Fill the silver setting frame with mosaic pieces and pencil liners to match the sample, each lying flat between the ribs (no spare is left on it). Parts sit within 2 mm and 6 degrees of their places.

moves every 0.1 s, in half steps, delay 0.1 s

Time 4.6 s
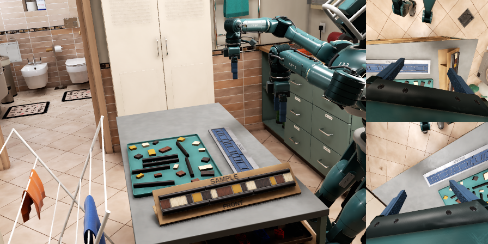C521 R551611671501600500495500400110e611567715 L579625572501600500495500400110e607582503

hold
L498500498
L489500491504498500500
L472500473508492500500e513524479
L457502452514488499500e522538469
L444506425516482501500e536550458
L438512393516476501500e549556451
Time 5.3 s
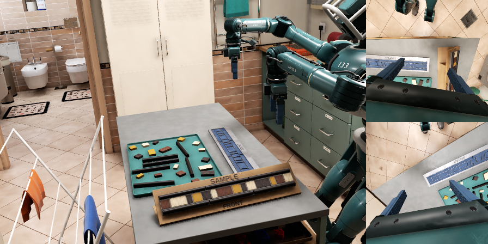C521 R551611671501600499495500400110e611567715 L574626567501600505499505400110e609586499

L440520357514472501500e563558448
L454530322512468501500e579550448
L476536293506462500500e593544449
Re500502500 L507536273498460500500e600532456
L539532265492460498500e604516462
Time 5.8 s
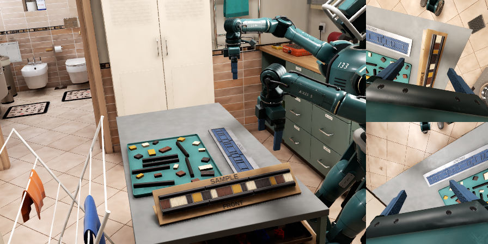C521 R551611671501600499495500400110e611567715 L562631527497599517526517405110e627600486

L567524272488462495500
L585512293486466493500
L592498325484472493500e578486490
Re500496500 L588490361484478495500e566478494
L571486400488484495500e548480499
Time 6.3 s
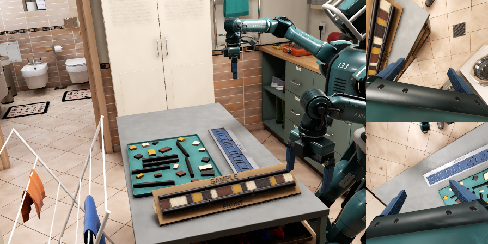C521 R551611671501600500495500400110e611567715 L579636473498600507555507416110e651601480

L547488439492490496500
L519492473494496498500
L504500494
hold
hold
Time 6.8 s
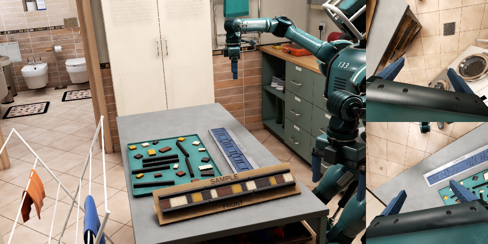C521 R551611671501600500495500400110e611567715 L589633458500600500561500421110e658598480

hold
B503496496
B508489489
B514480481
B519473474
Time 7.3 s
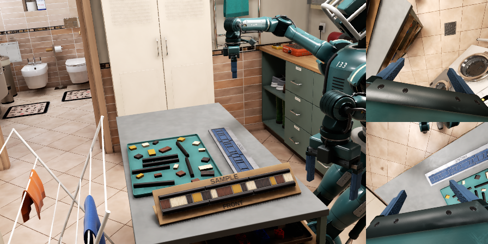C521 R550611676500600500493500400110e611567718 L585634462500600500559500420110e655598482

B522470470
B522470470
B519474475
B514480481
B507490490
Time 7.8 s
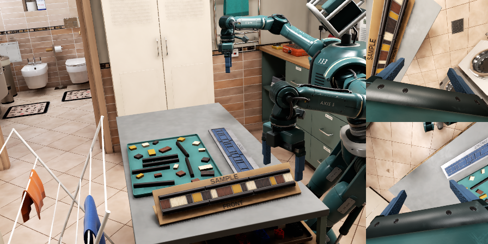C521 R547611704501600499483499401110e612567739 L560634488500600499551499414110e633598500

B502497496
hold
B501499499
L500498502 B502497498
B503496496
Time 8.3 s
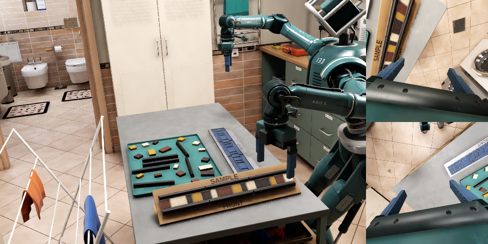C521 R548611707500600500482500402110e613567743 L558634491500600500550500413110e629598503

B503496495
B504495495
B505494495
B505493494
B505493493
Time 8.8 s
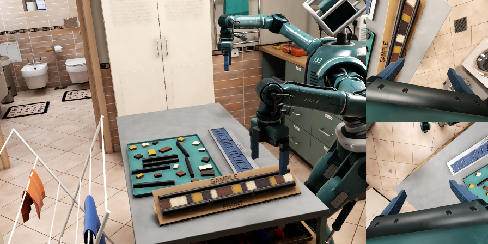C521 R547611712500600499480500402110e613567746 L554634496500600500549500413110e626598507

B505492492
B506492492
B506492492
B507492492
B507491491
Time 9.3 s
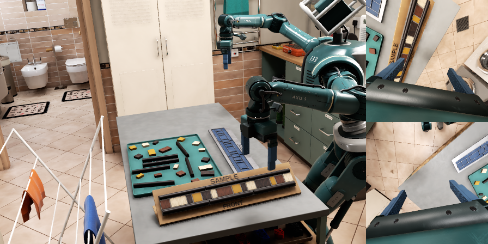C521 R548611720500600499477500403110e614567752 L548634504500600500546500411110e620598512

B507491491
B506491491
B506491491
B506491491
B507491491
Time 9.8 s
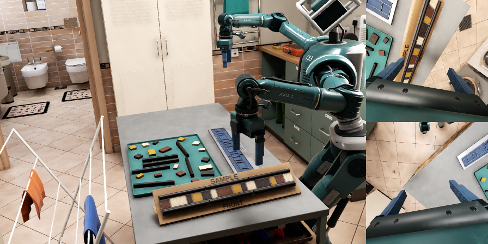C521 R548611729500600499474500403110e615567759 L541634513500600500543500410110e614598519

B506492492
B506492492
B505493493
B505493493
B505494494
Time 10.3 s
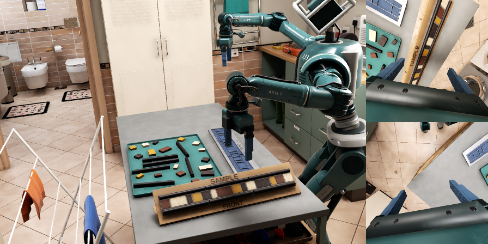C521 R549611737500600499471500404110e617567765 L535633521500600500541500409110e608598525

B505494494
B504495495
B503496496
B502497497
B502497498
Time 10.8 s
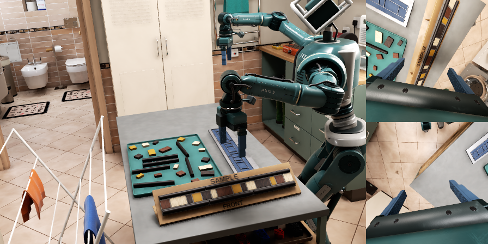C521 R549611742500600499470500405110e618567769 L532633526500600500539500408110e604598529

B501498498
hold
hold
hold
B501499500
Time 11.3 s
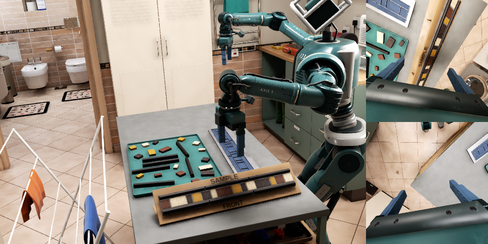C521 R549611743500600499469500405110e618567770 L531634527500600500538500408110e604598531

B501499499
B501499498
B501499498
B502498498
B502497498
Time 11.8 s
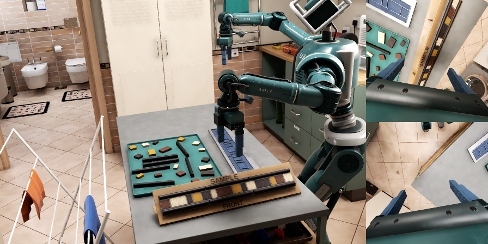C521 R549611744500600499469500405110e618567771 L530634528500600500538500408110e603598531

B502497498
B502497498
B502497497
B502497497
B502497497
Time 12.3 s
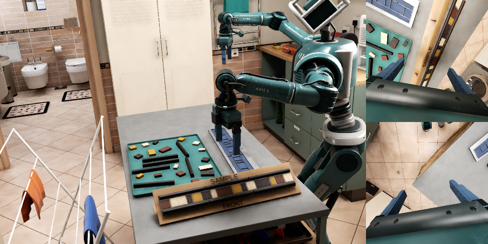C521 R549611747500600499468500405110e619567773 L528634531500600500537500407110e601598533

B503497496
B503496496
B503496496
B503496496
B503496496
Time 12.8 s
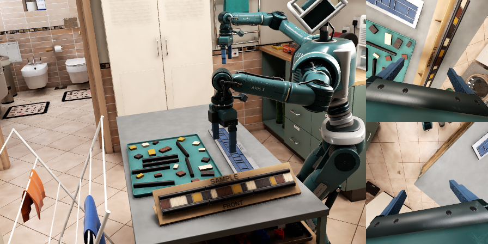C521 R550611751500600499467500406110e620567776 L526633535500600500536500407110e599598536

B503496496
B503495496
B503495495
B504495495
B504496495
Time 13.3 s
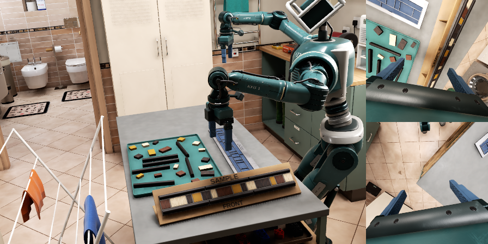C521 R551611755500600499465500406110e621567779 L523633540500600500534500406110e596598540

B504496496
B503496496
B503495496
B503495495
B503495495
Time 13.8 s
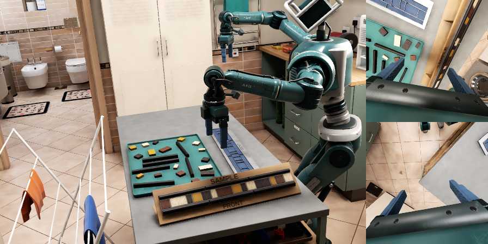C521 R551611759500600499464500407110e622567782 L521634545500600500533500406110e593598544

B503496495
B503496496
B503496496
B503496496
B503496496
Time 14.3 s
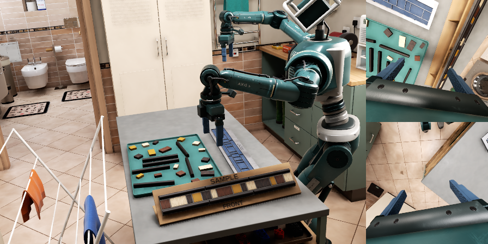C521 R552611764500600499462500407110e623567785 L518634550500600500531500405110e591598547

B503497497
B503497497
B502497497
B502497497
B502497498
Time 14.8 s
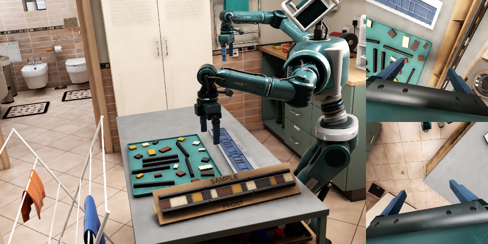C521 R553611767500600499461500408110e624567788 L516634553500600500530500405110e589598550

B502498498
B501498498
B501498498
hold
B501499499
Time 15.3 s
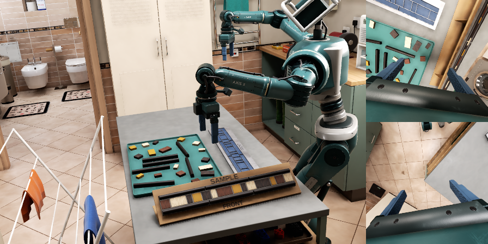C521 R553611769500600499460500408110e624567789 L515634556500600500530500404110e587598552

hold
B501499499
hold
B503496496
B508489489
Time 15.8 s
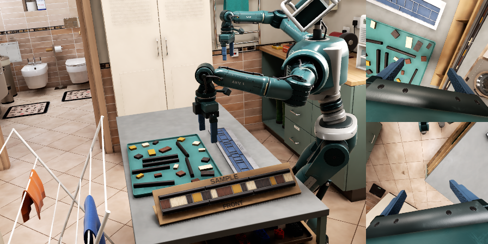C521 R553611770500600499460500408110e625567790 L514634557500600500529500404110e587598553

B515480480
B519473474
B521470471
B520472473
B517478478
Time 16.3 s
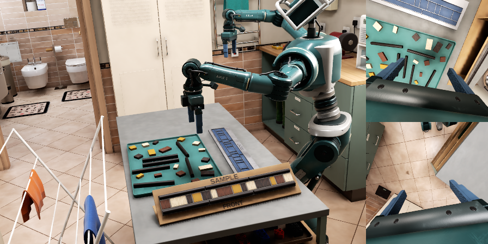C521 R559611792500600499453500412110e630567804 L503633582500600500521500402110e576598570

B511486486
hold
hold
hold
hold
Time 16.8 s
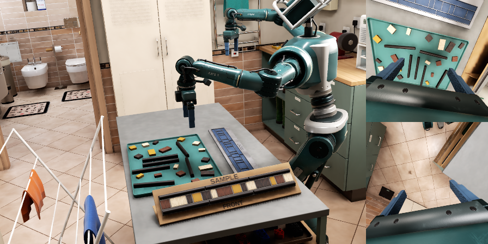C521 R561611800500600499450500413110e634567812 L498634593500600500518500402110e570598581

hold
hold
hold
E504500
E521500
E550499
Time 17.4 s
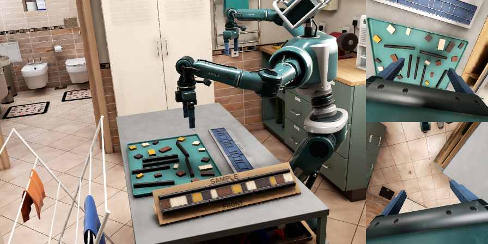C521 R561611800500600499450500413110e634567812 L498634593500600500518500402110e570598581

E584498
E616498
E638497
E648497
E643497
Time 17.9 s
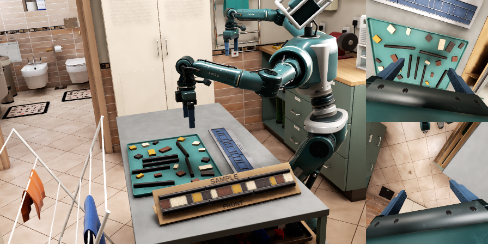C521 R561611800500600499450500413110e634567812 L498634593500600500518500402110e570598581

E626498
E598498
E561499
hold
hold
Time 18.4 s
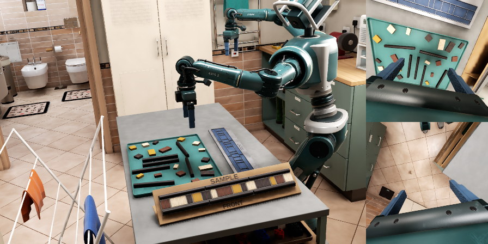C521 R561611800500600499450500413110e634567812 L498634593500600500518500402110e570598581

hold
hold
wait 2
L496504507
L486510517500498500500
L474522533500494500500
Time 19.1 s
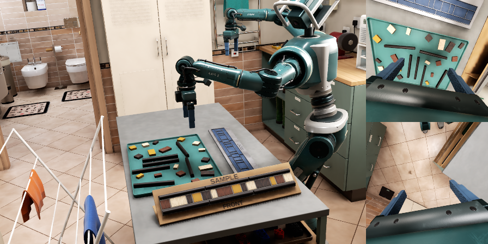C521 R561611800500600499450500413110e634567812 L498634593500600500518500402110e569598581

L463532547500488500500
L449542565500476500500
L439548577500464500460
L433552586500454500460
L432552587500450500460
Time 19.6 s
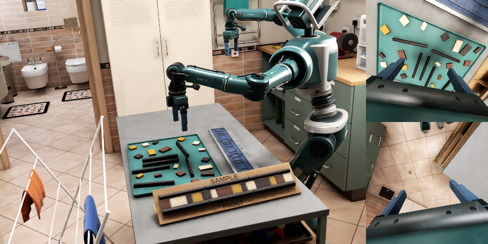C521 R561611800500600499450500413110e634567812 L487643607500600500534500406109e558603588

L432552587500450500460
L431552586500450500460
L432552587500450500460
L433552586500452500460
L439552577501462503460
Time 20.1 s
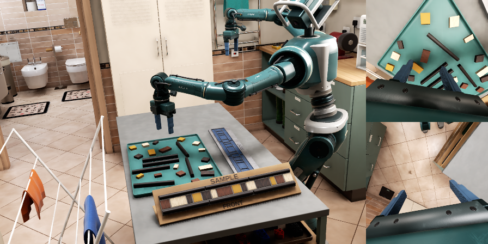C521 R561611800500600499450500413110e634567812 L469656630501600500572499431064e540611609

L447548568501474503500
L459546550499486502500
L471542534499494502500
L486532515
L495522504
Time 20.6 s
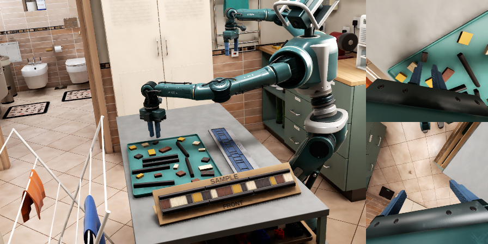C521 R561611800500600499450500413110e634567812 L457669645501600500585499448024e531615632

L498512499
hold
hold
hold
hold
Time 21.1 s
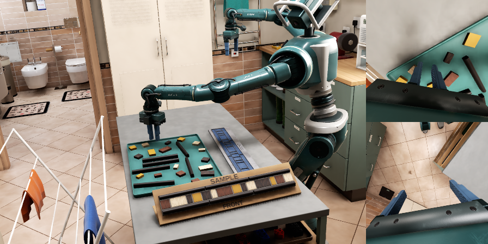C521 R561611800500600499450500413110e634567812 L456672646500600500585500448024e530616633

hold
hold
L500490500
L503478499
L514464500500502500500e505486465
L530460498500508500500
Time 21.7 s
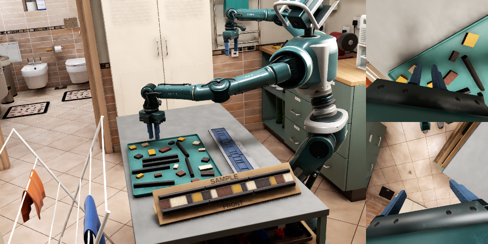C521 R561611800500600499450500413110e634567812 L457670646500600500585500448024e530615632

L553474496500526500500
L566496497500542500500
L559524497501538498500
L539538499501526498500
L519538500
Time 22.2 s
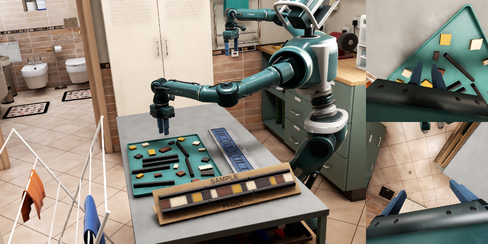C521 R561611800500600499450500413110e634567812 L469666645499600500571500430024e537616614

L506526502
L500512500
L500506500
L500502500
hold
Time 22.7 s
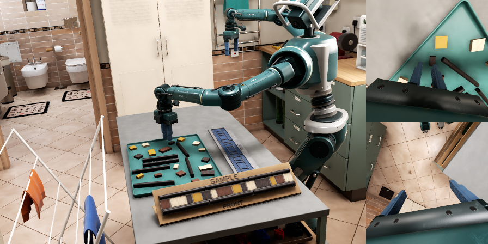C521 R561611800500600499450500413110e634567812 L472672645500600500567500426024e539618612

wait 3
L503500495500496500500
L508502491500488500500
L510506488500478500500
L510510488500474500500
L508514491500480500500
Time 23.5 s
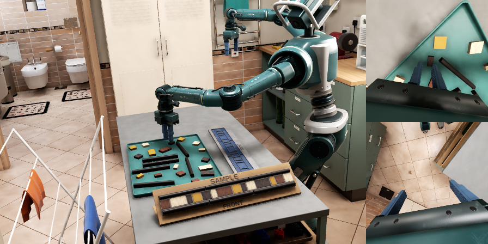C521 R561611800500600499450500413110e634567812 L473673644500600500573500432024e540618611

L502518497500490500500
L500516500
L500512500
hold
hold
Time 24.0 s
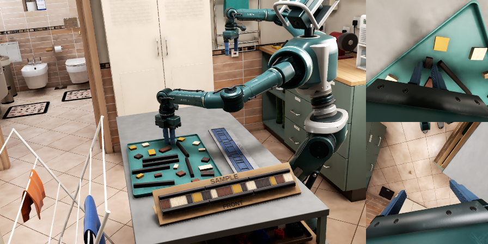C521 R561611800500600499450500413110e634567812 L474677643500600500579500439024e541619610

L500500500500500500476
hold
hold
hold
hold
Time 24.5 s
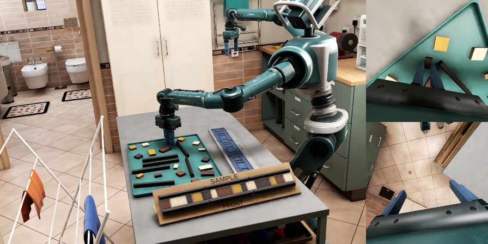C521 R561611800500600499450500413110e634567812 L474677643500600500579500439015e541619610

hold
L500488500
L503474499
L518458497500502500500
L540448493500506500500
L574452485500520500500
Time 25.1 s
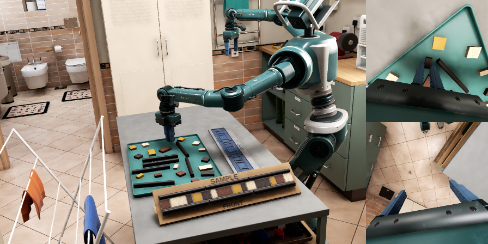C521 R561611800500600499450500413110e634567812 L475672643500600500579500439015e541617608

L603466480501534498500
L621482478501548498500
L627492476501554498500
L629498476499558497500
L628502478499558497500
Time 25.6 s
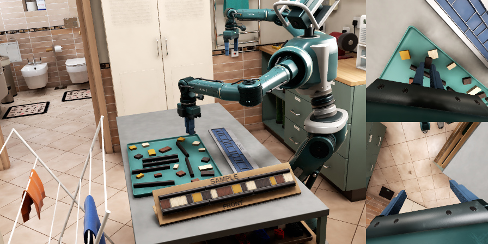C521 R561611800500600499450500413110e634567812 L501664638499600500556500417015e558606589

L620506479501550498500e582434457
L610510480501540498500
L588518485501526498500
L564526489501514498500
L534526495
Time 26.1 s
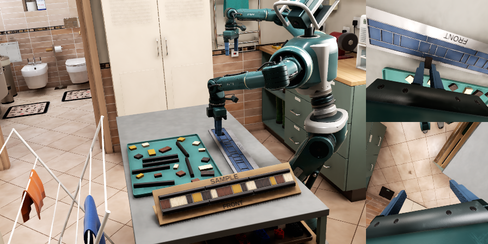C521 R561611800500600499450500413110e634567812 L530666633500600500519500402015e577590579

L512518496
L501512498
hold
L499504502
hold
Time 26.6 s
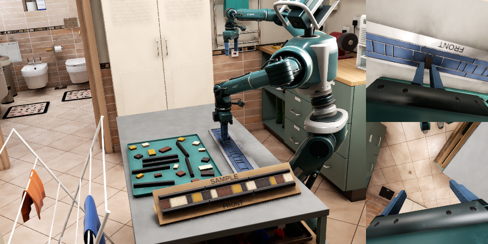C521 R561611800500600499450500413110e634567812 L534670632500600501517501401015e579588578

L500502500
hold
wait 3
L502504501498500499500
L502510501
L502514501
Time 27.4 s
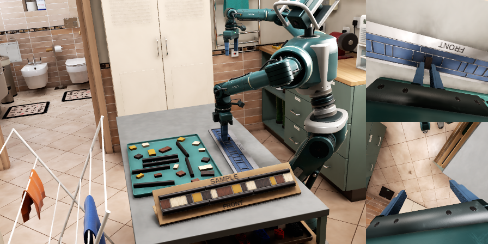C521 R561611800500600499450500413110e634567812 L534671632500600500517500401015e579588578

L500516500
L500514500
L501512498498500499500
hold
L500504500
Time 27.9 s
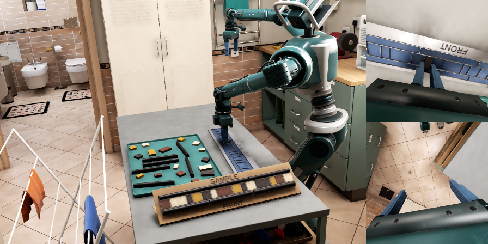C521 R561611800500600499450500413110e634567812 L535674632501600500517499401015e577589579

L500502500
hold
hold
L500500500500500500510
L500500500500500500508
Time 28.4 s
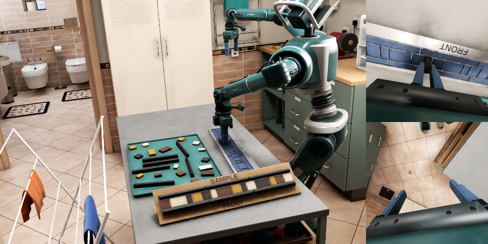C521 R561611800500600499450500413110e634567812 L535675632501600499517499401015e577590579

hold
hold
L500494500
L500482500
L489468502500502500500
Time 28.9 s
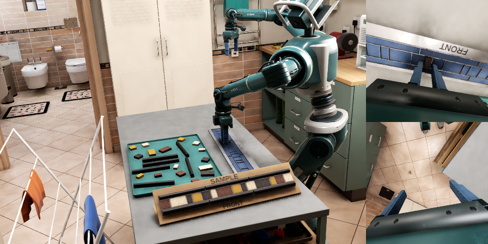C521 R561611800500600499450500413110e634567812 L535674632501600499517499401023e577590579

L469456504
L435456508499512502500
L403466511498526503500
L382480515498544506512
L374492515497558508500
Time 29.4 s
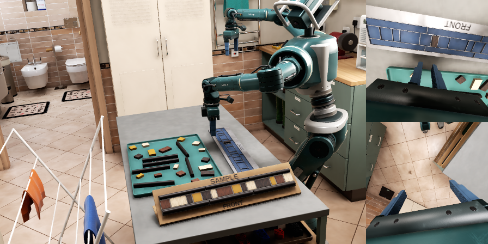C521 R561611800500600499450500413110e634567812 L519664634499600498504498400023e572594580

L372498515498566511500
L372500515498570511500
L372500515500570512500
L372500518500570512500e435542565
L372500518502570511500e434530574
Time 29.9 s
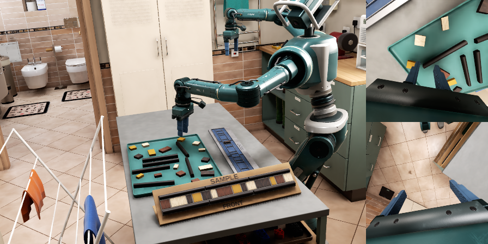C521 R561611800500600499450500413110e634567812 L486664638491600502447497415035e554609592

L372500518502570511500
L382504515502562511500
L401508513502544508500
L417508511501530506500
L435512508500520504500
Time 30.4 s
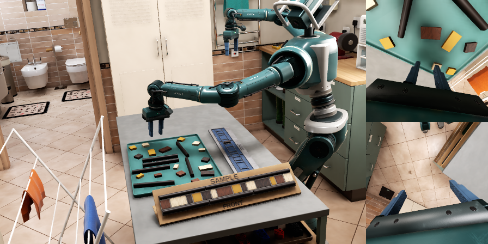C521 R561611800500600499450500413110e634567812 L457665642489599511413495451035e537615615

L455520504500512504500
L464524501
L472524499498502503500
L485522502
L494518498e492486550
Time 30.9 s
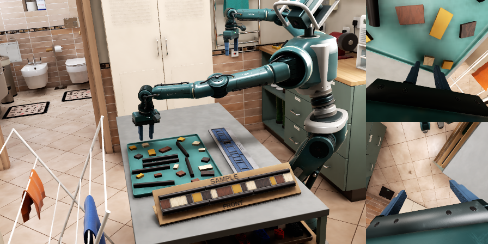C521 R561611800500600499450500413110e634567812 L447670643488599512409494459035e529611637

L497510498e496490533
Le498494518
hold
L500500500
hold
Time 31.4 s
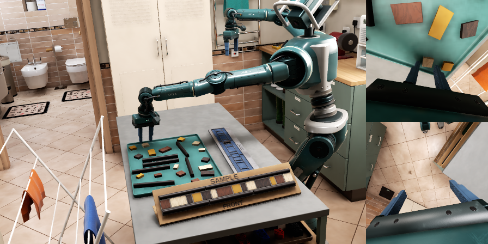C521 R561611800500600499450500413110e634567812 L446672643487598512409493459035e528609644

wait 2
L500502500500498500500
L500504500
L501504498
hold
L500500500
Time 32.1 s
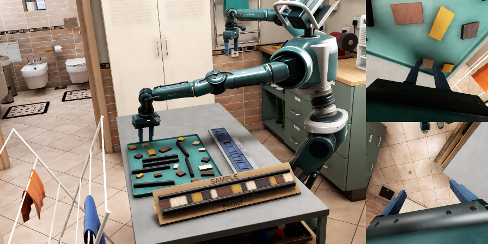C521 R561611800500600499450500413110e634567812 L447673643487599511410493458035e528610644

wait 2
L498492499e503506481
L500482500e504510460
L501468498
L502460501
L500466500
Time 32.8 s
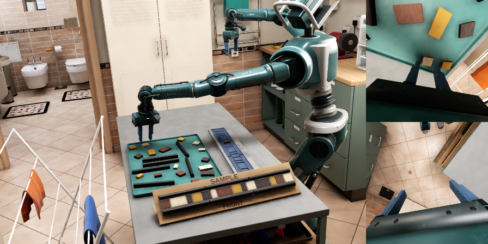C521 R561611800500600499450500413110e634567812 L447669643487599511410493458035e528610639

L500478500
L500490500
L500496500
hold
hold
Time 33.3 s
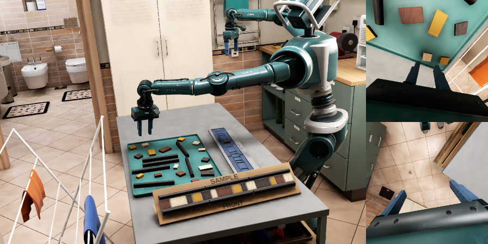C521 R561611800500600499450500413110e634567812 L447664643487599511410493458035e529609637

hold
B503498500
B507496500
B508496500
hold
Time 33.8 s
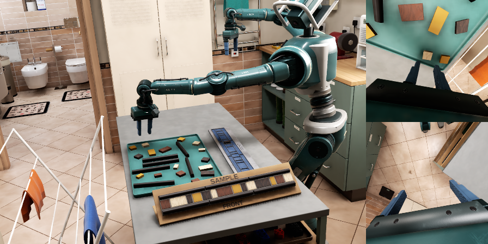C521 R560611802500600499450500413110e634567813 L446664645487599512410493458035e528609638

hold
hold
hold
hold
hold
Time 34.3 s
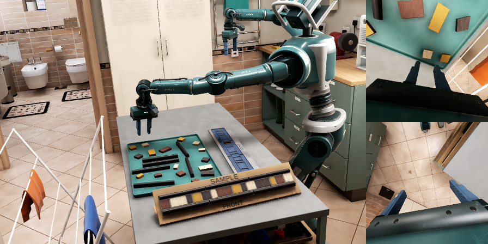C521 R560611803500600499450500413110e633567814 L445664645487599511410493458035e527609639

hold
L503502492500498500500
L504510486
L504526486500496500500
L503540492500494500500
L502538497
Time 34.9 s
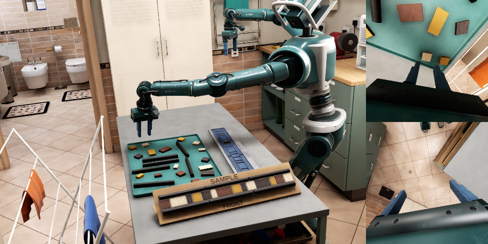C521 R560611802500600499450500413110e633567814 L446666643487599511410493457035e528611636

L500526500
hold
L500504500
hold
hold
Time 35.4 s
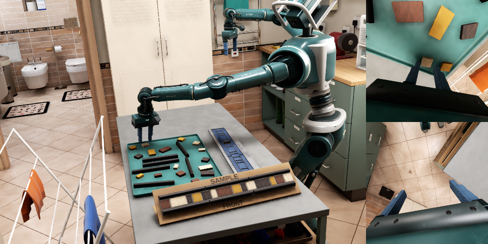C521 R560611803500600499450500413110e633567814 L446672643487599511411493455035e528613637

hold
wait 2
L500506500
L499512502
L499518502
L500518500
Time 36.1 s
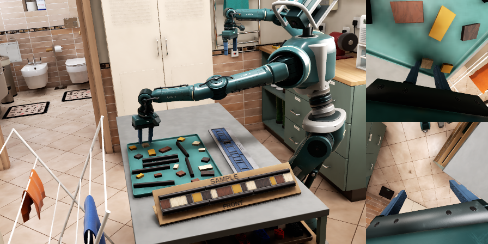C521 R560611802500600499450500413110e633567814 L446674643487599511411493455035e528614638

L500516500
L500510500
hold
hold
L500500500500500500465
hold
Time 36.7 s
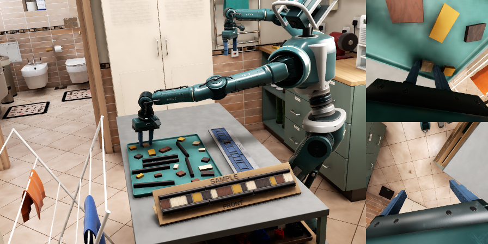C521 R560611803500600499450500413110e633567814 L446676643487599511411493455035e528614640

hold
hold
hold
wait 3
L500488500
L500476500
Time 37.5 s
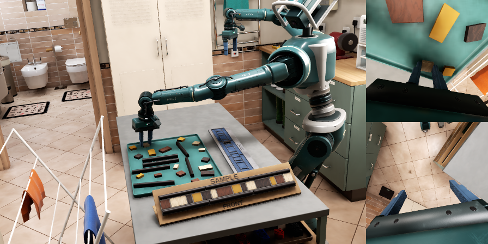C521 R560611803500600499450500413110e633567814 L446676643487599511411493455027e528614640

L511466502
L522462507
L534462510
L550466518501504498500
L569474523501506498500
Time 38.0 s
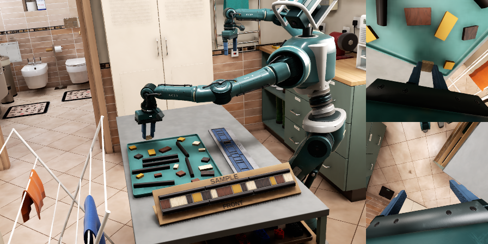C521 R560611802500600499450500413110e633567814 L451667645487599511411493455027e531616627

L583482527502508497500
L600490533502510497500e547492419
L616494541503514495500
L627498543502516494500
L627500543502518494500
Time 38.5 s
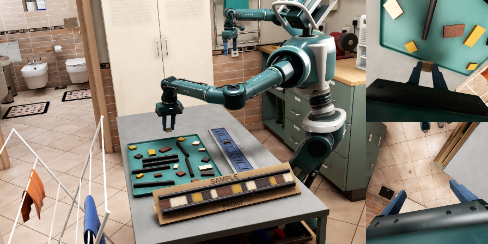C521 R560611802500600499450500413110e633567814 L476664653489599513407494463027e542615606

L627502543502518494500
L624502544502516494500
L624500544502516494500
L624502544502516494500
L617506539500512496500
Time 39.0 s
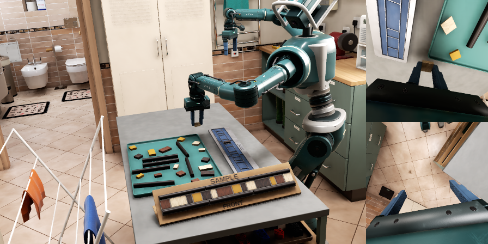C521 R560611803500600499450500413110e633567814 L509664664495599514403498478027e552610595

L603512535500508496500
L580522527502506497500
L557528522
L530524512
L510516506
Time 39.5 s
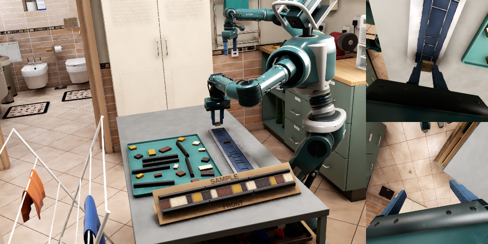C521 R560611802500600499450500413110e633567814 L531668672498599515401500483027e555609592

L500512500
L500508500
hold
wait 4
L500502500
hold
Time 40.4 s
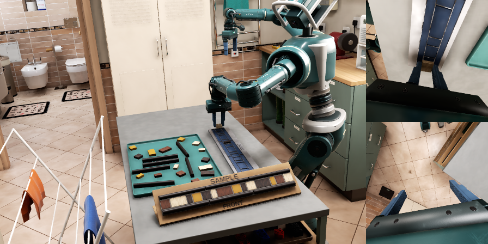C521 R560611803500600499450500413110e633567814 L531670672498599515401501483027e555610592

hold
hold
L497504498
L495508497
L497512498
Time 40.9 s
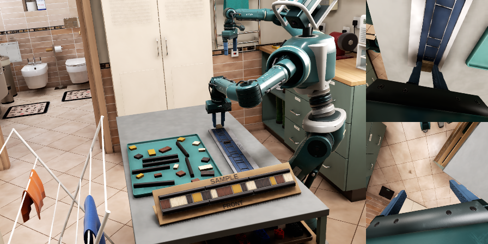C521 R560611803500600499450500413110e633567814 L531671672498599515401501483027e555610592

L498514499
L500514500
L500512500
L500508500
L500504500
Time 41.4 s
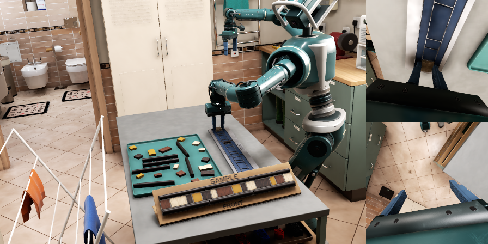C521 R560611803500600499450500413110e633567814 L530674671498599515401501483027e555610593

L500504500
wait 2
L500498500
L500492500
L500488500
L500488500
L500492500
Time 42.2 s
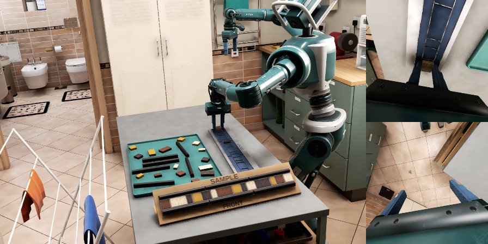C521 R560611803500600499450500413110e633567814 L530673671498599515401501483027e555610593

L500496500
hold
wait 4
L500504500
L501508503499500502500
L501512503
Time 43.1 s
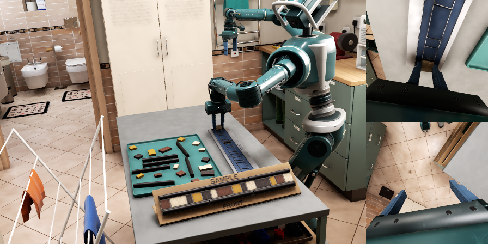C521 R560611803500600499450500413110e633567814 L530672671498599515401501483027e555610592

L502512501
hold
L501510498
hold
hold
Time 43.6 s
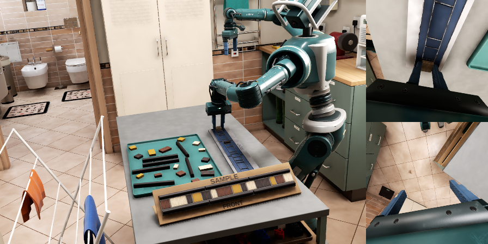C521 R560611802500600499450500413110e633567814 L530674672497599515401499483027e554610593

hold
L500500500
L500494500
L500488500
L500486500
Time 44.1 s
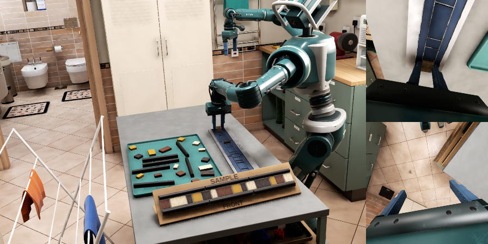C521 R560611803500600499450500413110e633567814 L530673672497599515401500483027e554611593

hold
L498496499
hold
hold
hold
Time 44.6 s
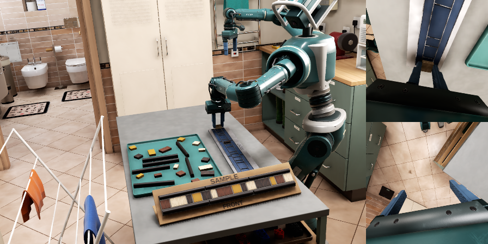C521 R560611803500600499450500413110e633567814 L530671672497599515401500483027e554610593

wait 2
L501506498
L501512498
L501514498
L502512501
L502510501
L500506500
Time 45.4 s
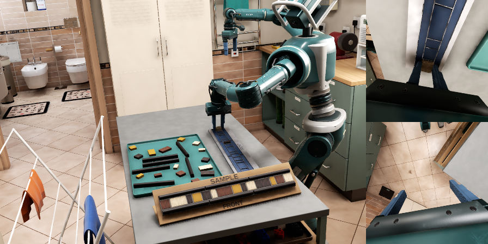C521 R560611802500600499450500413110e633567814 L530674672497599514401500483027e554611593

hold
L500502500
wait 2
L500502500501500498510
L500502500501500498508
hold
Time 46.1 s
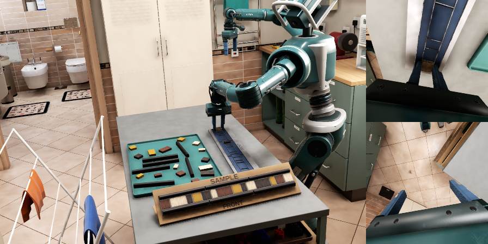C521 R560611803500600499450500413110e633567814 L530674672498599515401500483028e554611593

hold
L500494500
L500484500
L493468493500498500500
L480454480500494500500
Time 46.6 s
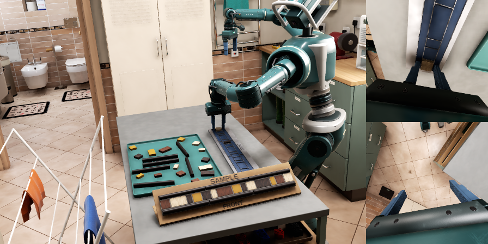C521 R560611803500600499450500413110e633567814 L530673671498599515401500483035e555610593

L464456463497482501500
L450466449494462498500
L443480440492446497500
L442490439492438495500
L443498440492434495500
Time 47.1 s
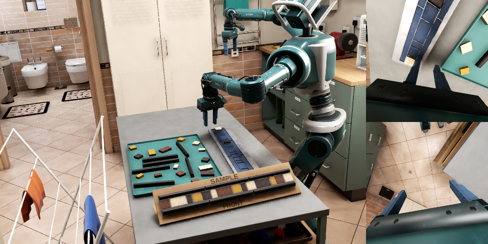C521 R560611803500600499450500413110e633567814 L519664660495599510411500455035e558605589

L445502441493434493500
L446506439493436493500
L445512441493438493500
L451520447494450494500
L460532458498470496500
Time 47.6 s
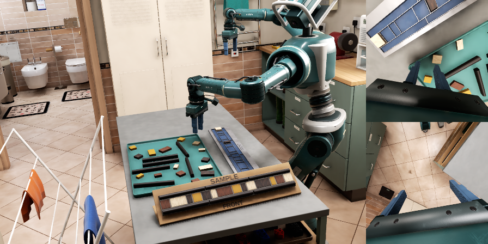C521 R560611802500600499450500413110e633567814 L505665644499600501450500413035e557605590

L475534472498486499500
L489528488
L497516498
L500508500
hold
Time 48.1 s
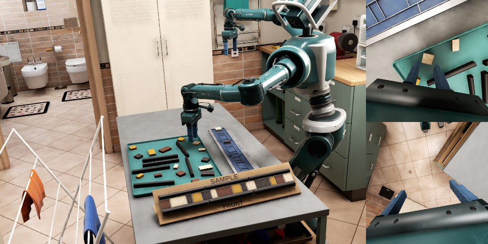C521 R560611803500600499450500413110e633567814 L500672640500600500459500409035e556607591

L500502500
hold
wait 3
L504504498500502500500
L507508497
L506516499500502500500
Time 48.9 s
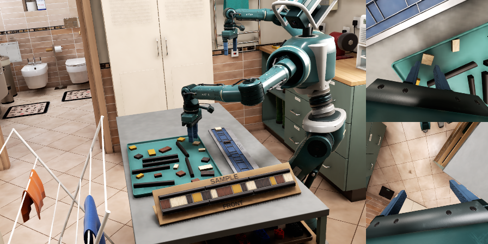C521 R560611803500600499450500413110e633567814 L501673639500600500458500409035e556607591

L503520499500502500500
L500518500
L500512500
hold
hold
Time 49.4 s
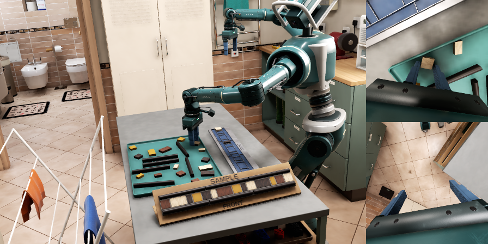C521 R560611802500600499450500413110e633567814 L501677639500600500457500410035e557608591

L500500500500500500465
hold
hold
hold
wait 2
L500488500
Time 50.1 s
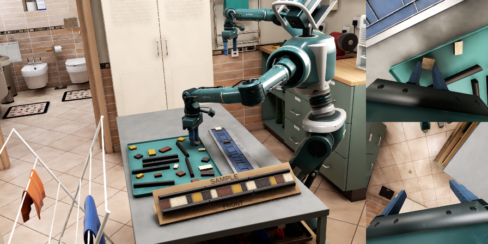C521 R560611803500600499450500413110e633567814 L501677639500600500457500410027e557608591

L503474499
L516454501500506500500
L532444502500516500500
L553450503500538500500
L569466504500560500500
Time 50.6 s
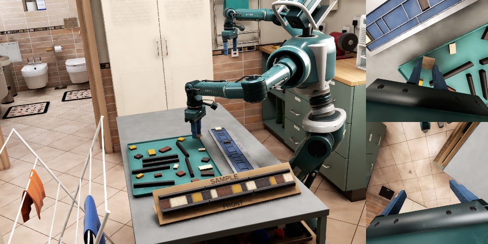C521 R560611803500600499450500413110e633567814 L506667639499600500450500414027e559604589

L579484503498574499500e539464475
L581494504499578497500e543464478
L579502506501578498500e540468483
L579510503498574499500
L569522504500554500500
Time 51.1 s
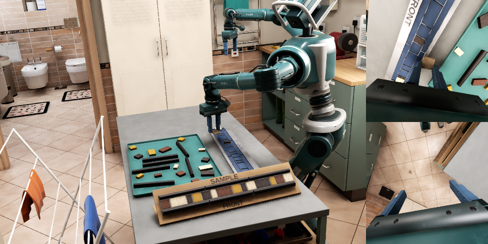C521 R560611802500600499450500413110e633567814 L526664641500600500407500463027e569594583

L556530502500530500500
L532528502500512500500
L512520500
L501512498
L498506499
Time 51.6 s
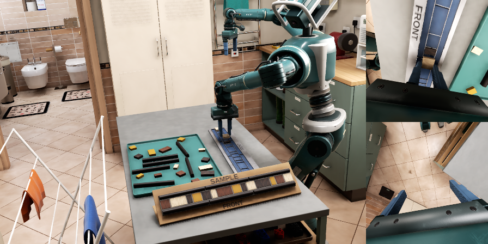C521 R560611803500600499450500413110e633567815 L536670641500600500402500483027e574590582

L500502500500500500500
hold
L500502500
hold
hold
hold
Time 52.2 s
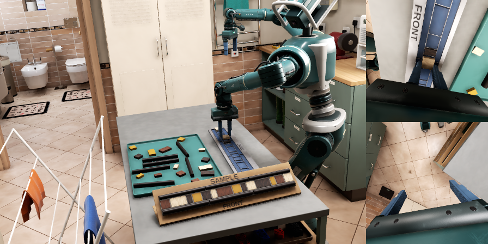C521 R560611803500600499450500413110e633567815 L536671641500600500402500483027e573590582

hold
L499504502
L499508502
L499512502499502497500
L500514500
L500514500
L500510500
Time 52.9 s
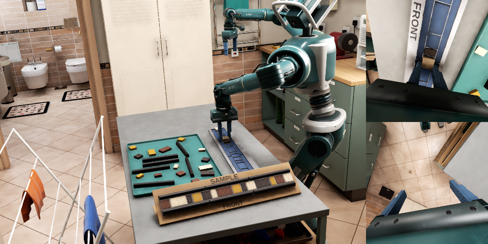C521 R560611803500600499450500413110e633567815 L536673641501600499401501484027e572591582

L500506500
L500504500
hold
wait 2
L500502500500500500510
L500502500500500500508
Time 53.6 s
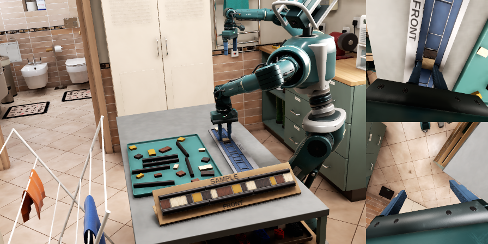C521 R560611803500600499450500413110e633567815 L536675641501600499401501484027e571592582

hold
hold
L500492500
L500482500
L492468490
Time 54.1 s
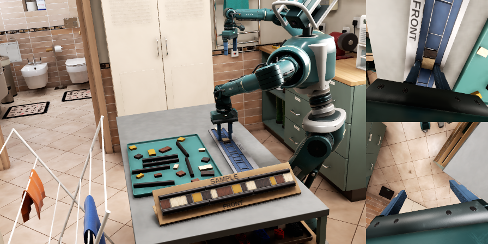C521 R560611803500600499450500413110e633567815 L536674641501600499401501484035e572592582

L476454475500498500500
L454454454500486500500
L432466428500466500500
L416480413502448501500
L410492407502434501500
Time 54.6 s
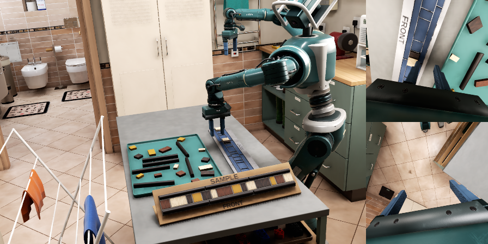C521 R560611803500600499450500413110e633567815 L525665630501600500405501468035e576588581

L409498404500426500500
L409500404500422500500
L408502406499422502500
L409502404497422501500
L410506407497430501500
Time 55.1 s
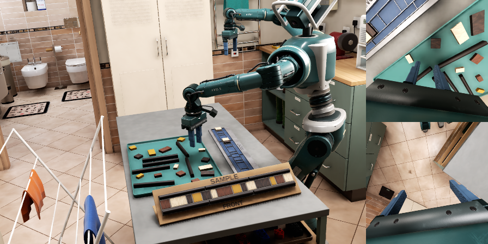C521 R560611803500600499450500413110e633567815 L501664605501600501446501416035e571591582

L416510413499442502500
L431522430499460502500
L448534448499478502500
L468536468497492501500
L485530486497498501500
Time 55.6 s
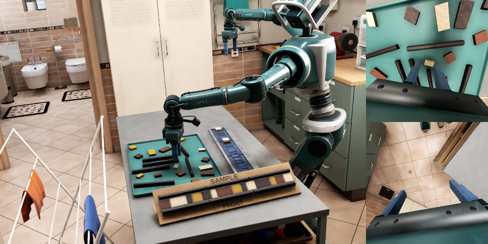C521 R560611802500600499450500413110e633567815 L483669586500600501482501402035e558604589

L495518497
L498510499
hold
hold
hold
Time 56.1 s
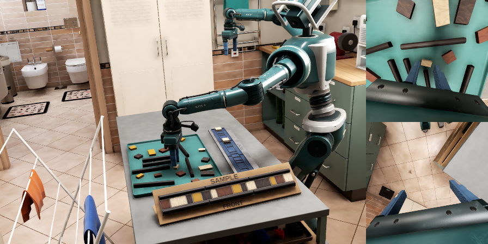C521 R560611803500600499450500413110e633567815 L482672585500600500482500402035e556607591

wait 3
L502506501
L503512502500502500500
L503516502500504500500
L501518503
L499514502
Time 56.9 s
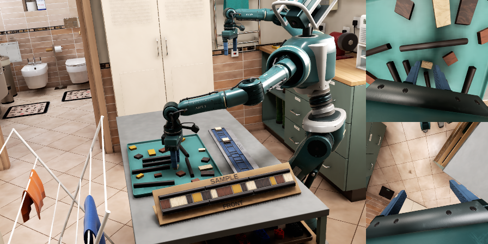C521 R560611802500600499450500413110e633567815 L483674586500600500481500402035e556607591

L500510500
hold
L500502500
hold
L500500500500502500465
hold
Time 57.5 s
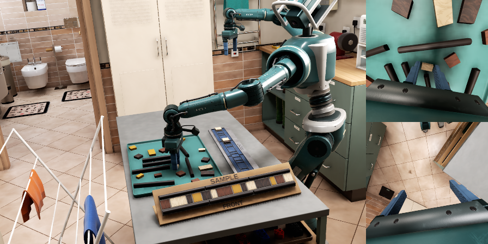C521 R560611803500600499450500413110e633567815 L483676586500600500480500402035e556608591

hold
hold
hold
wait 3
L500490500
L502476501
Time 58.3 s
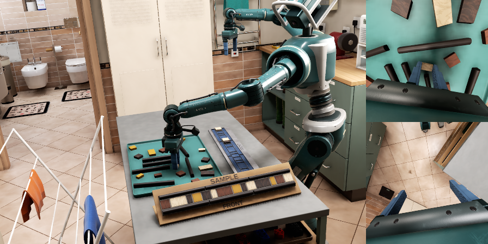C521 R560611803500600499450500413110e633567815 L483676586500600500479500402027e556608591

L515460507
L533450512500506500500
L561452520500524500500
L583464529501542498500e572432461
L596480535501558498500e578432467
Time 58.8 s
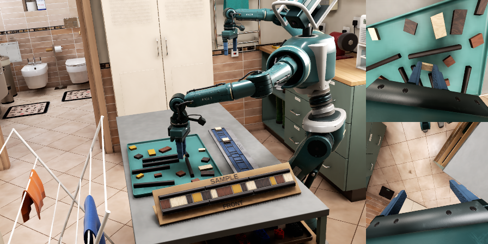C521 R560611802500600499450500413110e633567815 L491666589499600499469499405027e563599586

L599492537501570498500
L602498537501574498500
L601500536501574498500
L601500536501576498500
L598502536501574498500
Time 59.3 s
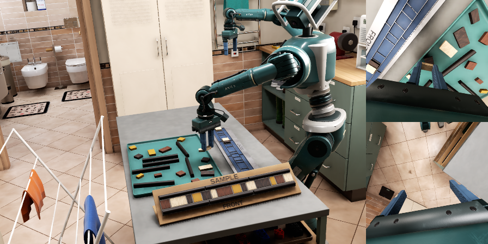C521 R560611803500600499450500413110e633567814 L517664598500600500419500441027e583583580

L596506535501564498500
L589514531499552497500
L572522525499532497500
L550528518500516500500
L527526510
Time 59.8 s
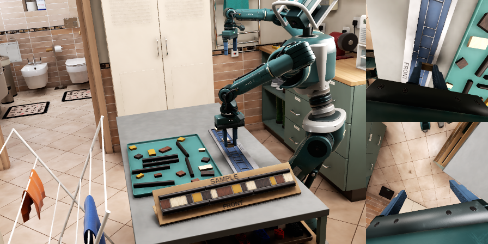C521 R560611803500600499450500413110e633567814 L539667606501600499402501482027e597574580

L510518504
L500510500
L498506499
L500504500
hold
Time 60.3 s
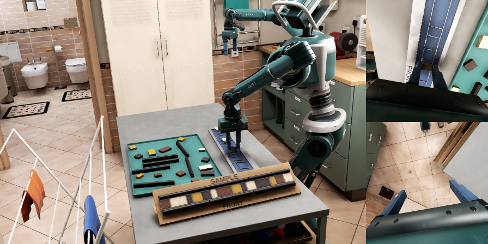C521 R560611802500600499450500413110e633567814 L541671607501600500401501483027e597574580

hold
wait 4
L500508500
L500514500
L500516500
L500514500
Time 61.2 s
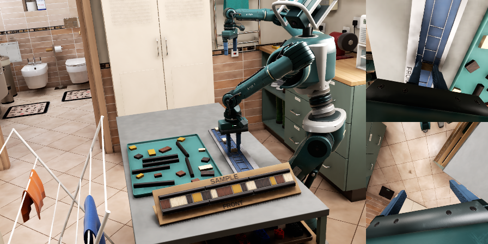C521 R560611803500600499450500413110e633567814 L541673607501600500401501483027e596575580

L500510500
L500506500
hold
L500502500
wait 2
L500502500500500500510
L500502500500500500508
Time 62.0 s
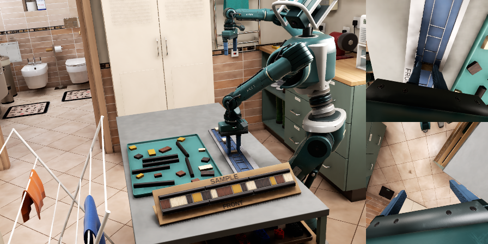C521 R560611803500600499450500413110e633567814 L541675607501600500401501483027e595575580

hold
hold
L500494500
L500482500
L489466498500496500500e515500498
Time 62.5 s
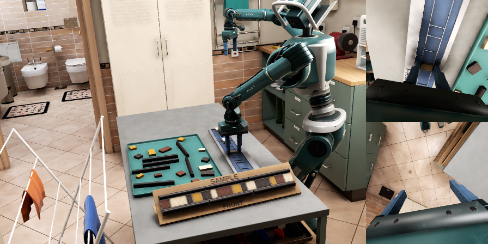C521 R560611803500600499450500413110e633567814 L541674607501600500401501483035e595575580

L472452492500490500500
L453454484500472500500
L441468481501448498500
L432484480501430498500
L430494479502424501500
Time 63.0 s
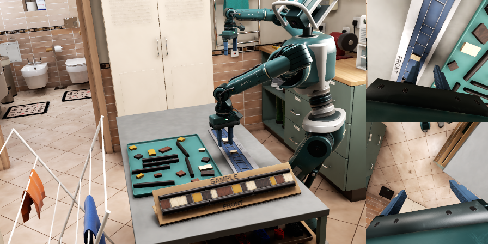C521 R560611803500600499450500413110e633567814 L531664604501600500409501458035e594576580

L430502479499422502500
L430506479499422502500
L436518481500432500500
L444530483500454500500
L463536488499476502500
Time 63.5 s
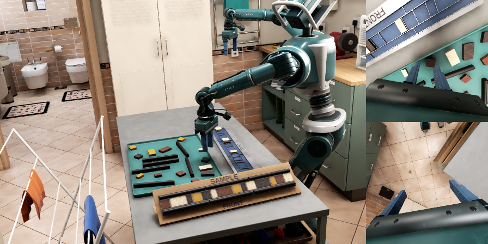C521 R560611803500600499450500413110e633567814 L514667599501600501454501411035e582582580

L482530495499490502500
L497518498
L500508500
hold
hold
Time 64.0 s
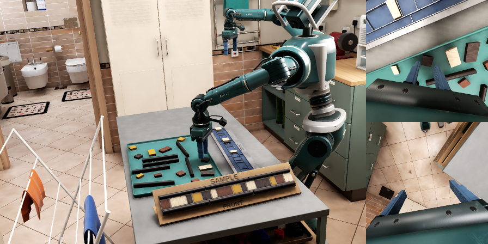C521 R560611803500600499450500413110e633567814 L510672598500600500460500408035e576587581

L500500500
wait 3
L499506502
L499512502
L499518502500502500500
L499518502
L500514500
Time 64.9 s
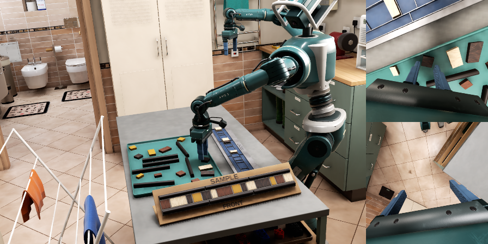C521 R560611803500600499450500413110e633567814 L510674598500600500460500408035e575587581

L500510500
hold
hold
hold
L500500500500500500465
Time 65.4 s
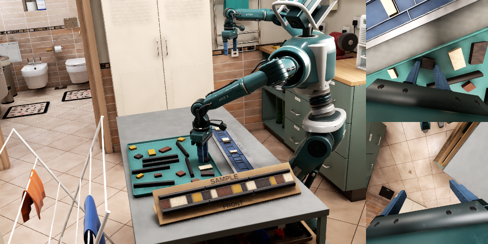C521 R560611803500600499450500413110e633567814 L510676598500600500459500409035e575588582

hold
hold
hold
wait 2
L500488500
L503476499500498500500
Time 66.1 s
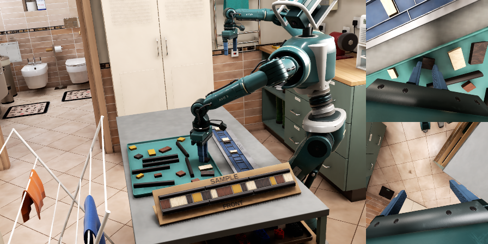C521 R560611803500600499450500413110e633567814 L510676598500600500459500409027e575588582

L513458501500492500500
L526448500500480500500
L533456500500458500500
L536472499501436498500
L535486501501426498500
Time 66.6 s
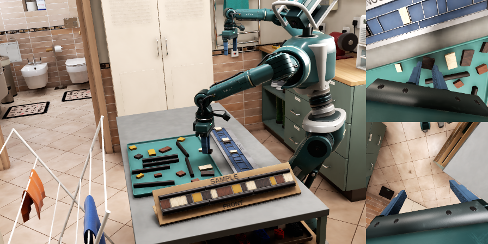C521 R560611803500600499450500413110e633567814 L514667598500600500474499403027e581582581

L533492500500424500500e527482498
L532494502500422500500e526480500
L532496502502422501500
L533498500501422498500
L533500500501422498500
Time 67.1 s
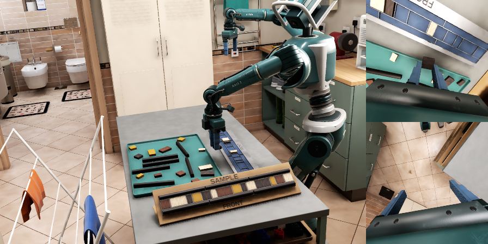C521 R560611802500600499450500413110e633567814 L523664598500600499541500409027e588576581

L533500500500424500500
L535500501500424500500
L532500502500422500500
L532504502501422498500
L535506501501422498500
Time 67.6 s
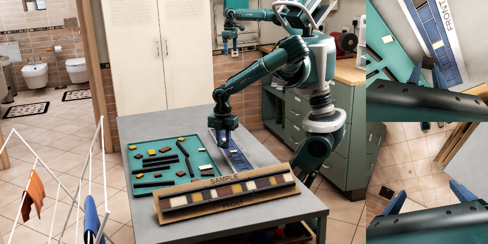C521 R560611803500600499450500413110e633567814 L532664599500600499590499457027e593569583

L538508500500426500500
L540518500500440500500
L540528500500458500500e510492504
L526526500500478500500
L509518501500492500500
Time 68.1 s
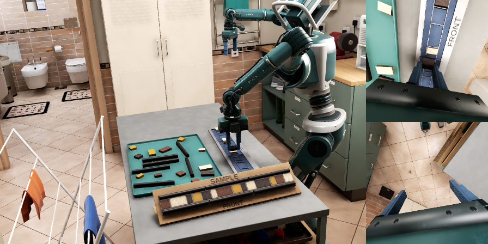C521 R560611803500600499450500413110e633567814 L542668599501600500599499513027e596563585

L500510500
L500506500
L500504500
hold
hold
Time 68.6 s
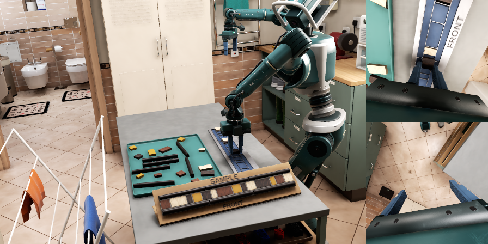C521 R560611802500600499450500413110e633567814 L543671599501600500599499517027e595564585

L500500500
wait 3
L502506501500498500500
L501512503
L501516503
L500514500
L500510500
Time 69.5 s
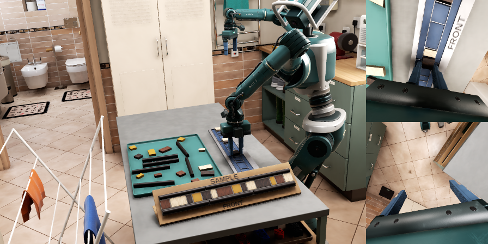C521 R560611803500600499450500413110e633567814 L543673599501600500598499517027e593565585

L500506500
hold
hold
hold
L500502500500500500510
L500502500500500500508
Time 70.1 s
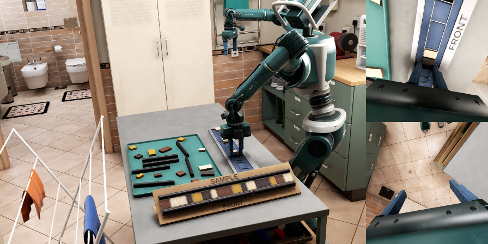C521 R560611803500600499450500413110e633567814 L543674599501600500598499517027e592566585

hold
hold
L500492500
L500480500
L493466488500504500500
L482456469500510500500
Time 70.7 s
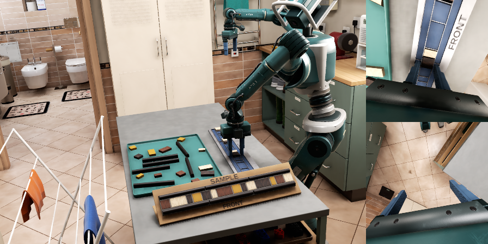C521 R560611802500600499450500413110e633567814 L543673599501600500598499517035e593565585

L471458453500528500500
L466470445500554500500
L466484445500572500488
L468492449500580500500
L471496453500582500500
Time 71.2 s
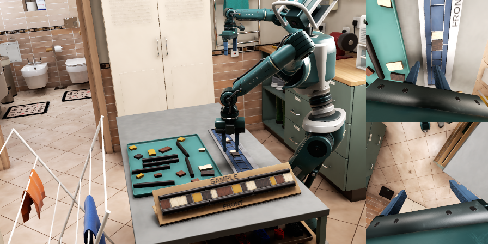C521 R560611803500600499450500413110e633567814 L536664588501600500599499483032e597567583

L472498451499582502500
L472500451499580502500
L470500450499580502500
L469502452500582500500
L469504452498582499500
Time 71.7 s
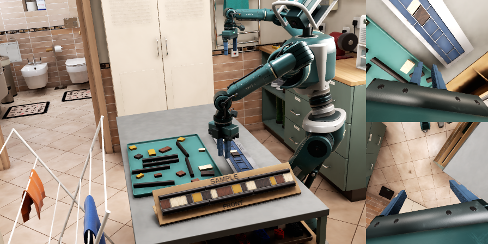C521 R560611803500600499450500413110e633567814 L528664575500600500562500422023e595575580

L469506452497582501500
L468508449499580502500
L468516449500568500500
L470528450500548500500
L478534464497526501500
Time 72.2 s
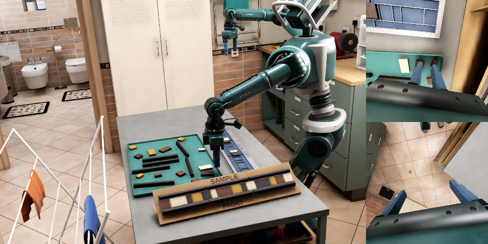C521 R560611803500600499450500413110e633567814 L520666562500600501498501400023e588584578

L489528481497510501500
L497518493
hold
L499504502
hold
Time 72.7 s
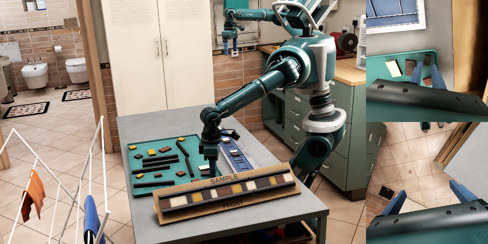C521 R560611803500600499450500413110e633567814 L517672557500600500486500401023e583589579

hold
hold
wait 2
L500506500
L500512500500498500500
L499516502502496501500
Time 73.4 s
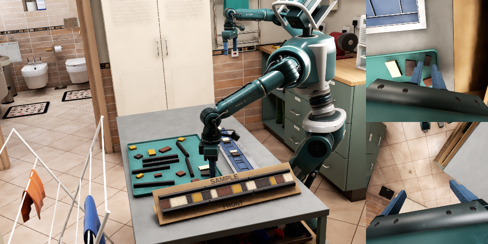C521 R560611803500600499450500413110e633567814 L517673557500600500486500401023e583589579

L500518500500496500500
L500514500
L502510501500498500500
hold
L500502500
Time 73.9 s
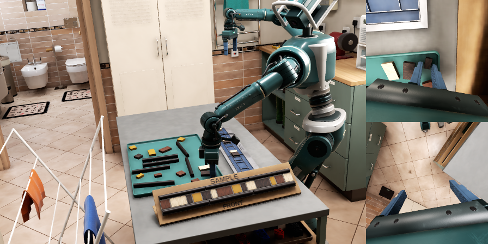C521 R560611803500600499450500413110e633567814 L517676558500600500489500401023e582590579

hold
L500500500500500500477
hold
hold
hold
hold
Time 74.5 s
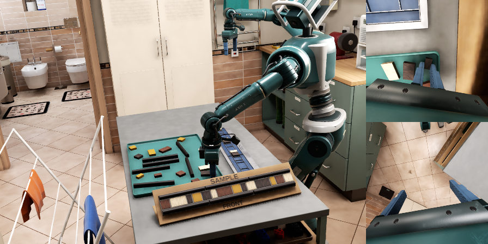C521 R560611803500600499450500413110e633567814 L517676557500600500489500401015e582590579

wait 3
L500490500
L501478503
L508462510
L519450519500498500500
L535452541500490500500
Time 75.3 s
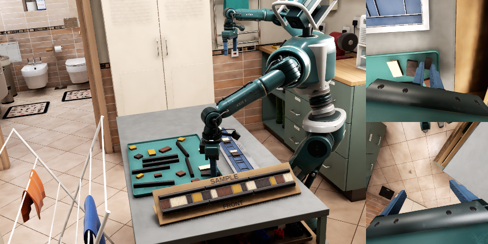C521 R560611802500600499450500413110e633567814 L518671559500600500489500401015e584588578

L555462563501482498500
L568478579501474498500
L574492585501470498500e562460507
L569506582501472498500
L558514573503478499500
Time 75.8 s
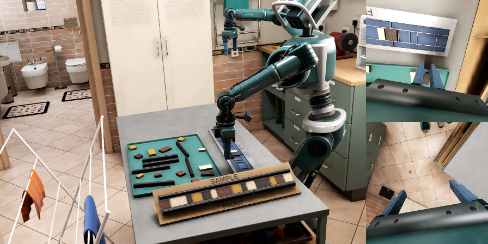C521 R560611803500600499450500413110e633567814 L534664577500600499509499400015e599576579

L545524555503486499500
L533530538
L516524520501498498500
L505516508
L500510500
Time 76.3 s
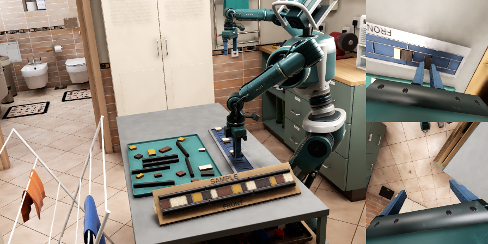C521 R560611802500600499450500413110e633567814 L542670587501600500517500402015e604573580

L501506498
hold
L500502500
hold
hold
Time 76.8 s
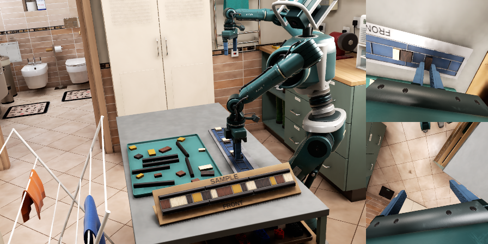C521 R560611803500600499450500413110e633567814 L543671587501600500517500402015e603573580

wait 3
L499506502
L501512503499500502500
L502516501
L500516500
L498512499
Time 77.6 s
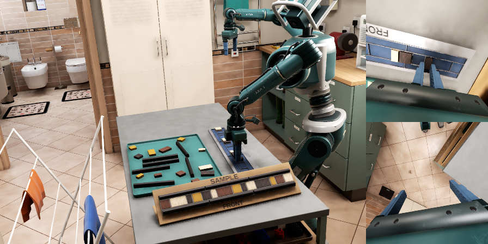C521 R560611803500600499450500413110e633567814 L543673588500600500517500401015e602574580

hold
L500502500
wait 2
L500502500500500500510
L500502500500500500508
hold
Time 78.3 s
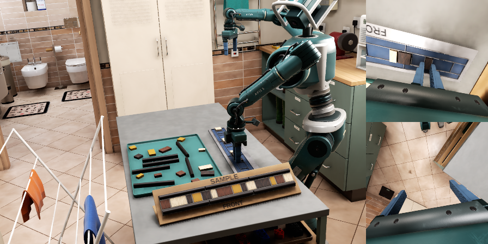C521 R560611803500600499450500413110e633567814 L542675587500600500517500402017e601574580

hold
L500494500
L500482500
L492468497
L475454494
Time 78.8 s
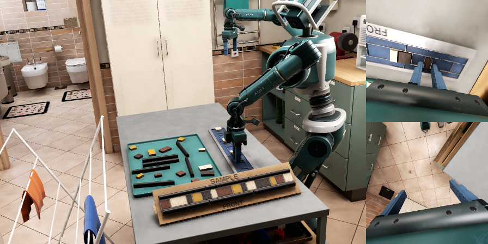C521 R560611802500600499450500413110e633567814 L542673587500600500517500402023e602574580

L446454487500496500500
L415466481500492500500
L395486478500488500512
L394502477500488500500
L410518481502490501500
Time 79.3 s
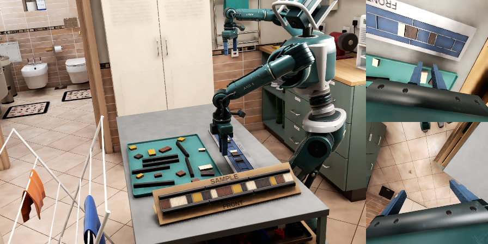C521 R560611803500600499450500413110e633567814 L526664584500600500522500403028e594577580

L434532484
L462534490499496502500
L482528495
L496518500
hold
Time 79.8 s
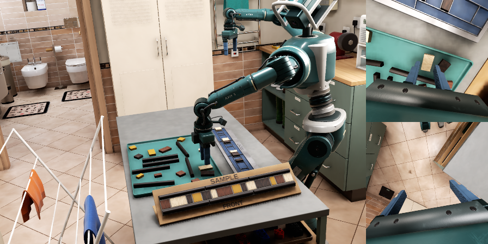C521 R560611802500600499450500413110e633567814 L511671580500600500528500404035e580586580

hold
hold
hold
L500502500
hold
hold
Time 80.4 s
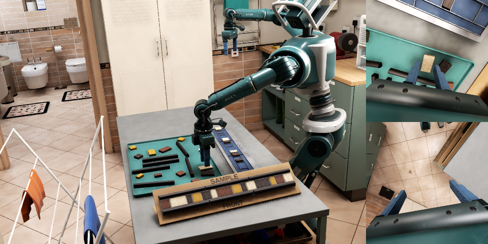C521 R560611803500600499450500413110e633567814 L511672580500600500528500404035e580586580

hold
L500506500
L500512500500502500500
L500518500
L500520500
L501516498
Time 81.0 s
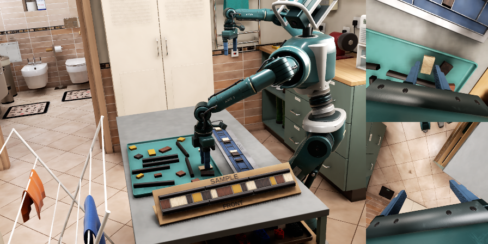C521 R560611802500600499450500413110e633567814 L511675580500600500527500404035e579587580

L501510498
hold
hold
L500500500500500500465
hold
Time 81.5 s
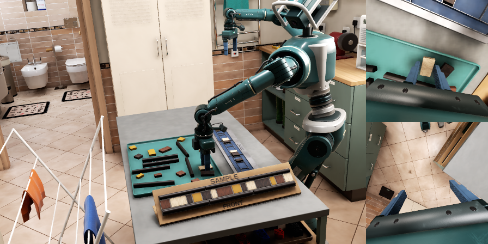C521 R560611803500600499450500413110e633567814 L511677580500600500527500404035e578587580

hold
hold
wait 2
L500488500
L503472499500502500500
L515454498500510500500
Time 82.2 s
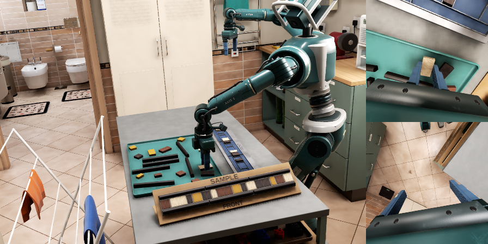C521 R560611802500600499450500413110e633567814 L511675580500600500527500404027e579587580

L532446499500522500500
L543454499500546500500
L548472500500566500500
L548486500501578498500e546488494
L546492499499580497500e544494495
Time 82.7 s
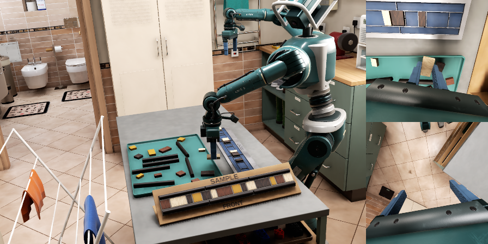C521 R560611803500600499450500413110e633567814 L521665580500600500489500401027e589581579

L547496497498582499500
L547500497500582500500
L547500497500580500500
L546502499500580500500
L549504498498580499500
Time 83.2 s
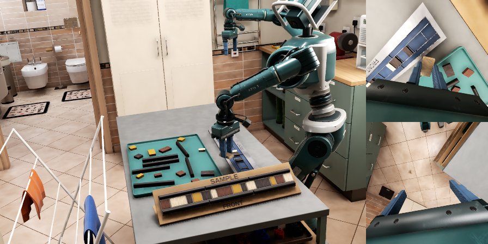C521 R560611802500600499450500413110e633567814 L533664579500600500426500433027e600579578

L549508498498578499500
L552518497498562499500
L549526498500544500500
L533526500501524498500
L514520500
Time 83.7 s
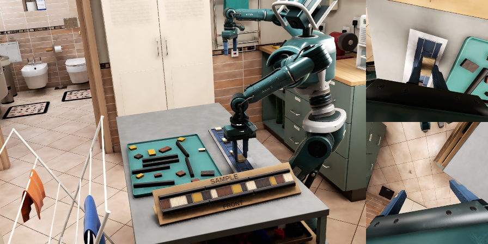C521 R560611802500600499450500413110e633567814 L546668579500600500402500482027e610578579

L503512499
L498506499
hold
L500502500
hold
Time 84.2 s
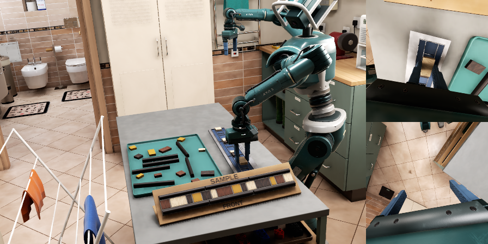C521 R560611802500600499450500413110e633567814 L546671579501600500401501483027e610578579

hold
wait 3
L500506500
L498514499499500502500
L498516499
L500514500
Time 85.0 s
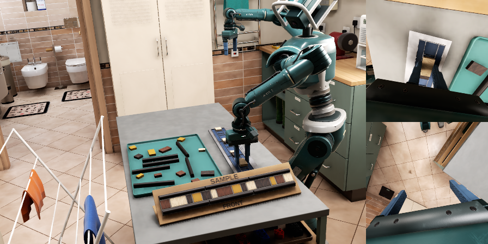C521 R560611803500600499450500413110e633567814 L546673579501600499401501483027e610579579

L501510498
L500508500
hold
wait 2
L500502500
L500504500500500500510
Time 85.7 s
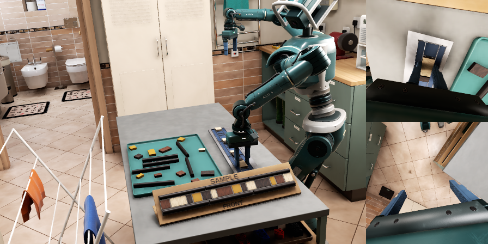C521 R560611803500600499450500413110e633567814 L546674579501600499401501483027e609579578

L500504500500500500508
hold
hold
L500496500
L500486500
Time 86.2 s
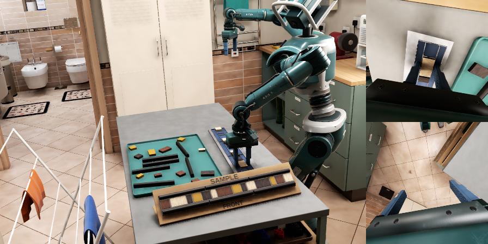C521 R560611803500600499450500413110e633567814 L546675579501600499401501483035e609579578

L497474498
L479460489
L457452475500496500500e486508496
L426460460502486501500
L401476446502478501500
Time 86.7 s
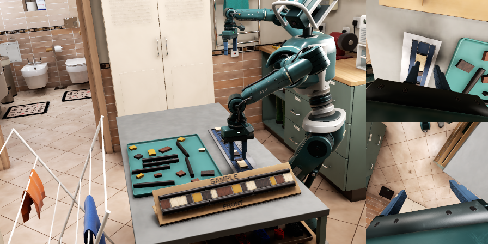C521 R560611803500600499450500413110e633567814 L540666575501600499402500481035e609579578

L387490440500472500500
L385498438500470500500
L390504442500472500500
L400512445499476502500
L421526457499484502500
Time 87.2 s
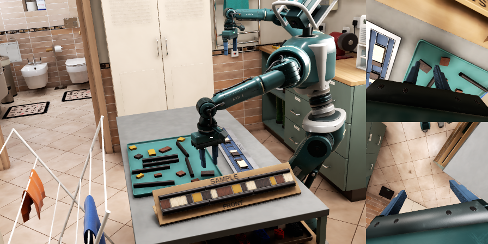C521 R560611802500600499450500413110e633567814 L512664560501600501409501458035e584589578

L446534470497490501500
L471532482
L489524491
L498514496
hold
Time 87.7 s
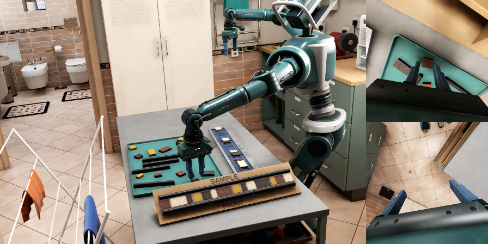C521 R560611803500600499450500413110e633567814 L502671554500600500412500452035e569598583

L500502500
hold
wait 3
L500506500
L500512500
L500518500
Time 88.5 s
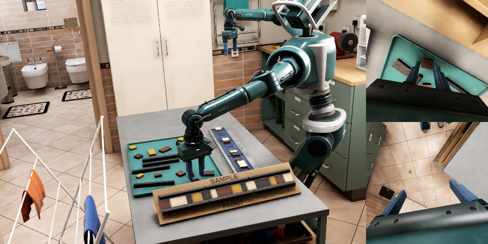C521 R560611803500600499450500413110e633567814 L502672554500600500412500452035e568598583

L500520500
L500516500
L500510500
hold
hold
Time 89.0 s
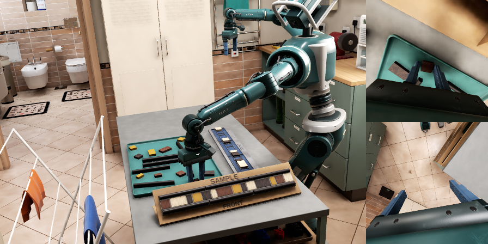C521 R560611802500600499450500413110e633567814 L502676554500600500412500452035e567599584

L500500500500498500465
hold
hold
hold
hold
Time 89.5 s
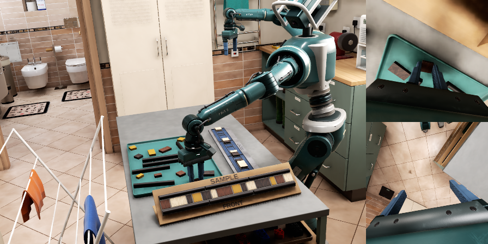C521 R560611803500600499450500413110e633567814 L502676554500600500412500452027e567599584

hold
L500488500
L504474500
L518458505500502500500
L540448511500504500500
L573452520500512500500
L602466530500522500500
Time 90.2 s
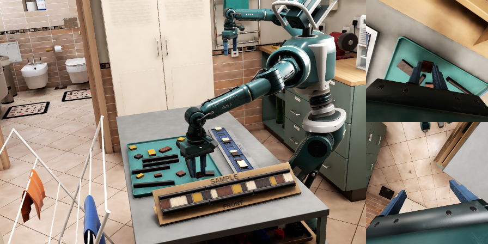C521 R560611802500600499450500413110e633567814 L506669555500600499412500453027e574595581

L619482536501530498500
L623494538501532498500e617456492
L617504537501530498500
L607512533501526498500
L585522526502516497500
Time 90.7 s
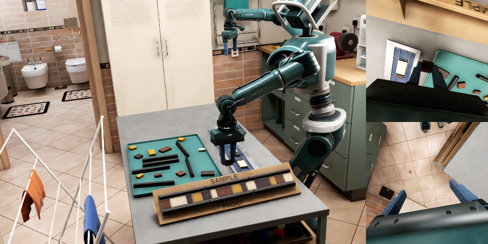C521 R560611803500600499450500413110e633567814 L534664564500600499403499475027e603581577

L561530520501508498500
L531528510
L512520503
L503510499
L500506500
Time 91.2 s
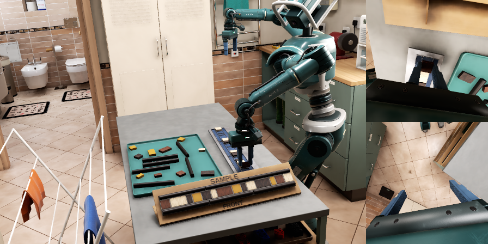C521 R560611802500600499450500413110e633567814 L548670569501600499401500483027e613579579

hold
L500502500
hold
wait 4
L499506497
L499512497
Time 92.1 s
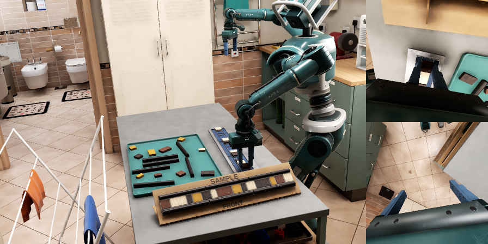C521 R560611803500600499450500413110e633567814 L548671569501600499402500483027e612579579

L499516497502502501500
L500516500
L500512500500500500500
hold
L500502500
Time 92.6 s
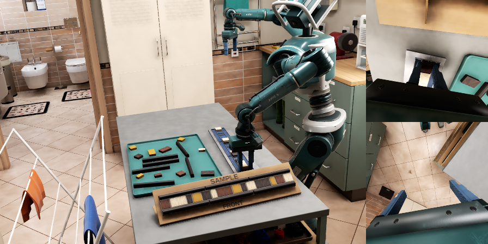C521 R560611802500600499450500413110e633567814 L548674568500600500401500483027e611581578

hold
hold
L500500500500500500510
L500500500500500500508
hold
hold
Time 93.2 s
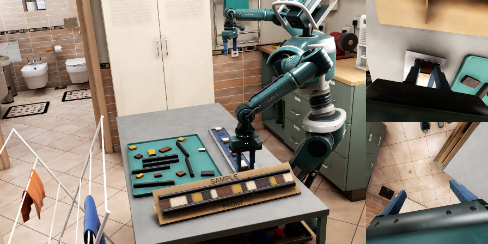C521 R560611803500600499450500413110e633567814 L548674568500600500401500483035e611581578

L500494500
L500484500
L490470501
L470458502
L438456503500492500500
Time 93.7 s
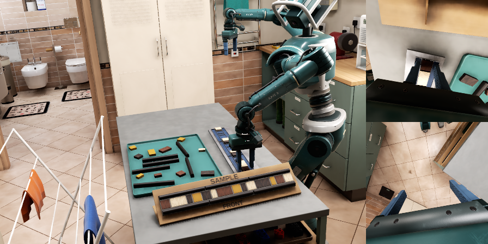C521 R560611802500600499450500413110e633567814 L547671568500600500401500483035e612580578

L406466506501482498500
L384482507503472499500
L374494507502466501500
L371498508499462502500
L371498508499462502500
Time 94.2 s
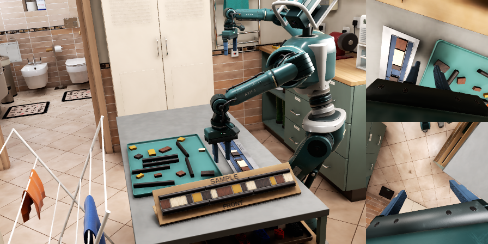C521 R560611802500600499450500413110e633567814 L523664569501600501406501466035e593584577

L377504507499464502500
L385510505499470502500
L407520505500478500500
L431530504500488500500
L458532502
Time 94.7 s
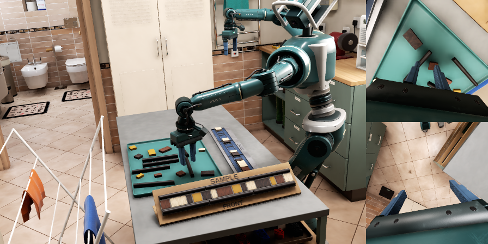C521 R560611802500600499450500413110e633567814 L493666571500600501420501441035e566599585

L481526500
L495516497
L499508497
hold
hold
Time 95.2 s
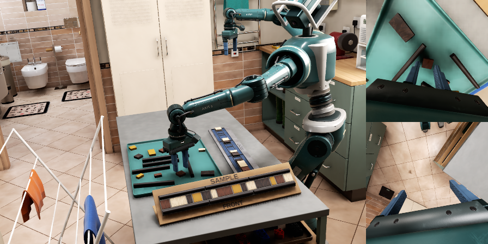C521 R560611803500600499450500413110e633567814 L488672571500600501421501439035e559604588

hold
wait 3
L498506499500498500500
L499512497
L498520499
L498520499
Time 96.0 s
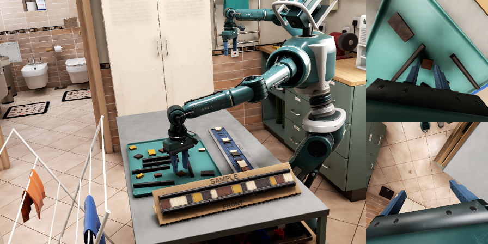C521 R560611803500600499450500413110e633567814 L487673571500600500421500439035e559604589

L500516500
L501510498
hold
hold
L499500502500500500465
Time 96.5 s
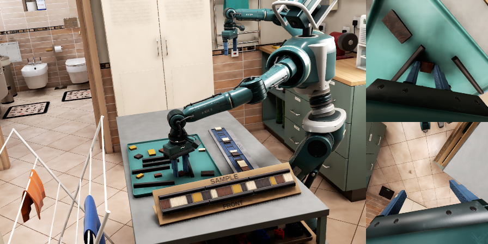C521 R560611802500600499450500413110e633567814 L487676571500600500421500439035e558605589

hold
hold
hold
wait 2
L500488500
L503474502
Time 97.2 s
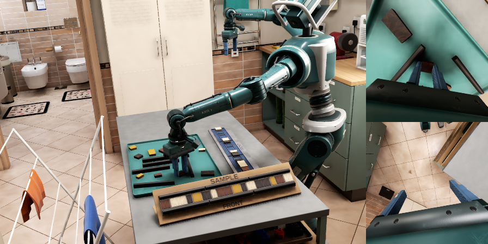C521 R560611803500600499450500413110e633567814 L487677571500600500421500439027e558605589

L509456515
L518448538
L533452571500504500500
L545466597500510500500
L554482613501516498500e545470479
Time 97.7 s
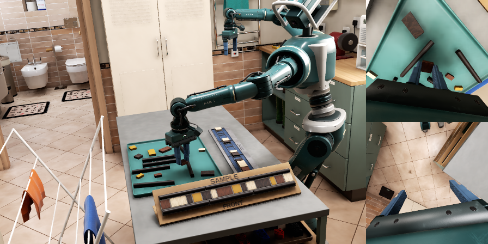C521 R560611802500600499450500413110e633567814 L491666579500600500420500439027e565599585

L556492617501520498500e536480485
L557498619501522498500e523488491
L557502622501524498500e509494496
L557502622501524498500e504502498
L557502622501524498500e494506501
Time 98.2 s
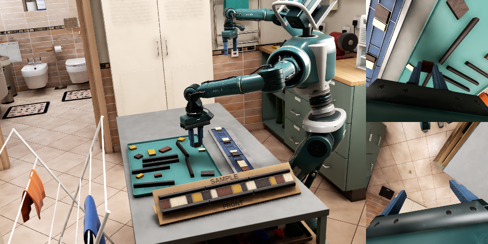C521 R560611802500600499450500413110e633567814 L505664609500600499411499454027e573594581

L556500621501524498500
L556502621501524498500
L556502621501522498500
L557502619501520498500
L552504612501516498500
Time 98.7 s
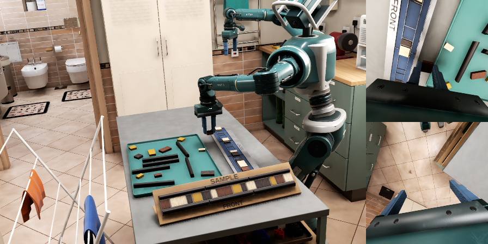C521 R560611803500600499450500413110e633567814 L520664640500600499404500474027e567597584

L547510601501512498500
L538522579500508500500
L528530556
L516528531
L504520512
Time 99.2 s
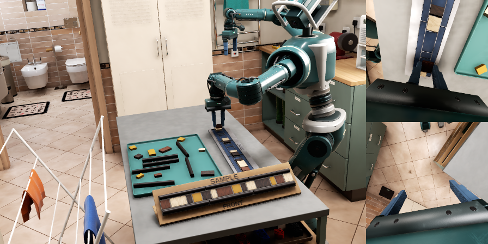C521 R560611803500600499450500413110e633567814 L531668663500600499401500483027e554608592

L499512502
L500506500
L501504498
hold
hold
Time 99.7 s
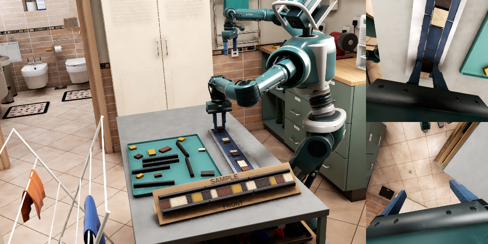C521 R560611803500600499450500413110e633567814 L532671665500600500401500483027e553609594

hold
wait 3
L499506497
L500512496
L500516496
L500514500
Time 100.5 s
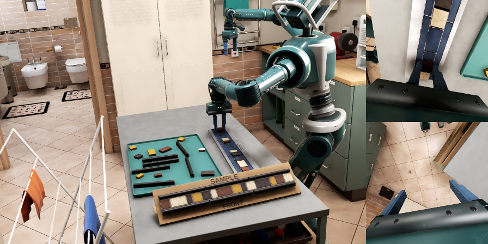C521 R560611803500600499450500413110e633567814 L532673664501600499401500483027e554609593

L500510500
L500506500
hold
hold
hold
L500502500500500500510
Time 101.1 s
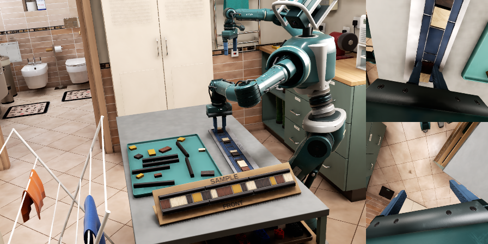C521 R560611803500600499450500413110e633567814 L532675664501600500401500483027e554610593

L500502500500500500508
hold
hold
L499492502
L499482502
L489468498500502500500
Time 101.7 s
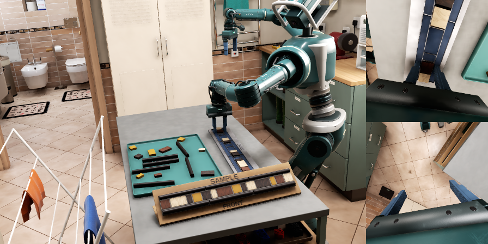C521 R560611802500600499450500413110e633567814 L532675664501600500401501483035e554610593

L470456491500504500500
L443454482500516500500
L412464475500538500500
L389480469500558500500
L378492467500568500500
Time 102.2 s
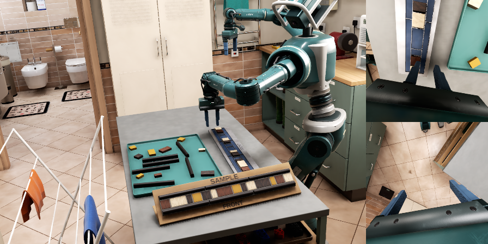C521 R560611802500600499450500413110e633567814 L520665661500600500400500496035e553608594

L381502467501568503500
L389510469501562503500e470512533
L407520474499546502500
L431532482499526502500
L460536489499512502500
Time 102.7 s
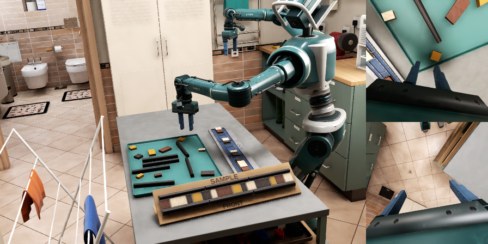C521 R560611802500600499450500413110e633567814 L492666653501600500412501548035e546612601

L483530494
L494518498
L500510500
hold
hold
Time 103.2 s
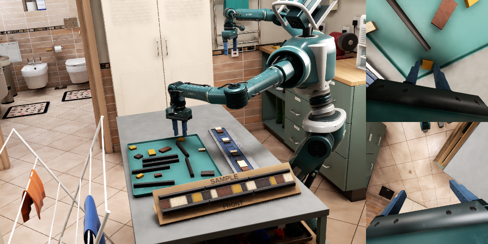C521 R560611803500600499450500413110e633567814 L486672651500600500415500553035e544614604

hold
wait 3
L497506501
L496512500
L497518501
L500520500
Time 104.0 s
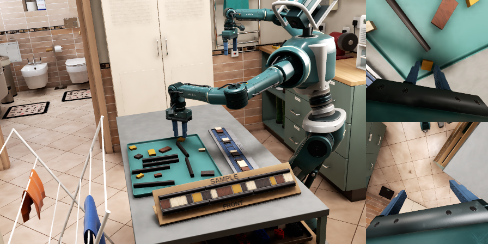C521 R560611803500600499450500413110e633567814 L486673651500600500415500553035e544615604

L500516500
L500510500
hold
hold
L500500500500500500465
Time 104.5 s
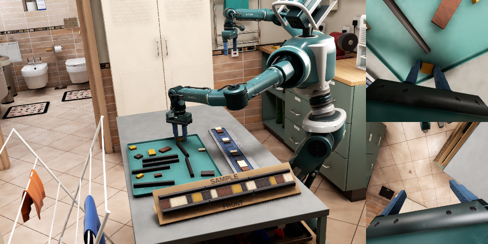C521 R560611803500600499450500413110e633567814 L486677651500600500415500553035e544615604

hold
hold
hold
hold
hold
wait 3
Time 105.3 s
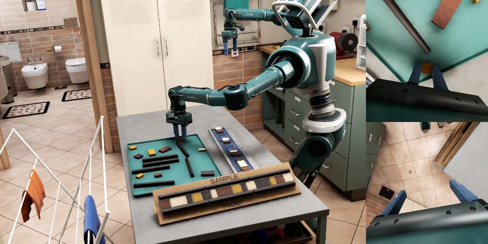C521 R560611803500600499450500413110e633567814 L486677651500600500415500553027e544615604

hold
L500490500
L501476498
L510458488
L523448475500498500500
L547452452500490500500
L567464432500482500500
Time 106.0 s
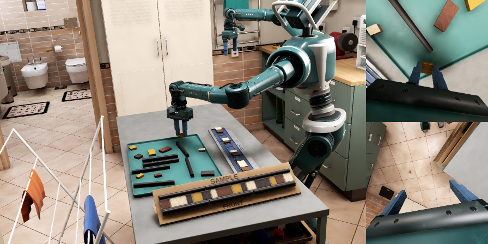C521 R560611803500600499450500413110e633567814 L488669649500600500415500552027e546613601

L580480416500472500500
L586490410501464498500
L589498410501460498500
L589500410501460498500e600430455
L588502411499460497500e604438464
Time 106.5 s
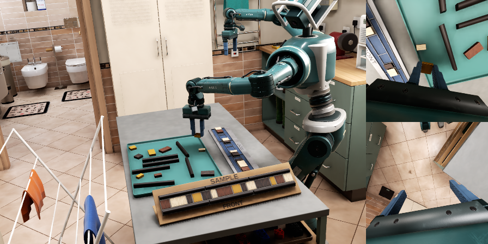C521 R560611802500600499450500413110e633567814 L508664628499600500404499529027e568597584

L586500410499460497500e604442474
L586500410501462498500e604442486
L586502410500464500500e604450493
L582508417498470499500
L571512429498478499500
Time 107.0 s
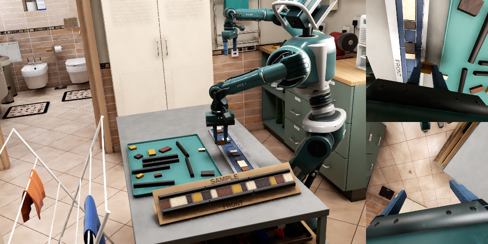C521 R560611802500600499450500413110e633567814 L531664605500600500400500494027e595582578

L554520445501488498500
L537528460
L518526479
L505518492
L500508500
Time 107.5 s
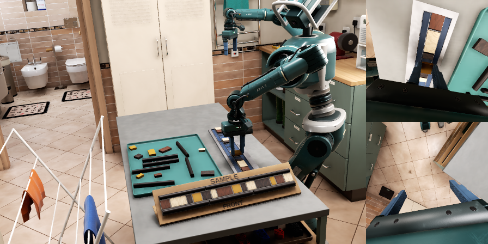C521 R560611802500600499450500413110e633567815 L544669592501600501401501483027e607577579

L500506500
hold
hold
hold
L500500500
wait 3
L501506503
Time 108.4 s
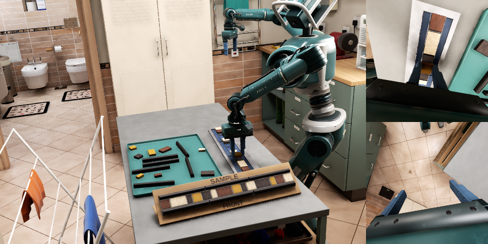C521 R560611803500600499450500413110e633567815 L544671592501600500401501484027e606578578

L501512506498498499500
L502516504
L500516500
L500512500
L500506500
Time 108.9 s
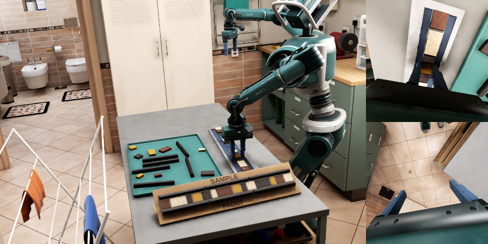C521 R560611803500600499450500413110e633567815 L544674593501600500402501483027e605578578

L500502500
L500502500
hold
hold
L500502500500500500510
L500502500500500500508
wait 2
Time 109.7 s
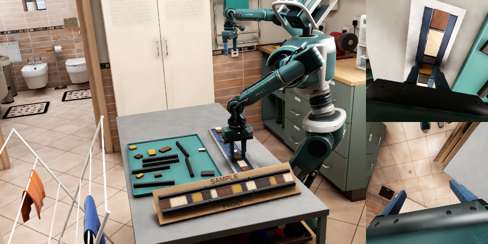C521 R560611803500600499450500413110e633567815 L544675593501600500402501483035e604579578

L500494500
L500484500
L500470500
L500456500e527492503
L500454500
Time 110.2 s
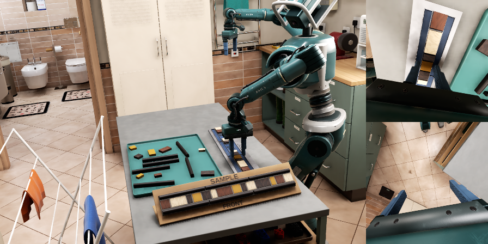C521 R560611803500600499450500413110e633567815 L544670593501600500402501483035e606578579

L500466500
L500482500
L500492500
hold
hold
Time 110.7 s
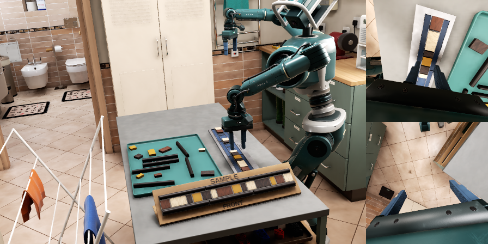C521 R560611803500600499450500413110e633567814 L544664593501600500402501483035e609576579

hold
B499499495
B495494481
B490490465
B487487457
B489489463
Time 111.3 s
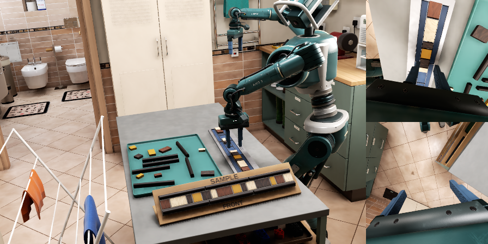C521 R571611809500600499444500417110e642567816 L541664601501600500401501489035e606576582

B494494479
B500501487
B503506479
B504510461
B504513445
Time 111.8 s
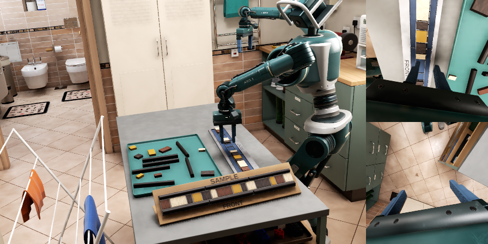C521 R583611815500600499437500422110e656567816 L534664611501600499400501499035e599576587

B505514435
B506515431
B506514433
B505513441
B503510454
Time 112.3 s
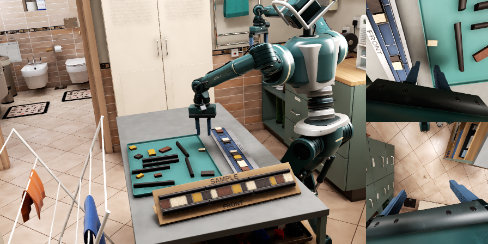C521 R605611824500600499421500439110e676567808 L511664636501600499402501522035e569576597

B502506470
hold
hold
hold
hold
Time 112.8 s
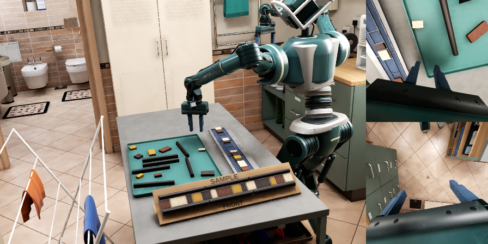C521 R613611825500600499417499445110e684567803 L505664645501600499404501529035e557576603

hold
L498500500
L488500499
L474500497500502500500
L446500496498508500500
L420500494496516502500
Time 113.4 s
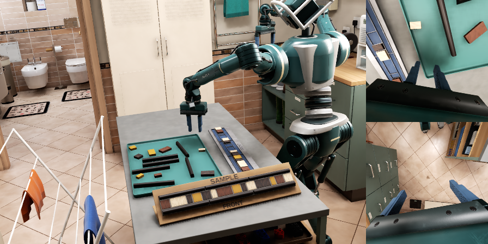C521 R613611825500600499417500445110e684567803 L502664644501600499404501529035e556577604

L395500489494532503500
L379500487493546505500
L369500486491552505500
L365500486491554507500
L363500486491556509500
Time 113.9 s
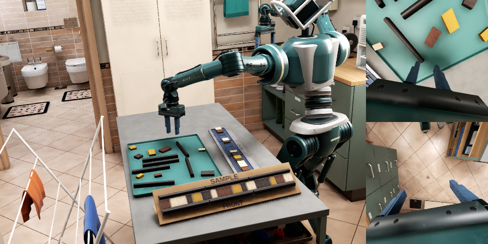C521 R613611825500600499417500445110e684567803 L475664642498600495418501557035e539585611

L365502488493554511500
L372506489495548510500
L384512490495538508500
L409524490495524506500
L436534493497512506500
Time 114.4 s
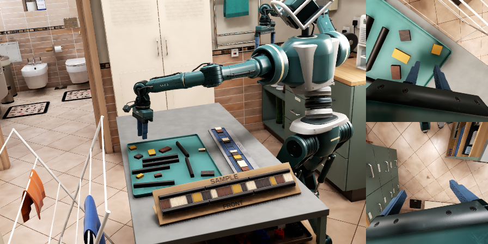C521 R613611825500600499417500445110e684567803 L442665638489599493449500586035e520599628

L466530496
L486522499
L496512498
hold
hold
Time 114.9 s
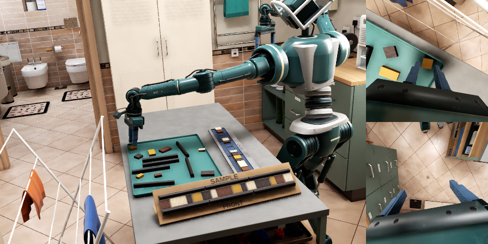C521 R613611825500600499417500445110e684567803 L433672638486599493454500589035e515607638

L500500500
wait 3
L498506500500498500500
L496512500
L496518500500496498500
L498518500
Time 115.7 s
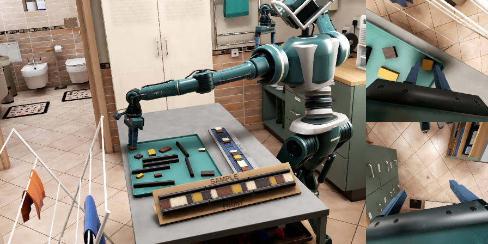C521 R613611825500600499417500445110e684567803 L432673637486599493453500588035e514607639

L500514500500498500500
L500508500
hold
hold
hold
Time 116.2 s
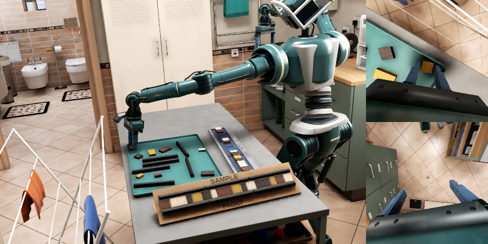C521 R613611825500600499417500445110e684567803 L432676637487599492452500588035e513609641

L500500500500500500465
hold
hold
hold
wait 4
L500488500
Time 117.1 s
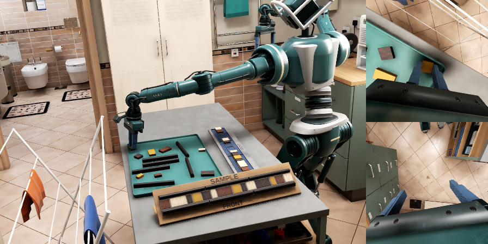C521 R613611825500600499417500445110e684567803 L432676637487599492452500588027e513609641

L500474500
L500456500
L500448500
L500454500
L500468498
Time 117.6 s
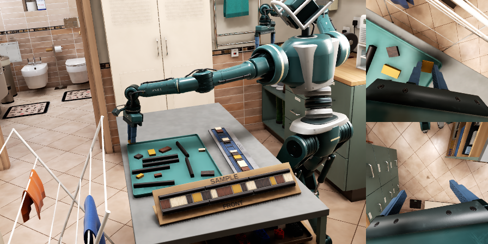C521 R613611825500600499417500445110e684567803 L432667637486599492452500588027e514606639

L500486500
hold
hold
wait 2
B495501499
B486504497
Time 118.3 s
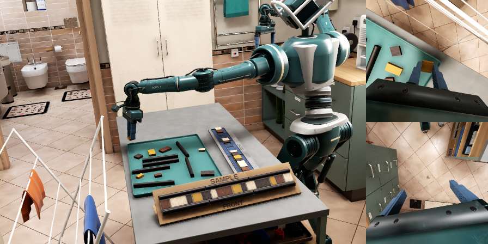C521 R613611825500600499417500445110e684567803 L432664637487599492452500588027e514605638

B475508494
B465511491
B456514489
B448516487
B442518486
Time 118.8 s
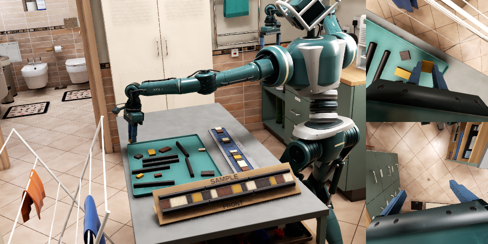C521 R620611812500600499415500447110e690567788 L435664629486599492454500589027e517605628

B437519485
B434520484
B433521483
B433522483
L500500500 B435521484
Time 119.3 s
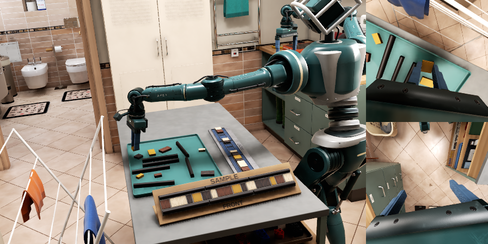C521 R636611780500600499412500452110e705567752 L441664607486599493459500591027e523605602

B438519485
B443517486
B450516487
B458514489
B467511491
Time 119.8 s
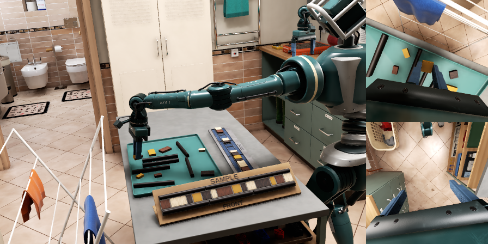C521 R649611748500600499410500457110e716567717 L445664586486599494464500593027e526605576

B476507494
B486503497
hold
hold
hold
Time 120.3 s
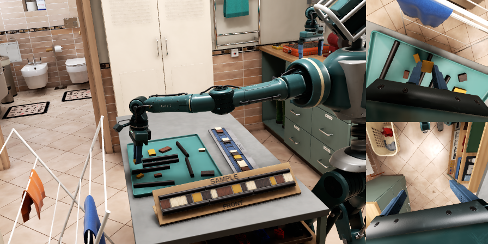C521 R653611737500600500409500458110e720567704 L446664579485599495466500594027e528605567

hold
hold
hold
hold
L510500506
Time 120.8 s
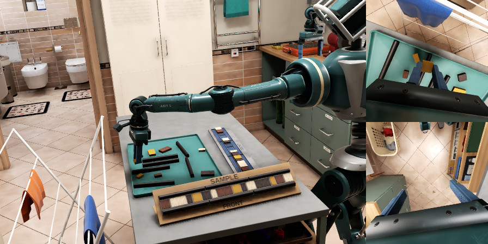C521 R653611737500600499409500458110e720567705 L446664579486599494465500594027e528605567

L525498513500498500500
L547498526500492500500
L572498537500484500500
L596500549500468500500
L613500559502452498500
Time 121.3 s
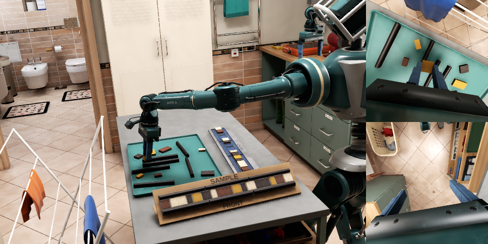C521 R653611737500600499409500458110e720567705 L458664585485599493458500591027e531600557

L621500562502440498500
L623500562500432498500
L623498564500430498500
L621498566500430498500
L621500564500430496500
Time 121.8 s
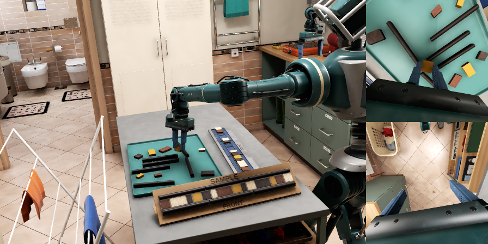C521 R653611737500600499409500458110e720567705 L489664601491599486416500555027e536593549

L623500564500430496500
L623500566500432498500
L621500566500434498500
L615502563500446498500
L607506559502460498500
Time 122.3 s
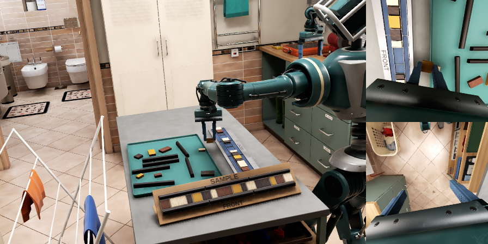C521 R653611737500600499409500458110e720567705 L521664617501599483400501498027e534596553

L586516548502476500500
L564524535500488500500
L535524520
L512520509
L502512502
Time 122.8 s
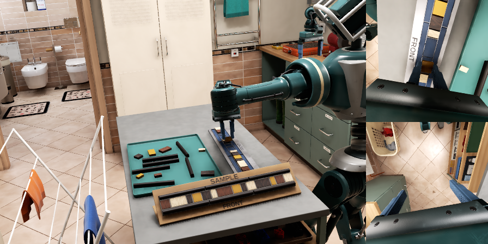C521 R653611737500600499409500458110e720567705 L538669627503599484401500483027e529603562

L500506500
L498502500
L498502500
hold
hold
hold
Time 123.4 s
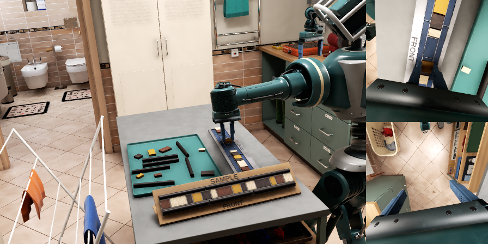C521 R653611737500600499409500458110e720567705 L538670627503599484401501483027e529603562

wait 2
L502504498
L502508496
L502514494
L500516496
L500516498
L500512500
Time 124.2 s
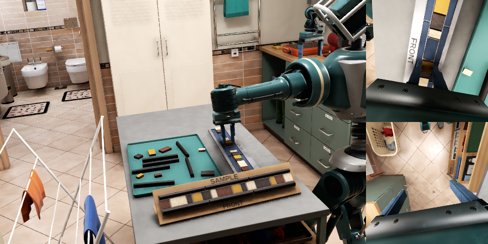C521 R653611737500600499409500458110e720567705 L538673626503599484401501483027e529603562

L500508502
hold
L500502500
hold
hold
L500502500500500500510
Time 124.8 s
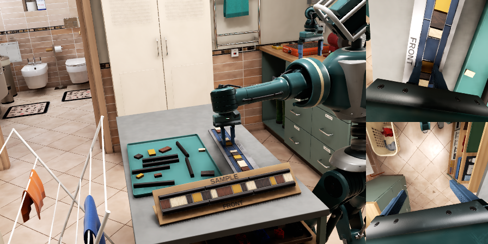C521 R653611737500600499409500458110e720567705 L538674626503599484401500483027e529604562

L500502500500500500508
hold
hold
L500494500
L500482500
L490466492
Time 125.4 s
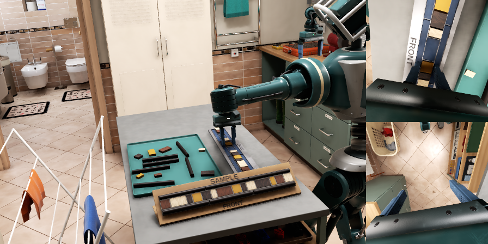C521 R653611737500600499409500458110e720567705 L538674626503599484401500483035e529604562

L471454481
L444456463502496500500
L415468446504490500500e527464443
L397482435508482502500
L391494433512474505500
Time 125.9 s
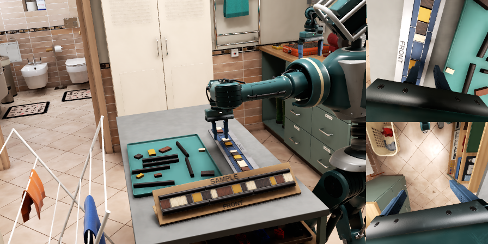C521 R653611737500600499409500458110e720567705 L527665619504599485402501480035e533597554

L389500431512470507500
L389500429512468507500
L387500429512468507500
L386500429512468509500
L387500431511468512500e504506494
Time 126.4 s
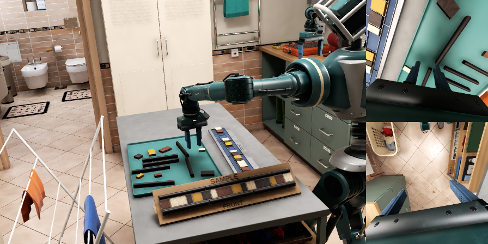C521 R653611737500600499409500458110e720567705 L498664601501600497411500455035e540590544

L387500431511468512500e496514502
L387500431511468512500e487518513
L387500431509468512500
L391502433507472512500
L397510437504480508500
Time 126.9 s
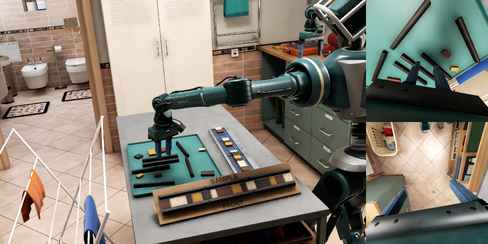C521 R653611737500600499409500458110e720567705 L469664583491599506427498431035e538593546

L413520448504486506500
L436530463
L461532480
L484528493498500502500
L496520500
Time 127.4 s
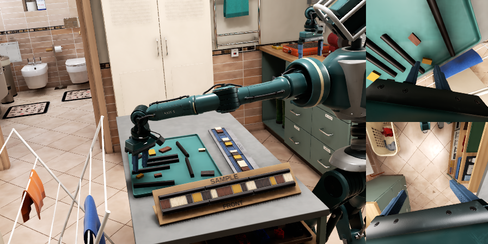C521 R653611737500600499409500458110e720567705 L449669570486599508436497424035e530602560

L500510502
hold
L500502502
hold
L500502500
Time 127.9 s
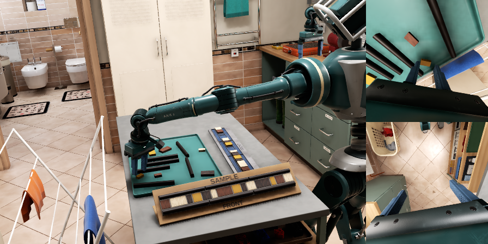C521 R653611737500600499409500458110e720567705 L448672570486599507436496423035e530603561

hold
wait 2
L502504504502500498500
L504510506
L504518504504502496500
L504520502
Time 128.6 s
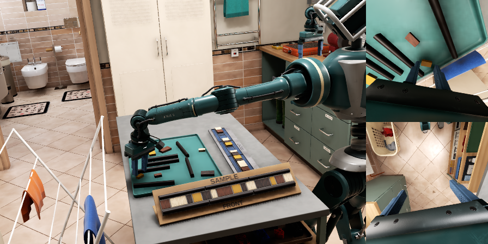C521 R653611737500600499409500458110e720567705 L449673570487599508436498424035e530604561

L502516500
L500510500
hold
L500502502
hold
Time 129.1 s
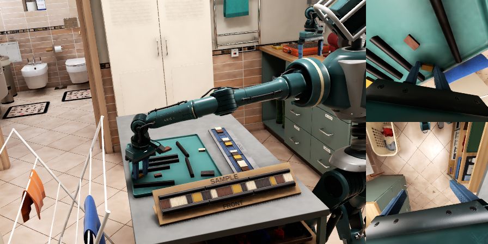C521 R653611737500600499409500458110e720567705 L449676571488599510435500424035e529605563

L500500498500500500465
hold
hold
hold
hold
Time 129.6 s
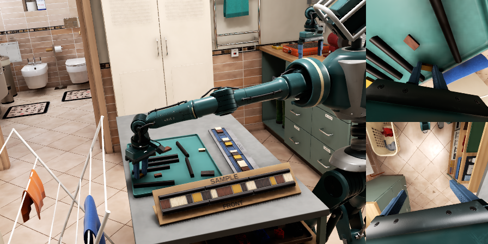C521 R653611737500600499409500458110e720567705 L449676571488599510435499424027e529605563

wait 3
L500490500
L502476504
L515458515502500500500
L532446533
L555452553500506500500
L574466575500510498500
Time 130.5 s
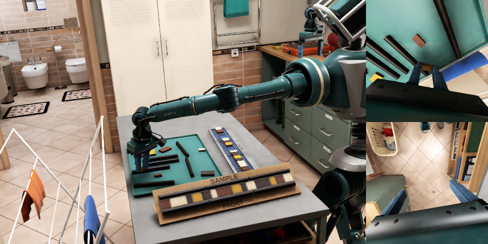C521 R653611737500600499409500458110e720567705 L452669574488599510435500424027e532600556

L586484590500518498500
L591494596502522498500
L593498598502526498500
L595500598502528498500
L595502600500530498500
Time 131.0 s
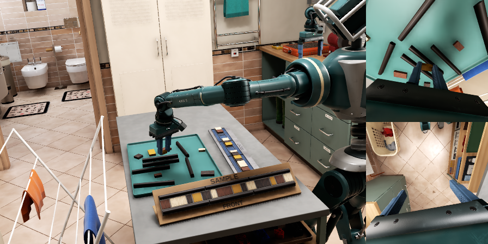C521 R653611737500600499409500458110e720567705 L473664596490599512424500435027e538592546

L595502598500530498500
L595500598500530498500
L593500598500528498500
L593500598500528498500
L593502598502528500500
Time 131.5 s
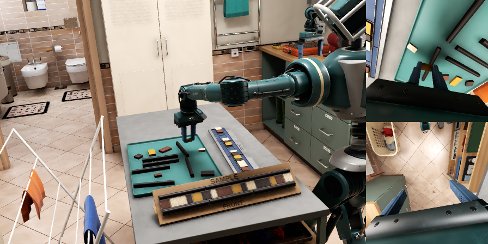C521 R653611737500600499409500458110e720567705 L498664621494599513410500457027e536594549

L595500596502528500500
L595500596500526498500
L588504592500520498500
L580510584500514500500
L565518565500508500500
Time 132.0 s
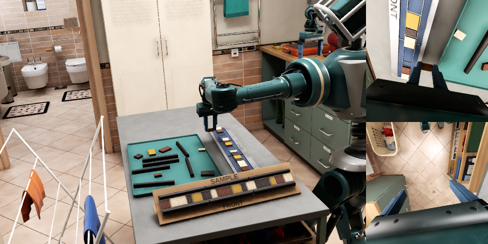C521 R653611737500600499409500458110e720567705 L522664646498599515402501479027e529603563

L548528548500504500500
L525528527
L510520510
L502512502
L500508500
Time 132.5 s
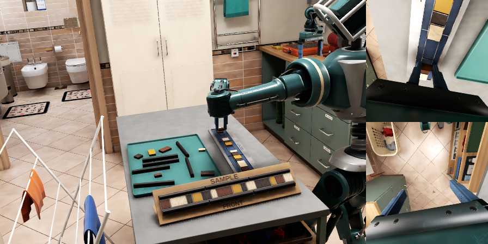C521 R653611737500600499409500458110e720567705 L532670657498599515401501483027e526611574

hold
hold
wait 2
L500502500
hold
hold
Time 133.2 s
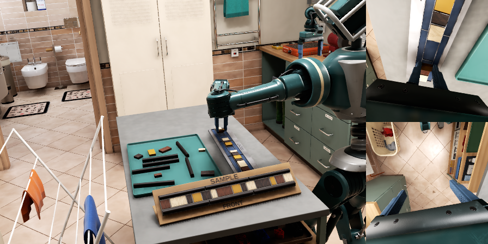C521 R653611737500600499409500458110e720567705 L532671657498599515401501483027e526611574

hold
L500506500
L500512498
L500516498500502500500
L500514500
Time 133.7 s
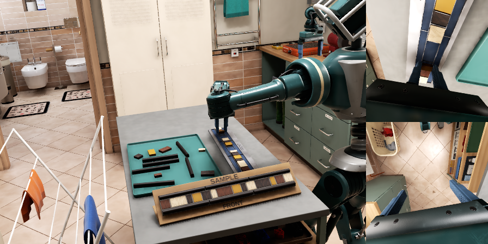C521 R653611737500600499409500458110e720567705 L533673656498599515401501483027e526611574

L500512500
L500508500
hold
hold
hold
L500502500500500500510
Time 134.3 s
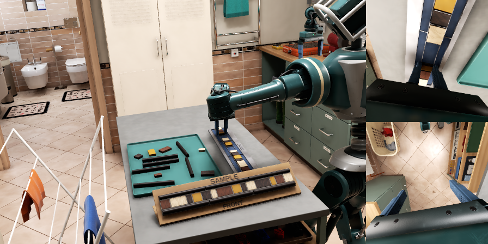C521 R653611737500600499409500458110e720567705 L532675657498599515401501484027e526612574

L500502500500500500508
hold
hold
L500494500
L500484500
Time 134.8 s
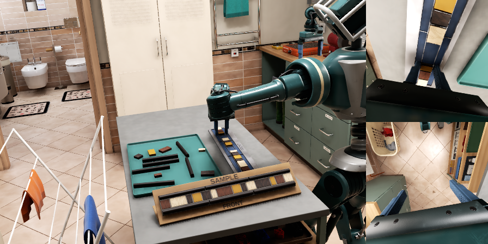C521 R653611737500600499409500458110e720567705 L532675656498599515401501484035e526612574

L490470496
L473456487
L449456476498510500500
L422466464496526500500
L402480455494544500500
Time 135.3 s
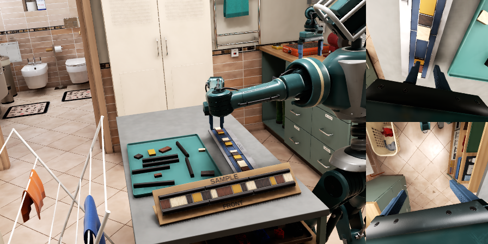C521 R653611737500600499409500458110e720567705 L525666653499599514401500489035e527609571

L393490449492556500500
L393498449490564502500
L391500449490566504500
L391500449490566506500
L389502449490566506500
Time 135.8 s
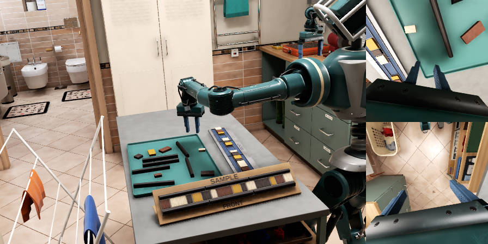C521 R653611737500600499409500458110e720567705 L497664640503600506408501539035e527607569

L394506453492560506500
L402512457494550506500e493506530
L418520464496534506500
L439528473498518504500
L463534484
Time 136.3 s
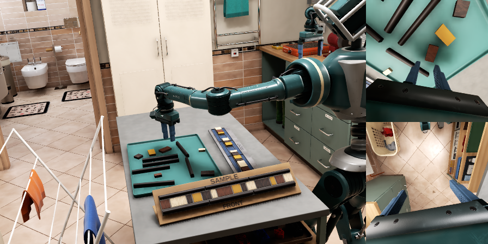C521 R653611737500600499409500458110e720567705 L473667629501600501433500574035e526609575

L484528495498502502500
L496516500
L500508502
hold
hold
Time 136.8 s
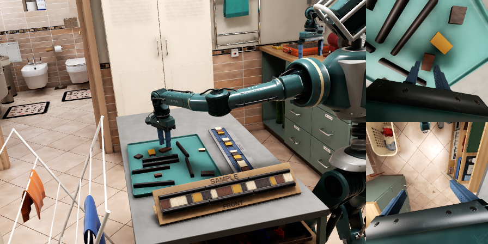C521 R653611737500600499409500458110e720567705 L470672627501600500434501575035e526611579

hold
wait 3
L496506498
L494512498
L496518498500502500500
L498520498
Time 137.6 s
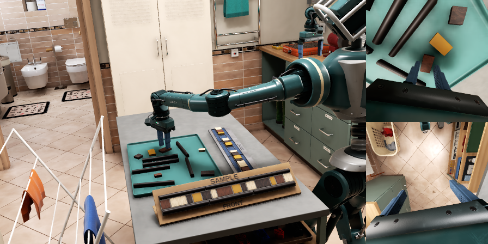C521 R653611737500600499409500458110e720567705 L469674627500600500434501575035e526612579

L500516500
L500510502
hold
hold
L500500500500500500465
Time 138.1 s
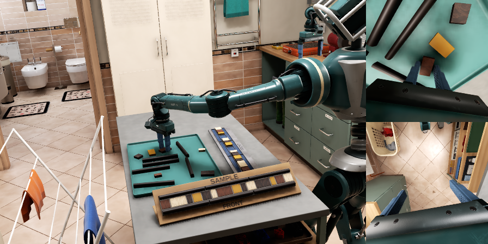C521 R653611737500600499409500458110e720567705 L469677627500600500435500576035e526613580

hold
hold
hold
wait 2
L500490500
L504476498
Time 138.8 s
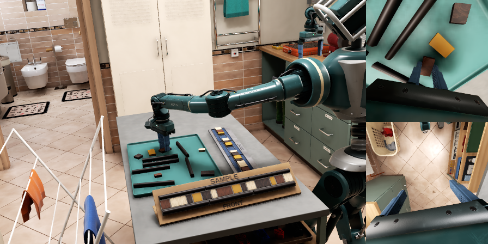C521 R653611737500600499409500458110e720567705 L469676627500600500435501576027e526613580

L518458495
L536448494500496500500
L568452489500480500500
L597466483500466500500
L617480478500450498500
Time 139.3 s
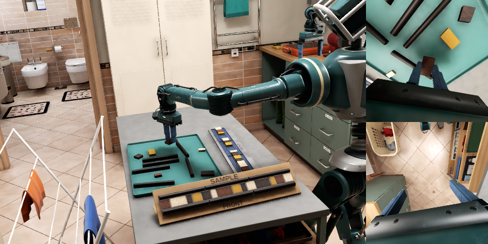C521 R653611737500600499409500458110e720567705 L479666626499600499428500569027e527608571

L623492478500438498500
L625498478500434498500
L625502480500434498500
L625502480502432496500e530466453
L625502480502434496500e528472461
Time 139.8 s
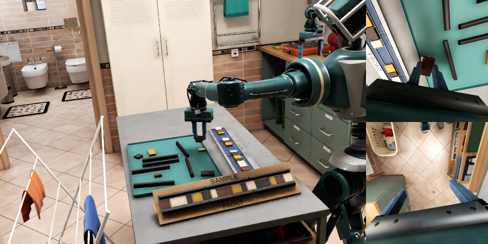C521 R653611737500600499409500458110e720567705 L511664620499600499402499522027e534595552

L615506480500444498500e524478465
L603512483500458498500e517486479
L580522488500476498500
L556530491500488498500
L530528495
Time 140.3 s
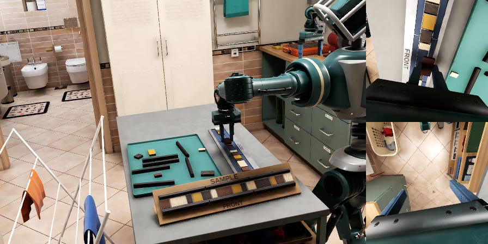C521 R653611737500600499409500458110e720567705 L537667616500600499401500484027e539590545

L512518499
L502510500
L498506500
L498504500
hold
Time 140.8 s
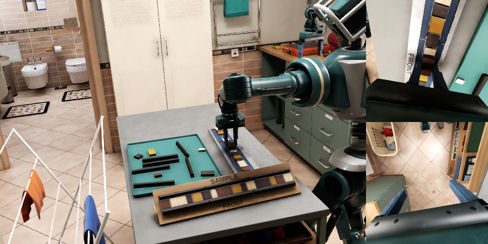C521 R653611737500600499409500458110e720567705 L539671615501600499401501483027e539590545

hold
hold
L500500500
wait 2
L502506500
L502510500502500500500
L502514500
L502514500
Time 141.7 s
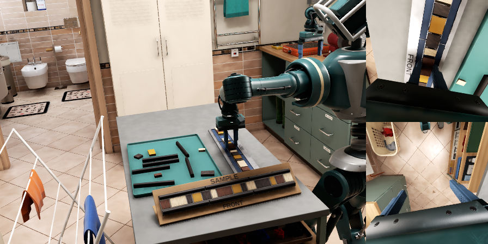C521 R653611737500600499409500458110e720567705 L540673615501600500401501483027e539590546

L500510500
L500506500
hold
hold
hold
L500502500500500500510
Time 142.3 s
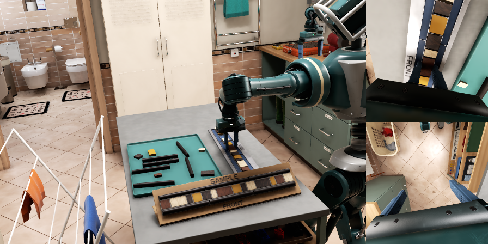C521 R653611737500600499409500458110e720567705 L540675615501600500401501483027e538590546

L500502500500500500508
hold
hold
L500494500
L500482500
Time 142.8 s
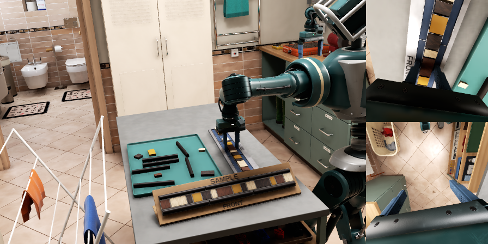C521 R653611737500600499409500458110e720567705 L540675615501600500401501483037e538590546

L496468490
L485456475500496500500
L472456453500482500500
L461468434500460500500
L456482424500440500500
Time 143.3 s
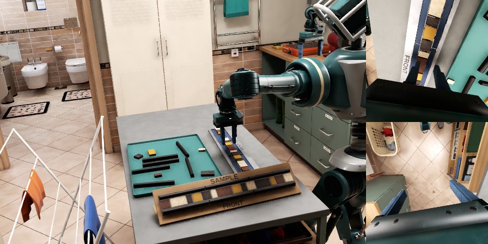C521 R653611737500600499409500458110e720567705 L536666609500600500403500475035e544585540

L456490424500428500500e554472459
L458496426500426500500e547480470
L459500428500424500500e541482474
L456502426500424500500e535482480
L456502426500424500500e531486484
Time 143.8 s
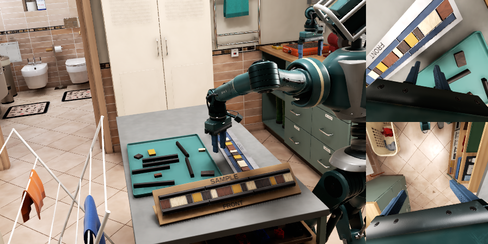C521 R653611737500600499409500458110e720567705 L525664589500600500438500421035e557578531

L456504426500428500500e525488489
L456510426500432500500e518494491
L463520432500448500500e508500496
L469530447500470500500e498508498
L480532467498488500500e492510500
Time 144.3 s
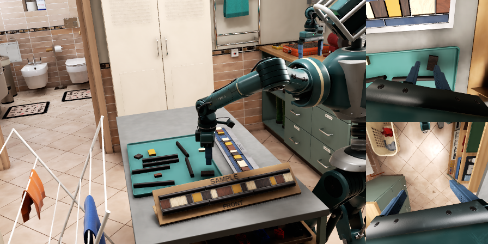C521 R653611737500600499409500458110e720567705 L514667571500600501491501400035e563575527

L491526484
L498518496
L500508500500500500500
hold
hold
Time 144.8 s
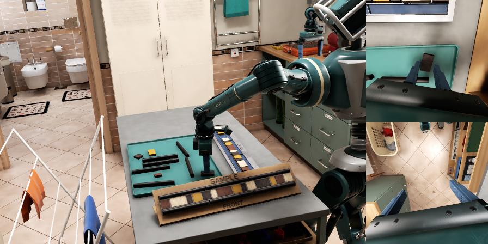C521 R653611737500600499409500458110e720567705 L512672568500600500494500400035e561577528

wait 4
L502506502
L502512502
L502518502
L500520500
L500516500
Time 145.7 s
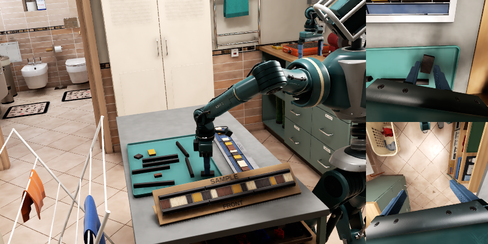C521 R653611737500600499409500458110e720567705 L513674568500600500494500400035e560578528

L500510500
hold
hold
L500500500500498500465
hold
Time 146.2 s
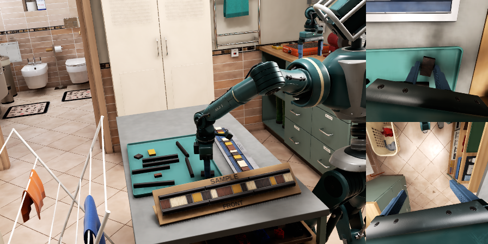C521 R653611737500600499409500458110e720567705 L513676568500600500494500400035e559578529

L500500500500500500500
hold
hold
hold
L500490500
L500476502
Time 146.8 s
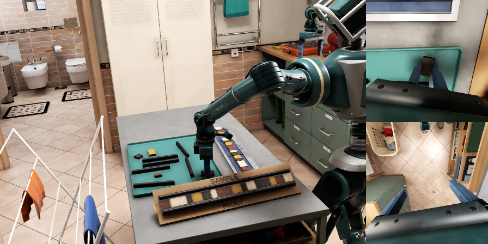C521 R653611737500600499409500458110e720567705 L513676568500600500494500400027e559578529

L505458516
L512450535500504500500
L519454567500518500500
L525464595500532500500
L529480613500552500500
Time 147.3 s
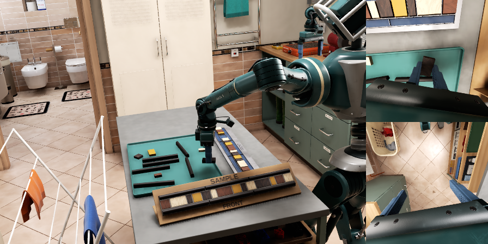C521 R653611737500600499409500458110e720567705 L516666578500600500486500401027e561576529

L532490619500566500500e442534535
L534498623500572498500
L534498623502574498500
L534500623502574500500
L534500621500574500500
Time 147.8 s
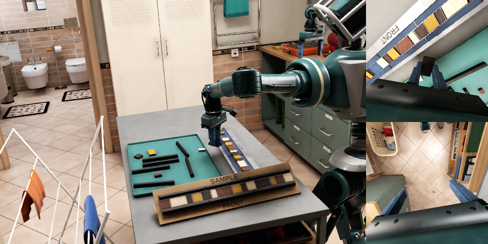C521 R653611737500600499409500458110e720567705 L524664609501600500432500427027e545584539

L532500623500574500500
L532502621500570500500
L529506611500556500500
L527512597500538500500
L522522575502522500500
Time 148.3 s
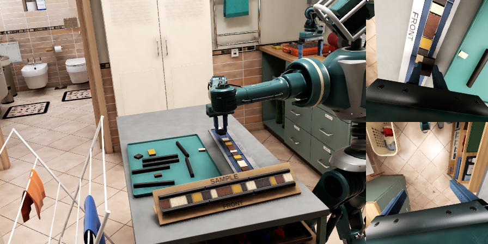C521 R653611737500600499409500458110e720567705 L532665639501600499403501477027e529603563

L514530551
L507526526500502500500
L502518510
L500510502
L500506500
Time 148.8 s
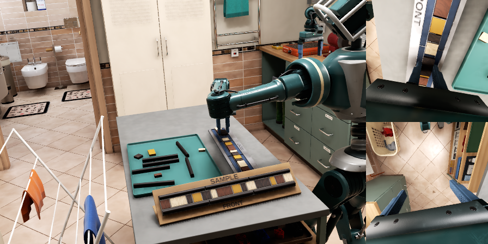C521 R653611737500600499409500458110e720567705 L534671649501600499401501483027e526612575

hold
L500502500
hold
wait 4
L498506498
L498512498500500502500
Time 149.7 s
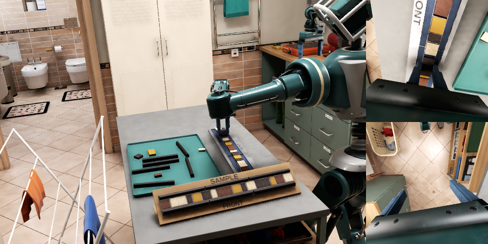C521 R653611737500600499409500458110e720567705 L534671649501600499401501483027e526612575

L498516498
L500516500
L500512500
L500506500
L500502500
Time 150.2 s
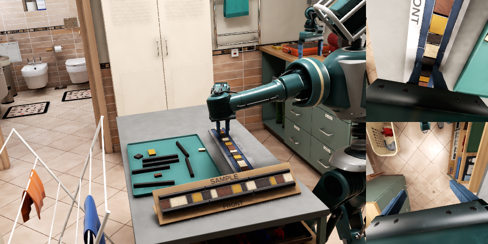C521 R653611737500600499409500458110e720567705 L534675648500600499401500483027e527613575

hold
hold
L500500500500500500510
L500500500500500500508
hold
hold
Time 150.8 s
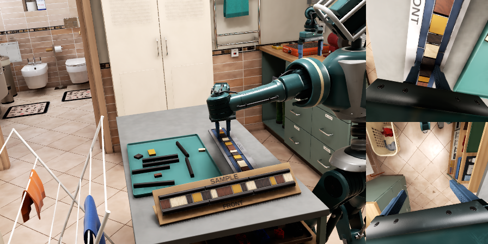C521 R653611737500600499409500458110e720567705 L534675648500600499401500483035e527613575

L500494500
L500484500
L490468492
L471454481500498500500
L446454467500484500500
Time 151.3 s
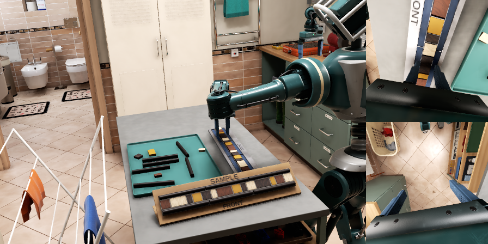C521 R653611737500600499409500458110e720567705 L532671647500600499401500483035e527612574

L422466452502462500500
L407480442502442500485
L405490440500430500500
L409498442500424498500
L411500442500422500500
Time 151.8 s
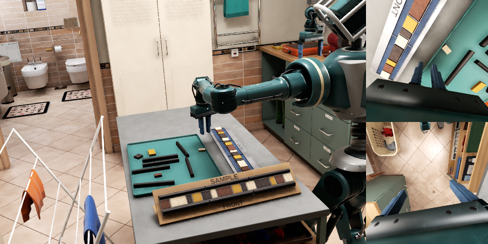C521 R653611737500600499409500458110e720567705 L511664634500600500418500443020e529603563

L409500442500422500500
L411500444500422500500
L409502444500420500500
L409502444500420500500
L411504442500428500500
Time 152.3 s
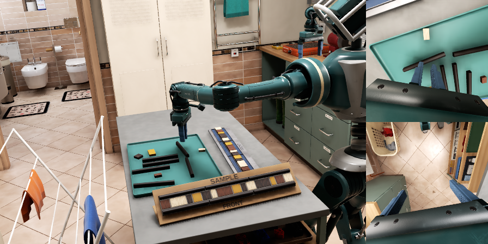C521 R653611737500600499409500458110e720567705 L488664620501600500476501403020e531600559

L411508444498438500500
L422518450498454502500
L438532463500476502500
L461534476500492502500
L481528489
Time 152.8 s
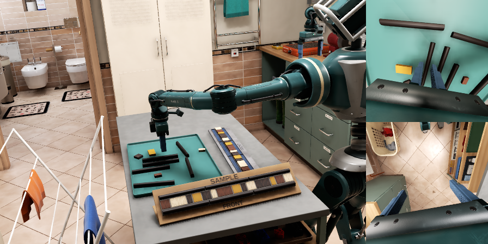C521 R653611737500600499409500458110e720567705 L468669607500600501518501402020e529604563

L496518498
hold
hold
L500502500
hold
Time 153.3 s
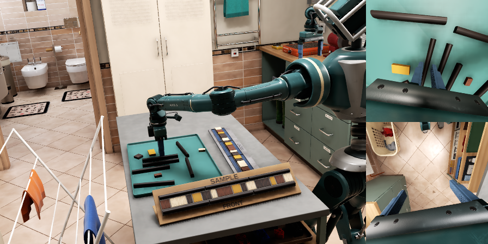C521 R653611737500600499409500458110e720567705 L467672607500600500518500402020e528605565

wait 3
L500504500
L500510500500498500500
L500516498
L500516500
L500512500
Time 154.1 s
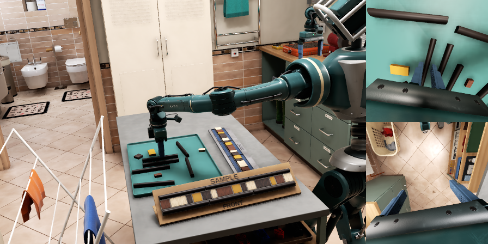C521 R653611737500600499409500458110e720567705 L467674606500600500519500402020e528606565

L500508502
L500504500
hold
L500500500500500500480
hold
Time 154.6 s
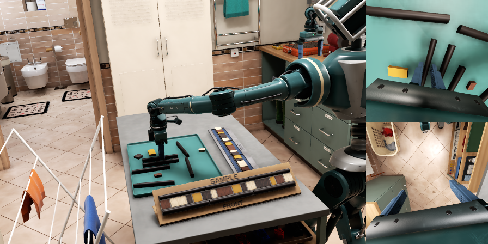C521 R653611737500600499409500458110e720567705 L467676606500600500519500402020e528606565

hold
hold
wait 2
L500488500
L502474502
L517458511500502500500
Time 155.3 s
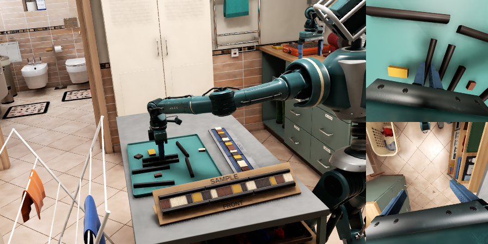C521 R653611737500600499409500458110e720567705 L467675606500600500519500402012e528606565

L535450526500508500500
L558454545498528500500
L575468560500548500500
L581484566500564498500
L581494564500574498500
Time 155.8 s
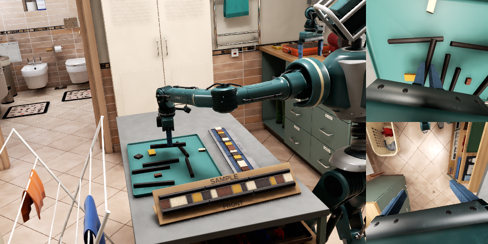C521 R653611737500600499409500458110e720567705 L478665615499600500500500400012e530602561

L581500564500578498500
L579500562500578500500
L579500562500578500500
L579500562500578500500
L579500562500578498500e489520531
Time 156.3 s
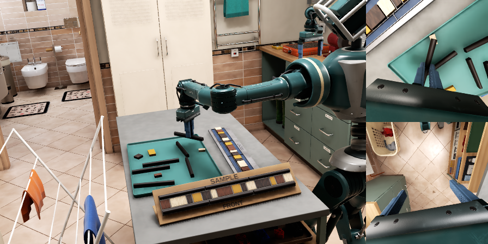C521 R653611737500600499409500458110e720567705 L499664631500600500437500423012e529604563

L579500564500576500500e488520541
L581500564500568500500
L579504562500558500500
L569510553500536498500
L552518542500518498500
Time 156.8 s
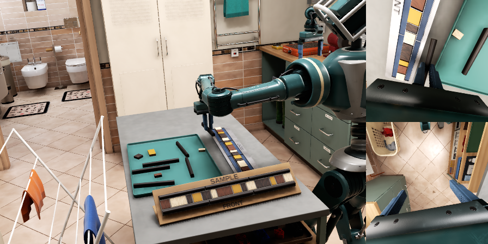C521 R653611737500600499409500458110e720567705 L520664648500600500403500476012e526610573

L529518525
L512516509
L502510502
L500506500
L500504500
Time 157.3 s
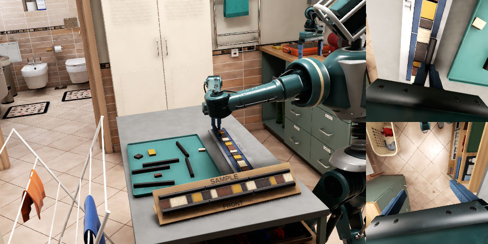C521 R653611737500600499409500458110e720567705 L527668654501600500401501484012e526613579

hold
hold
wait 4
L500506500500500502500
L500512498
L500516498
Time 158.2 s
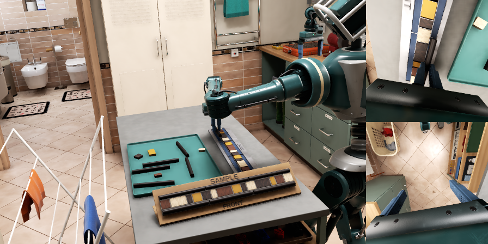C521 R653611737500600499409500458110e720567705 L527669654500600500401500483012e526614579

L500516500
L500516500
L500512500
L500508500
hold
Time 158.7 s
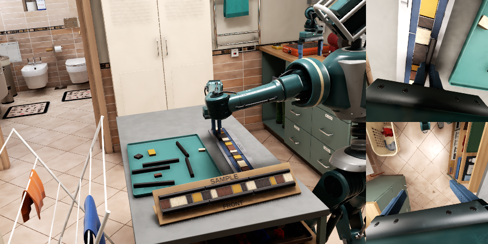C521 R653611737500600499409500458110e720567705 L527673653500600499401500483012e526615579

L500502500
hold
hold
L500502500500500500510
L500502500500500500508
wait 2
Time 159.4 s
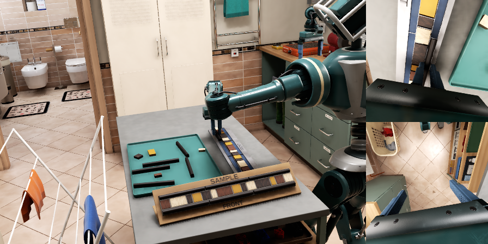C521 R653611737500600499409500458110e720567705 L527674653500600500401500483020e526615579

L500496500
L500484500
L490468492
L473458477
L448460458500496500500
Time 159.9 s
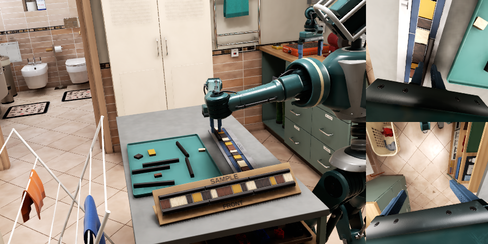C521 R653611737500600499409500458110e720567705 L526669652500600500401500483020e526614578

L423470440500490500500
L406484426500486500500
L398494421500486500500
L400502423500486500500
L408510426500486500500
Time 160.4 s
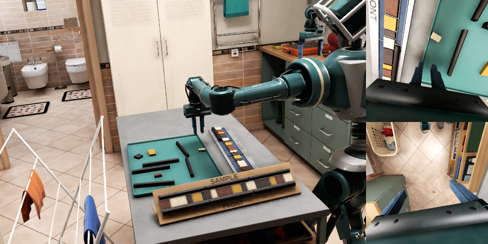C521 R653611737500600499409500458110e720567705 L504664635500600500403500474020e528606566

L423520440500490502500
L442532455500494502500
L465534474
L485528487
L498518498
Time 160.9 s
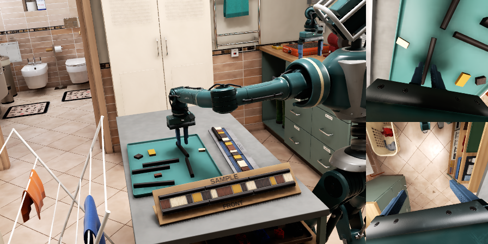C521 R653611737500600499409500458110e720567705 L489670623500600500405500468020e529603562

hold
hold
L500500500
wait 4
L498506500
L498510500
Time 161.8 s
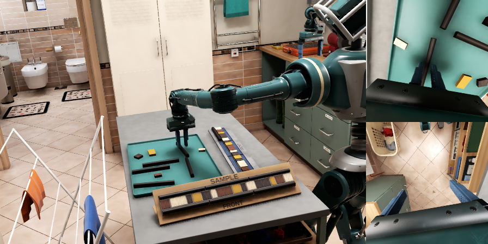C521 R653611737500600499409500458110e720567705 L489672623500600500405500468020e529603562

L500514500
L500516500
L500512500
L498508500
hold
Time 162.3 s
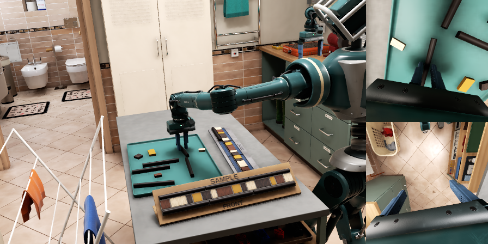C521 R653611737500600499409500458110e720567705 L488675623500600500405500468020e529604562

hold
hold
L502500500500500500480
hold
L500500500
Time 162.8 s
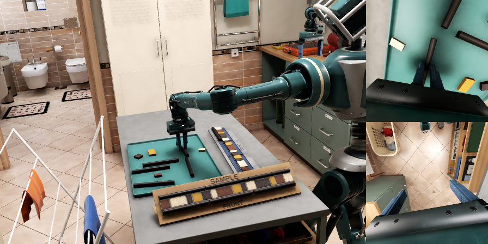C521 R653611737500600499409500458110e720567705 L488676623500600500405500468013e529604563

hold
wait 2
L500490500
L504476502
L516458509
L533450520
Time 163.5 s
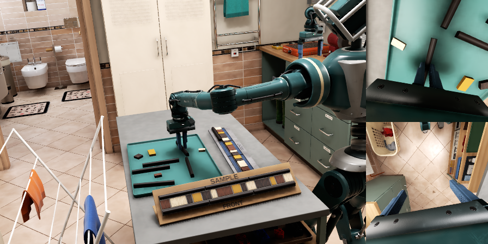C521 R653611737500600499409500458110e720567705 L489674623500600500405500468012e529603562

L560456541500504500500
L585470556500508498500
L599482565500510498500
L605492567500512498500
L607498569500514500500
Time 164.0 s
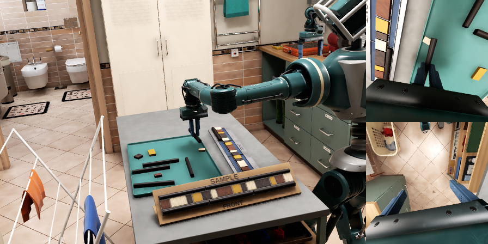C521 R653611737500600499409500458110e720567705 L505664634500600500404500472012e529604563

L605500569500514500500e487528553
L597502565500510500500
L589504558500508498500
L572514545
L554518533500502500500
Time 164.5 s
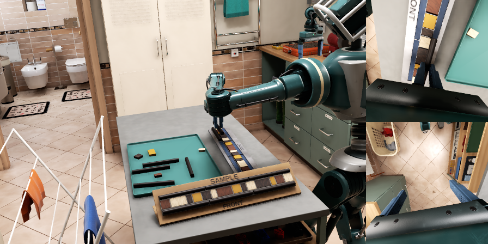C521 R653611737500600499409500458110e720567705 L531664651500600499402499482012e526611577

L529520519500502500500
L510516508
L500510502
L500506500
hold
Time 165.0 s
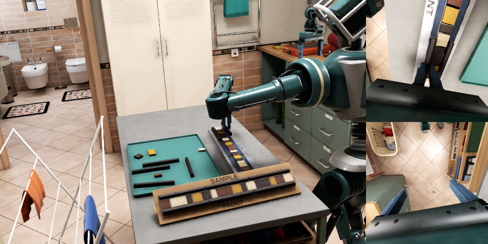C521 R653611737500600499409500458110e720567705 L538669656500600499401500483012e526615582

L500502500
hold
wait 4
L500504500
L500510500
L500514500
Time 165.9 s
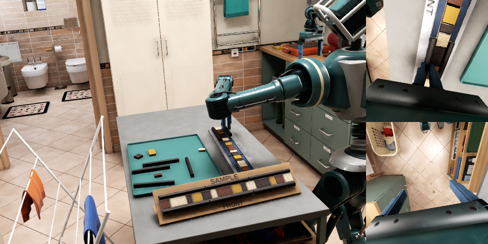C521 R653611737500600499409500458110e720567705 L538669656500600500401500483012e526615582

L500516500500500498500
L500516500
L500512500
L500506500
L500504500
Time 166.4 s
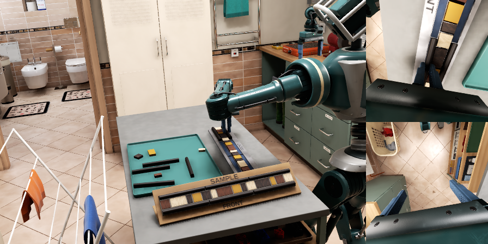C521 R653611737500600499409500458110e720567705 L538673656501600500401501483012e526616582

hold
hold
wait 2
L500502500500500500510
L500502500500500500508
hold
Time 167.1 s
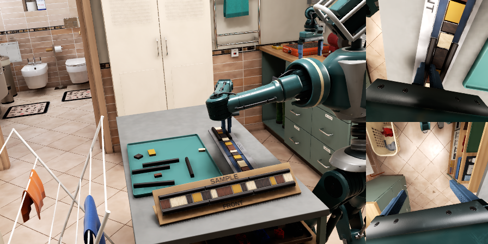C521 R653611737500600499409500458110e720567705 L539674656501600500401501483018e526617582

hold
L498500498
L498492498
L496478496
L485462489500498500500
L469456473500496500500
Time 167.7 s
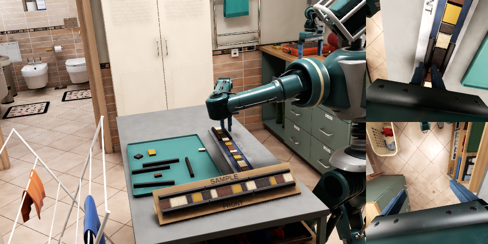C521 R653611737500600499409500458110e720567705 L538671655501600500401501483020e526616582

L444464451500484500500
L425476434500468500500
L412488426500450500500
L410496424500436500500
L410500424500428500500
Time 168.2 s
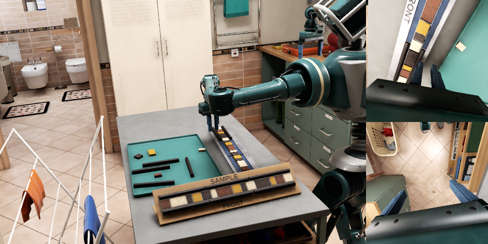C521 R653611737500600499409500458110e720567705 L521664640501600500410500457020e527607568

L412500424500426500500
L412500424500426500500
L412500424500426500500
L412500424500426500500
L412500424500426500500
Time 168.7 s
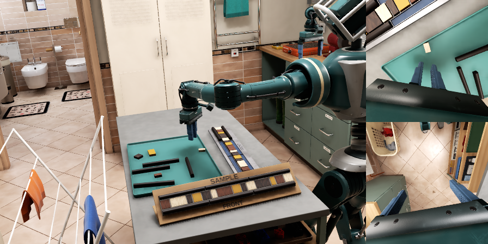C521 R653611737500600499409500458110e720567705 L498664621501600500456501410020e532598556

L410502424500426500500
L412504424498430500500
L416510428498444502500
L427516435500462502500
L444528453500480502500
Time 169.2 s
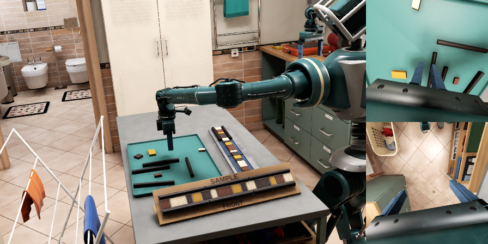C521 R653611737500600499409500458110e720567705 L475665601500600500514500401020e533596555

L462534468500492500500
L481532485498498500500
L492522494
L498512500
hold
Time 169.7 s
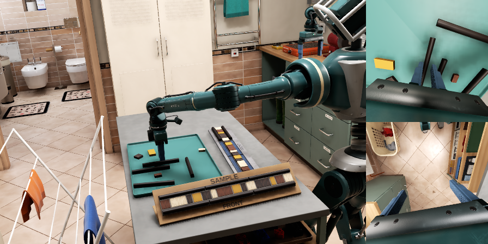C521 R653611737500600499409500458110e720567705 L468672595500600500520500402020e531600558

L502502502
hold
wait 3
L500504502
L500508502
L500514502
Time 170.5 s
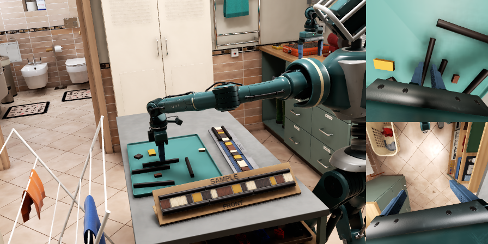C521 R653611737500600499409500458110e720567705 L468672596500600500520500402020e531600558

L500516502
L500514500
L500508500
hold
hold
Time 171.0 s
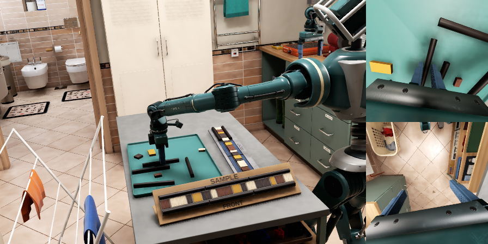C521 R653611737500600499409500458110e720567705 L468676596500600500520500402020e530601559

L500500500500500500480
hold
hold
hold
hold
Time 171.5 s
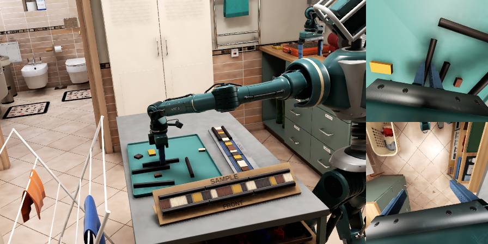C521 R653611737500600499409500458110e720567705 L469676596500600500520500402012e530601559

hold
L500488500
L504476500
L518458505500502500500
L539450512500510500500
L563454521500530500500e524464459
L583468526502550500500e526468457
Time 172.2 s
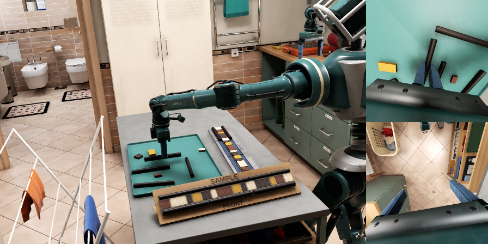C521 R653611737500600499409500458110e720567705 L472668597500600500517500402012e532597555

L589482528500564500500
L587492526500572498500
L583498528500578498500
L581502528500578498500
L583500526500578498500
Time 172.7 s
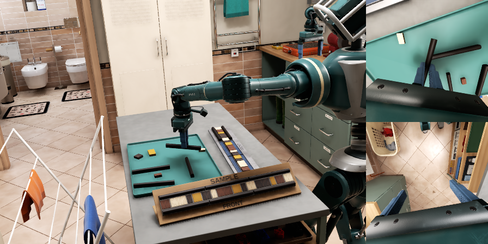C521 R653611737500600499409500458110e720567705 L494664604500600500462500408012e538590547

L583500526500576500500
L581500526500576500500
L581500526500576500500
L585502526498570498500
L587504528498560498500e494510504
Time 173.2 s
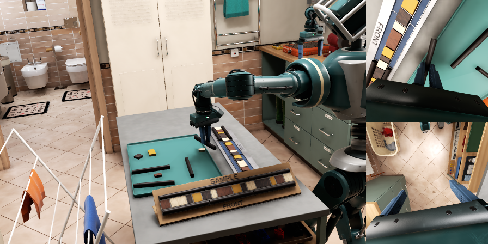C521 R653611737500600499409500458110e720567704 L515664611500600500411500454012e541587544

L577510526500538500500e492514506
L561516521502518500500
L537518510500506498500
L514516503
L502510502
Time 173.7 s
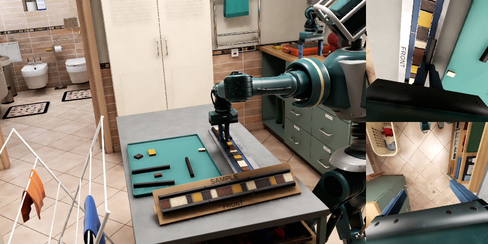C521 R653611737500600499409500458110e720567705 L533667616500600499401500483012e539589546

L500506500
hold
L500502500
hold
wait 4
L500506500
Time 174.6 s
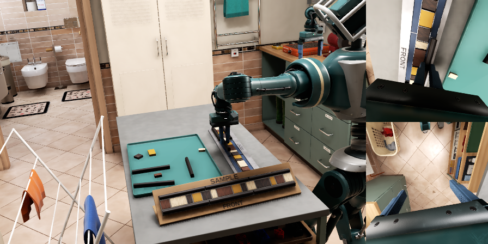C521 R653611737500600499409500458110e720567705 L533669616501600499401501483012e539590546

L502512500
L502516500500500502500
L502516500
L500516500
L500512500
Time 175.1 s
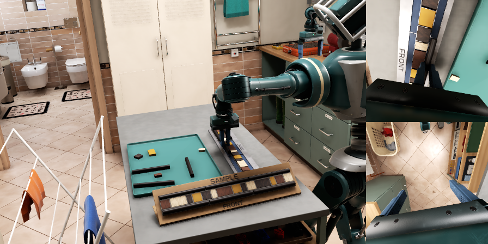C521 R653611737500600499409500458110e720567705 L534672617500600499401500483012e538590547

L500508500
L500504500
hold
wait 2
L500502500500500500510
L500502500500500500508
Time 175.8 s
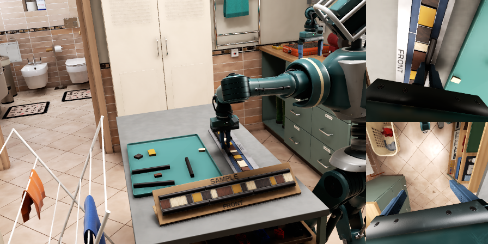C521 R653611737500600499409500458110e720567705 L534673617500600499401500483012e538590548

hold
hold
L500496500
L500484500
L488468495
L467458484500498500500
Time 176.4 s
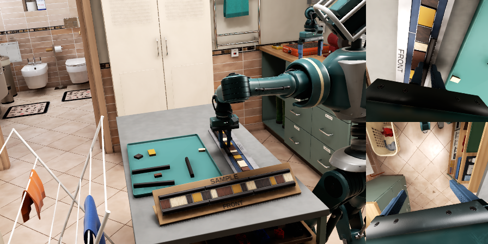C521 R653611737500600499409500458110e720567705 L533672616500600499401500483020e538590547

L439460471500484500500
L412472458500462500500
L396486453502442500500
L396496453502430500500
L400500455500424500500e496508502
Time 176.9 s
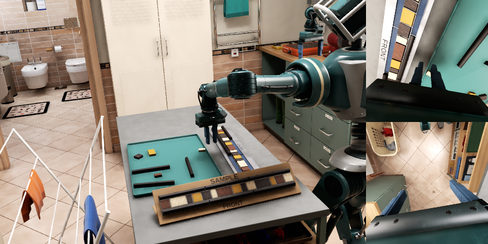C521 R653611737500600499409500458110e720567705 L516664609500600500408500460020e542586543

L402500455500420500500e492516504
L402500455500420500500e488514511
L402500455500420500500
L402500455500422500500
L402502455500422500500
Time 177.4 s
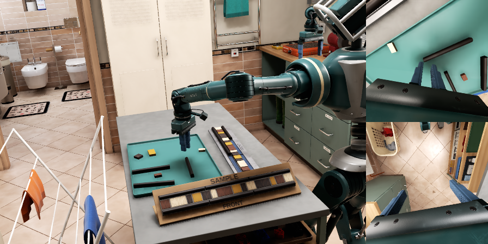C521 R653611737500600499409500458110e720567705 L490664597501600500457501410020e540588545

L402504455500426502500
L402510457498436502500
L412520460498454502500
L432532469500476500500
L459534480500490500500
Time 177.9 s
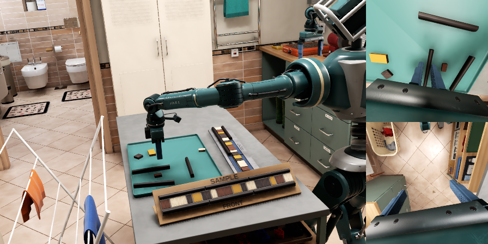C521 R653611737500600499409500458110e720567705 L465666585500600500515500401020e532597555

L482530493498498502500
L494518500
L498508502
hold
L500502500
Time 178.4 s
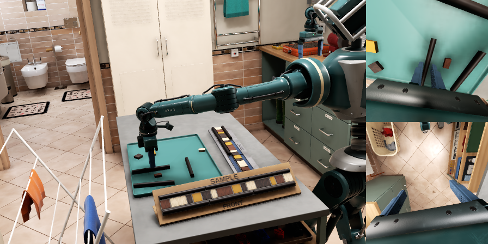C521 R653611737500600499409500458110e720567705 L460672583500600500520500402020e530603561

hold
hold
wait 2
L500504498
L500510498
L500514498
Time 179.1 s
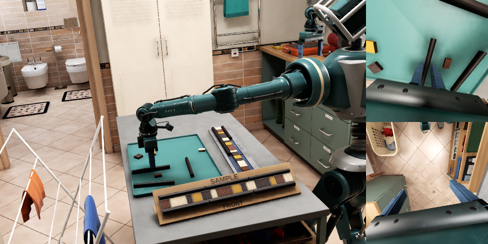C521 R653611737500600499409500458110e720567705 L460673582500600500520500402020e530603561

L500516500
L502512500
L500508502
hold
hold
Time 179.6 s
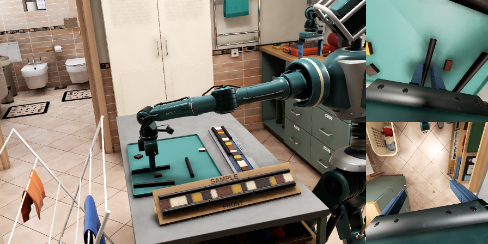C521 R653611737500600499409500458110e720567705 L460676582500600500520500402020e530603561

hold
L500500500500500500480
hold
hold
hold
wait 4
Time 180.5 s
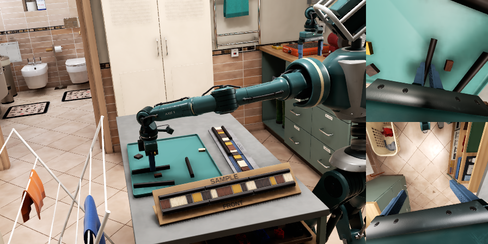C521 R653611737500600499409500458110e720567705 L460676583500600500520500402012e530604561

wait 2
L502488500
L504474500
L518460507500502500500
L537454514500506500500
L557460525502516500500
L574472531502528500500
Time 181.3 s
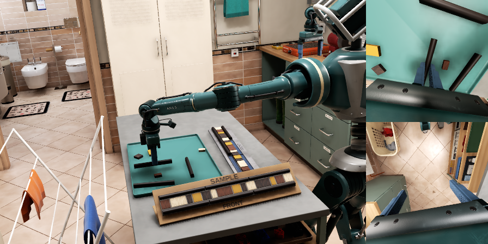C521 R653611737500600499409500458110e720567705 L463669584500600499518500402012e532599556

L586482536500540498500
L592488538500550498500e530466461
L598494541500560498500e528474465
L602498543500568500500e525478471
L606500545500574500500
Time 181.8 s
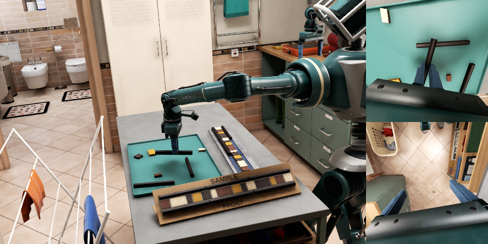C521 R653611737500600499409500458110e720567705 L485664593500600500480500402012e539588545

L608500547500578500500
L610500547500578498500
L610500549500578498500
L610500547500576500500
L610500547500572500500
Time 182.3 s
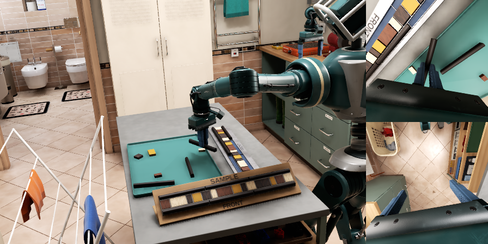C521 R653611737500600499409500458110e720567705 L514664605500600500423500437012e544584541

L606502547500562498500
L600504545498548498500e477524519
L584510536500530500500e477530523
L565516527500514500500
L539518516
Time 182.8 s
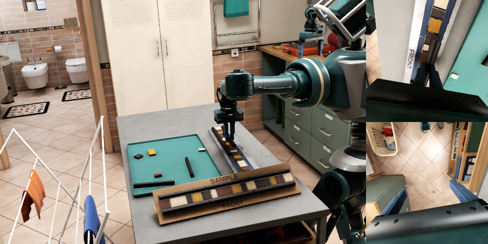C521 R653611737500600499409500458110e720567705 L540665616500600499402500481012e540588545

L516516507
L504512502
L500506500
L498504500
hold
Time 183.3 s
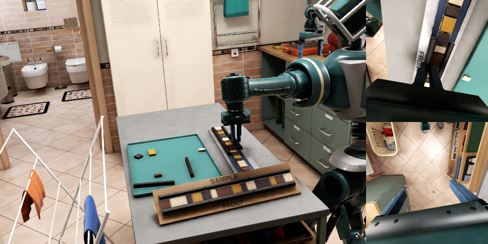C521 R653611737500600499409500458110e720567705 L545668619500600499401500483012e537591548

hold
hold
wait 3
L502504500
L502510498
L502516498500502498500
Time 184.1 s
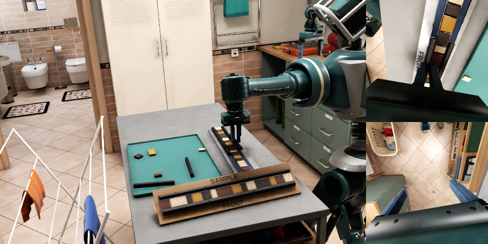C521 R653611737500600499409500458110e720567705 L545669619500600499402500483012e537591548

L500516500
L500514500
L500512500
L500508500
L500504500
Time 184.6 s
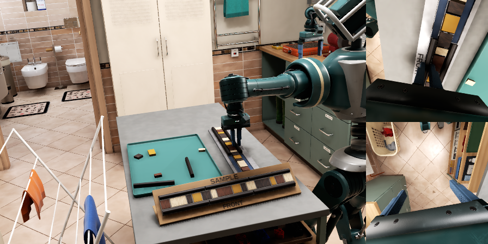C521 R653611737500600499409500458110e720567705 L545673618501600499401501484012e536591549

hold
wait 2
L500502500500500500510
L500502500500500500508
hold
hold
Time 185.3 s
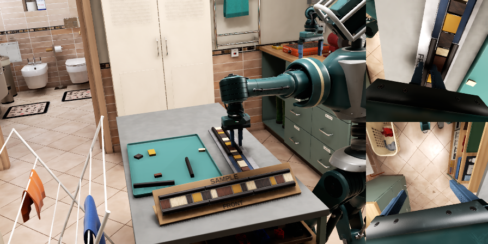C521 R653611737500600499409500458110e720567705 L545673618501600499401501484020e536592549

L498496500
L498484498
L490470492
L475458479
L448460460
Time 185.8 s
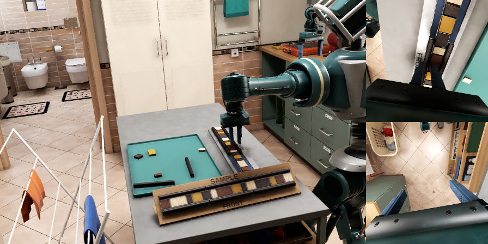C521 R653611737500600499409500458110e720567705 L544669617501600499401501484020e537590548

L423472440
L404486426e548462454
L398494421500500502500e540476464
L396500421e529486475
L396502419e519494483
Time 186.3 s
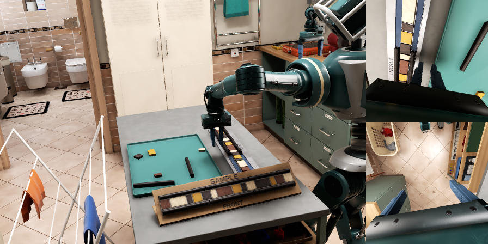C521 R653611737500600499409500458110e720567705 L522664601501600500401500483020e548581537

L400504423
L406510428500502502500
L423520442
L444532457
L467534476
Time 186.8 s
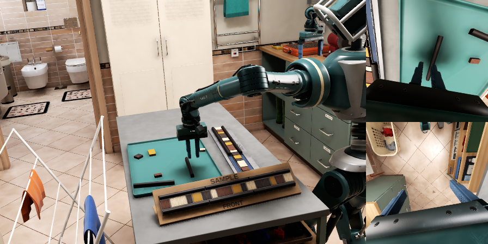C521 R653611737500600499409500458110e720567705 L499667583500600500401500484020e550582536

L486528491
L496518496
L500510500
hold
hold
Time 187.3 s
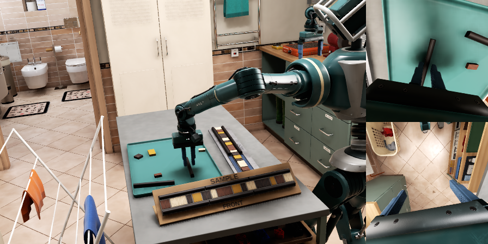C521 R653611737500600499409500458110e720567705 L496672580500600500401500484020e547584537

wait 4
L500504502
L500508504
L500512504
L500514502
L500512500
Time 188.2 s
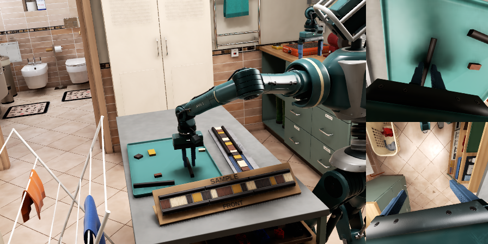C521 R653611737500600499409500458110e720567704 L496674581500600500401500484020e547584538

L500508500
hold
hold
L500500500500500500480
hold
hold
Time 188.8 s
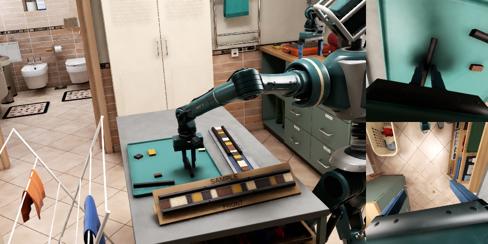C521 R653611737500600499409500458110e720567704 L496676581500600500401500484019e546585538

hold
hold
hold
L500490500
L502478500
L516462499
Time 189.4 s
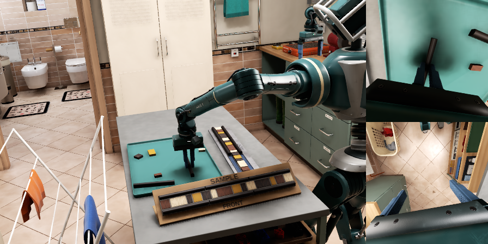C521 R653611737500600499409500458110e720567704 L496674581500600500401500484012e546585538

L534452498
L566454497
L594466498
L614482495500500498500e562466465
L618494494
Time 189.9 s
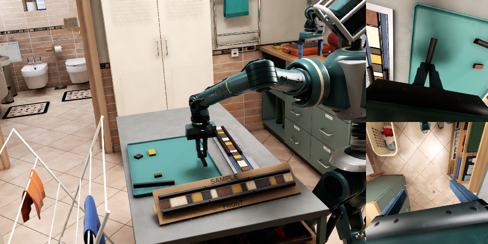C521 R653611737500600499409500458110e720567705 L512664581499600500401499484012e556577532

L612502495
L600506495500498498500
L582512496
L560516499500500498500
L534516500
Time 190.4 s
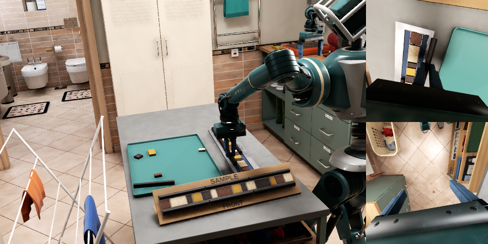C521 R653611737500600499409500458110e720567705 L537666579500600500401500483012e569570527

L512514499
L502510500
L500506500
hold
L500502500
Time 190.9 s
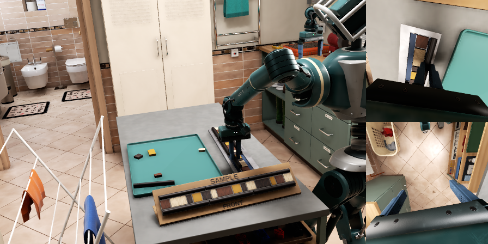C521 R653611737500600499409500458110e720567705 L540668579501600500401501484012e569569527

hold
hold
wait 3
L500504502
L500510502
L500514502e490510500
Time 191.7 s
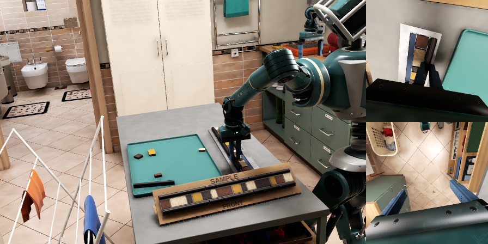C521 R653611737500600499409500458110e720567705 L540669580501600500401501484012e569570527

L502516502500498500500e490512500
L502516502
L500512500
L500506500
L500504500
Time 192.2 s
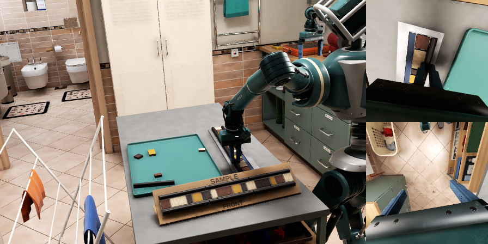C521 R653611737500600499409500458110e720567705 L540673580501600500402501483012e566572527

hold
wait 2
L500502500
L500502500498500500510
L500502500498500500508
L500502500500500500500
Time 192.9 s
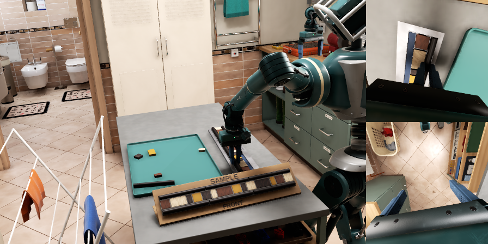C521 R653611737500600499409500458110e720567705 L540673580501600499401500483016e566572528

hold
L502500500
L502490500
L498478498
L480464493
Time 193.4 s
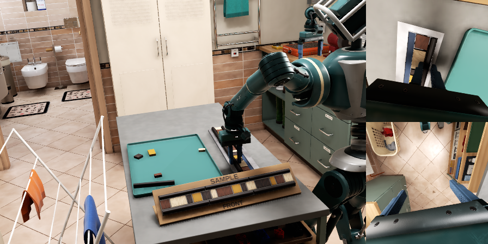C521 R653611737500600499409500458110e720567705 L540673580501600499402500483020e566571528

L457460484500494500500
L425466476500478500500
L402478467500460500500e486514501
L394490463502444500500
L394498463502432500500
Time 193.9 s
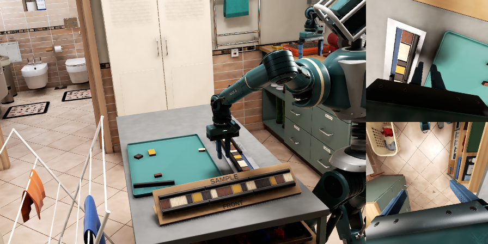C521 R653611737500600499409500458110e720567705 L526664575501600499405500468020e568571527

L396500463500426500500
L396500463500424500500
L396500465500424502500
L396500465500424502500
L396502463498424500500
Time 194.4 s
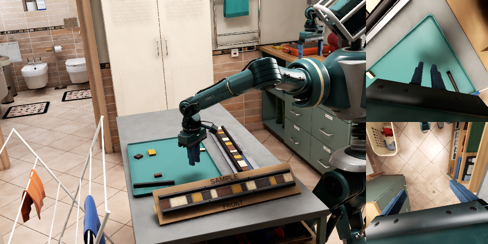C521 R653611737500600499409500458110e720567705 L499664565501600501444501417020e557576532

L396502463498426500500
L398508465500438502500
L404516467500452502500
L425526474498472502500
L449534482498486502500
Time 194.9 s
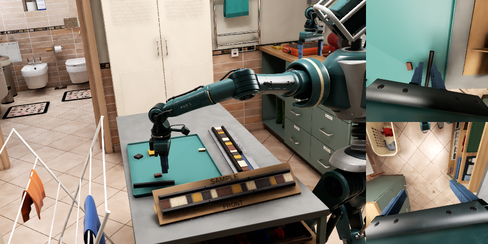C521 R653611737500600499409500458110e720567705 L472665556501600501500501400020e542587543

L473530489
L490522496
L498512498
hold
L500502500
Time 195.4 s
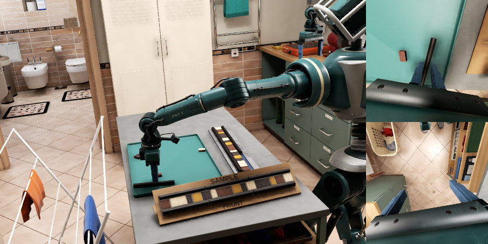C521 R653611737500600499409500458110e720567705 L465672554500600500506500400020e536594549

hold
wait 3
L500504500
L502508500
L502514500
L502516500
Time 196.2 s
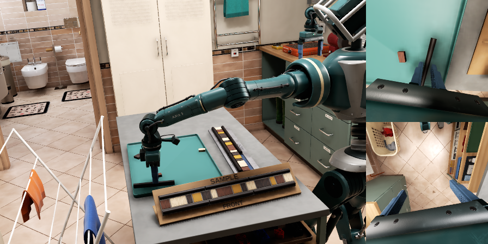C521 R653611737500600499409500458110e720567704 L465673554500600500506500400020e536594549

L500512500
L500508500
hold
hold
L500500500500500500480
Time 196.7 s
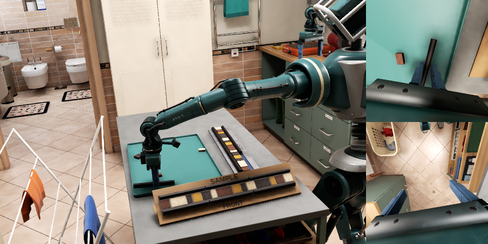C521 R653611737500600499409500458110e720567704 L466676554500600500506500400020e536595549

hold
hold
hold
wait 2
L500488500
L500474500
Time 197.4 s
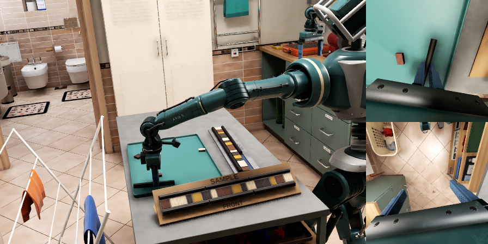C521 R653611737500600499409500458110e720567704 L466676554500600500506500400012e536595549

L500450500
L500430500
L500412498
L500406498
L502416500
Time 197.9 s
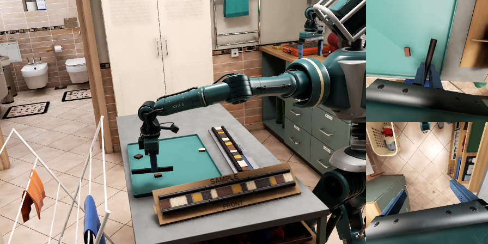C521 R653611737500600499409500458110e720567704 L465659554499600500506500400012e538590546

L502432500500500498500
L500456500
L498474500
L500488500
hold
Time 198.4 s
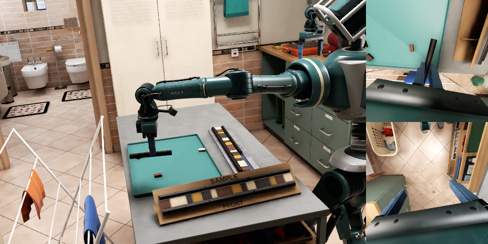C521 R653611737500600499409500458110e720567704 L465645554500600500506500400012e540587546

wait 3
B499500501
B498500502
B497501504
B496501505
B495502505
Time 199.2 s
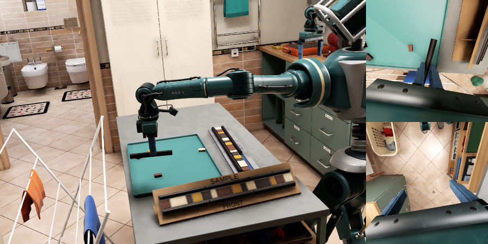C521 R653611736500600499409500458110e719567704 L466645552500600500506500400012e540586544

B494502506
B493502507
B492502509
B491502509
B490502510
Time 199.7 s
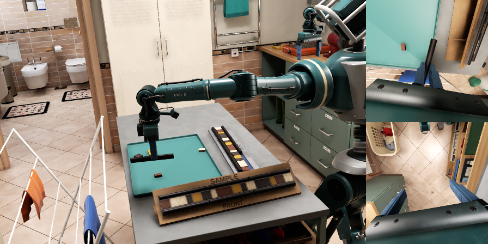C521 R650611733500600499410500456110e717567702 L468645544500600500509500400012e542586538

B490502510
B490503511
B490503511
B489503511
B489503511
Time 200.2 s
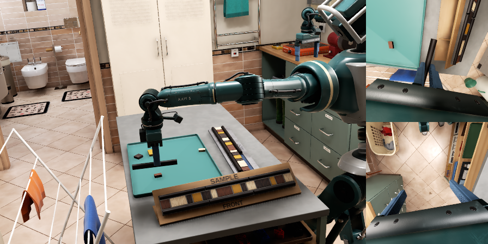C521 R646611727500600499412500452110e715567699 L471645531500600500512500401012e546586528

B489503511
B490503510
B490502510
B490502510
B491502510
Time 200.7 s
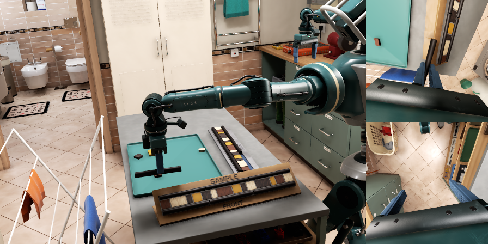C521 R642611721500600499414500449110e712567696 L475645519500600500516500401012e550586518

B492502509
B492502508
B493502507
B494502506
B495501505
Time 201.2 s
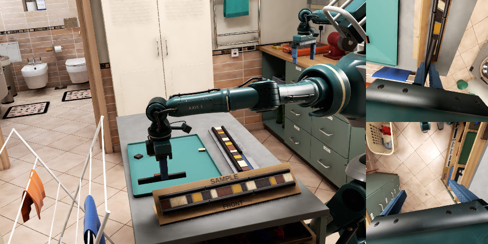C521 R639611716500600499416500446110e710567693 L479645508500600500519500402012e553586511

B496501503
B498501502
hold
B499500501
hold
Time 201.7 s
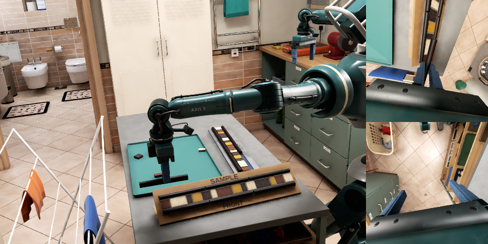C521 R638611714500600499416500445110e709567692 L480645505500600500520500402012e555586508

B499500501
hold
B499501502
B498501502
B497501502
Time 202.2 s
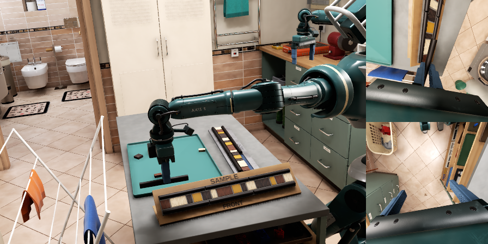C521 R638611714500600499417500445110e709567691 L480645504500600500521500402012e555586507

B497500502
B497500503
B497501504
B497501504
B497501504
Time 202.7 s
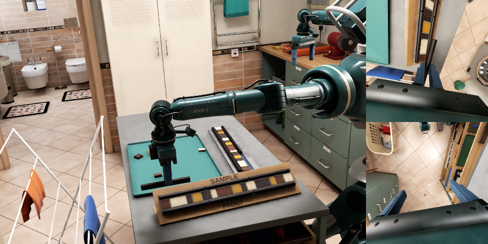C521 R637611712500600499417500444110e708567690 L482645500500600500522500402012e556586504

B496501504
B496501504
B495501504
B495501505
B495501505
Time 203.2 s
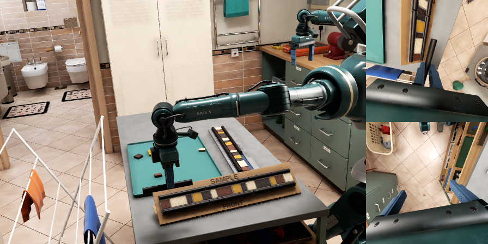C521 R636611709500600499418500443110e707567689 L483645496500600500523500403012e558586501

B495501505
B495502505
B495502505
B495502506
B495501506
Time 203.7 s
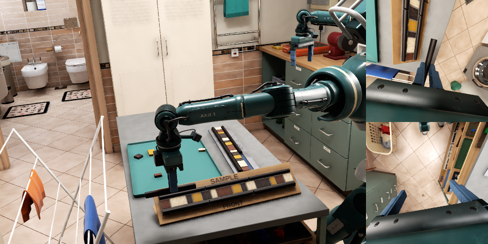C521 R634611706500600499419500441110e706567687 L486645490500600500525500403012e560586496

B494501506
B494501505
B494502505
B495502506
B495501506
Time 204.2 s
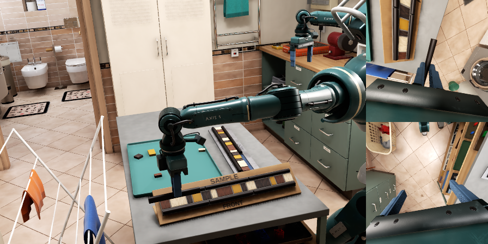C521 R633611703500600499420500440110e705567685 L489645483500600500527500404012e563586491

B495501506
B495501505
B495502505
B495501505
B495501505
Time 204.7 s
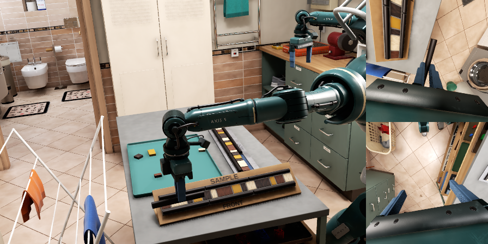C521 R631611699500600499421500438110e704567683 L492645477500600500529500404012e566586487

B495501505
B495502505
B496501504
B496501504
B497501503
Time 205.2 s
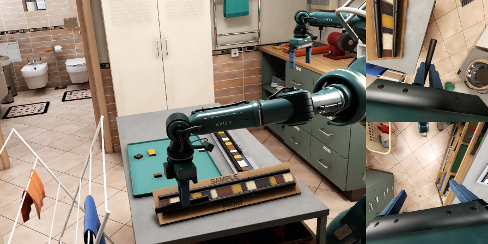C521 R630611696500600499423500437110e703567682 L494645472500600500530500405012e568586482

B497501503
B497501503
B497501503
B498500503
B498500502
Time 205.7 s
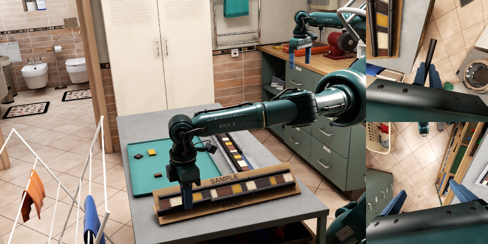C521 R629611694500600499423500436110e702567680 L496645468500600500532500405012e570586480

B498500502
hold
hold
hold
B497501503
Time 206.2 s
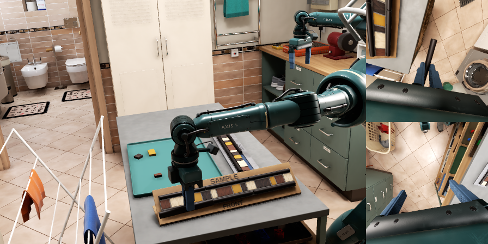C521 R629611693500600499424500435110e702567680 L497645467500600500532500405012e571586479

B487504514
B474507527
B467508533
B472506527
B486503513
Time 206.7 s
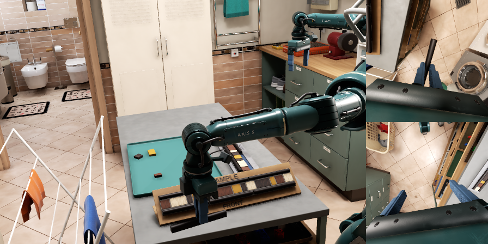C521 R624611682500600499428500431110e698567674 L507645448500600500538500408012e580586465

hold
hold
hold
hold
hold
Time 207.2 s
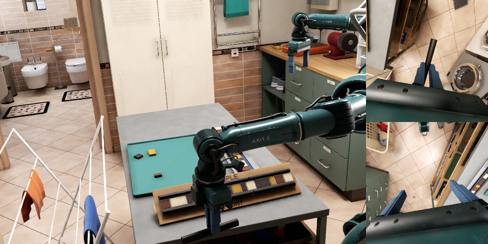C521 R624611679500600499429500429110e697567671 L512645441500600500540500408012e584586459

hold
L500488500
L501476503
L505474512
L508482528
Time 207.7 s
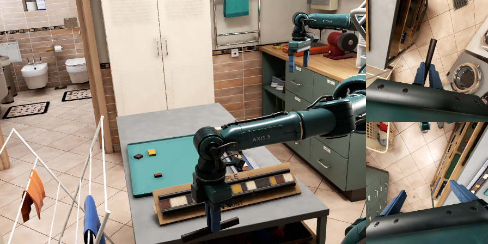C521 R624611678500600499429500429110e697567671 L512643441500600500540500408012e584586459

L514494555500504500500
L522502583500508500500
L529508608502520501500
L535510620503532499500
L537510627503544499500
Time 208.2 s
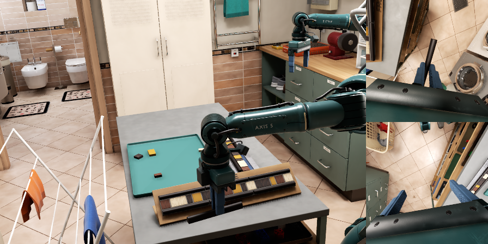C521 R624611678500600499429500429110e697567671 L516642458500600499534499406012e591581457

L537510629500554500500
L536510631500560500500
L536512631501562498500
L537512629503562499500
L537512629503564499500
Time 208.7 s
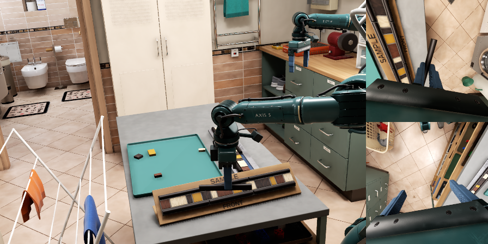C521 R624611678500600499429500429110e697567671 L526645491500600499487499401012e591580457

L537510629500564500500
L537512629500562500500
L537512629501562498500
L537512629501562498500
L537514629500562500500
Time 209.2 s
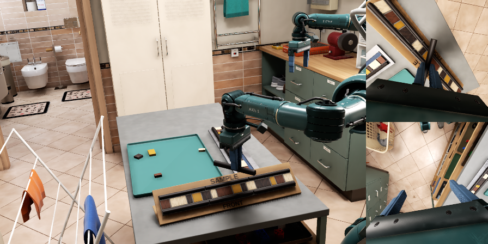C521 R624611678500600499429500429110e697567671 L535648524501600499435500424012e578591463

L537514627502562501500
L537516627503558499500
L535516627500554500500e441584618
L535522627500544500500e452556619
L535524622500532500500e461522609
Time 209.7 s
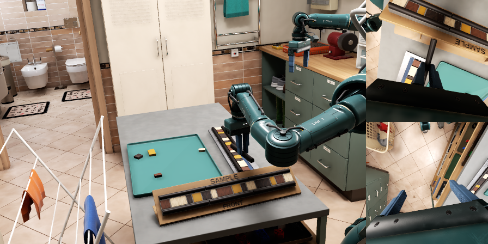C521 R624611678500600499429500429110e697567671 L545652557501600499405501467012e559616487

L532530605500518500500e474516595
L524538581e487520574
L514550549502502501500
L506554521
L503542505
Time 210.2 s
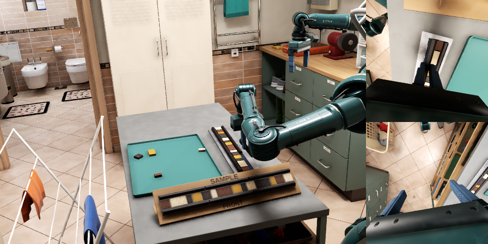C521 R624611679500600499429500429110e697567671 L551661581501600499401500483012e553622509

L500526500
L498512499
L498506499
L500502500
hold
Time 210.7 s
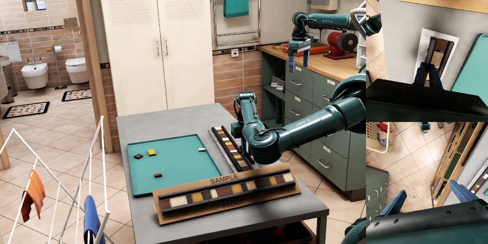C521 R624611678500600499429500429110e697567671 L552667582501600499401500483012e554625509

hold
L500500500
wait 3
L499508497
L497514495
L497520495
L499522497
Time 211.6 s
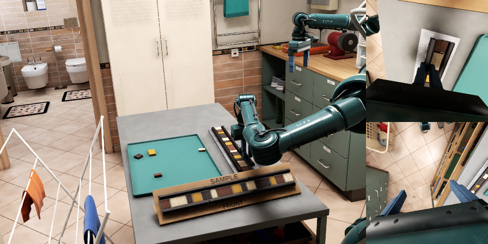C521 R624611678500600499429500429110e697567671 L551670581501600499401501483012e554625508

L500520500
L502514501
L502510501
L500506500
hold
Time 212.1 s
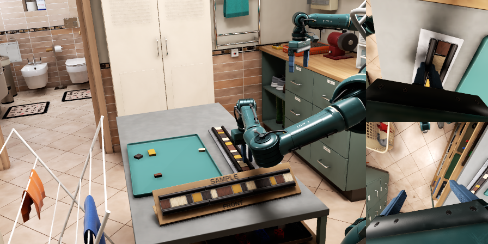C521 R624611678500600499429500429110e697567671 L551674581501600499401501483012e555626507

hold
L500502500
hold
hold
L500502500501500498510
L500502500501500498508
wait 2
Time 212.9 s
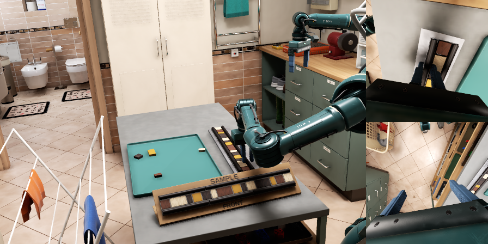C521 R624611678500600499429500429110e697567671 L552674581501600500401501483020e555627507

L498496499
L498486499
L500462500
L501436503
L502414507
L505400512e483448522
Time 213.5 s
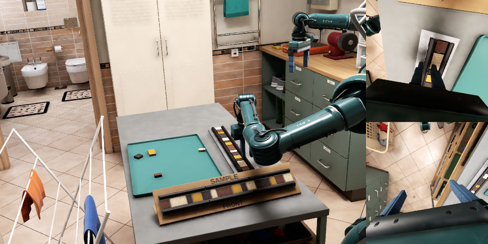C521 R624611678500600499429500429110e697567671 L551666581501600500401501483020e554624508

L506392514498500499540e480428523
L507388517498500499540e483416528
L508390521500500500540e488414532
Re500500500 L509392526500500500540e494412532
L510394528500500500540e499410535
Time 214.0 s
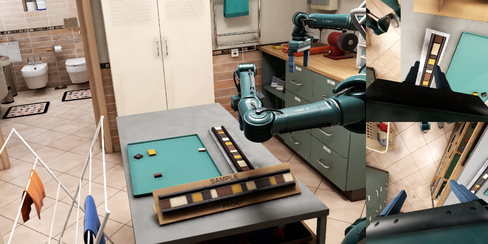C521 R624611678500600499429500429110e697567671 L553639585501600499401501483041e550607515

L510396526500500500540e505410529
L509406524500500500540e510416526
L508422521500500500540e514426523
L505444516500500500533e514440515
L503466511e510462507
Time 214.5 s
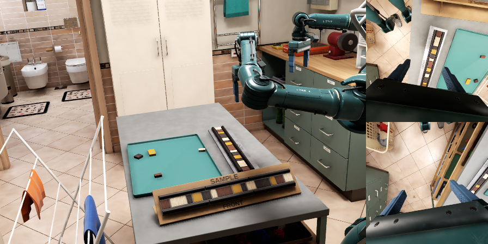C521 R624611678500600499429500429110e697567671 L555614592501600499401501483086e552585522

L500482506e507478504
L499492502e504486499
Le503488497
hold
Le504490495
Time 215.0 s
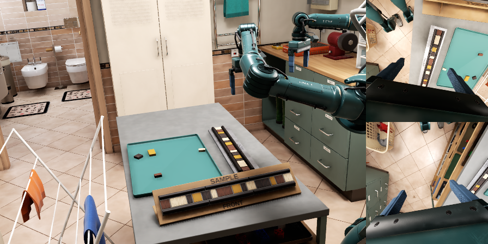C521 R624611678500600499429500429110e697567671 L555609594501600499401501483110e553578523

hold
hold
Le503492499
hold
hold
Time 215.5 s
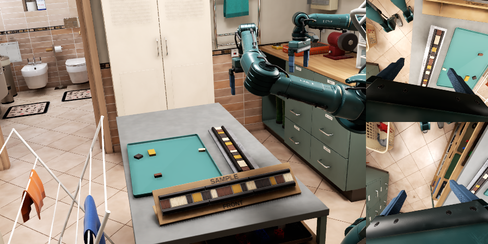C521 R624611678500600499429500429110e697567671 L555609594501600499401501483110e554576523

hold
hold
hold
hold
hold
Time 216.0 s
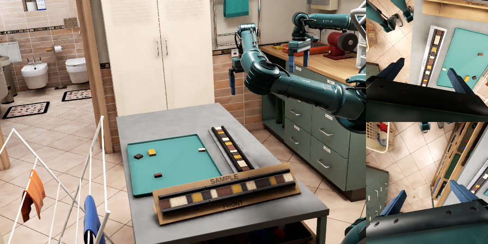C521 R624611678500600499429500429110e697567671 L555609594501600499401501483110e554576522

hold
hold
hold
hold
hold
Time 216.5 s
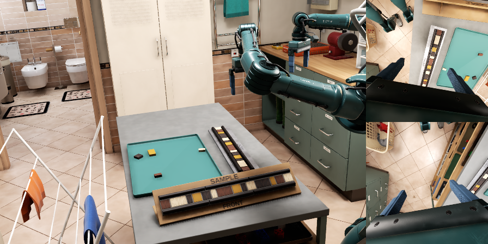C521 R624611678500600499429500429110e697567671 L555609594501600499401501483110e554576522

done
